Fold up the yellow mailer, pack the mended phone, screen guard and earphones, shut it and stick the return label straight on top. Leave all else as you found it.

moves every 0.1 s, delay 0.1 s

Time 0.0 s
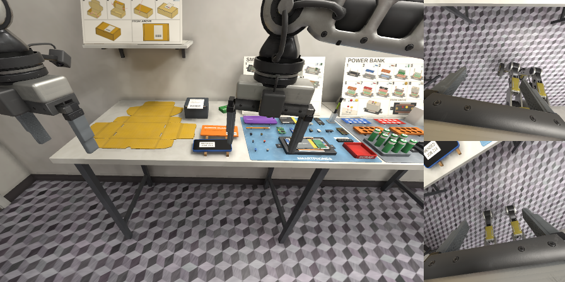C535 R525549319500600500597500476110e587504282 L429547316500600500597500476110e380505264 E514537

hold
E490506
E465521
E437538
E419549
E424546
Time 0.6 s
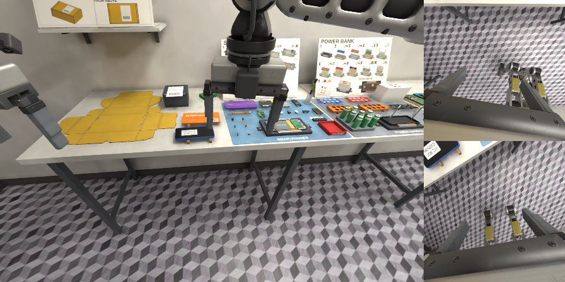C541 R511547322500600500600500492110e577502297 L416545304500600500600500492110e377503246 E505542

E448531
hold
hold
hold
hold
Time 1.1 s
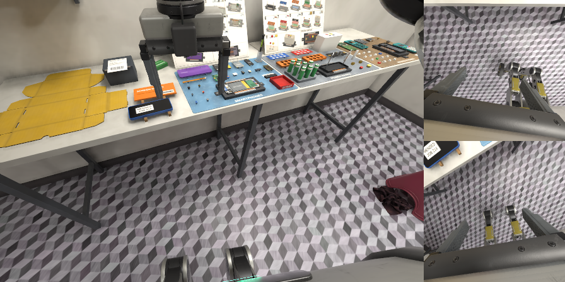C549 R490545324500600500599500515110e561500314 L402543285500600500599500515110e377501219 E492550

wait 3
R500495500e500495500 L500495500e500495500
R500487500e500487500 L500487500e500487500
R500479500e500480500 L500479500e500480500
R500475500e500477500 L500475500e501476500
R500474500e499476499 L500474500e501475500
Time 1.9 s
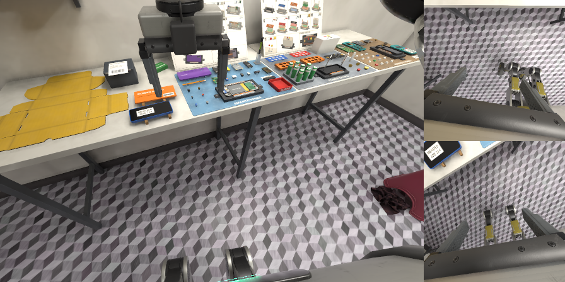C549 R490544324500600500599500515110e561500314 L402542285500600500599500515110e377501219 E492550

R500477500e500478500 L500477500e501478500
R500483500e500481501 L500483500e499482500
R500492500e501488501 L500492500e498490500
hold
hold
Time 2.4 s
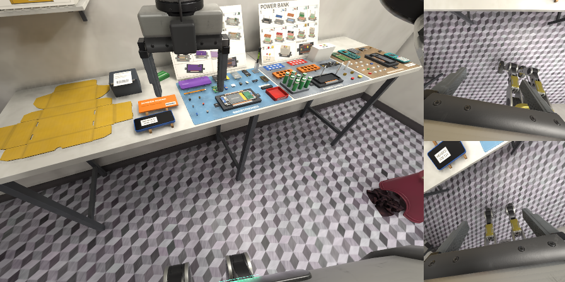C549 R490545324500600500599500515110e561500314 L402543285500600500599500515110e377501219 E492550

hold
hold
hold
B500500503
B501500511
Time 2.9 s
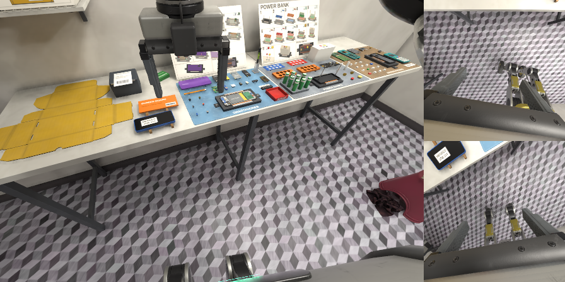C549 R490545324500600500599500515110e561500314 L402543285500600500599500515110e377501219 E492550

L500500500 B503500520
R499500500 B504500529
R499500500 B504500537
L499500499 B505500546
B506500553
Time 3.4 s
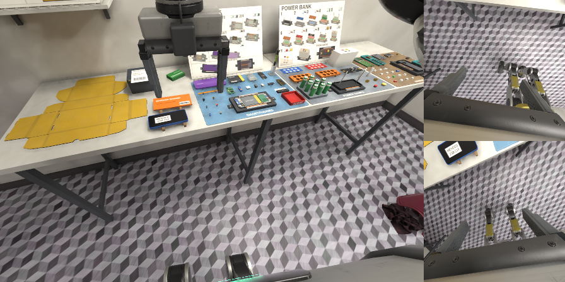C549 R490545324500600500599500515110e562500313 L402543285500600500599500515110e377501221 E492550

R499500500 B507501560
L500500500 B508501565
B509501570
B509500575
B509500578
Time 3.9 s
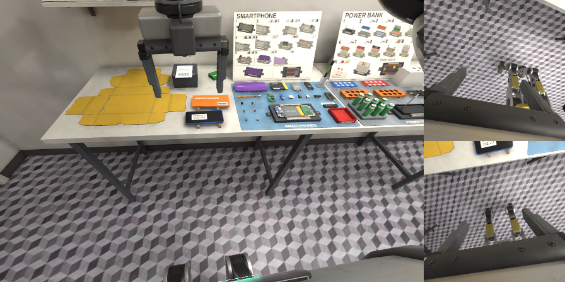C549 R490545324500600500599500515110e563500312 L402543285500600500599500515110e377502222 E492550

B509501580
B510501582
R499500500 B510501582
B510501581
L500500499 B509501579
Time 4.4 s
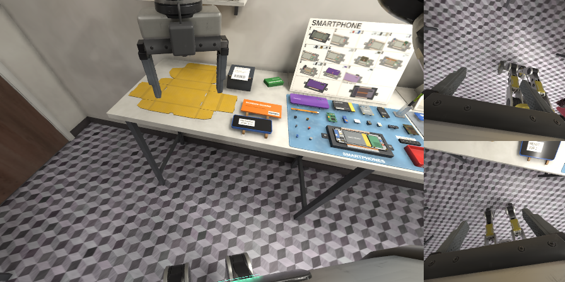C549 R490545324500600500599500515110e563500312 L402543285500600500599500515110e377502222 E492550

B509500576
B508500572
R501500500 B508500568
B507501562
B507501555
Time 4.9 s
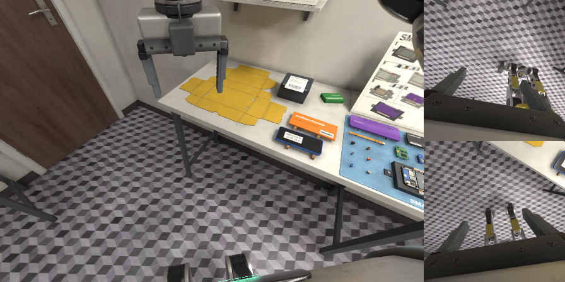C549 R490545324500600500599500515110e562500312 L402543285500600500599500515110e376502221 E492550

B506500548
L501499501 B505500541
R501500500 B504500533
B503500524
R501500500 B501500515
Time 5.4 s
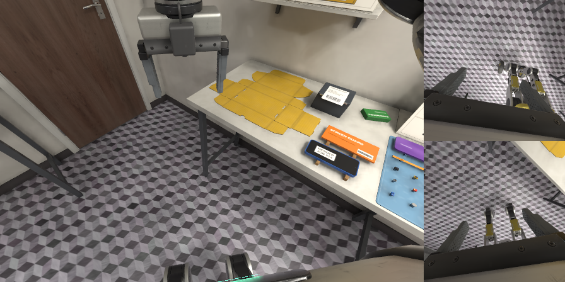C549 R490545324500600500599500515110e561500314 L402543285500600500599500515110e377501220 E492550

L501500501 B501500506
R501500500 B505500500
B514500499
B526500500
B536500500
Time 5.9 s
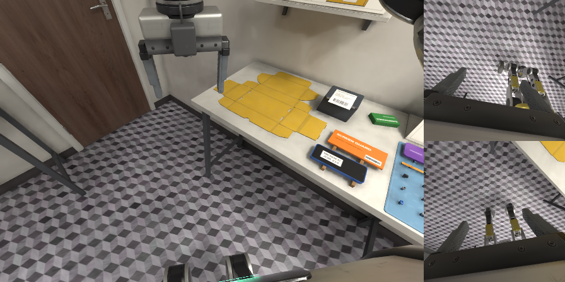C549 R490545324500600500599500515110e561500313 L402543285500600500599500515110e377501218 E492550

B545500500
B552500500
B558500500
B563500499
B566500499
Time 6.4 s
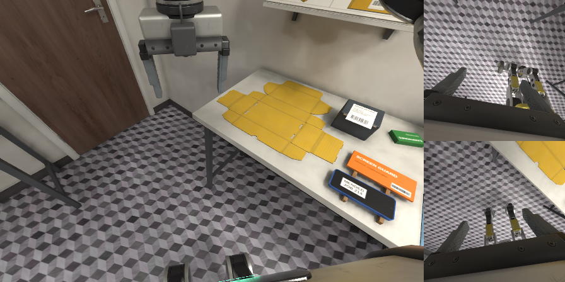C549 R490545324500600500599500515110e561500311 L402543285500600500599500515110e377501215 E492550

B567500500
B567500500
B565500500
B562500499
B557500499
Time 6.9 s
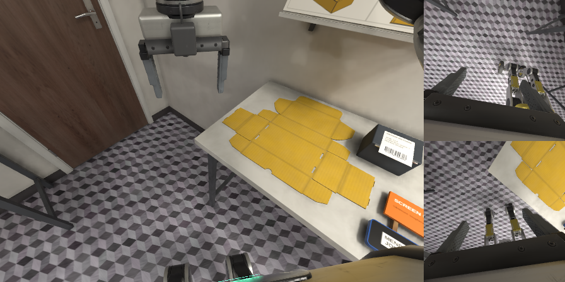C549 R490545324500600500599500515110e561500311 L402543285500600500599500515110e377501215 E492550

L500500499 B550500500
B541500500
B532500500
B523500500
B513500500
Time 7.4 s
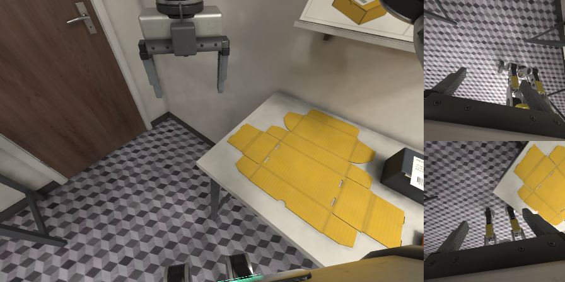C549 R490545324500600500599500515110e561500313 L402543285500600500599500515110e377501217 E492550

B504500498
B501500491
B502500481
B505500469
B507500459
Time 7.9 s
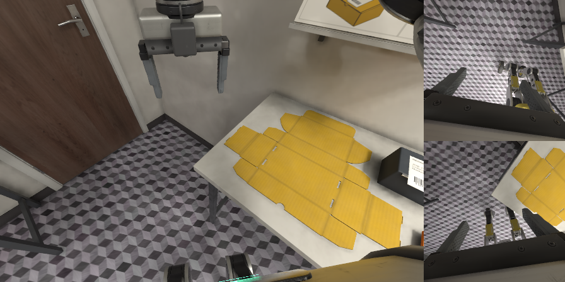C549 R490545324500600500599500515110e560500315 L402543285500600500599500515110e377501217 E492550

R501500500 L501500501 B508500450
B509499442
R501500500 B510499435
R501500501 L500500501 B511499430
L500500501 B512500425
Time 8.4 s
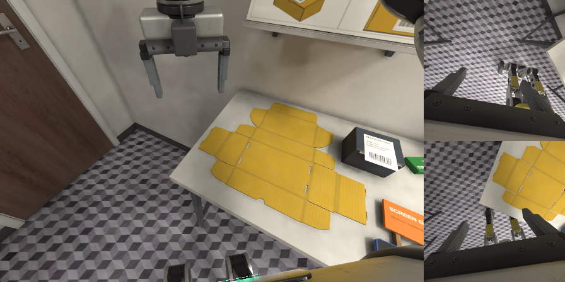C549 R490545324500600500599500515110e559500315 L402543285500600500599500515110e377500215 E492550

B512499422
B512499421
B512499421
B511499422
B511499426
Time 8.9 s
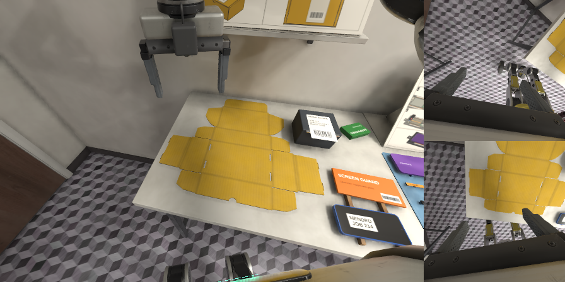C549 R490545324500600500599500515110e559500315 L402543285500600500599500515110e377500215 E492550

B510499431
B510500437
B509500443
B507500452
L500500499 B505500462
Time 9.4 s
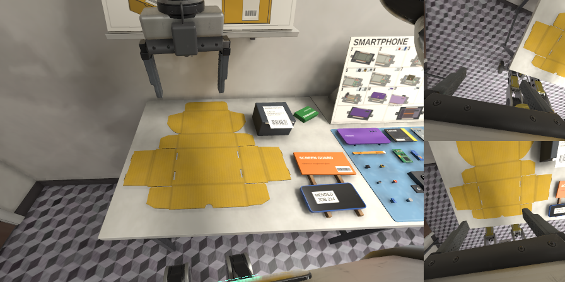C549 R490545324500600500599500515110e560500315 L402543285500600500599500515110e377500216 E492550

B504500472
R499500499 L499500499 B503500482
R499500500
L499500499
hold
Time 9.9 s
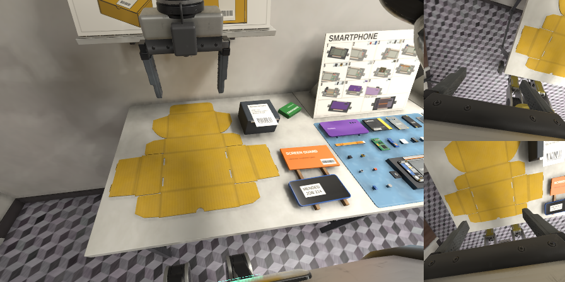C549 R490545324500600500599500515110e561500314 L402543285500600500599500515110e377501219 E492550

hold
hold
R500514501497519500490
R501527501495539499500
R501533501493547499500
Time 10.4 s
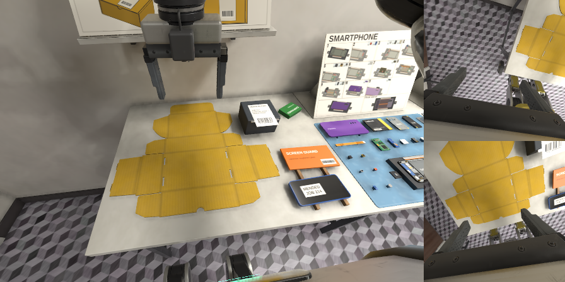C549 R490549325500600497600500495100e561501315 L402543285500600500599500515110e377501219 E492550

R501533500493547499500
R501532500494547499500e507509502
R501532501494547499500
R501532501494547500500
R501532501494546499500
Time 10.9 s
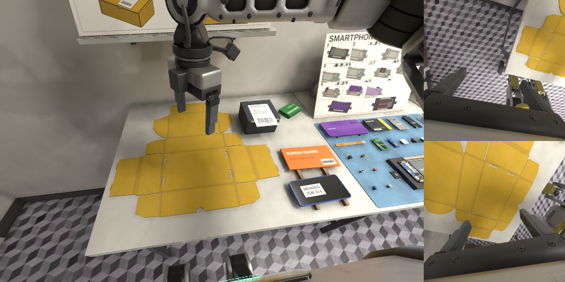C549 R491566325495599487560492420100e563507316 L402543285500600500599500515110e377501219 E492550

R501532501494546496500
R500532501494546493500
R500532501495545489500e488503502
R501532501495544486500
R500531501494544485500
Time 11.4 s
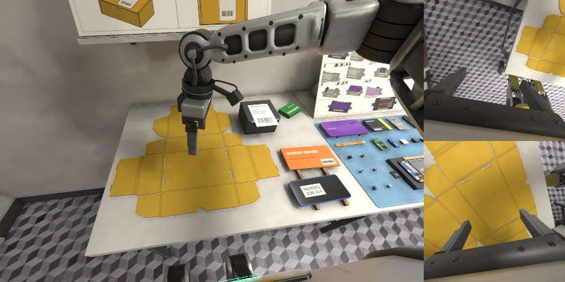C549 R491584325495598482477482404100e563512318 L402543285500600500599500515110e377501219 E492550

R500532501494544485500
R501532501494544484500
R501531500494544484500
R501525500495544485500
R500518500495541486500
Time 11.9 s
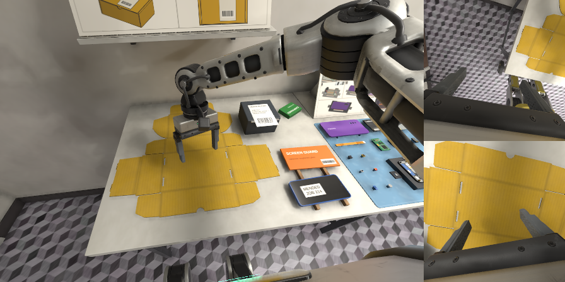C549 R491601326505596471411491456100e552519319 L402543285500600500599500515110e377501219 E492550

R500509500497526491500
R500503500
hold
R500500500500500500500
hold
hold
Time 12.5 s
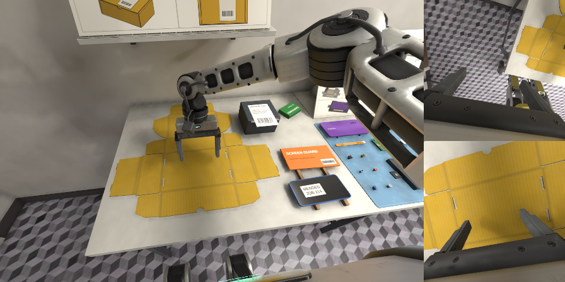C549 R491605326505594466401500486100e549523319 L402543285500600500599500515110e377501219 E492550

L499501501501500500500
L498502504502500500500
L496505509505500501500
L494507514507499501500e498506499
L493509518510499501500e498507498
L492510523513500502500e497511498
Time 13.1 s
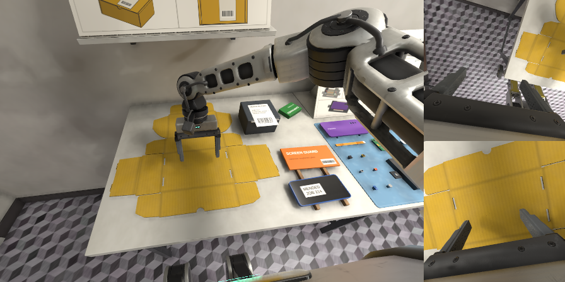C549 R491605326505594466401500486100e549523319 L400545289499600506599500515110e376503219 E492550

L491511528515501503500e496514499
L490511532517502503500e496516499
L492510535519503503500e495520499
L494507539522504504500e495522500
L498504542524506505500e496522503
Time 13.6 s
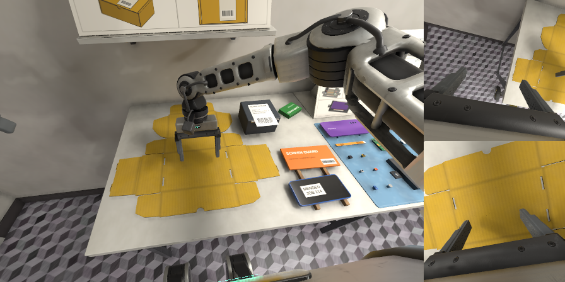C549 R491604326505594466401500486100e549523319 L396551304495594535599500513110e374511218 E492550

L504501544525509506500e496523505
L511497545526512506500e497523509
L520492545528515506500e497524510
L530486542530517507500e498525511
L542481537531520507500e499525514
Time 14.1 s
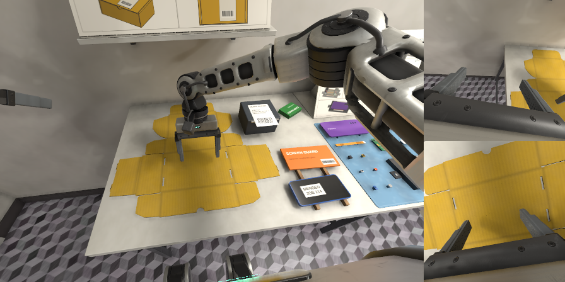C549 R491604326505594466401500486100e549523319 L399551328497567574600508496110e372524221 E492550

L554476530531524508500e500522516
L565471521532527509500e502520520
L574469509532529511500e502518521
L579468495533531513500e503515521
L579468482534533516500e503511520
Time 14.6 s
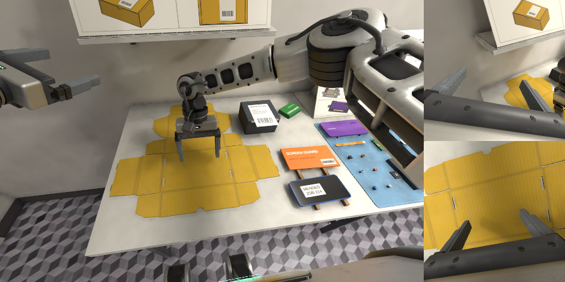C549 R491605326505594466401500486100e549523319 L429538341530519594587536465110e372536231 E492550

L576472469535532519500e503507518
L571478459536531522500
L563486452537530525500
L552495449538528527500
L540505449538525528500
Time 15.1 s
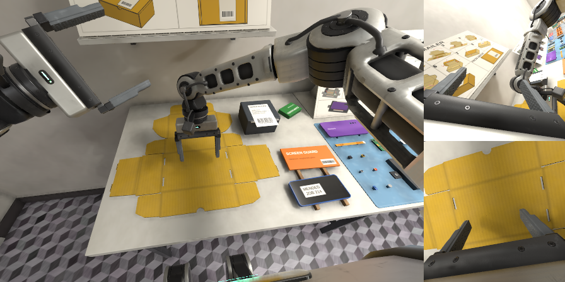C549 R491605326505594466401500486100e549523319 L468525325578488562539586467110e374539241 E492550

L530514451537523528500
L521521455535522527500
L513526461533521526500
L506529467530519525500
L501531473526517523500e500491502
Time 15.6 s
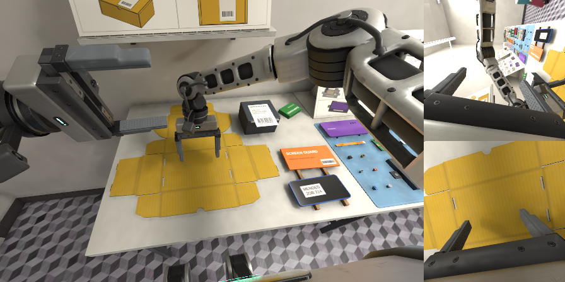C549 R491605326505594466401500486100e549523319 L484533300598508520487595527110e373533244 E492550

L496530479523515521500e500490501
L493527484520514519500e499489501
L491524488516512516500
L491519492513510513500
L492515494510508511500
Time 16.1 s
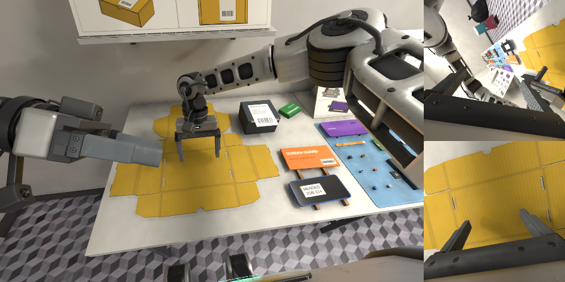C549 R491605326505594466401500486100e549523319 L482548289592540503469566568110e373529244 E492550

L494511496507505508500
L496507498503503505500
L498503499501501502500
L500500500
hold
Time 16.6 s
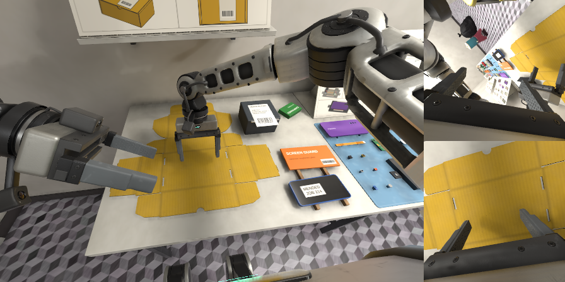C549 R491605326505594466401500486100e549523319 L479553287586551500468554578110e373528244 E492550

hold
L499524498503506511469e503496514
L498549495507511523460e508495530
L499558494508512527460
R500501500 L500557494508512527460
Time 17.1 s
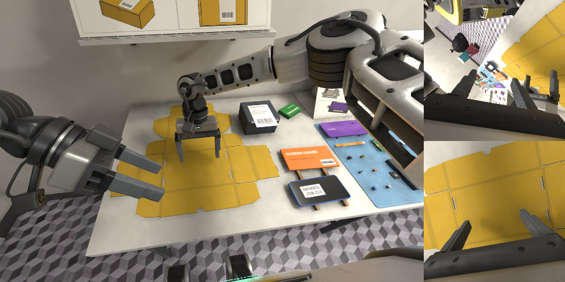C549 R491605326505594466401500486100e549523319 L478567286573568495466542584055e375527250 E492550

R499506500 L503556494508513527464
R499514500 L506557494508513527470
R500516500e499506500 L509557495508512527500e550506563
R500514500e496506500 L512553494509512527500
R500513500 L512542495509513527500
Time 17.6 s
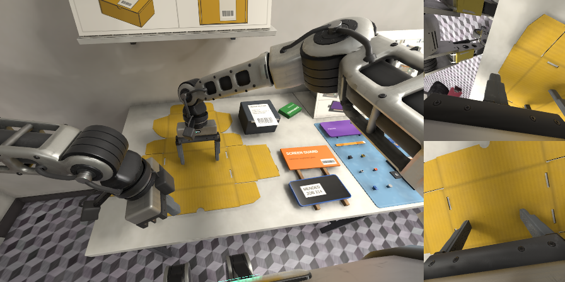C549 R491610326505594466401500486100e548525319 L482598282529596494474513596000e392529279 E492550

R500512500 L510530497508512525500
R500513500 L506516499505507516500
hold
hold
hold
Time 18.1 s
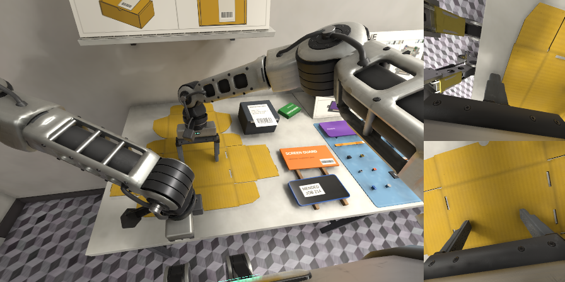C549 R491611326505594466401500486100e547527319 L485609281499600502486498599000e418533298 E492550

hold
hold
L500500502
L499500502
L499500502
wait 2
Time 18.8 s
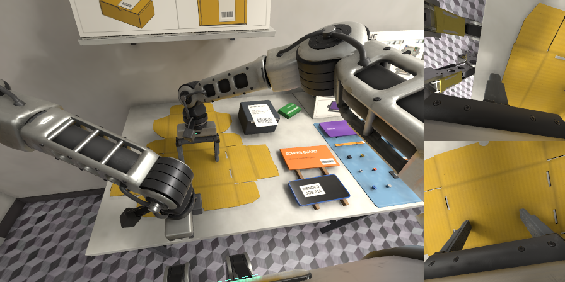C549 R491611326505594466401500486100e547527319 L485609281500600502486498599000e418533298 E492550

R502512498 L501509503
R504512497 L501516506499500500500
R504511496 L500512509
L499502512
L499499513
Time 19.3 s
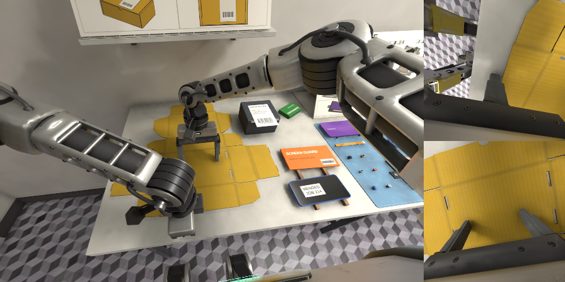C549 R491611326504594467401500486100e548526320 L485612283500600500486500599000e419535298 E492550

L499495509500500500500
L499488509497500500500
L499483511492500499500
L499480514487499498500
L499480514486499498500
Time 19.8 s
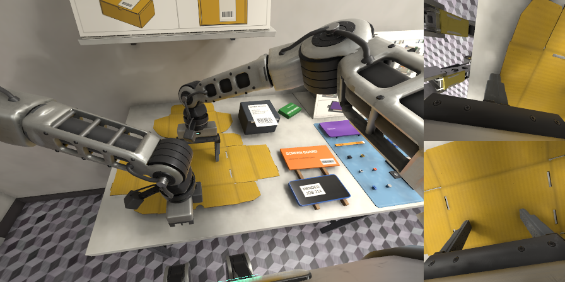C549 R491611326504594468401500487100e548526319 L485607285501599489486511598000e416532297 E492550

L501491506499500499500
L502505495513500501500
L503519490519500502500
L502527490518500502500
L501519500512500501500e512505505
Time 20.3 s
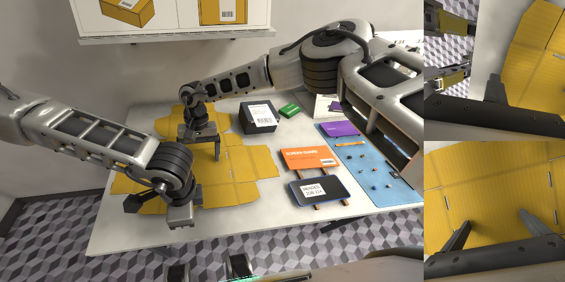C549 R491611326504594467401500487099e548526319 L485609283500600498486502599000e417531297 E492550

L499505510505500500500
L498492513507500501500
L499483508511500501500
L498478511514500502500
L498478515514500502500
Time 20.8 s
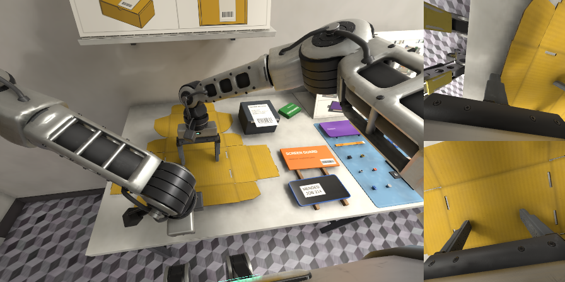C549 R491611326504594467401500487099e548526319 L485608286498599516486484598000e421530299 E492550

L497481520515500502500
L496484526516499502500
L495490531514499503500
L495497534511499503500
L495502533508500502500
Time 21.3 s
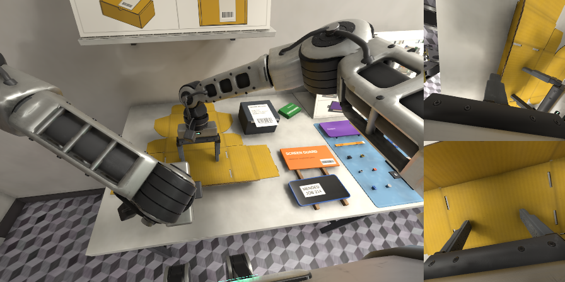C549 R491611326504595468401500487099e548526319 L483600297495592540487460591000e424524300 E492550

L495506531506500501500e497498498
L495511529e496501498
L495516526e495504499
L496519522
L496520516
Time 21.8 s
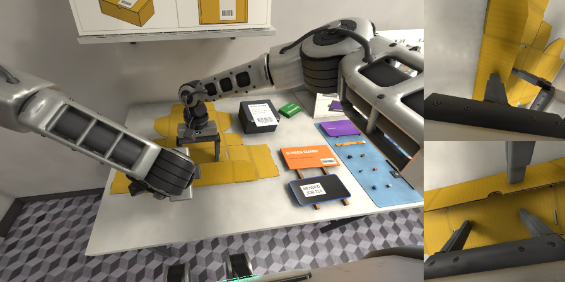C549 R491611326504594467401500487099e548526319 L482605311494589546488454588000e422524299 E492550

L497517513
L497515510
L498502502497499500500
L499488492494499500500
L499480477492499499500
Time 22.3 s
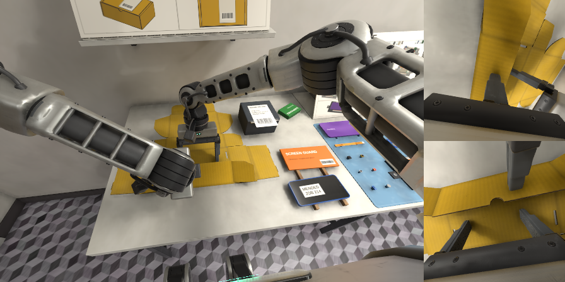C549 R491611326504594467401500486099e548526319 L482605312494589544488455589000e421525299 E492550

L497477464492498498500
L484477459487491493500
R502511495 L469476462482483488540e442489469
R494511494 L453480481485476488500e432489454
R486511493 L444486501491472492500
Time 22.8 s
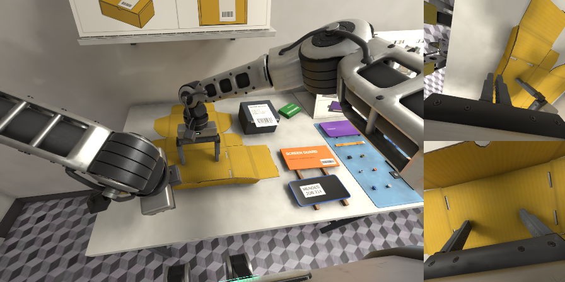C549 R491611326505594467401500486099e548526319 L472592294501597523467478592022e407518292 E492550

R479512492 L440491518493469495500
R477512492 L443494529494469496500
R476512493 L451499541494469496500
R479512493 L459505549494470496500
L468512555495470496500e505503508
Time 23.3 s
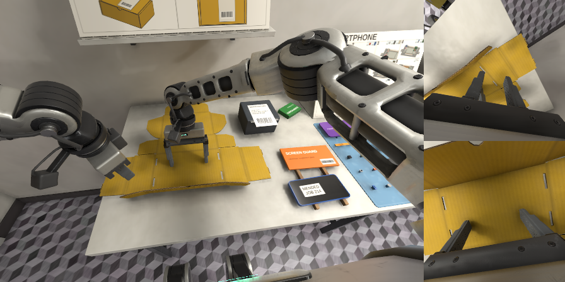C549 R481611325505594467401500486100e539528318 L444589308501599512421494560040e382519267 E492550

R498512496 L477519557495470496500
L487526557495469496500
L494533552495469496500
L500534539495470496500
L502529524496472496500
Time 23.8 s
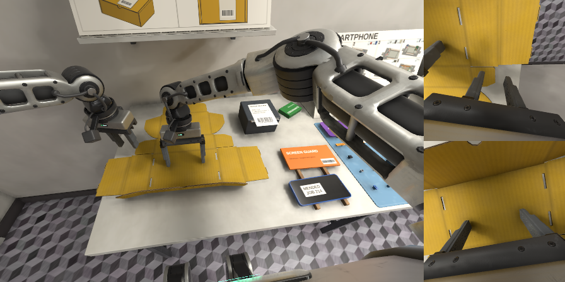C549 R480610324505594467401500486100e538528317 L434601336505600503400505507040e390524278 E492550

L502518511498482498500
hold
hold
hold
R502513497 L504501503
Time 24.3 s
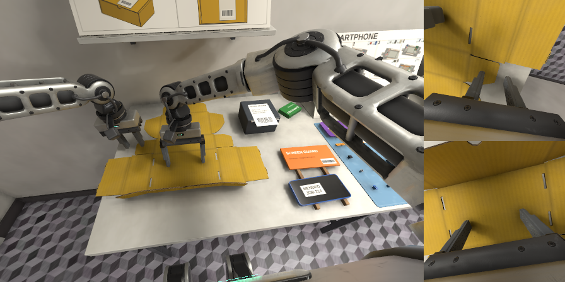C549 R480610324505594467401500486100e538528317 L435607340507600501401507486040e394529282 E492550

R502515497 L506502504
L505510503500501500500
L503517502500502500500
L506514502
L509505502
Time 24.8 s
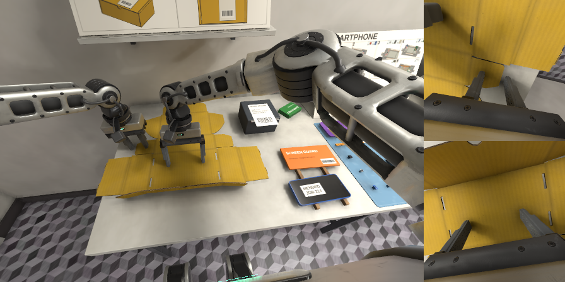C549 R480610324505594467401500486100e538529318 L437611341507600501401507488040e396531284 E492550

L510500502
L507496502
L506490502499500503500
L507486502499500509500
L510485502498500514500
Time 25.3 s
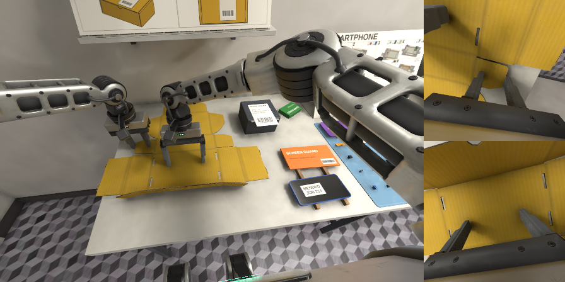C549 R480610324505594467401500487100e538529318 L440609341501600500401501487041e399530286 E492550

L511487502498500515500e525483517
L503494501500501502500e504492503
L494504500501501487500
L488517499502500477500
L489522500503500476500
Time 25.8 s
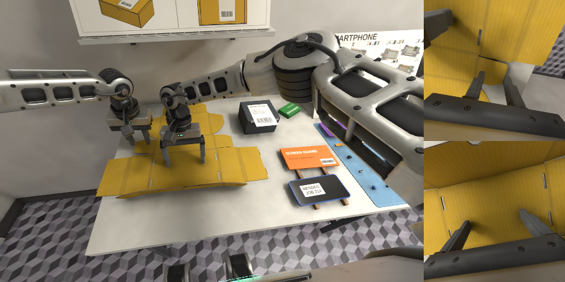C549 R480611324505594467401500486100e537529318 L439606341499600500401499488040e401526289 E492550

L499515502502500485500
L509504503500500493500
L511492503497501493500
L506482503493503488500
L508477504490505482500
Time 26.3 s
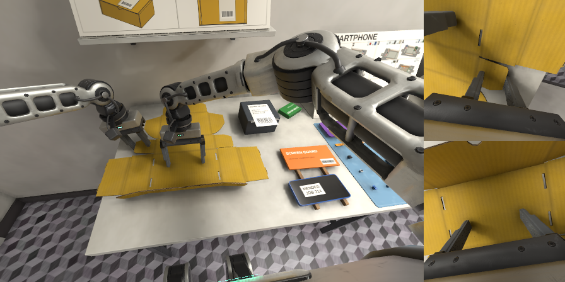C549 R480611324505594467401500487100e538529318 L440608341523597499403522488040e395532283 E492550

L510479505488506479486
L511488506488507477500
L513499506489506478500
L510510503492504485500
L505515502496502493500
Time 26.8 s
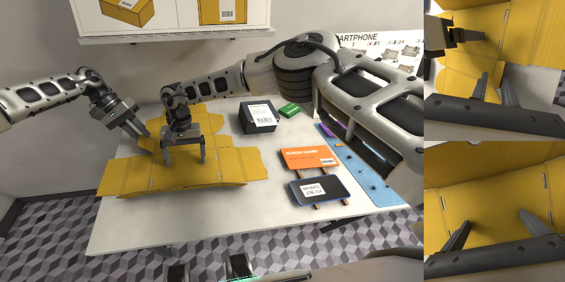C549 R480611324505594466401500487100e537529318 L445602344555580477417555490026e401539287 E492550

L503514501
L501509501500500500474
L500505501500500500500
hold
hold
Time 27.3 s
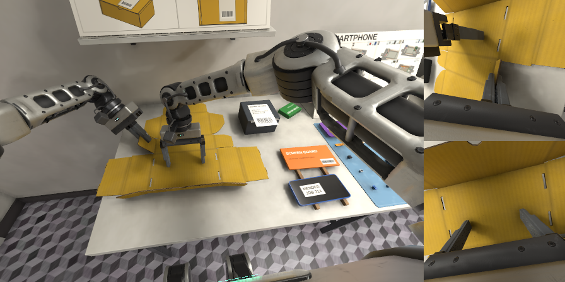C549 R480611324505594467401500487100e537529318 L446606344558577475419558490002e405543289 E492550

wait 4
R502510497 L500500499510500499500
R502504497499499500490 L500497497521501498500
R508490497503490505500 L499495494529501496500
R516473497509477512500 L499495493533502495500
R525461500514469518500 L499495491537506492500
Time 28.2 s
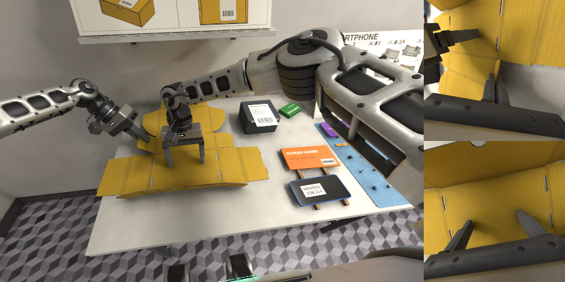C549 R481609323504595468402498481090e541526318 L446604342561579494421561506002e393542278 E492550

R532463500514466519500 L499496490539510490500
R537471501514466518500 L498498490539514488500
R540479500513468517500 L498499491538517488500
R542486500513468517500e569497480 L497500492537521489500
R546493501513467518500e571508472 L498501493537525492500
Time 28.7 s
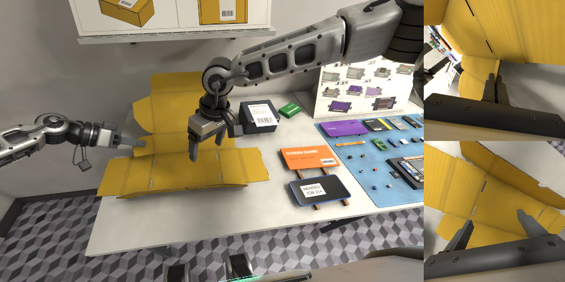C549 R499592323483598491435482426090e574512316 L446602337578556528440553560002e381550256 E492550

R547501502513467518500e570519465 L498501494537528494500
R543509503513469517500e563530461 L499502495534529497500
R539516504512471516500e549534462 L499502495533529501500
R536527505511474513500 L500502495533529505500
R530534504509480510500 L501502494534529510500
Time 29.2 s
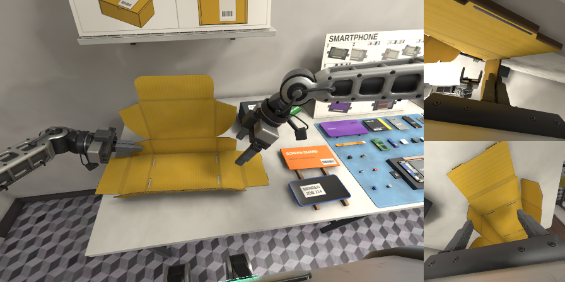C549 R522593325455589496493491401090e609523297 L445601333594531512486504599002e387561259 E492550

R518532503505489506500 L502502493535526514500e501489512
R508526502 L502503492536522516500
R502519501500499500500 L502505492538516516500
R500514500 L502505491538511515500
R500511500 L501507490535507512500
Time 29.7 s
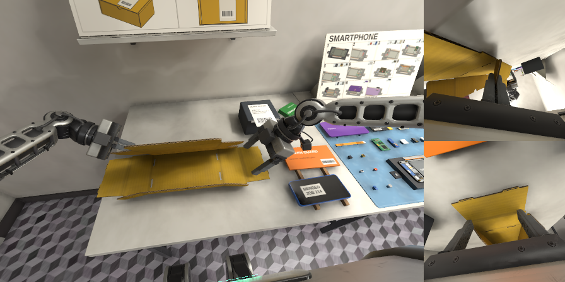C549 R531608326447585493512500401090e613531292 L446602329586551497535446576002e387558262 E492550

R500510500 L501507491530504509500
R501508500 L501507495520502506500
R501508500 L502506497511501505500
hold
L502505500499499500500
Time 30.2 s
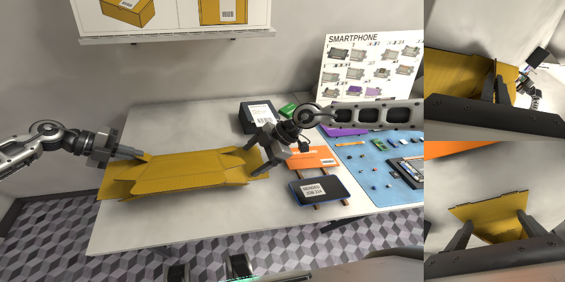C549 R531610326447584493513500401090e613532293 L446603326579559515548425545005e381556251 E492550

L500503504482494491500
L499500508465488482500
L499498511457483477500
L499497511456479478500
L500498510458477482500
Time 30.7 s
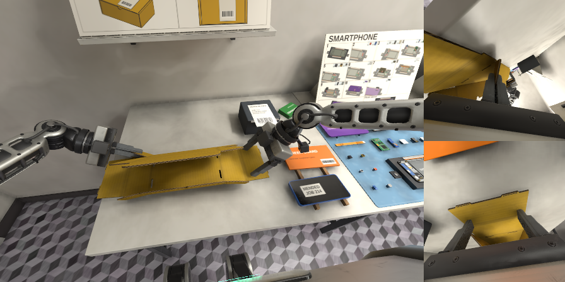C549 R531610326447584493512500401090e613532293 L445603329589546508522443579002e385560256 E492550

R501508500 L500498510460476486500e499499499
L501498510462477490500
L501498510467481494540
L501499507481489496540
L501500503493496498531
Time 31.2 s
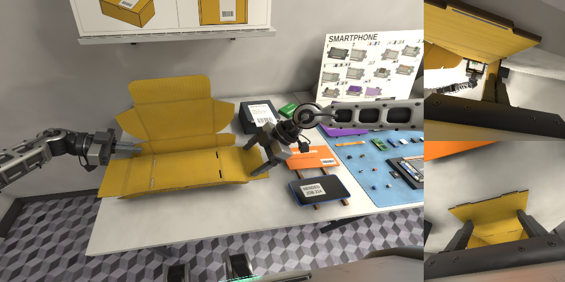C549 R531610327447584494512500401090e613532293 L445602333592535518478509597014e385559256 E492550

hold
L499500500501500504525
L495503496504502523500
L490505493507504541510
L487507493509505546500
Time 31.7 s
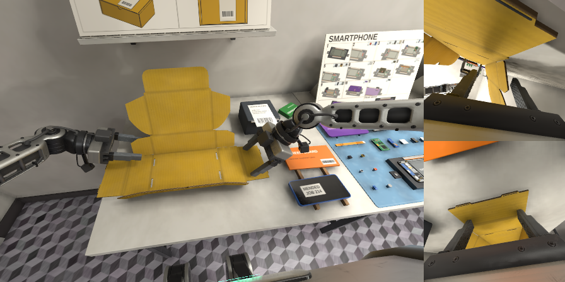C549 R531610327447584494512500401090e613532293 L444603333586547519474510596070e383555255 E492550

L485510495509505545500
L486509499507503537500e499478511
L492504501504501519500
hold
hold
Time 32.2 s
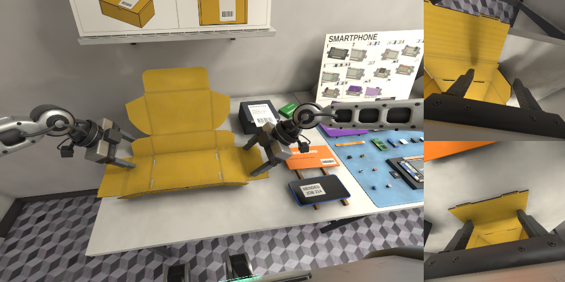C549 R531610327446584494512500401090e613532293 L438606331540588524484481597080e379541258 E492550

hold
hold
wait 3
R501509499 L506502489497500500490
R502510499 L512503476495500500480
L517505471495500500500
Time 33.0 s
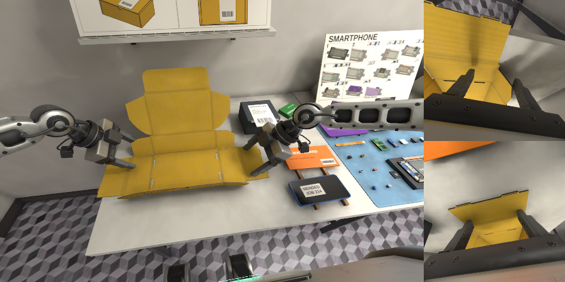C549 R531610327447584494512500401090e613532293 L439606329540589523483482597070e379541257 E492550

L521505474497500500496
L528502480
L534501486500501500504
L538501496
L536500507
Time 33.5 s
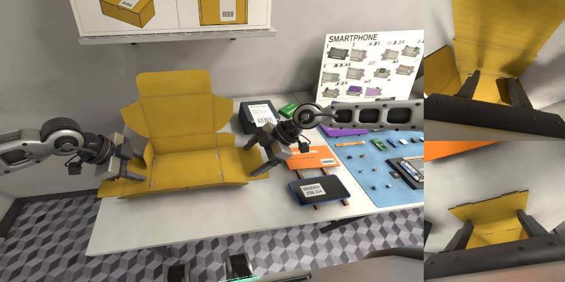C549 R531610327446584494512500401090e613533293 L452607317540590519484486598060e379543257 E492550

L529500517
L521500524e516502526
L511500522
L504500517
L500500510
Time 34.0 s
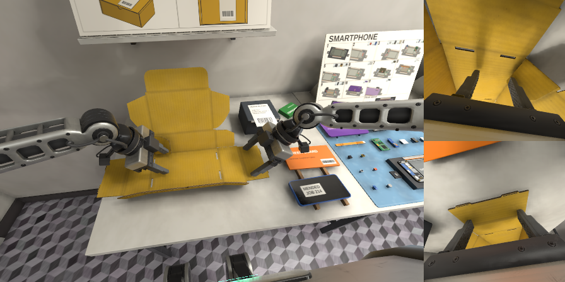C549 R531610327446584494512500401090e613532293 L465607324540590519484486598060e387545270 E492550

L498500502500499500496
L494500487
L487501473500500500500
L476501473
L467501478499500500484
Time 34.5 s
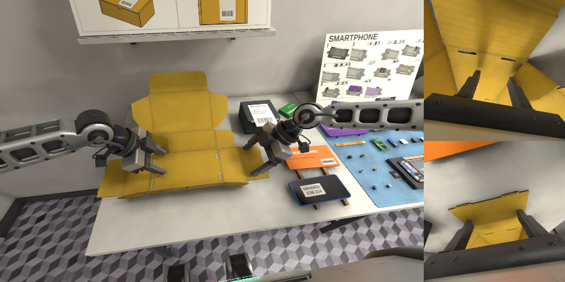C549 R531610327446584494512500401090e613532293 L462607321540590520483486598056e384545266 E492550

L461499481494501499500
L457497478490503499490
L458497469490503499500
L464498457492502498500
L478498447490502492500
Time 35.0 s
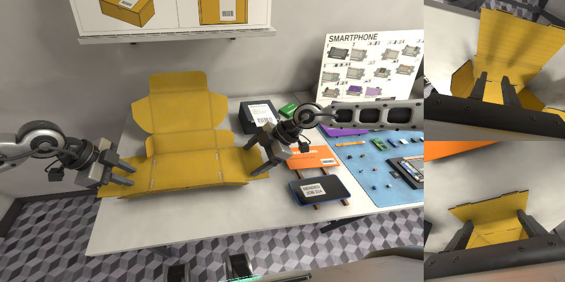C549 R531610327446584494512500401090e613532293 L441606307541591509486497599030e375539247 E492550

L492496444487503487500
L509497454490503490500
L522499469
L528501490499500499500
L525501508499500501526
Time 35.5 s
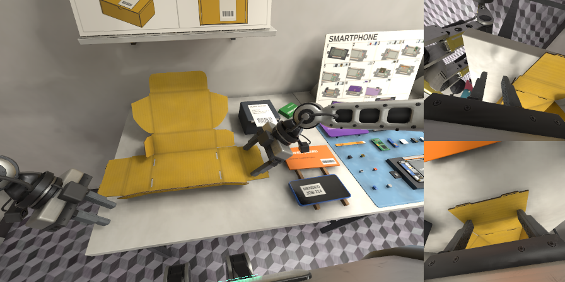C549 R531610327446584494512500401090e613532293 L440604282554584494491513599030e372533230 E492550

L514501517499500507500
L502502520501500512523e505506528
L504504523503500509500e505504527
L509505526504500504500
L519505527505500501500
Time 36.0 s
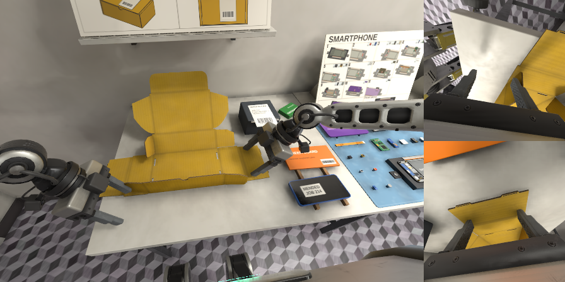C549 R531610327446584494512500401090e613533293 L446604290543590498487509599070e373536241 E492550

L528506525506500500500
L534504518504500500500
L536501510502500500490
L533500504501500500500
L527500502501500500465
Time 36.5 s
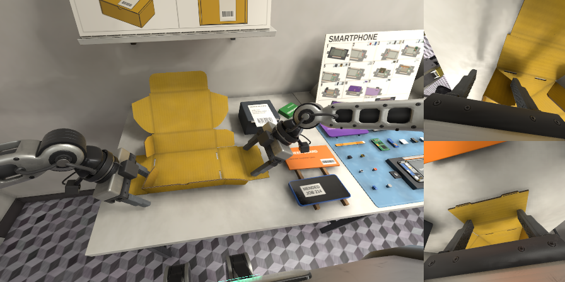C549 R531610327446584494512500401090e613532293 L460606300542591505486501599069e379543257 E492550

L519501503
L511501505500500500482
L505501504
L502500502500500499493
hold
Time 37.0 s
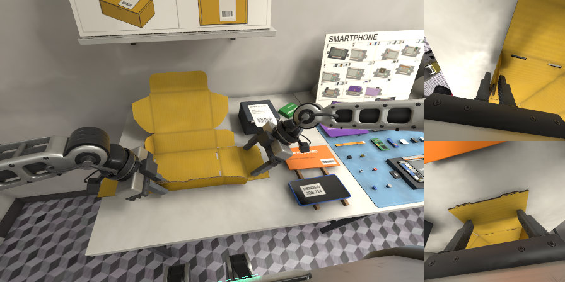C549 R531610327446584494512500401090e613532293 L469606301541591506486499599016e383546264 E492550

L500500499499501500497
hold
L499500499499501500538
L494499499
L487496500499500500540
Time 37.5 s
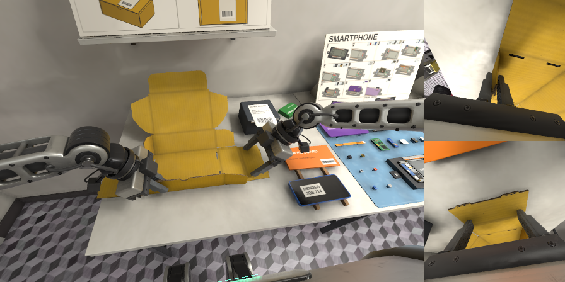C549 R531610327446584493512500401090e613532293 L469606302542591506486499599025e383545264 E492550

L479491499500500500527
L472485497500500500535
L471476503499500504500
L475470514499500508500
L481472526499500510500e505482517
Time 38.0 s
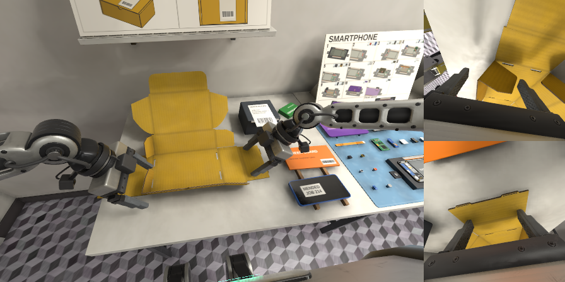C549 R531610327447584493512500401090e613533293 L457599301540591506486499599100e378540255 E492550

L487478533499500511500e510485527
L495487531499500511500e515493531
L501495524499500510500
L502499515
L500501506500500502500
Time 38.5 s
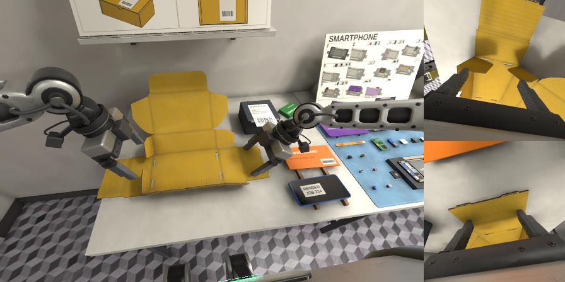C549 R531610327446584493512500401090e613532293 L451588315522597505486498599100e383534267 E492550

hold
hold
L504503507502497500506
L506507513504495501500
L505512511503497501500
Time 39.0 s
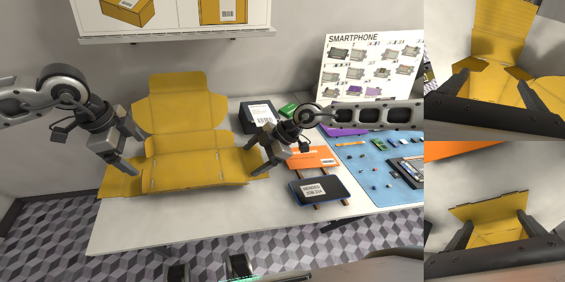C549 R531610327446584493512500401090e613532293 L452589317520598506485497599106e384534269 E492550

L502514504
L500512501
L500510500501500500493
L500511498
R501508499 L500512495501501500482
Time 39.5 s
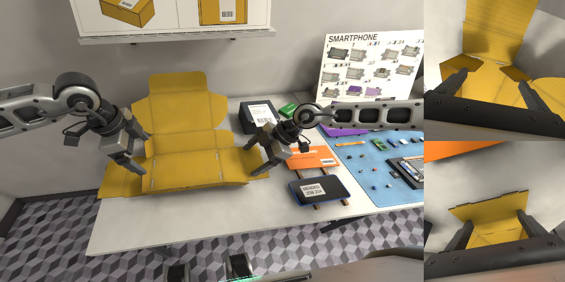C549 R531610327446584493512500401090e613533293 L453593320520598510482493598098e385536271 E492550

R501500499 L500514493
R501492499501500498490 L500514494499501501482
R498487502505501498500 L501516492
R494487504508501497500 L500516494497501500484
R493490505510501495500 L500518493494502499500
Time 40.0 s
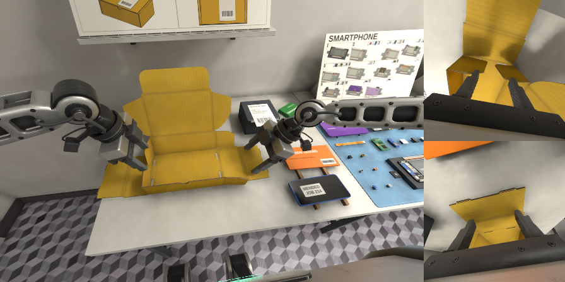C549 R531607326448585496512503401080e614531292 L453594318519597513483490598060e384537269 E492550

R494492508510502495500 L499516495492501500491
R494500521508502496500 L499518496493501500500
R493506533506501496500e482498520 L499516497
R492506531 L499516498
R490502522
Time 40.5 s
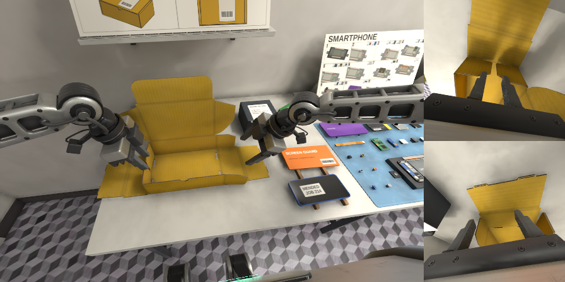C549 R527605335455589511510518402080e610528297 L453597317521597507485496599031e384538270 E492550

R483501507
R477501496
R483501494
hold
hold
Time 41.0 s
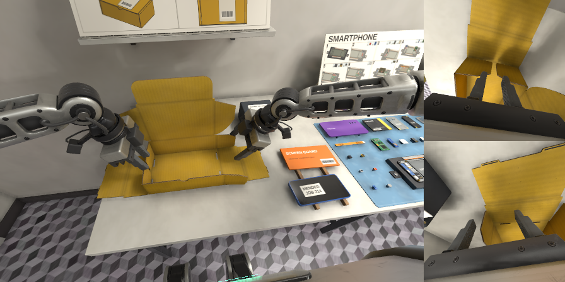C549 R519606338456589512511519402080e603529303 L454597317521597507485496599031e385538270 E492550

hold
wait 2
R499502502
R499502503
hold
hold
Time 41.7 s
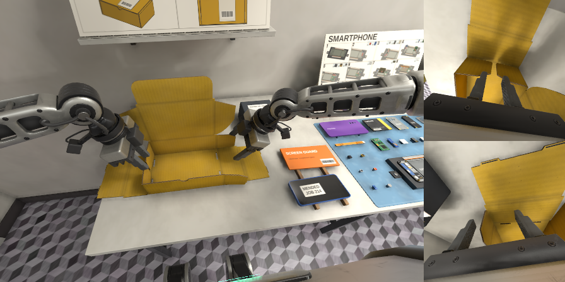C549 R519606339456589512510519402080e603529303 L454597317521597507485496599031e385538270 E492550

hold
R498502488497500499490
R496503474495499499480
R492504470496499499500
R487504471498500500496e496500503
R478503474e488501509
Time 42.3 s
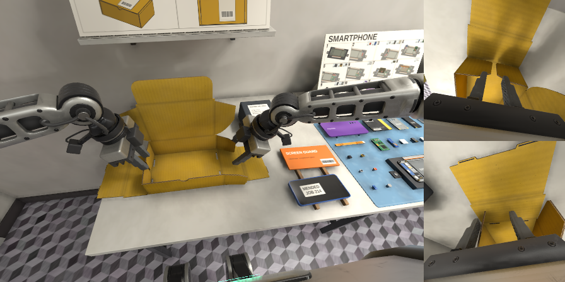C549 R517606330456590508511514402060e603529303 L454597317521597507485496599031e384538270 E492550

R470501478499500500504e480501515
R464501487e473503519
R463501498500499500510
R468501507
R475501512500500500522
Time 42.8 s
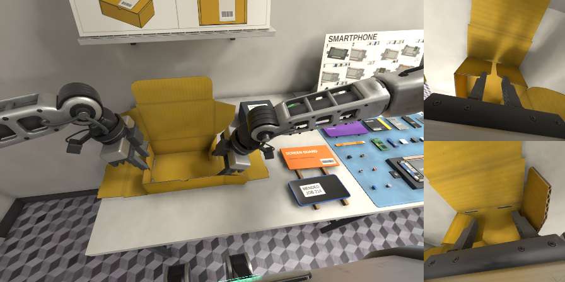C549 R502607320456590507511514402070e592530310 L454597317521598507485496599031e385538270 E492550

R485502512
R492502509500500500508
R497502504
R498501502500500501490
R500501501500500501490
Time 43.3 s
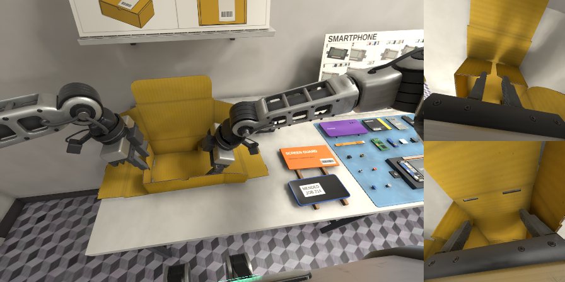C549 R494608324457590508511513402099e585531314 L453597317521598507484496599031e384538270 E492550

R503500500500499500467
R510499496
R517499491
R527501490
R536501493499500500484
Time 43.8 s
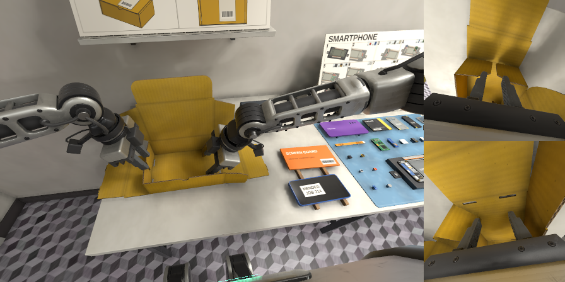C549 R499607322456590507512514402056e589531312 L454597317521597507485496599031e385538270 E492550

R544499499494499499500e533490478
R547497501490498498490
R547497488490498499500
R545499471492498500500
R535499458488497505500
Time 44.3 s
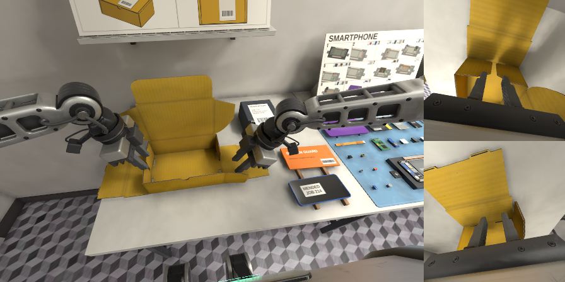C549 R522605318457590497513503401030e608527298 L454596317521597507485496599031e385538270 E492550

R521497454484497509500
R502498458488498507500
R486499467e499500501
R476500485
R474501503500499499517
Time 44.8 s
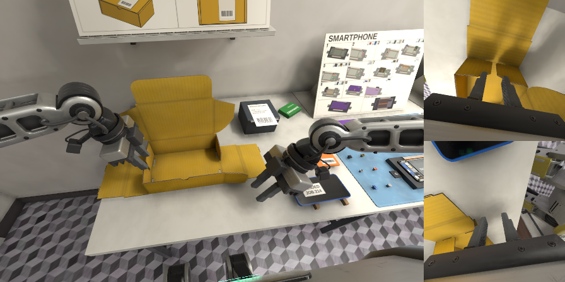C549 R529604296449584480518487402030e619529285 L453597317521597507485496599031e384538270 E492550

R483503515501499494500
R492503523503500489512
R492502527505501491500
R487502527507502497500
R478502524507502500500
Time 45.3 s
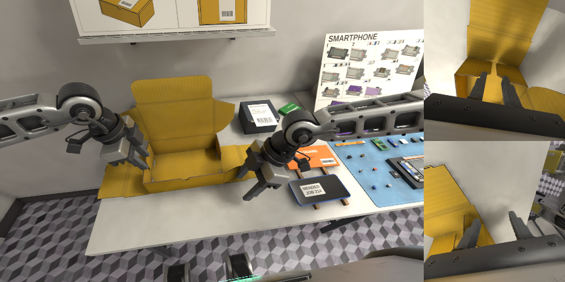C549 R521605303459590484517490402058e608528298 L454597317521597507485496599031e385538270 E492550

R470502520507501501500e476499521
R464502511505501501500e470498523
R463501500502501501490
R467501493
R474501491500500500476
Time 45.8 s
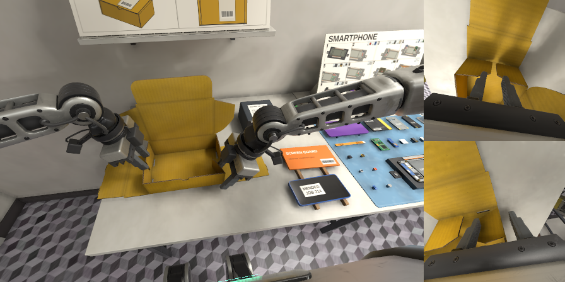C549 R505606310458591494514500401050e594528309 L454597317521598507485496599031e385538270 E492550

R483500492
R490500492500500500490
hold
R498501498500500501492
hold
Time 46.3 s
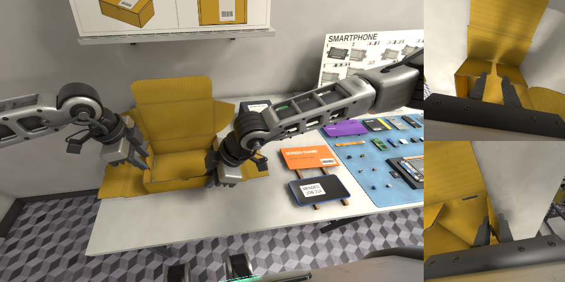C549 R497606306458591494514500401016e587529313 L453597317521598507485496599031e385538270 E492550

R500501499499499500537
R505499501
R512498504498499500540
R528500512498499500540
R541503518499496499540
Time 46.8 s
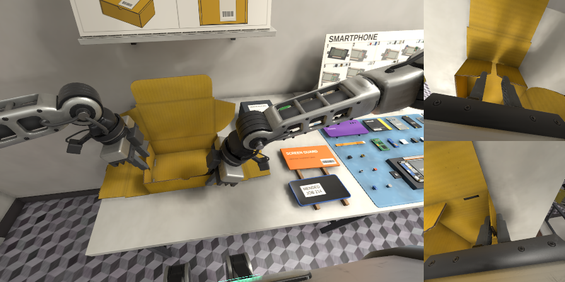C549 R499605307458590496513502401010e589529312 L454597317521597507485496599031e385538270 E492550

R544501520503483497529
R541497516507469494482
R540496515510461492500e513487490
R540498515510459492462e510488492
R540502518510459492500e507493494
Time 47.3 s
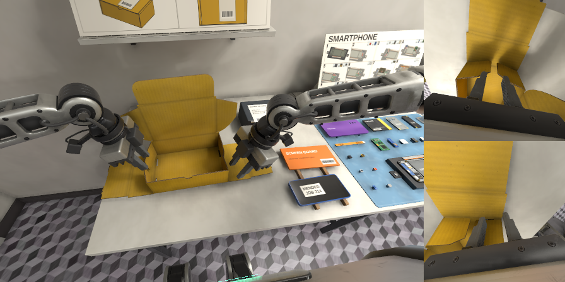C549 R521604316468594489550508414032e602525304 L453597317521598507485496599031e385538270 E492550

R540504520510458492489e505496495
R538507521511458492500e504496496
R536509522511459492500
R529509520511459492500
R520508515510461492500
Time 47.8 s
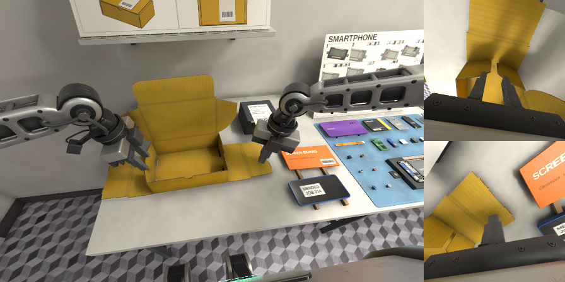C549 R542607326489599493597509475000e606522300 L453597317521598507485496599031e385538270 E492550

R510505510506474495500
R503502505502490498500
hold
hold
R502501507 L502515499
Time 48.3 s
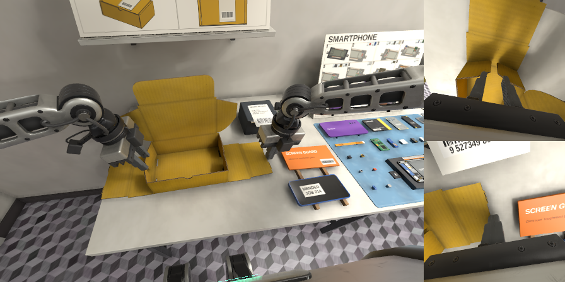C549 R547609330498600500599502514000e606522300 L453597317521598507485496599031e385538270 E492550

R505502512500500500500 L504515499
R504510509500498500500 L504515499
R500517504500497499500
R494513500
R490504499
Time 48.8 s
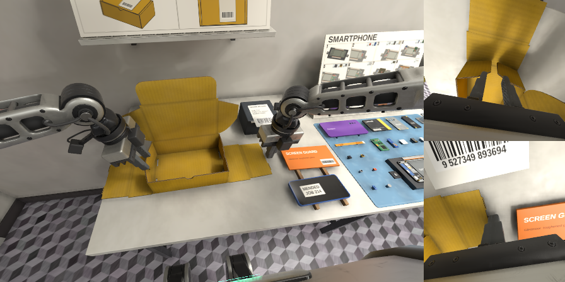C549 R549612333499600500599501517000e605524302 L454597317520598507484496599031e385538271 E492550

R490500499
R491495499499499500500
R489485499500499496500
R486476499502499489500e477481515
R481473498504499476500
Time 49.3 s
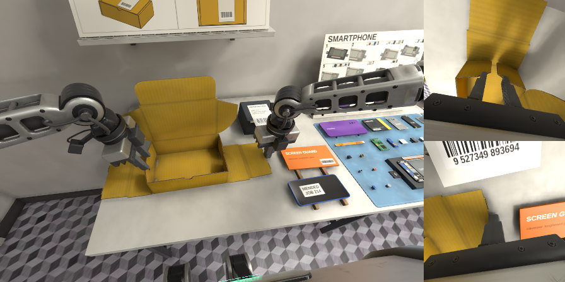C549 R547610333505600501598495517000e602523304 L454597317520598507484496599031e385538270 E492550

R479476497505500471500
R491491499501500493500
R507511502497499521500
R516530503495500533500
R513538503495500530500
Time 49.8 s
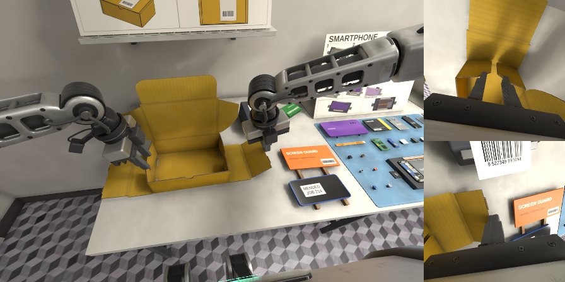C549 R545602332523597504596477517000e593516309 L454597317521598507484496599031e385538271 E492550

R501526502497500518500 L501515498
R492508500499500507500
R489492500499500507500
R491483500498500511510
R494480500498500514509
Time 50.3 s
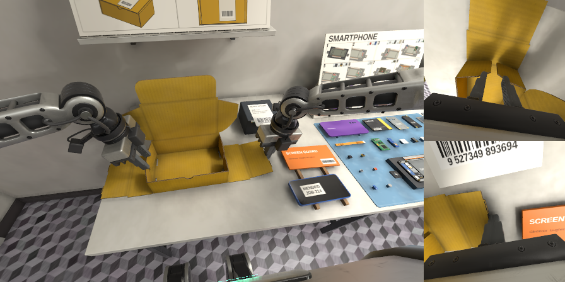C549 R546611332492600499598508517000e606524300 L454597317521598507484497599031e385538271 E492550

R493483500497499515520
R495492500497499515500
R492498499497500516522
R491504499497500515500
R489505499497500514515e503508496
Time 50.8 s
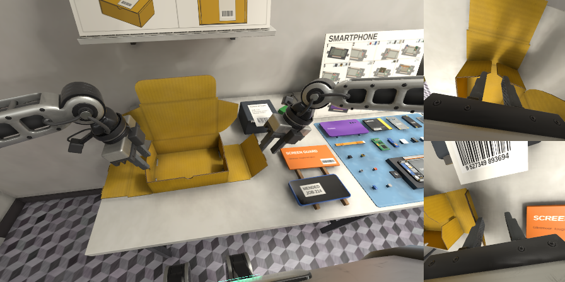C549 R544603332465593494592536516047e614526292 L454597317521598507484496599031e385538271 E492550

R482496498496500518500e503506496
R472486496496500522506
R470490496497500520500
R473498496497500515500
R474503497497500513500
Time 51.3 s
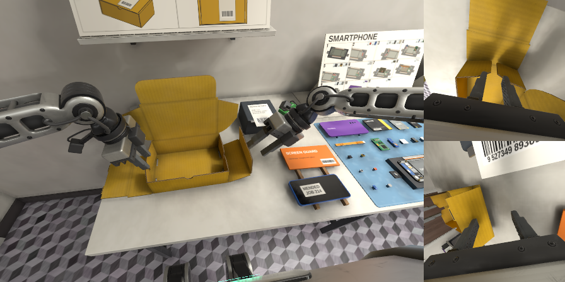C549 R533600330436576489575565513067e616531290 L454597317521598507484496599031e385538271 E492550

R474504496498499512500e495520503
R475501496498499511495e496524500
R475494496498500507500e495516502
R474489496500500498484
R474488496502499484500
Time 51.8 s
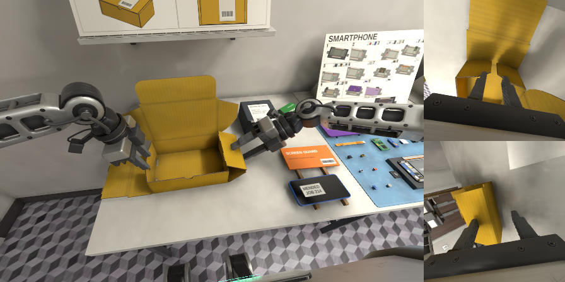C549 R520600328422560486560580510067e613540291 L454597317521598507484497599031e385538271 E492550

R475490496504499474486
R475494497505500471500
R477499498507501472503
R482504500512502475500
R488509501517503477500
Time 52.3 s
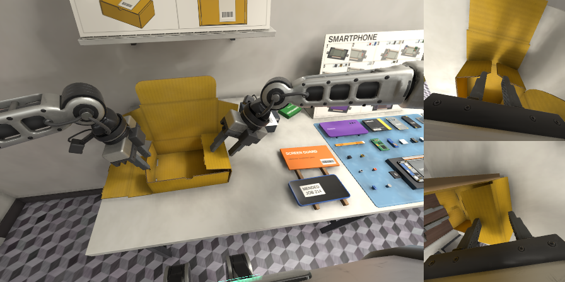C549 R506595325453588493586548517056e598526307 L454597317521598507484496599031e385538271 E492550

R494513503521504477500
R499515506524505479495e450484517
R501517509525505486500
R502517511525504494486
R506515510522502499500
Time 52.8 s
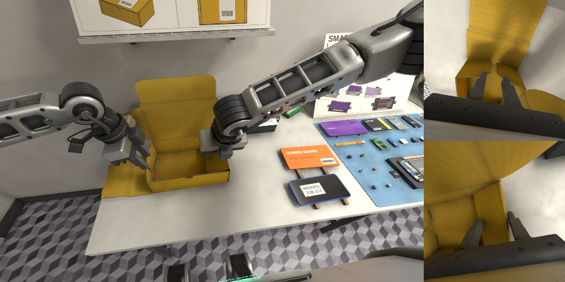C548 R504600327490594533598504519052e573516317 L454596317521598507484496599031e385538271 E492550

R505513507517500503490
R507509506512500503479
R506506505508500502480
hold
R500505503
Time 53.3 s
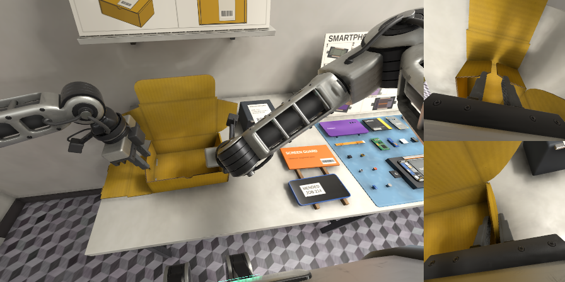C548 R508604330489579560598500518015e570522319 L454596317521598507484496599031e385538271 E492550

R500505503
R501506503499500500495
R501509503
R500512503
R500515503
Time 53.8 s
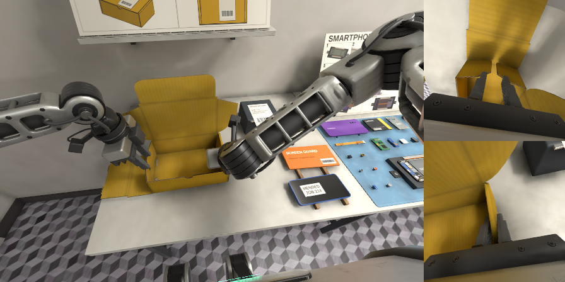C548 R508604330489578561598500518011e571523318 L454596317521598507484496599031e385538271 E492550

R499516502
R499517502
R499518501498500500496
R499519502498499500509
R499518502500499500490
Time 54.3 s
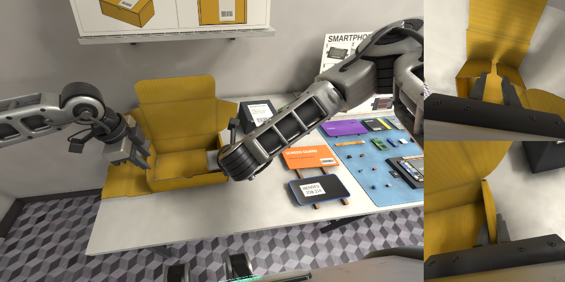C548 R508607330490579561599500517010e570525319 L454597318521598507484496599031e385538271 E492550

hold
hold
hold
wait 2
R499502502500500500500 L499502503500500500500
hold
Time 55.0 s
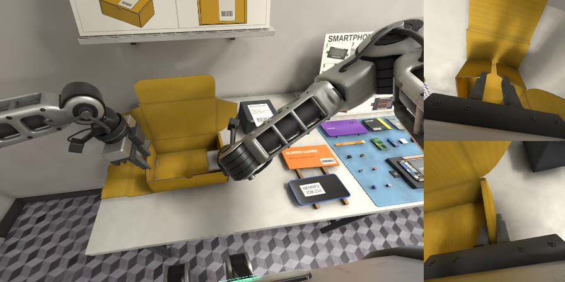C548 R508608330490579560599499517009e570525319 L454596318521598507484496599031e385538271 E492550

R499502502500500500500 L500503502
hold
hold
R499509501501499501500 L502512496497501500500
R499515501 L503519494496501500500
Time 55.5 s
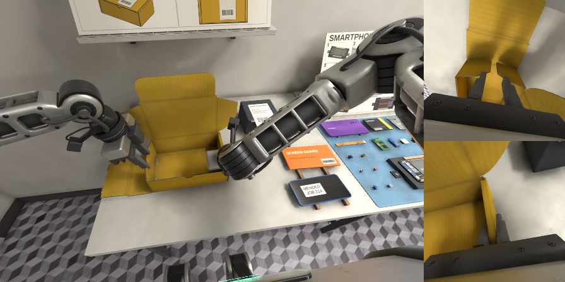C549 R509607330490580560599499517009e571525318 L454596318520598508484496599033e385537270 E492550

R499516501 L502520494
R499517501502499501500 L502519494
hold
L502518494496500500500
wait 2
R499512503 L502509495
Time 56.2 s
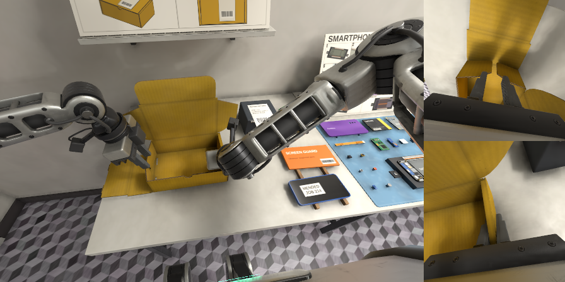C548 R508608331490580560599499517009e570525319 L454597318521598507485496599030e385538271 E492550

R499509504502499501504 L502500495
R499508504 L502494495
R499508504 L498489498499503500500
R496508503 L479482498501517501497
R491508502 L458480496503533503485
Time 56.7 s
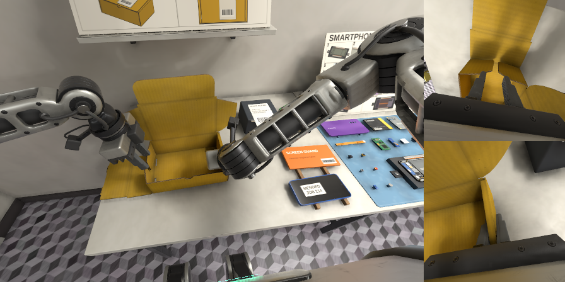C549 R508607330489580560598500518009e571524318 L454593316520598504486499599034e385537271 E492550

R488508501 L446487494504540504500
R489508500 L444498493504541505489
R493508501 L446511493503541505500
L449522493503542505494
L455533493504542505500
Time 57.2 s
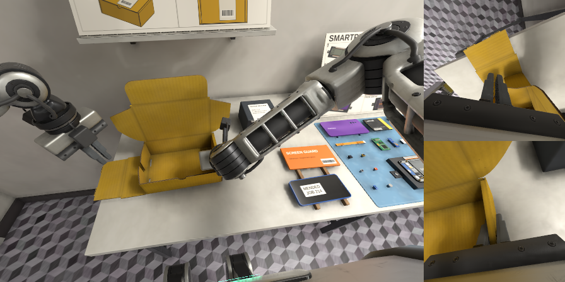C549 R503608330489580560598500519009e567526319 L428589312514599498553494585006e377533256 E492550

L464541494504542505500e496504486
L478539497503542505500
L490530499503539505500
L497517500502524503500
L499506500501508501500
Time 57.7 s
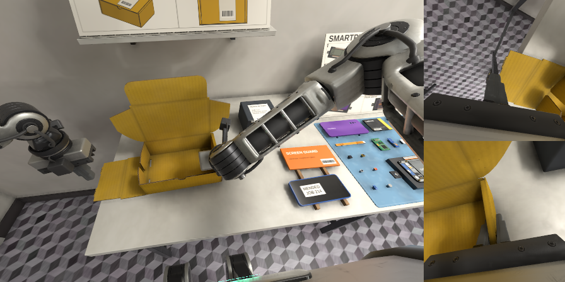C549 R503608330489580560598500519009e567526319 L412608309503600498597497524000e375536250 E492550

hold
L500501501500500500500
hold
hold
L499499497
L499499494
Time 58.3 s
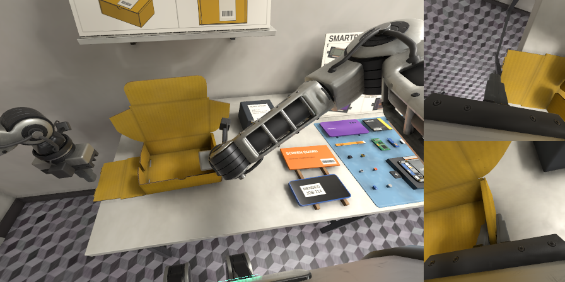C549 R503608330489580559598500519009e567526319 L412609309502600499599498517000e375536250 E492550

L499508496500498500500
L501517499500497501500
L505513501
L510504502500499500500
L508496503
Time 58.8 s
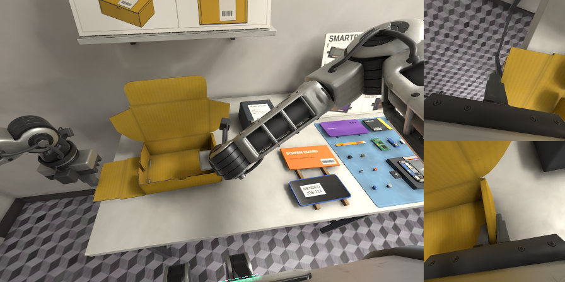C549 R503608330489580559598500519009e567526319 L413613308501600499598499519000e375537250 E492550

L506492502500500498500
L507487502502501491500
L508484502503500484510
L506483502503500482509
L507485502503501483520
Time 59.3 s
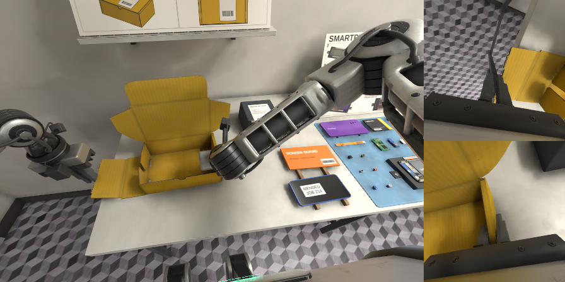C549 R504608330489580559598500518009e567526319 L414607308514599502597486520008e374536246 E492550

L507492502503500484500
L509498502503500483535
L512505502503500484500
L511506502503500484515
L519496504504500481500
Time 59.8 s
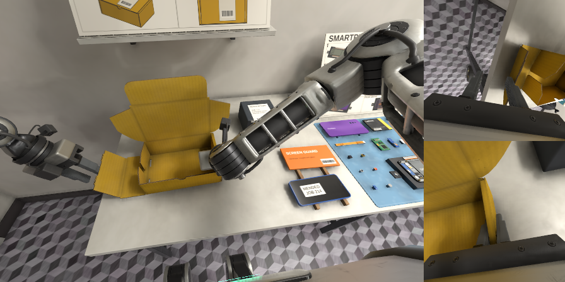C549 R503608330489580559598500518009e567526319 L418604309542590507589457518060e373535240 E492550

L527486507504499478507
L527488507504499482500
L522497506503500487500
L520502505502500490500
L520503505501500490500
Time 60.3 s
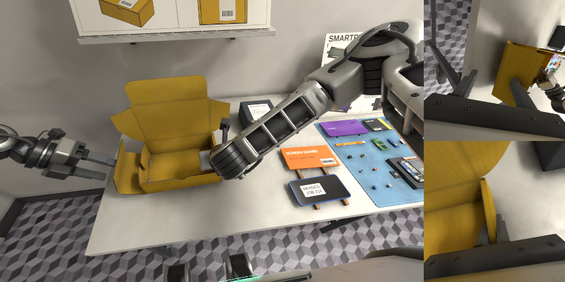C549 R503608330489580559598500518009e567526319 L430600311568572513571431515068e373537239 E492550

L520502504501500490500e504519503
L520501504502500491494e505526498
L520496504501499494500e505521499
L523490505500500499483e503509505
L525488505497501511500
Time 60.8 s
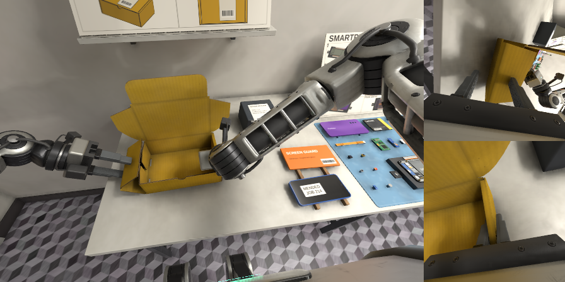C549 R504608330489580559598500518009e567526319 L441599314578561515560421513051e375546240 E492550

L525489505495501523500
L524493505495500528500
L523497506496500529506
L519503506500499528500
L514507506506498528500
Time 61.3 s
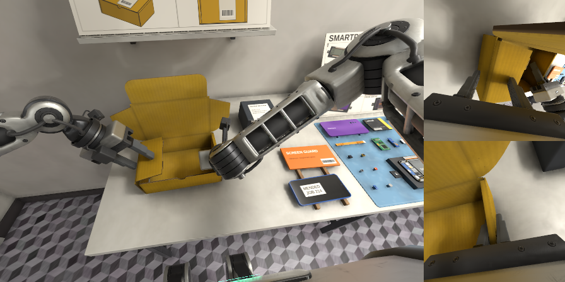C549 R503607330489580559598500518009e567526319 L454594316545589509587454516057e379545256 E492550

L506512505511496529500
L500514505515495529494
L495515507518495524500
L493515508521496518487
L490514507521497511500
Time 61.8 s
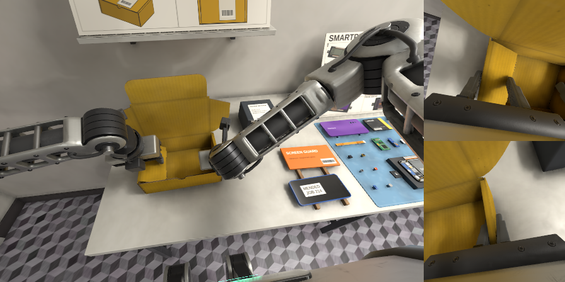C549 R503607330490580559598500518009e566526319 L455601319496594535598497519041e389547273 E492550

L491513505519499505478
L489510503514500503500
L493510501509500502490
R498508501502500501500 L493510501504499502490
L493511501500498502490
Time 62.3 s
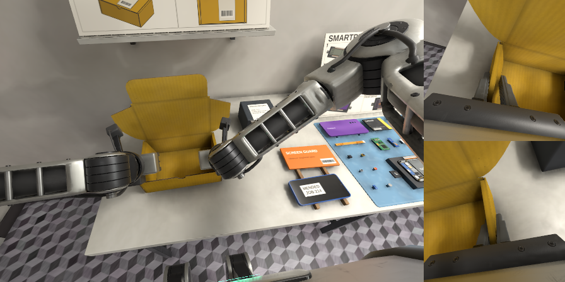C549 R503608330490580560599499517009e566526319 L452602320491579561598498518020e388552269 E492550

hold
L493512501
L493515501
L493518501
L493521501
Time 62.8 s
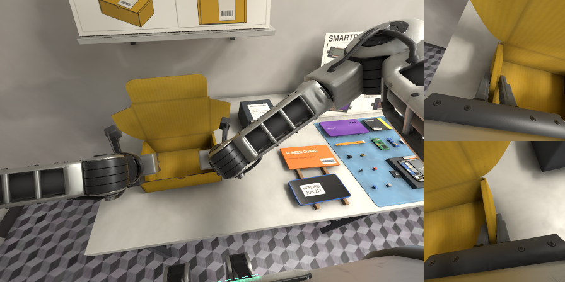C548 R503608330490580560599500517009e566526319 L452602320491579561598497518018e387552268 E492550

L493525501
L493528501
L492531500
L492533500
L492534500
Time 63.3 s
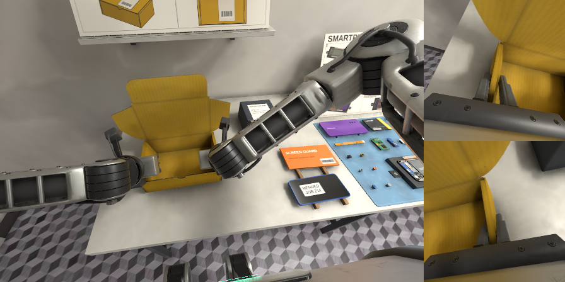C548 R503608331490580560599500517009e566526320 L452603321491576564598497518019e387553268 E492550

hold
R499502503499500500500 L499502503499500500500
hold
hold
hold
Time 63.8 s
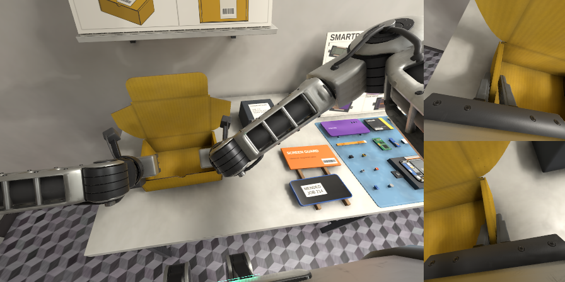C549 R504607330490580559599499517009e567525318 L452603321491575565598495518017e388552267 E492550

hold
L502503501494501502517
L504504501489501504519
L503508500487500503500
L501512499488500500500
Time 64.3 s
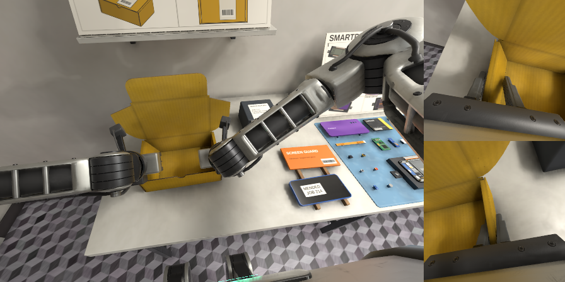C549 R503607330490580559598500517009e567525319 L453604321489581557598500518036e389552270 E492550

L500514498489500498497
L500512498490500498495
L498507499
L497503500498500500490
L496501500500500500490
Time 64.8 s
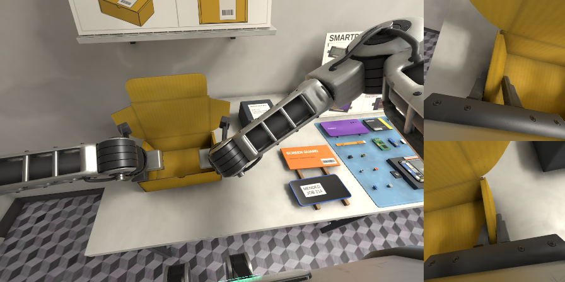C549 R503607330490580559598500517009e567525319 L453609320491589544598501518026e391552271 E492550

R500502500 L496501500500500501490
L495500500500500501490
L496501499499500501491
hold
R500502500501500500500
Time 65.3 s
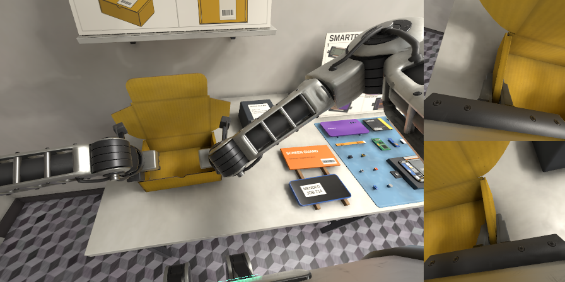C549 R504607330490580559599500517009e567525319 L451609320492589544598500517009e389551269 E492550

hold
L500501501500500501496
hold
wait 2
L500501500503499501510
L500501500506499501500
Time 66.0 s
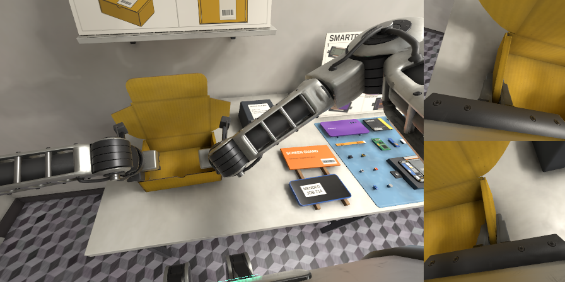C549 R504607330490580559599500517009e567525319 L451609320492589544598501517009e389551270 E492550

L500502501507500502500
L500502502507500502500
L500506500
L500510499502500500491
L500513498
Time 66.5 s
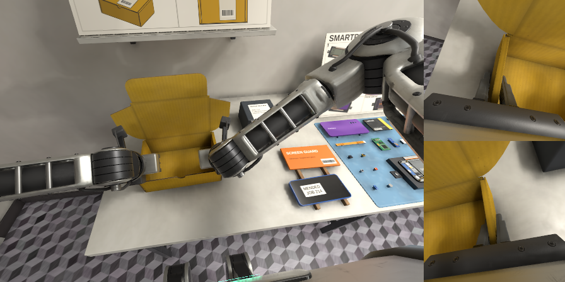C549 R503607330490580559598500517009e567525319 L451608321490585552598501518019e389552269 E492550

L500516498
hold
hold
hold
L499509498
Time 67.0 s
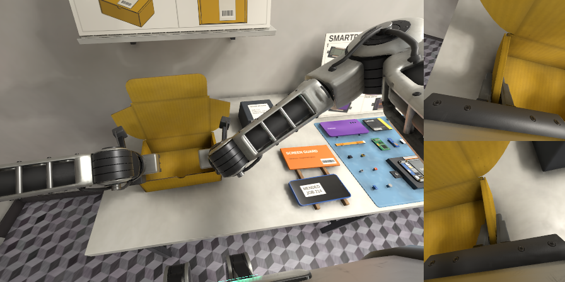C549 R503608330490580558599500517009e567525319 L451609321491585551598500518011e388552269 E492550

L499503497
L499500498
L500497499503501502497
L500497500503500502497
hold
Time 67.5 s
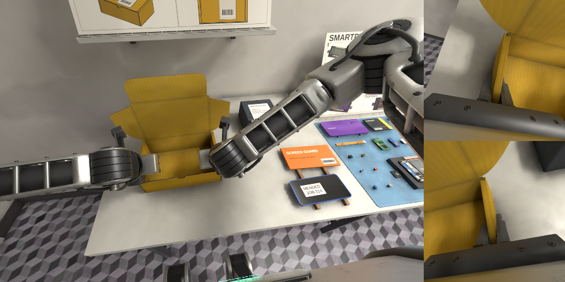C549 R503607330489580559598500518009e567525319 L451608320490586551598501518009e388552269 E492550

hold
L500499501502501500497
hold
L500500501
hold
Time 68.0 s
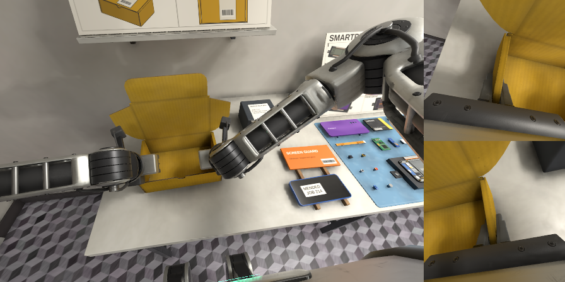C549 R503607330489580560598500518009e567525319 L451608320490585551598501518009e388552268 E492550

L500502501
L500505501
L500507501
L500511500
L500514500
L500516500
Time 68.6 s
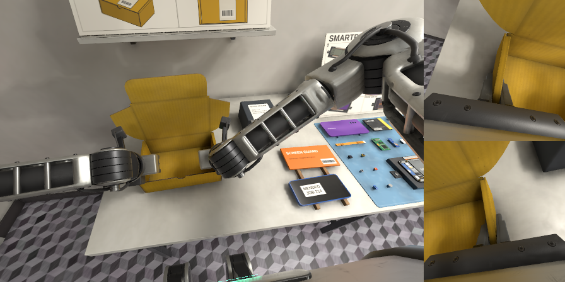C549 R503608330490580559598500518009e567525319 L451609320490585551598500518009e388552269 E492550

L500516500502500501506
hold
hold
L500516499
hold
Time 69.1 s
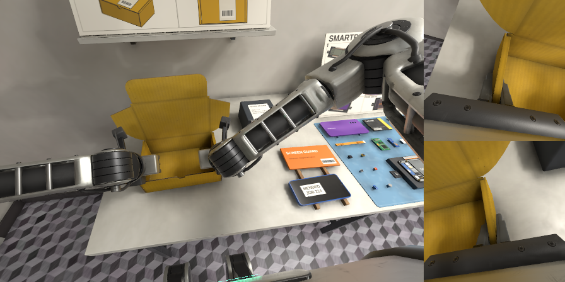C549 R503608330490581558598500518009e567525319 L451609320490585552598501518009e388552269 E492550

hold
R499500503502500500510 L499504502506500501510
R499497504503499501526 L499493503510499502526
R500490502 L499484502510499502500
R501480499501500500515 L500477499504500501515
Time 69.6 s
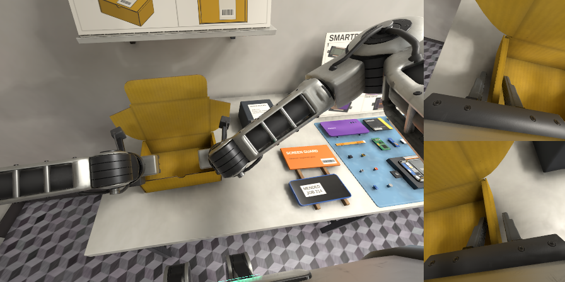C549 R503607330489580559598500518035e567525319 L451607320489582556598501518035e388552268 E492550

R503462495494500498500 L498462495495500500500
R508452493486503497508 L493451493488499498500
R522461493483516499500 L474457497490500498500
R536476493483530500532 L452470504
R542484494483537502500 L440476506
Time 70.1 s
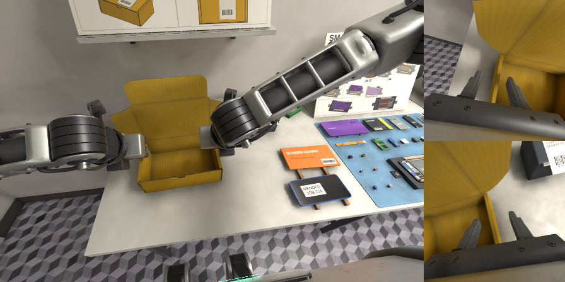C549 R508589328496588547600500509058e575511315 L446588319490587549598501518050e383542266 E492550

R544485495483539504510e534495485 L438477504
R545486495484539506500e540496480 L439478500
R541486495486536507500 L439479496
R525492496491523504500 L438480493
R509497499497508501500 L438481490
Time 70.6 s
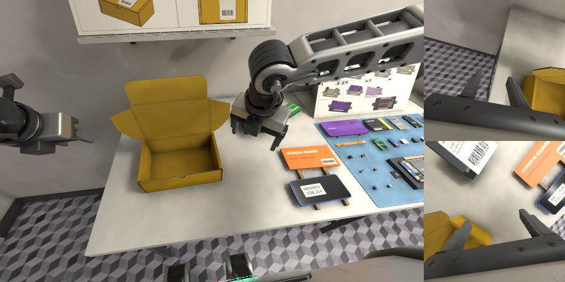C549 R531580325510598516582501443098e595509306 L413576319491587548598501518050e372530237 E492550

L438482489
L443483489
L465489493
L488496498
L499500501
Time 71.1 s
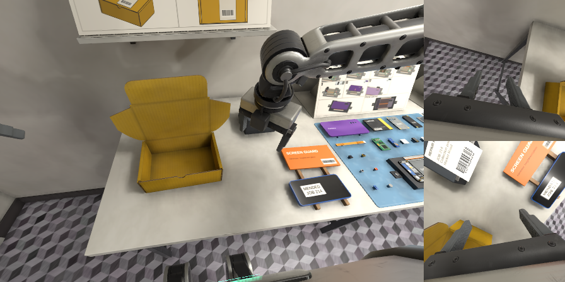C549 R533580325510599512578500437098e597509305 L384567314491587549598500518050e372525217 E492550

hold
hold
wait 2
R500500499
hold
hold
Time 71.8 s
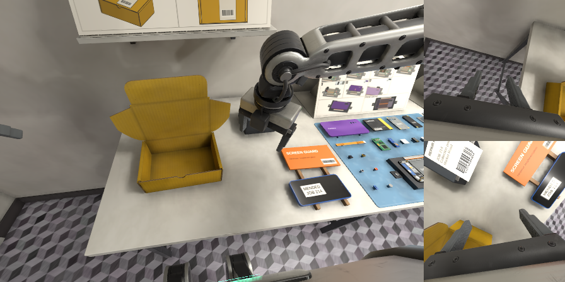C549 R533580325510599512578500437098e597509305 L384567314490587548598501518050e372525217 E492550

hold
B500500496
B500500484
B500500467
R501500500 L501500501 B500500451
B500500440
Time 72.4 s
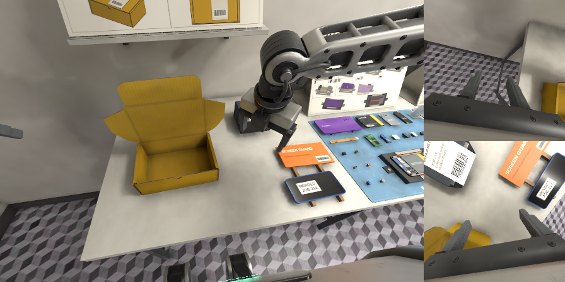C549 R533580324510599512578500437098e597509305 L384567314491587548598501518050e373525217 E492550

R501500500 L501500501 B500500435
B500500435
B500500441
B500500451
B500500466
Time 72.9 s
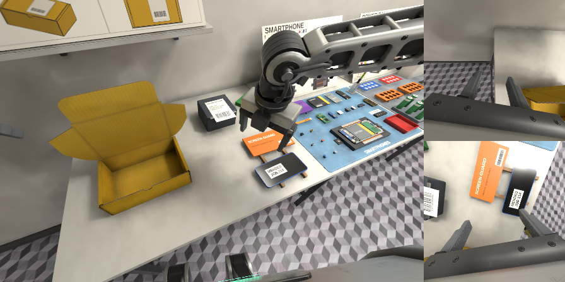C549 R533580324510599512578500437098e597509304 L384567314491587548598501518050e372525218 E492550

L499500499 B500500483
R499500500
L499500498
hold
L500500500
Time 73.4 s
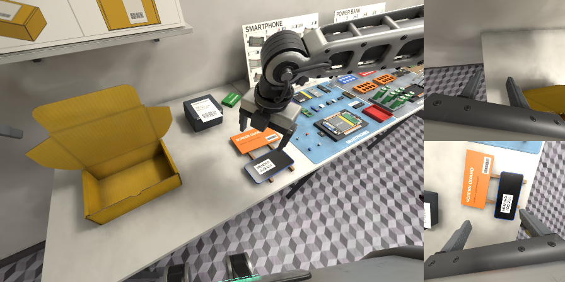C549 R533580325510599513578500437098e597509305 L384567314490587548598501518050e372525217 E492550

hold
hold
hold
R516520497497510503500
R530538494494520506500
R531538494493524508500
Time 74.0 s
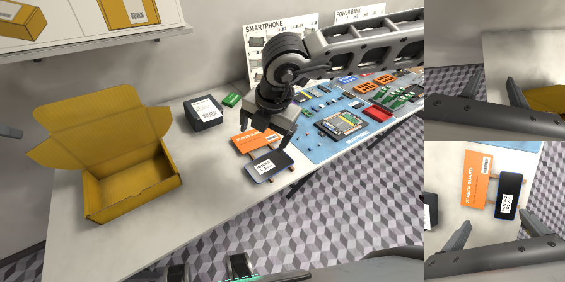C549 R536583324509599510574500433098e600511304 L384567314491587548598501518050e373525217 E492550

R521526496494523508500
R510513498496514505500
R503504499
R500500500500501500500
R500500500
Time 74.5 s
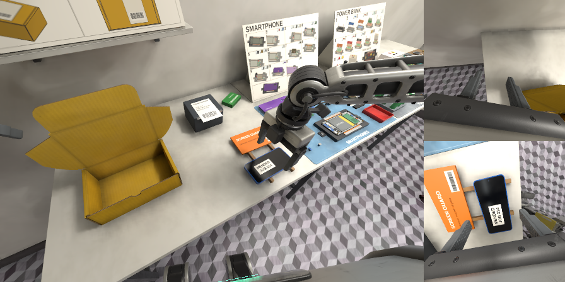C549 R545595322500600500550500414098e609520296 L384567314491587548598501518050e372525217 E492550

hold
R500502500
R501511499
R501520499
R501525499
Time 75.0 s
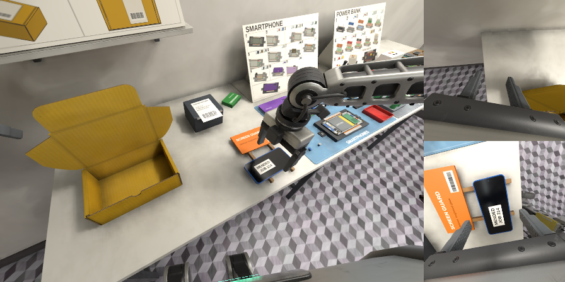C549 R545597322500600500550500413098e609520297 L384567314491587548598501518050e372525217 E492550

R501524500e497506504
R500520500
R500514500
R500508500
hold
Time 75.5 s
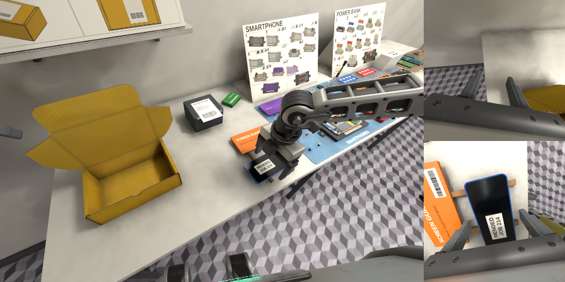C549 R546608322500600500550500413098e607524299 L384567314490587548598501518050e372525217 E492550

R500500500
R500500500500500500468
hold
hold
hold
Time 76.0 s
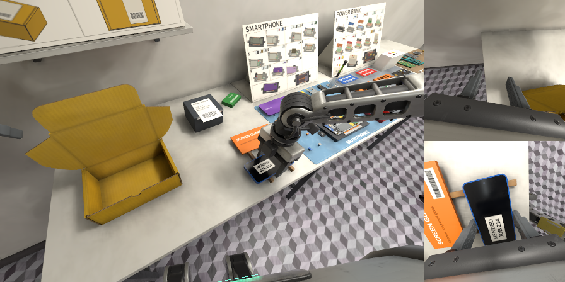C549 R546609322500600500550500413071e607524299 L384567314490587548598501518050e372525217 E492550

R500499500
R500494500500500500493
R500488500
R500482500
R500480500
R500487500
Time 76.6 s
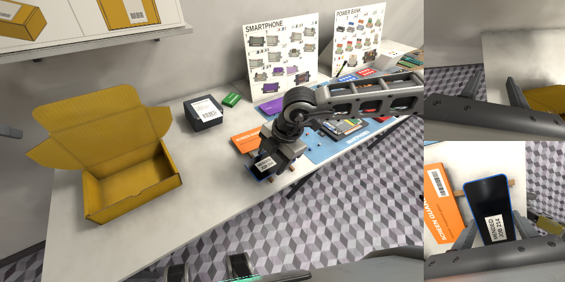C549 R546604322500600500550500413071e608523298 L384567314490587548598501518050e372525217 E492550

hold
hold
R476494497
R452487493e464491530
R441484490e454489534
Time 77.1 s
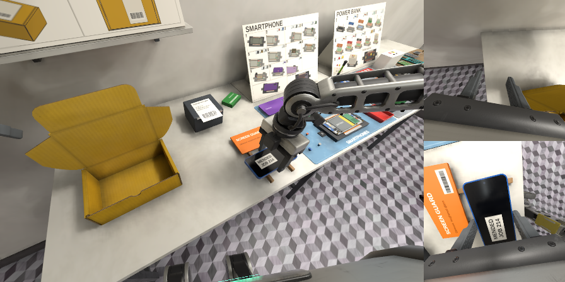C549 R542600322500600500550500413071e606521299 L384566314490587548598501518050e372525217 E492550

R442485490e452491530
R443485491e452492525
R443485491
R443485491
R443486490
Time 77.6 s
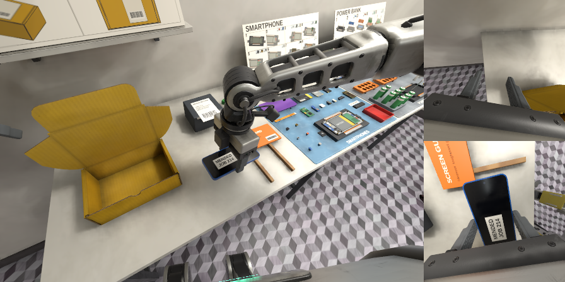C549 R511592316501600500550500413071e580516315 L384566314490587548598501518050e372525217 E492550

R443489490500499501500
R442490490
R442490490
R442490490e444498495
R442491490e444498490
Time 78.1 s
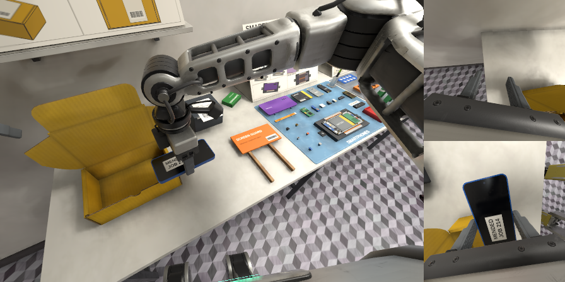C549 R479586311500600500551500414071e550515318 L384566314490587548598501518050e372525217 E492550

R443494490
R447506491
R453520493
R471538497501499500500
R489550501
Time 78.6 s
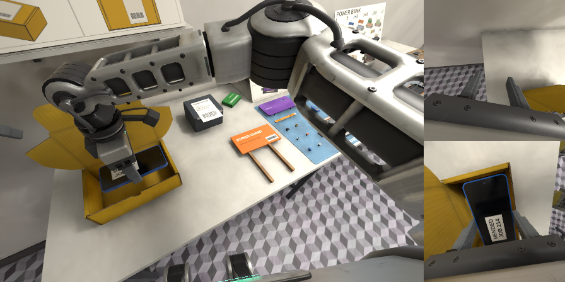C549 R450588305500600499550499414071e521520310 L384567314490587548598501518050e372525217 E492550

R498546503
R500535503
R501524502
R501516501
R501509501
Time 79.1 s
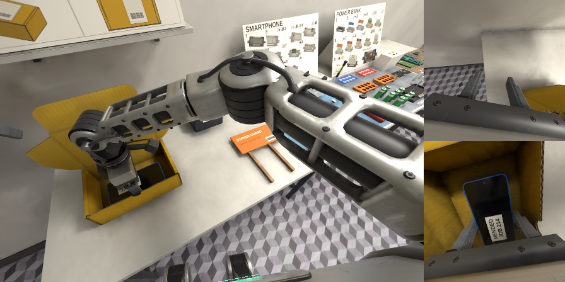C549 R447608305501600500551500414071e516532307 L384567314491587548598501518050e372525217 E492550

R500505500500500500510
R500502500500500500508
hold
hold
hold
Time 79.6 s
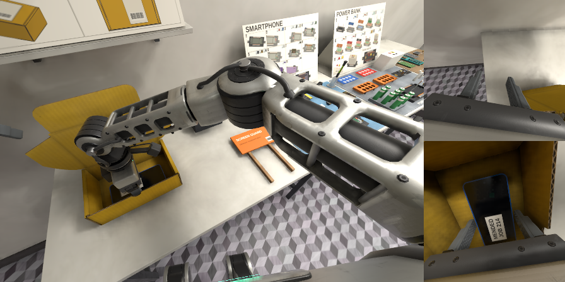C549 R447611305500600500551500414079e515533307 L384567314490587548598501518050e372525217 E492550

hold
R501488500
R501475500
R500463500
R504459501
R524466509
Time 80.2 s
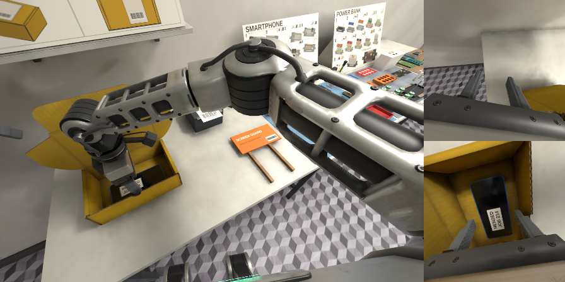C549 R447599305500600500551500414079e517528308 L384567314491587548598501518050e372525217 E492550

R545477519
R556484525499502500500
R558489526499502500506
R559495527500502500500
R559501528500503499505
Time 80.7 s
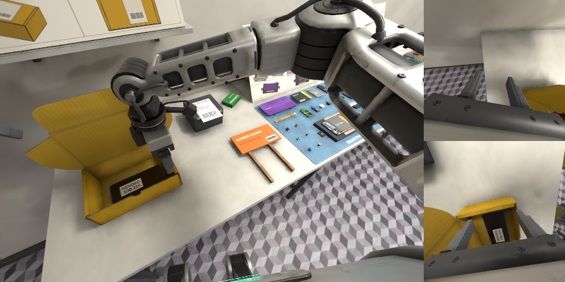C549 R472588316499600500549500413085e540518317 L384567314491587548598501518050e372525217 E492550

R559505528e554496501
R558506528500502500506
R557506528500502500500
R557507528499502499505
R557507528
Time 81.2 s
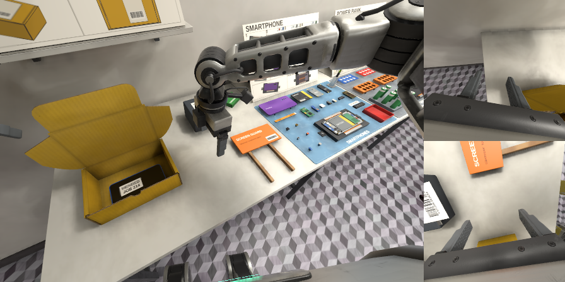C549 R504590332499600500546500411101e570517317 L384566314491587548598501518050e372525217 E492550

R557507529500501499500
R557507529
R555506527e532503485
R545505522e523501488
R532504516e514501492
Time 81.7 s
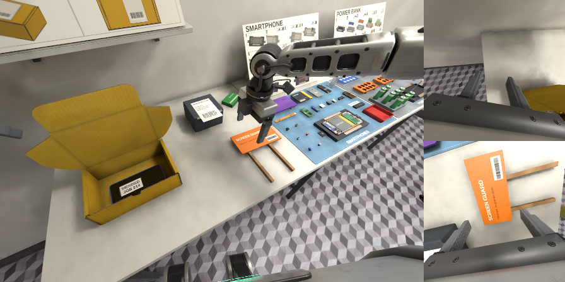C549 R534594347500600500545500411101e591520310 L384567314491587548598501518050e372525217 E492550

R517502508
R505500503
hold
hold
R500510500
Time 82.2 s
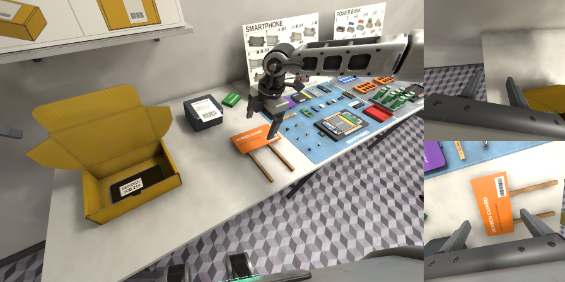C549 R540595350500600500545500411101e595521308 L384567314491587548598501518050e372525217 E492550

R500521499500501500500
R500526499
R500524499
R500520499
R500514500
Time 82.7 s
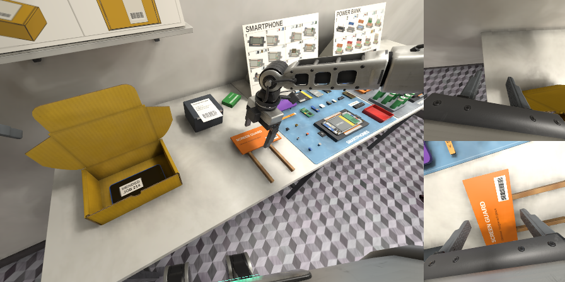C549 R540606350500600500544499410101e594525309 L384567314490587548598501518050e372525217 E492550

R500507501
hold
hold
R500500500500500500474
hold
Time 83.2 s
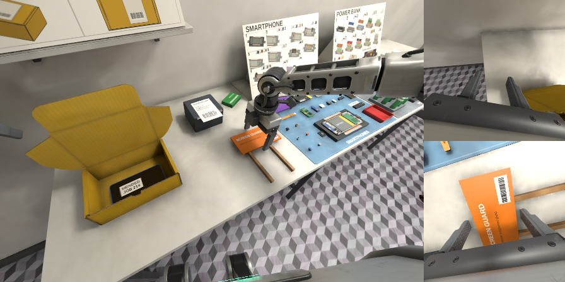C549 R540609350500600500544500410101e593527310 L384567314491587548598501518050e372525217 E492550

hold
hold
R500499500
R500494500500500500494
R500488500
R500483500
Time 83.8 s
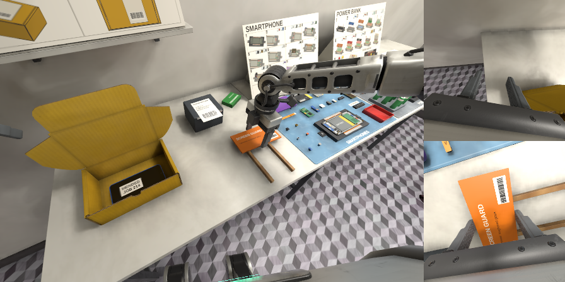C549 R540607350500600500544500410080e593526309 L384567314491587548598501518050e372525217 E492550

R500482500
R500488500
hold
hold
R500500500
R496499498
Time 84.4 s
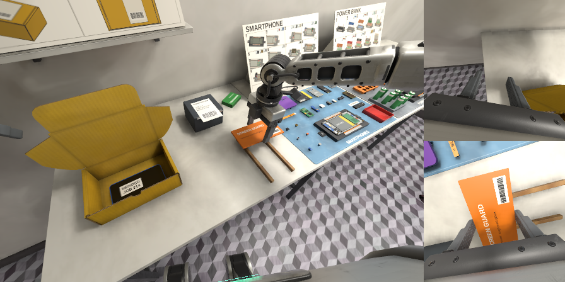C549 R540601350500600500544499410080e594524309 L384567314490587548598501518050e372525217 E492550

R478493490
R458487481e481490510
R448485476e473488513
R447485475500499500500e467490514
R447485475500498501500
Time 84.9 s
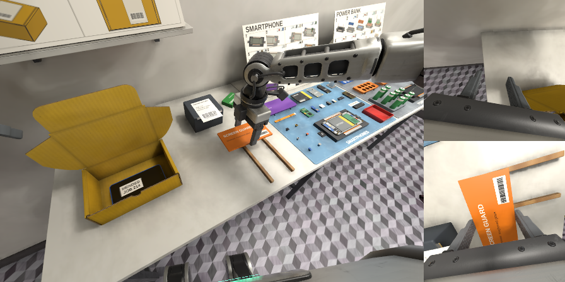C549 R525597343501600500544500410080e587521313 L384567314490587548598501518050e372525217 E492550

R447486474
R447487474500499500500
R447488475500498500500
R447489475
R447491475500499501500
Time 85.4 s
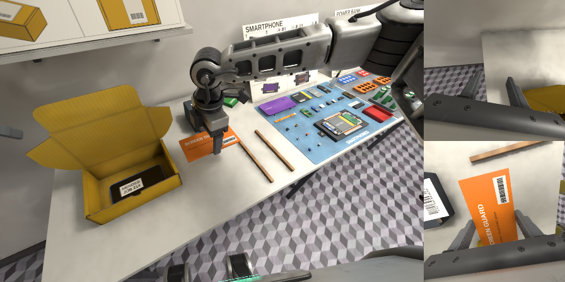C549 R496590329501600500547500412080e565518318 L384567314490587548598501518050e372525217 E492550

R446491474500498501500e450494498
R447491473
R447491474500498500500
R447493475
R448500475500499500500
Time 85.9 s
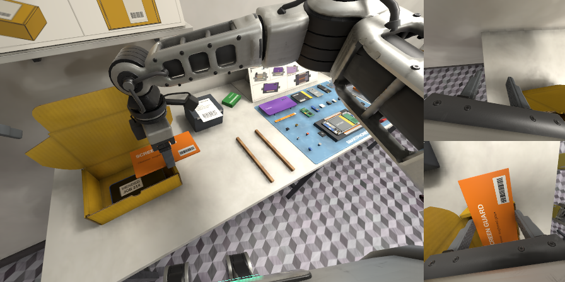C549 R467584315500600500549500413080e538515316 L384566314490587548598501518050e372525217 E492550

R453511477500499501500
R468532486500498501500
R484548496
R495546501
R499535502
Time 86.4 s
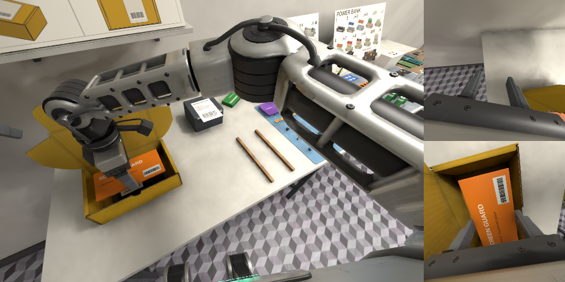C549 R447595305501600499551499414080e517524308 L384566314490587548598501518050e372525217 E492550

R501524501
R501516500
R501509501
R500505501500500500510
R500502500
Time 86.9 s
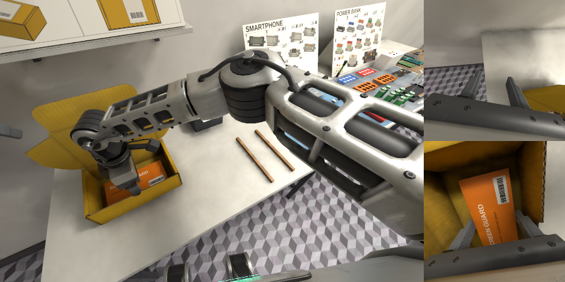C549 R447608305500600500551500414080e516531307 L384566314490587548598501518050e372525217 E492550

hold
hold
hold
hold
R500488500
R500475500
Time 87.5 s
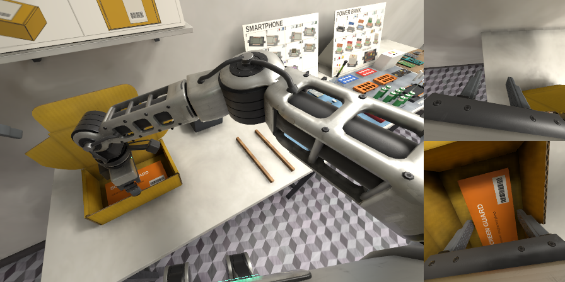C549 R447608305500600500551500414090e516532307 L384566314490587548598501518050e372525217 E492550

R500463500
R505460500
R525470505
R546484512
R556490515
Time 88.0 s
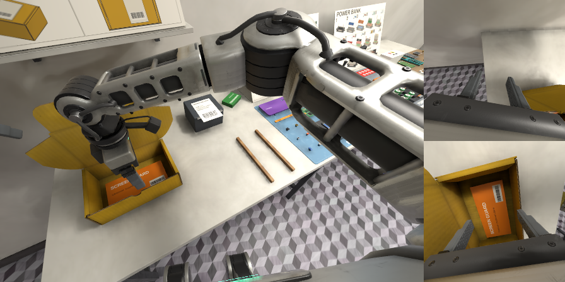C549 R454591307500600500551500414090e522521311 L384567314491587549598501518050e373525217 E492550

R558492515
R558493515
R558493515500500499496e555488505
R558494515
R558495516500500500494
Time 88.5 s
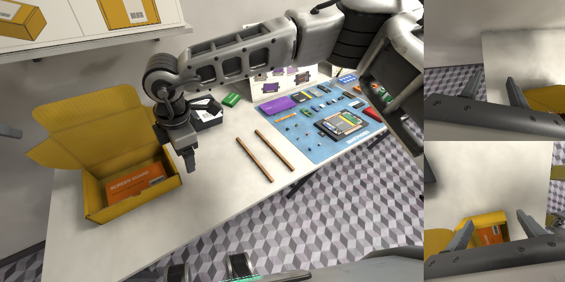C549 R485586315500600500551501414086e552515318 L384567314491587548598501518050e372525217 E492550

R558496516
R558496516499500499500
R558496516
R557496516500500499494e550498479
R557496515e546499476
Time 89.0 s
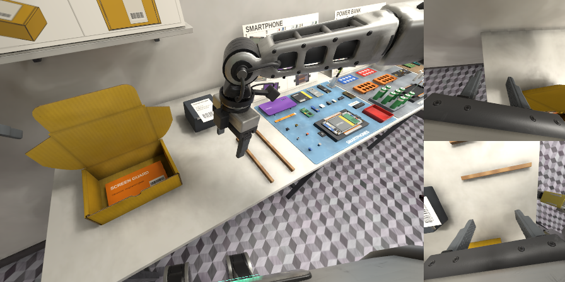C549 R516584324500600500551500414076e583514313 L384567314491587548598501518050e372525217 E492550

R557495515e545503473
R557495516e541503471
R557495516
R557495516
R557495516
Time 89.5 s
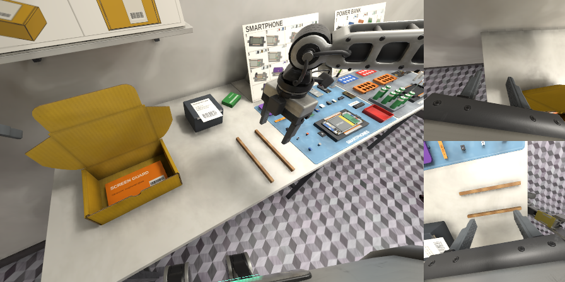C549 R547581333500600500551500414076e607515298 L384567314491587548598501518050e372525217 E492550

R557495516
R553496515
R533498509
R511499503
hold
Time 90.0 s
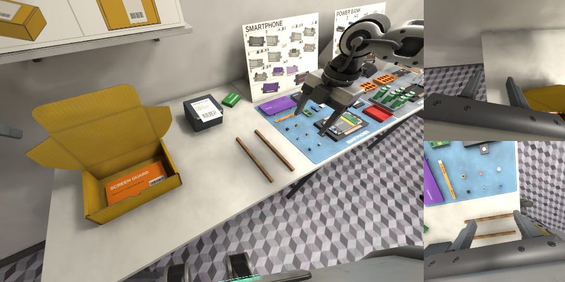C549 R571579340500600500551500414076e618519285 L384566314490587548598501518050e372525217 E492550

hold
hold
hold
B500500504
B501500514
B502500529
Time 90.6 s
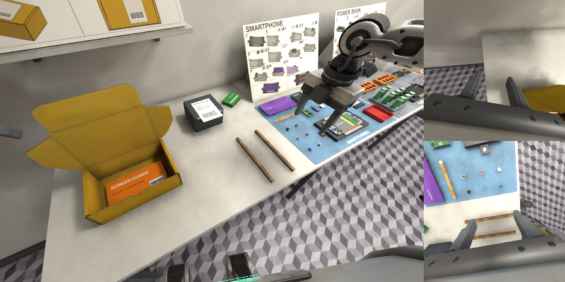C549 R571579340500600500551500414076e618518285 L384567314490587548598501518050e372525217 E492550

L499500499 B503500543
R499500500 B504500555
R499500500 L499500499 B504500564
R499500501 B504500570
B504501572
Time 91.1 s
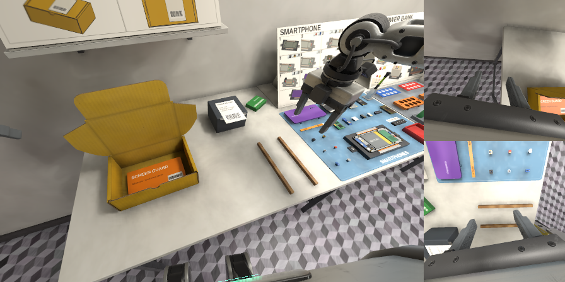C549 R571579340500600500551500414076e618518285 L384566314490587548598501518050e372525217 E492550

B505501570
B504500565
B504500557
B503500546
B502500532
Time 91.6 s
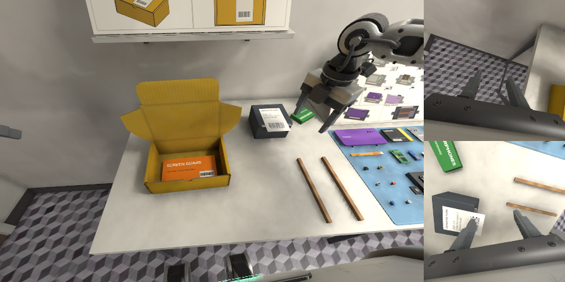C549 R571579340500600500551500414076e618518286 L383566314491587549598501518050e372525217 E492550

R501500499 L501500501 B501500517
hold
L501500501
hold
R500500500
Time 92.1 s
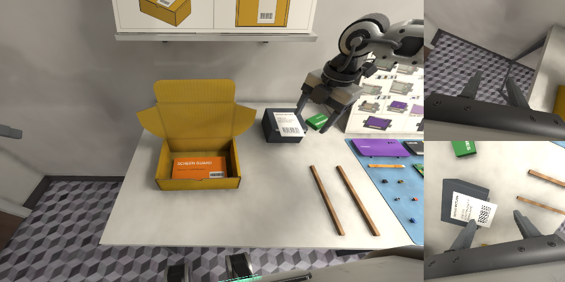C549 R571579340500600500551500414076e618518285 L384566314491587548598501518050e372525217 E492550

hold
hold
R515508514501500498500
R530515529502501496500
R536519535503501495500
R536519535503500495500
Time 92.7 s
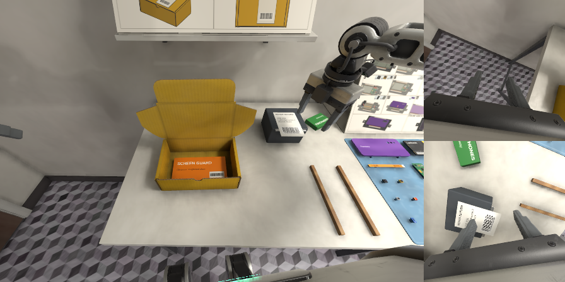C549 R577582346503600502551500414076e617519287 L384567314491587548598501518050e372525217 E492550

R536518534503500495500
R536518535503501495500
R536518535503501495500
R535518534503500495500
R529515528504500495500
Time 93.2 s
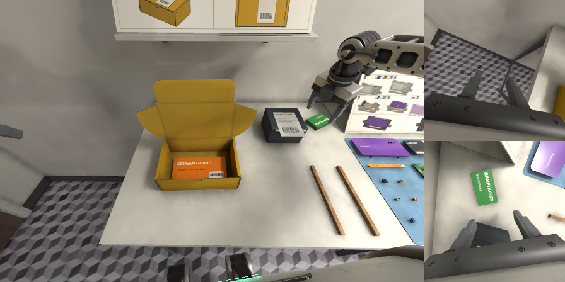C549 R596592365512599506550499413076e612523294 L384567314490587548598501518050e372525217 E492550

R521510520504500495500
R511505510
hold
R500500501
Re498496502
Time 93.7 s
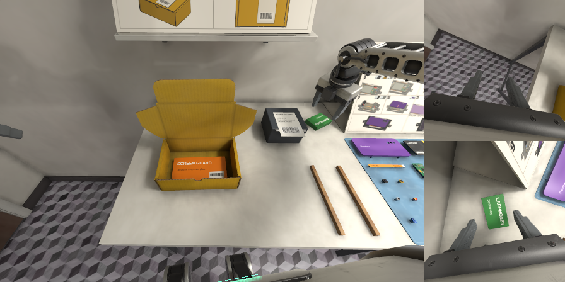C549 R606597373517598510550500413076e607526299 L384567314490587548598501518050e372525217 E492550

hold
hold
R501510500500501500500
R503521501
R503526501
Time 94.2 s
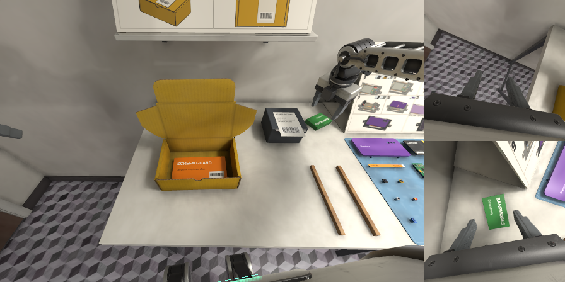C549 R606598374518598510549500413076e607525300 L384566314490587548598501518050e372525217 E492550

R502524501
R501519500
R500514500
R500507500
R500502500
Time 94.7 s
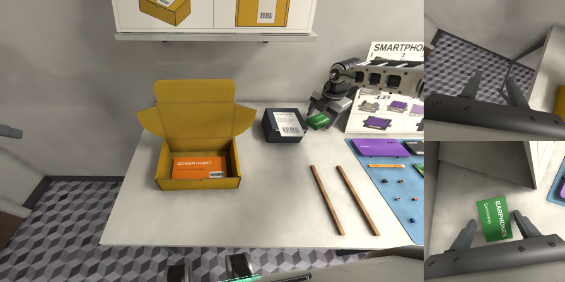C549 R607610374518598510549500413076e604530301 L384566314490587548598501518050e372525217 E492550

hold
R500500500500501500473
hold
hold
hold
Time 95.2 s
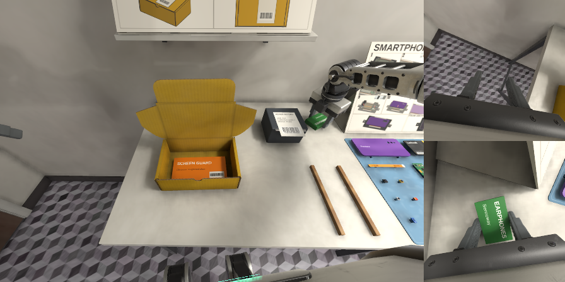C549 R607610374518598510548500412053e604531302 L384566314491587548598501518050e372525217 E492550

R500497500
R500491500500500500494
R500485500
R500482500
R500485500
R500492500
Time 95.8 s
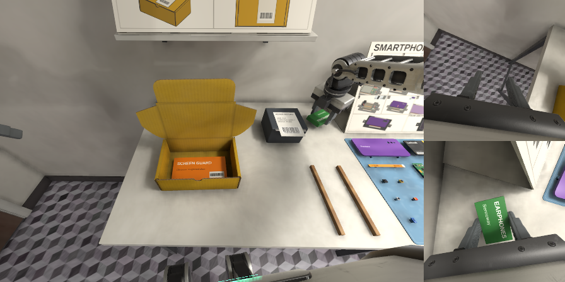C549 R607605374518598510548500412053e606528301 L384566314490587548598501518050e372525217 E492550

hold
hold
hold
R491488483
R481475465
R477467455
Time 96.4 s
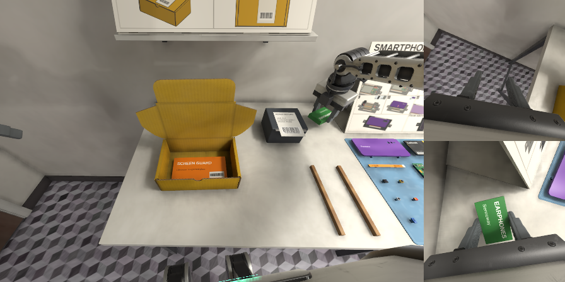C549 R605601371518598510548500412053e608526298 L384567314490587548598501518050e372525217 E492550

R476467452
R471469452499500500500
R465472454
R457479459
R450487464e497493504
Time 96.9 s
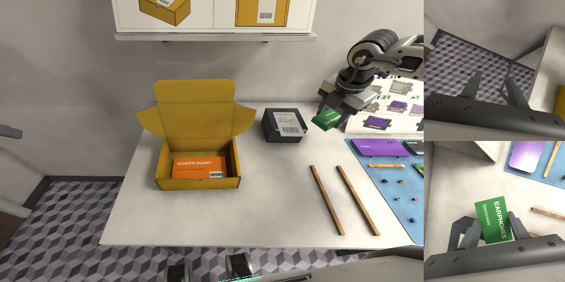C549 R590584347518598511548501412053e621521282 L384566314491587548598501518050e372525217 E492550

R445492467499495500500e491489513
R443494469499487500500
R442496470499481500500
R441496472499477500500
R439498477499476501500
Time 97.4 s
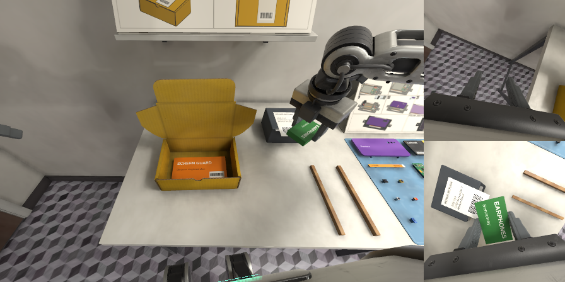C549 R562579329517598513562500422053e616516288 L384566314490587548598501518050e372525217 E492550

R437500483499475501500e461488537
R436502488500475501500e455488537
R435503492500475500500e449491536
R435504494500475500500e446495532
R435503494500475501500
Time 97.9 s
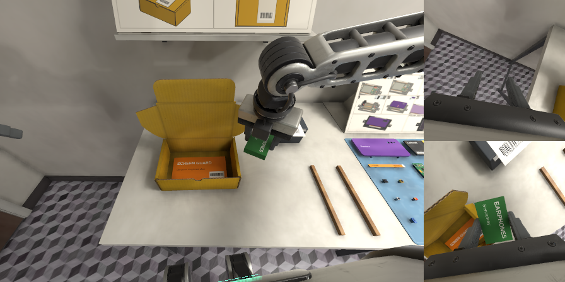C549 R528579320509598519590500457053e594511307 L384566314490587548598501518050e372525217 E492550

R436506493500476501500
R437509494500476501500
R449525497500480501500
R467544499500487501500
R484549501500494501500
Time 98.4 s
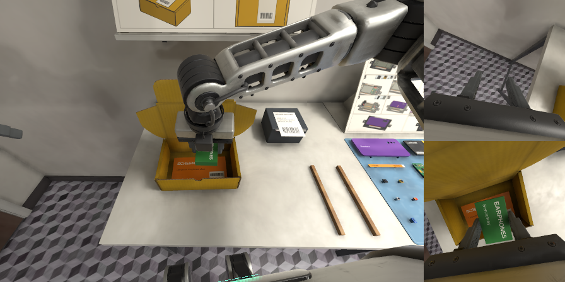C549 R496585317501598521600499499053e565514318 L384567314490587548598501518050e373525217 E492550

R494540502
R499528502
R500519500
R501511500
R500506500500500500510
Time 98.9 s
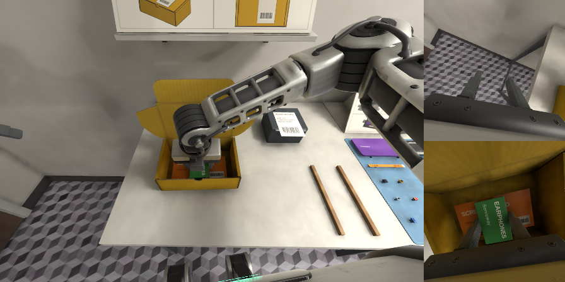C549 R492604317499598521600500504053e559525319 L384566314490587548598501518050e372525217 E492550

R500503500
hold
hold
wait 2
R500488500e502488500 L525506497
R500474500 L551512494499500500500
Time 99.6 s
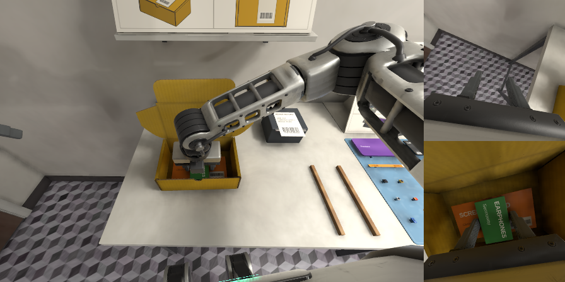C549 R492606317499598521600500504063e558526319 L384566314490587548598501518050e372525217 E492550

R500463499 L561514492495502499500
R505460498498502500500 L560514492489504498500
R525471494489514501500 L560514492486505498500
R547484489479528502500 L561514492486505498500
R557491487474534505500 L561514492485505498500
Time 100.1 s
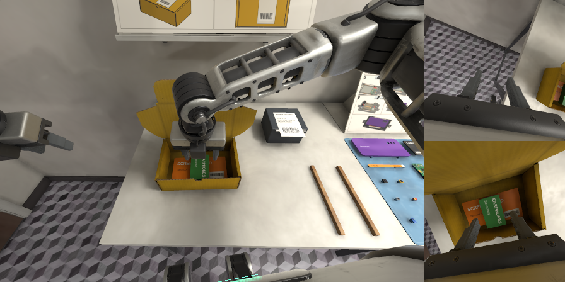C549 R496589316500599514600501496063e566517318 L414574310494593537599501513050e372529234 E492550

R558492486474536509500 L560514492486505498500e518511561
R559492487475536512500 L560514493488504499500e523509560
R559492489477536515497 L560513492491503499500
R554492502480535518500e567513435 L561512492495502499500
R546493519482535520500e548510441 L561510492
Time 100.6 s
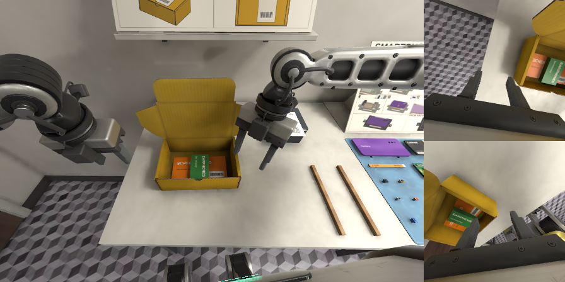C549 R527583310476594475576502435062e607523299 L447581306499599515600500505050e383535267 E492550

R527496539485535522500 L560508493
R509499553488535523500 L558508495
R499500559492533523500 L542513496
R496500561495529521500 L525519497
R495500561498518513500 L510523499
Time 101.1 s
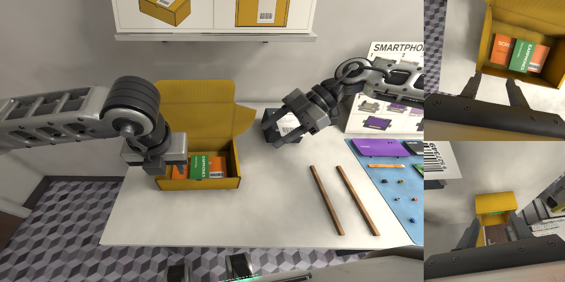C549 R539581331427566485520500402060e620530282 L476587303499599513600500505050e406542289 E492550

R491501556e475506536 L503524500
R474505533e475503533 L499515500
R460508506e483503520
R468508484e497503503
R484503474e508498491
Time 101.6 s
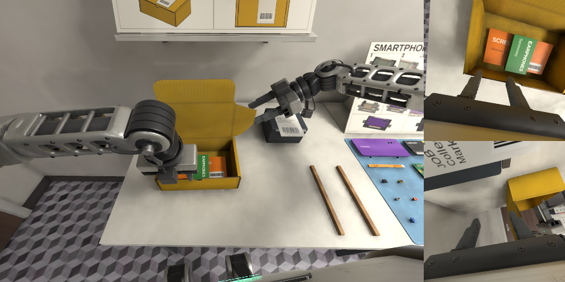C549 R529583352418557496505500400060e611534295 L479594303500599514600500504050e408546290 E492550

R492500474
R489500477
R484499481
R479497484
R476494488
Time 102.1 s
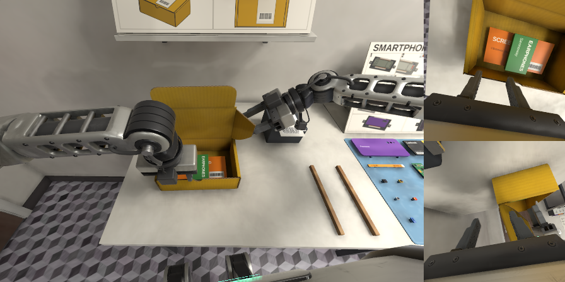C549 R523584340418557496504500400060e614533291 L479594303500599514600500505050e408546290 E492550

R475492492
R475489496 L499506501
R475489499
R475488503
R477490504500501500491
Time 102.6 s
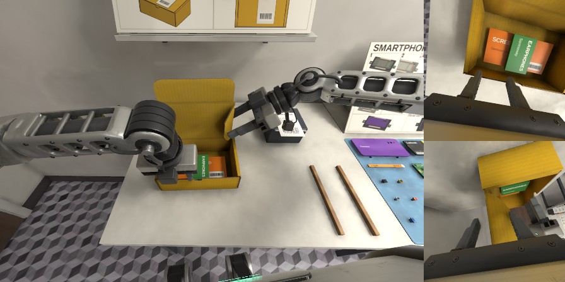C549 R510580336418557496505500400060e611531296 L479594303500599514600500505050e408546290 E492550

R486493504
hold
hold
R500500501500500500477
hold
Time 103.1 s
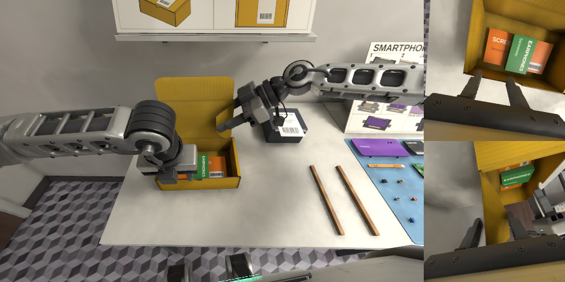C549 R504577337418558497504500400051e607530299 L479594303500599514600500505050e408546290 E492550

R500501502500500500480
hold
hold
hold
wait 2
L499494500
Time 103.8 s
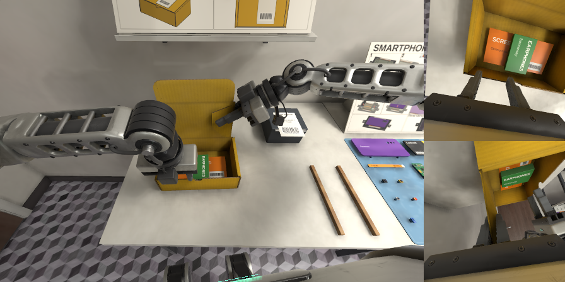C549 R504576337418557496505500400009e607530299 L479594303500599514600500505050e408546290 E492550

L496482501498498500500
L477475505491487498500
L455476508482475497500
L444478511477467493500
R499501500500500500500 L443482511476463490505
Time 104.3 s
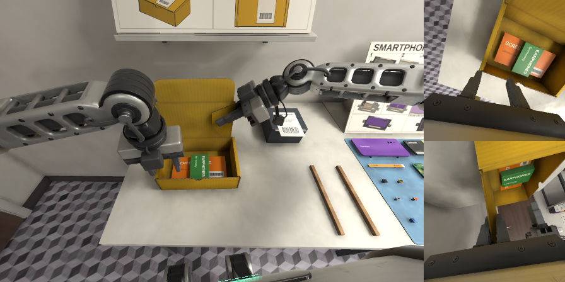C549 R504576337418557496505500400009e607530299 L470585304501600500597499524050e400541285 E492550

L443495511477463487500
L447506515479463484503
L462509531482463481500
L480506549485462479500
L496502558488462477500
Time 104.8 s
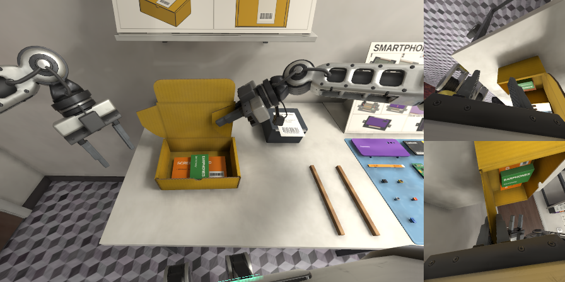C549 R504576337418557496505500400009e607530299 L442583314539588473559499581058e384542267 E492550

L505498560492464476500
L508496561496468478500
L512496557498474482500
L527502536500485490500
L541508510
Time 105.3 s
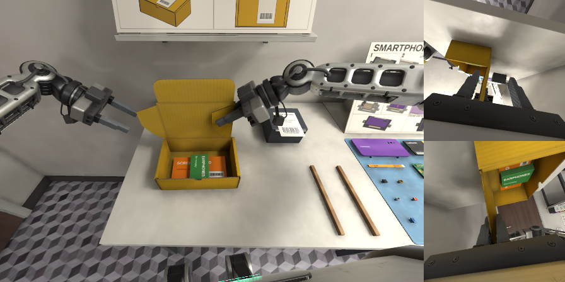C549 R504576337418557496505500400009e607530299 L442582345580559500500500600058e391550273 E492550

L535507488
L519502475
L510500474500500500503
L513499478500500500503
L518499483
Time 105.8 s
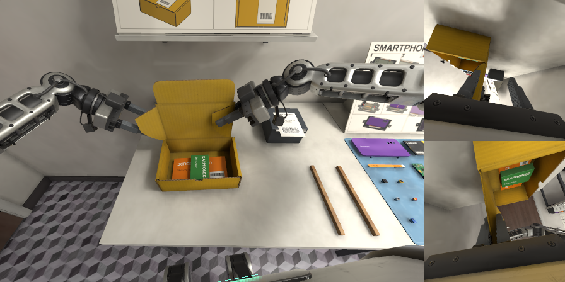C549 R504576337418557495506500400010e607530299 L455584341582557504495500600061e390554269 E492550

L521497486
L523494490
L523491494
L524490498
L524490501
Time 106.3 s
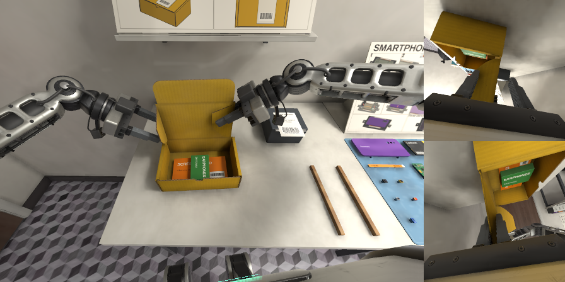C549 R504576337418557495506500400009e607530299 L466582334582558504495500600061e389554267 E492550

L523489504
L521489506500500499491e509496514
L513493504e505495510
Re500496501 L504498502e502498504
hold
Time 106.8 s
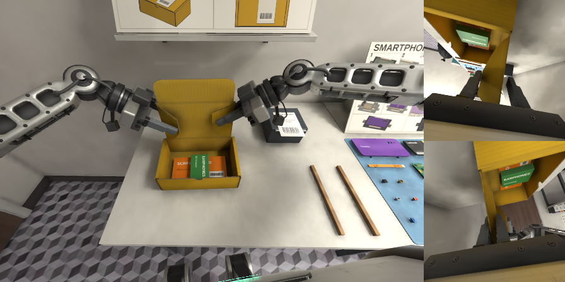C549 R504576337418557496505500400009e607530299 L477576335582557504496500600052e392552273 E492550

L500500501500500500476
R500501500
L500500501500500500490
L499500501500500500490
L500501500500500500491
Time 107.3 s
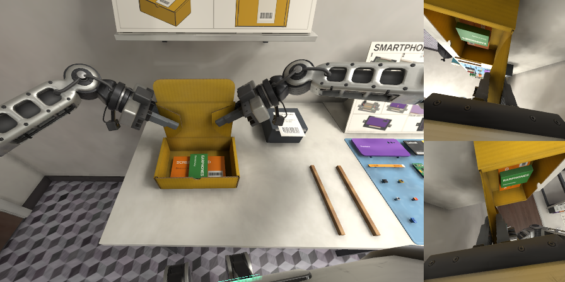C549 R504576337418557496505500400009e607529299 L477576336582557503496500600019e393552274 E492550

hold
L500501500500500500497
hold
L500501500500499500521
L498501499
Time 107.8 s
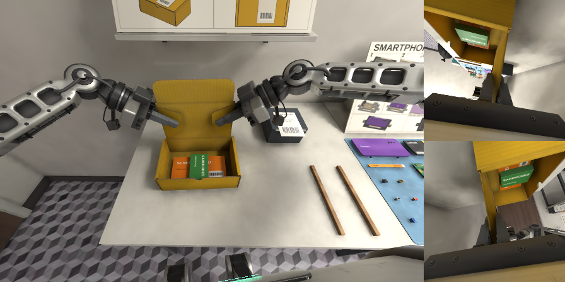C549 R504576337418557496505500400009e607529299 L477576336582557503496500600009e393552274 E492550

L494500499500500500525
L484499499
L474500499
L459499500
L452495504500499502464
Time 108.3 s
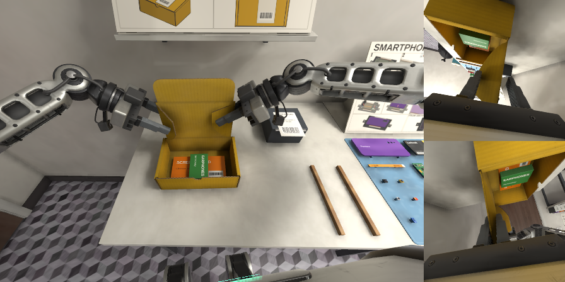C549 R504576337418557496505500400009e607529299 L471576335582557503496500600052e390552271 E492550

L469477514504498514500
L493457522508497527500
L509444519510497533500
L515443510510496534500
L530456505509496531500
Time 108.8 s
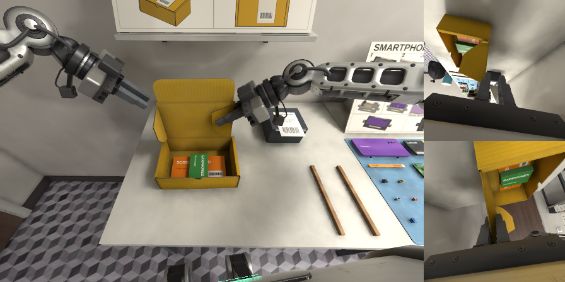C549 R504576337418557496505500400009e607529299 L459560342559579513494489599016e390537276 E492550

L546472504508496526500
L557487504505498516500
L556497502
L535504497
L512504490
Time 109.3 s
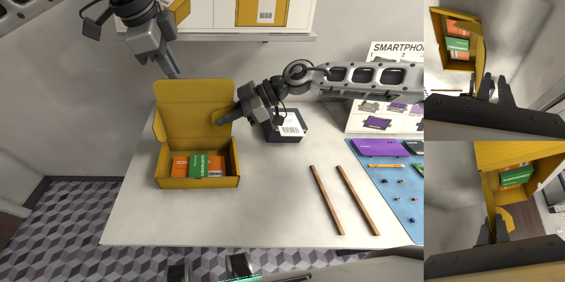C549 R504576337418557496505500400009e607529299 L483547344524594524496476597016e411519294 E492550

L501503484501500499500
L500504480502500500500
L501507479502500500500
L501510479501500500503
L501515483501500500500
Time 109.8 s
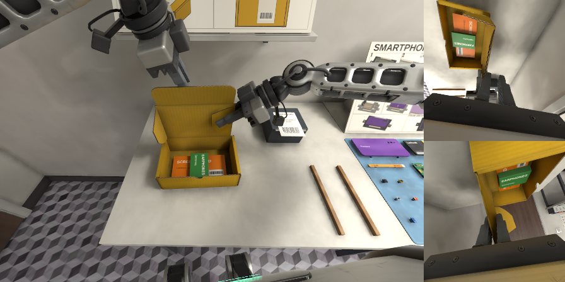C549 R504577337418557495506500400011e607529299 L486548336525593528495473596015e410519293 E492550

L500520489501501500511
L500523496502501501500
L499523502503500501522
L499521506503500500500
L499517506502500500500
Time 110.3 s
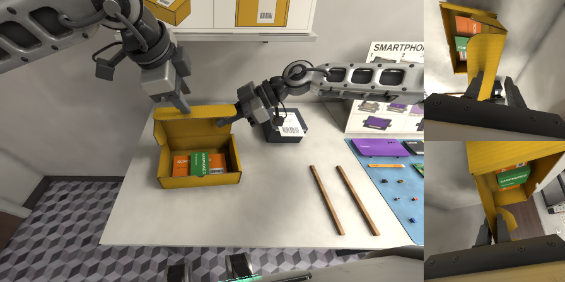C549 R504577337418557495506500400012e607529299 L487556331525591532495468595050e407523292 E492550

L499511505
hold
hold
hold
R500499500500501500509
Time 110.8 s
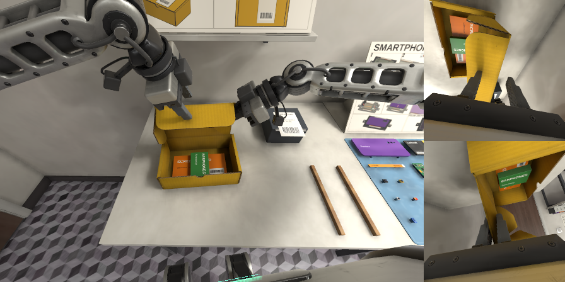C549 R504577337418557496505500400011e607529299 L486560333525591534495466594050e406526291 E492550

hold
hold
hold
R502500503499498500510
R504500508499496500500
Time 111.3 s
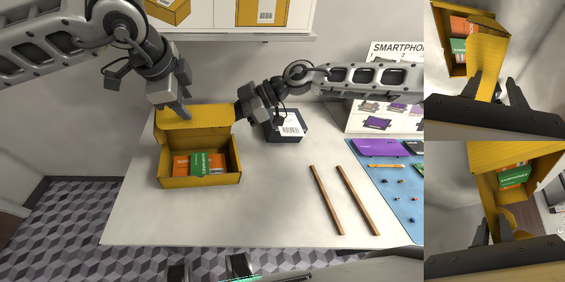C549 R504576337418557496505500400030e607529299 L486560333525591534495466594050e406526291 E492550

R511501510500496500522
R521501506
R534500505
R546499507
R547507515492504497500
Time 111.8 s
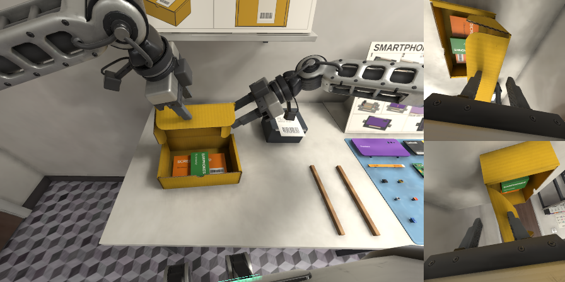C549 R516576341418557493509500400052e610531296 L487560333525591534495466594050e406526291 E492550

R536522525478511493500
R516534530468518486503e475498527
R498539527463522477500e459492539 Le499497499
R481536519462524471506e448490541 L499502501
R466533509463526469500e437491541
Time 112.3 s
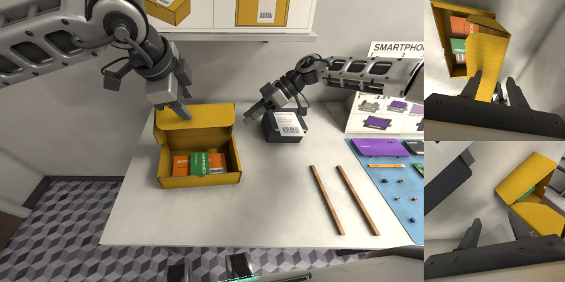C549 R527590354432571482476455414060e603530303 L486560333525591534495466594050e406525291 E492550

R457528500465528470505
R455522494467528473500
R454514490471525477505
R451508486475522480500
R453504483481516485500
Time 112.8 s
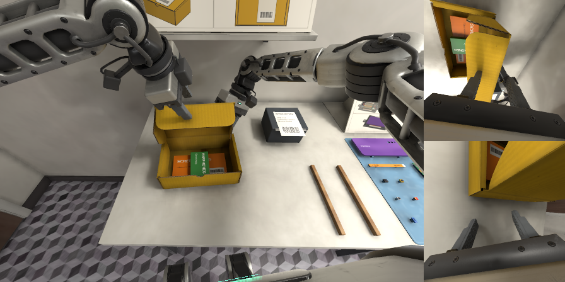C549 R503602352457581460420445474070e569529318 L486560333525591534495466594050e406525291 E492550

R461502482488509490500
R473501483494503494500 L500508494496499500493
R485500485 L501519481488496500500
R493500489 L502528473488496500503
L502532470497498500500
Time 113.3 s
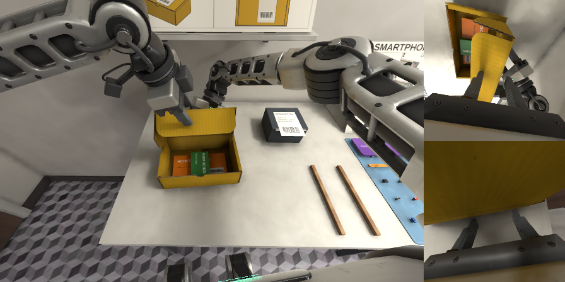C549 R488602343464580452411455492070e552531319 L487564328524594525492476597044e406526292 E492550

L502534472505499500506
L501536478508500501500
L501528486507500501500
L501516494
L500507499501500500497
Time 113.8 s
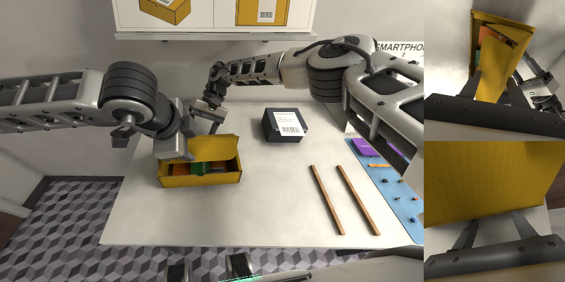C549 R488602342463580452411455492070e553530319 L488579316523591533491468594053e404534290 E492550

R500501500 L500503501500500500509
hold
hold
hold
hold
L500509500503501500500
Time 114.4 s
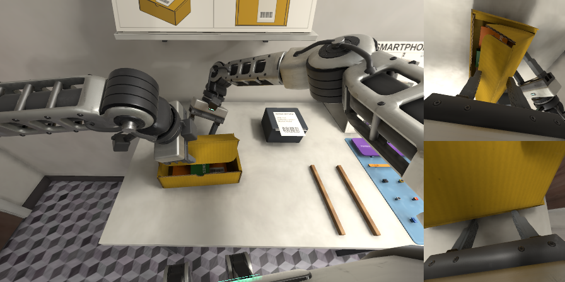C549 R488602342463580452411454492070e553530319 L488580316523591534491468594052e404534289 E492550

L500517498506501500500
L500518497503500500500
L499516497498500500500
L499514497491500500500
L499511496484500500505
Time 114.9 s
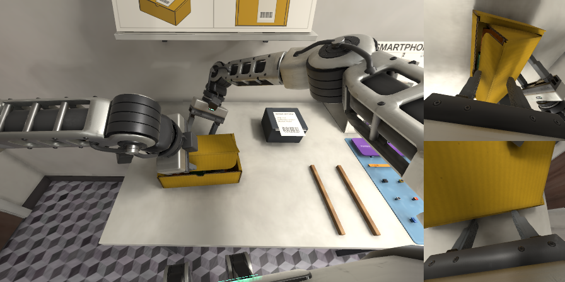C549 R488602342463580452411454492070e553530319 L488585314523590537492464593053e403538289 E492550

L499510494482500499500
L500511492483500498504
L500511492485500498500
L500510494488500499500
L500511497492500500500
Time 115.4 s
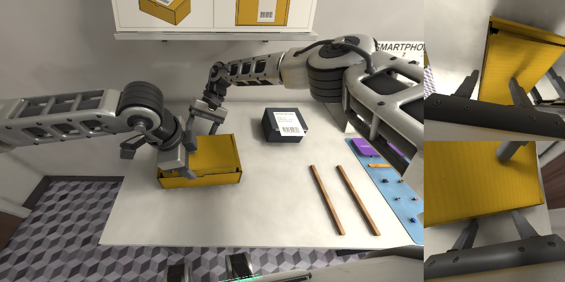C549 R488602342463580452411454492070e553530319 L488591310526596511492491599062e404541288 E492550

L500511499495500500500
L500507499497500500500
hold
hold
R499499508 L500495499
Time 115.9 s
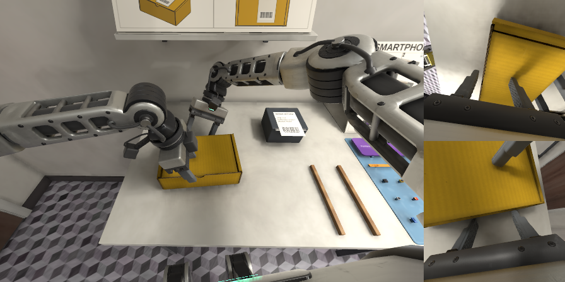C549 R488602342463580452411454492070e553531319 L488593310526597503491499600062e404542288 E492550

R503497516501500500500 L496486500498503500500e499489501
R522496520503502502500 L476483506499516503500
R544496521506505506500 L455487511501531506492
R555495517509507513500e568488495 L446489513501539506500
R556491511510508520500 L444490513502541506489
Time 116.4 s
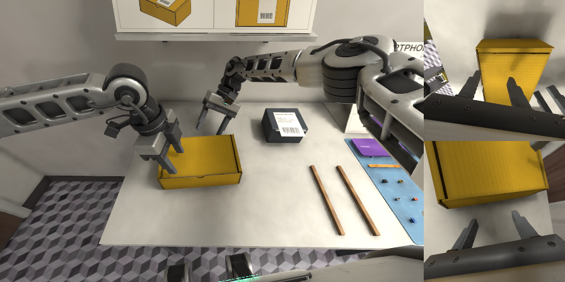C549 R500601351456580459414449493070e560531319 L475588312520598496522500597054e400537286 E492550

R550476505504514523500 L443490512503541506500
R544462501497520523480 L444490512504540506492
R543458499495522524500 L443490513505540505500
R546461498496522524472 L445491512506541505500
R551466498498522524500 L456492510507541504500
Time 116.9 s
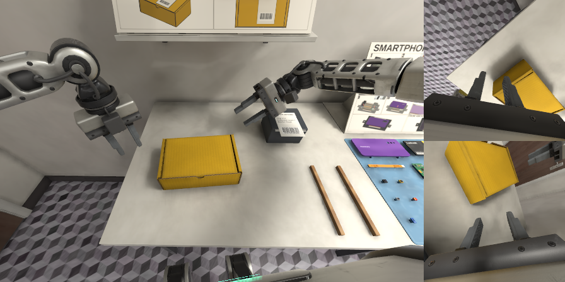C549 R526585353417554483444419515035e600529305 L444583319505600494583499556035e389532276 E492550

R552472498501522525500 L468494507506538503500
R544481498503522525500 L483497504504524502500
R532488498503520523500
R518495500502513514500
hold
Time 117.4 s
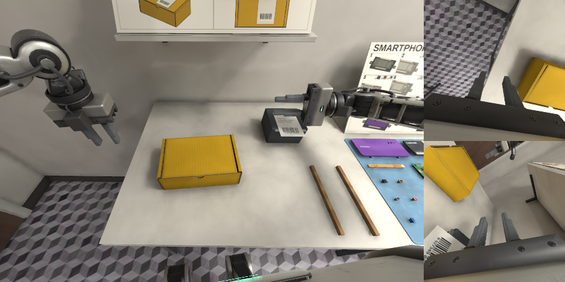C549 R548574352403514520491404526030e621534280 L433580321500600500599500515035e383530269 E492550

R500500500
hold
hold
L500500500
hold
L500499499
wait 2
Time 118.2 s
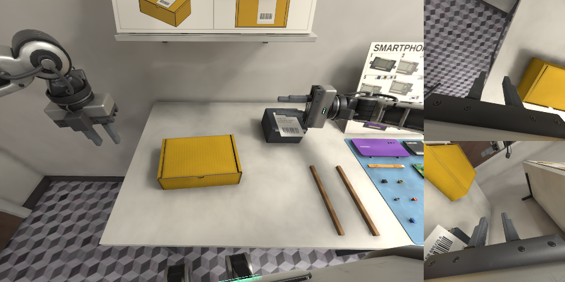C549 R549573352403512521493403525030e622535278 L433580321500600500599500515035e384530269 E492550

hold
B499500495
B495500481
B490500463
R502500499 L501500500 B485501449
B483501441
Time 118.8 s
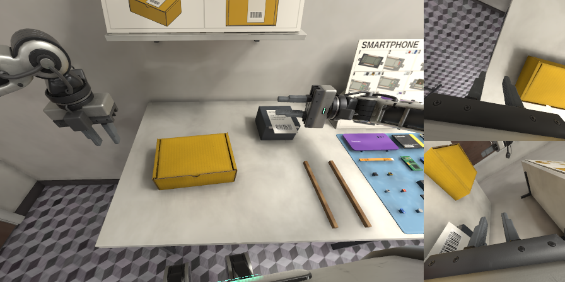C549 R549573352403512521493404525030e622535278 L433580321500600500599500515035e384530269 E492550

L501500500 B484501441
B486501449
B490500464
L499500500 B496500483
hold
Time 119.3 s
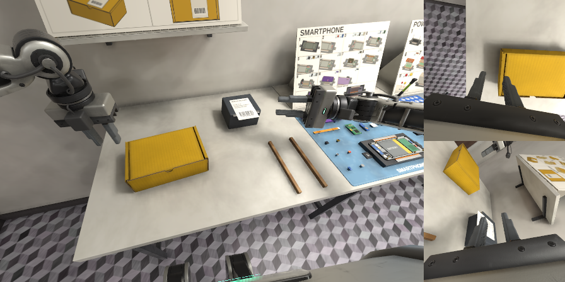C549 R549573352403512521493403525030e622535279 L433580321500600500599500515035e384530269 E492550

R498500501 L498501501
hold
hold
hold
hold
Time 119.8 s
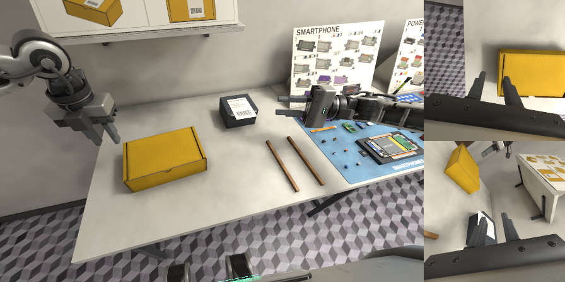C549 R549573352403512521493403525030e622535278 L433580321500600500599500515035e383530269 E492550

R489523506500499500500
R478545511500498500500
R477546511500497500500
R484532508500497500500
R492516504
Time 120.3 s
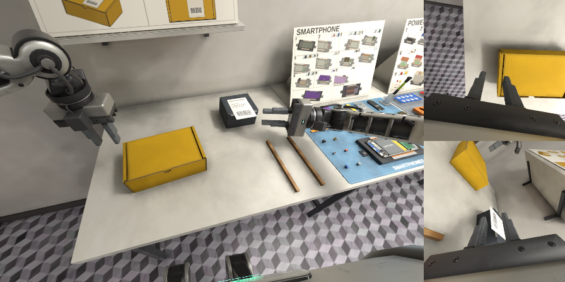C549 R541589355402512518493403525030e615542287 L433580321500600500599500515035e384530269 E492550

hold
R500500500
hold
R498500501
R488501508500502500500
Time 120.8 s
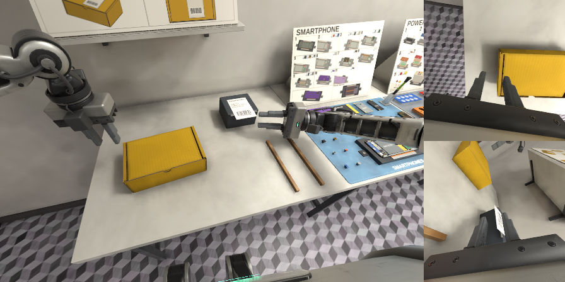C549 R540591356402512517492404525030e613545290 L433580321500600500599500515035e384530269 E492550

R478501514500504500500
R477502515
R482502513
R490501509500501500500
R496500503500501500470
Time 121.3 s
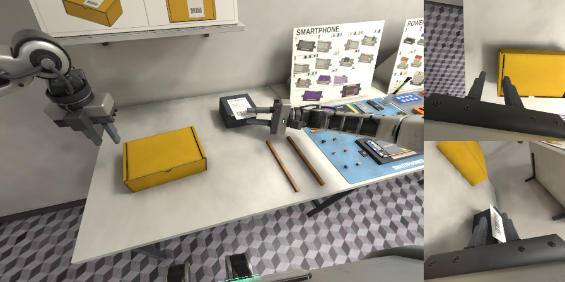C549 R530592363403512520493403525030e608547294 L433580321500600500599500515035e384530269 E492550

R500500500
hold
hold
R501503499
R502498498
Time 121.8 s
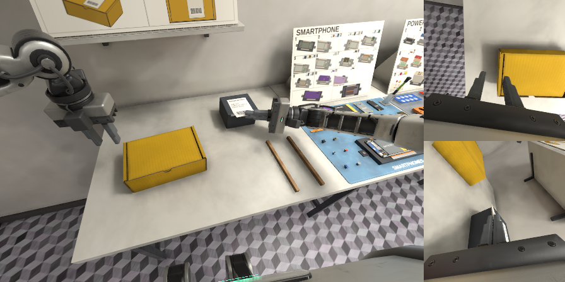C549 R530591363403511521494403525000e607548295 L433580321500600500599500515035e384530269 E492550

R502492496
R503484493
R503478490e513484491
R503476488e514481490
R500477484e514484488
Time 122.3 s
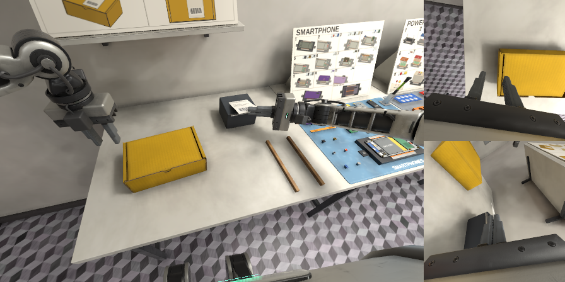C549 R531584360403512521494403525000e611543292 L433581321500600500599500515035e384530269 E492550

R481484478500499500500e509494490
R459492472500498500500e501501498
R449497469500497500500
R448498468
R448497469500498500500
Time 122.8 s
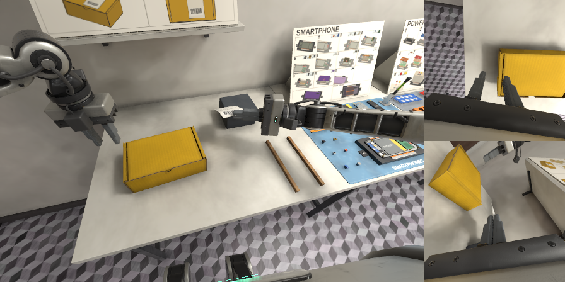C549 R514578346402512518493404525000e614540289 L433581321500600500599500515035e384530269 E492550

R448497468500498500500
R448497469500498500500
R449498468500498500500
R450501467500497500500
R452503468
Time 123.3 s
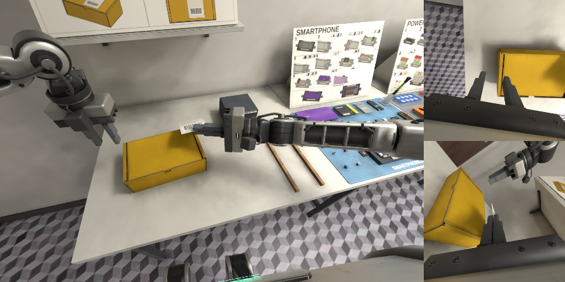C549 R486577328402512515492404525000e606549295 L433581321500600500599500515035e384530269 E492550

R461504473500498500500
R474505480
R487504489
hold
R500500500
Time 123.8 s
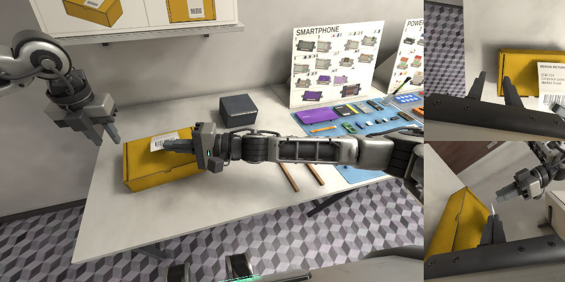C549 R471579317402512512491404525000e595561298 L433581321500600500599500515035e384530269 E492550

hold
hold
hold
R499505500493499498500 L524504514500501500500
R498509499486498495500 L548508527
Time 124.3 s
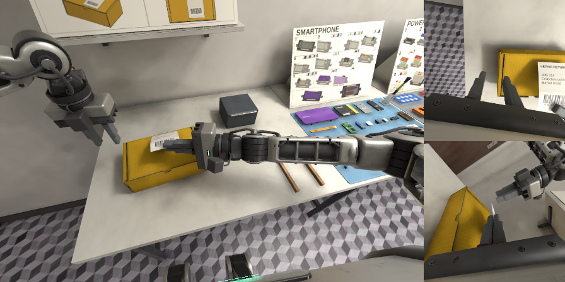C549 R471579318402513512491404526000e595561298 L434581322500600500599500515035e384530269 E492550

R500513498483499494500 L557512531
R501515497483500493500 L552513526
R501516496484500494500 L543515519
R501515498487500495500 L532516513
R501510499492500497500 L519516507
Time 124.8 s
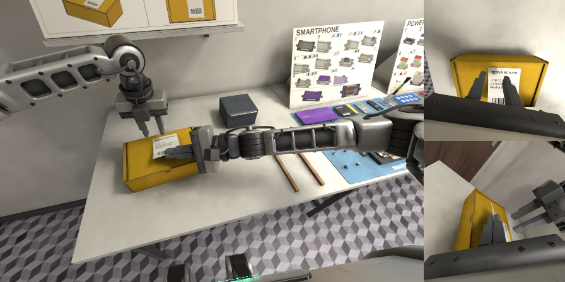C549 R471587316404526505480417553000e592552305 L460588335500600499599500514035e403533289 E492550

L508516503
L502518501
L501518500
L500511500
L500510500
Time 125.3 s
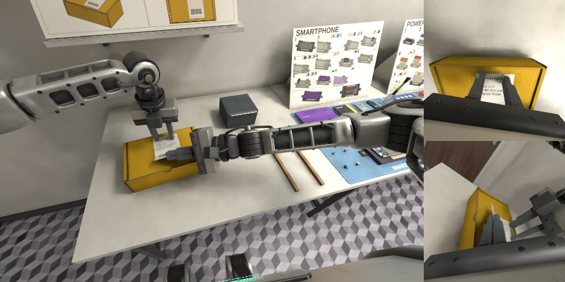C549 R471588317404528504479420556000e591550307 L464594337500600500599500514035e408537292 E492550

L500502500
L500495498
L504494490
L506497482
L505508486
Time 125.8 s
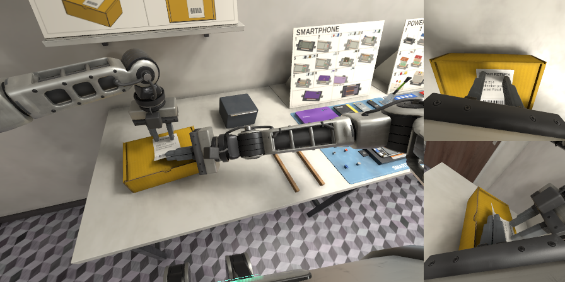C549 R471588316404528504479420557000e592550306 L465592334500600500599500514035e407536291 E492550

R500500500500500500510 L502515495
R499499500500500500509 L500511499
R500498499
R504496495
R509492490
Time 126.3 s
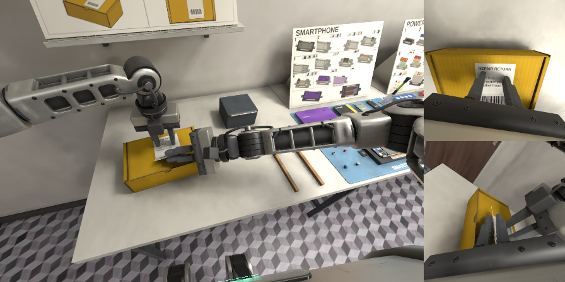C549 R471587316404528504479420556008e592550306 L466594332500600501599500514035e406538291 E492550

R515488485
R523486485 L500509499
R538487495 L500502499
R551491507500499500515 L500494497
R556493515 L503493489
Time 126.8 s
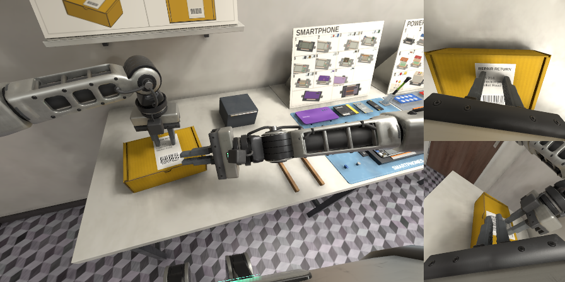C549 R485581310404528504479420556008e603543300 L466594331500600500599500514035e406537290 E492550

R556494519500500500525e526456478 L506497482
R556496523500500500500e522468475 L505508486
R554497525500499500518e521486472 L502515495
R544499520e517499476 L501511500
R532501515e512504483 L500508500
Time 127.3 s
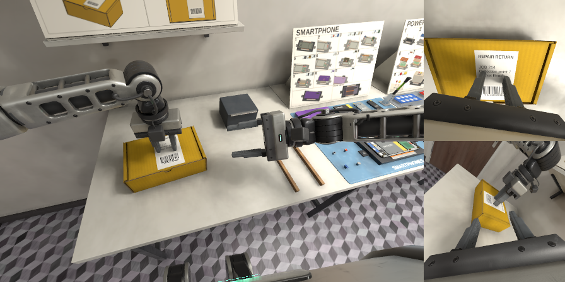C549 R515578321404528504479420556060e618525287 L467594326500600501599500514035e405538290 E492550

R517501510 L500501500
L501493498
L504492489
L507497482
L505508486
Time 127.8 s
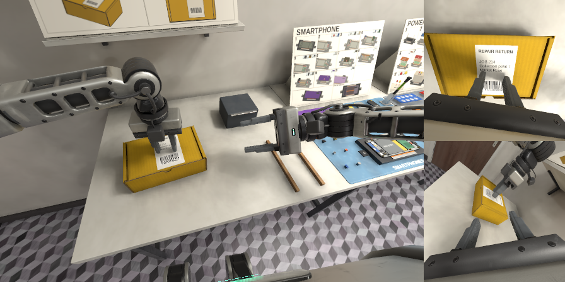C549 R521578324404528503478420556060e621526282 L469592323500600500599500514035e405537290 E492550

L502515495
L500511500
L500507500
L500500500
R500501501 L500493498
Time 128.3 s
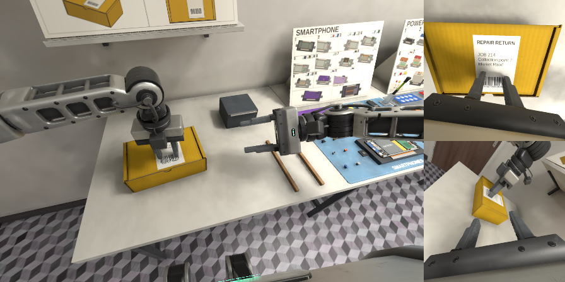C549 R521578324404528503478420556060e621526282 L470595321500600501599500514035e405538289 E492550

L504492490
L507497482
L505508486
L501514495
L500511500
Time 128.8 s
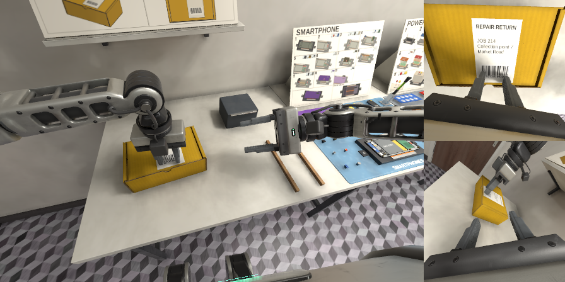C549 R521578324404528503478420556060e621526282 L472595315500600500599500514035e404538289 E492550

L500507500
L500499500
L498489500
L490470498
L480458494500500500507
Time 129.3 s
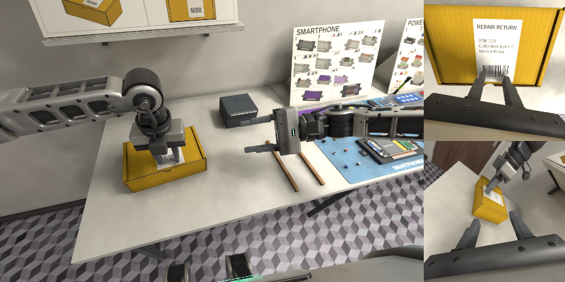C549 R521578324404528503478420556060e621526281 L471591315500600500599500514035e404538289 E492550

L468461490
L459470487500500500509e467482472
L452479485e463486463
L452484485499500500509
L460490488
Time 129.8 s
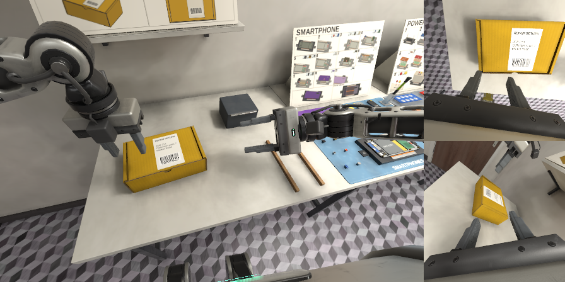C549 R521578324404528503478420556060e621527282 L450574308500600501599500514060e389529276 E492550

L471494491
L485497495
hold
hold
L500501501
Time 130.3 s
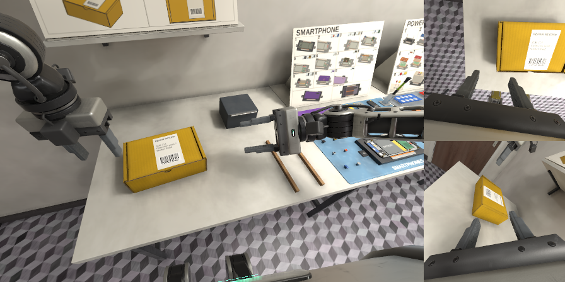C549 R521579324404528503478420556060e621527282 L440572305500600500599500514060e381527265 E492550

hold
hold
L500500500
hold
hold
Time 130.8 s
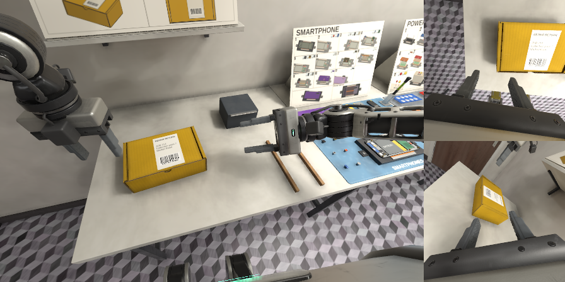C549 R521579324404528503478420556060e621527282 L440572305500600500599500514060e381528265 E492550

hold
hold
hold
hold
hold
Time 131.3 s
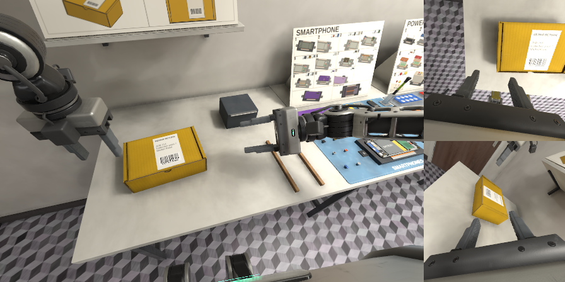C549 R521578324404528503478420556060e621527282 L440572305500600500599500514060e381528265 E492550

done
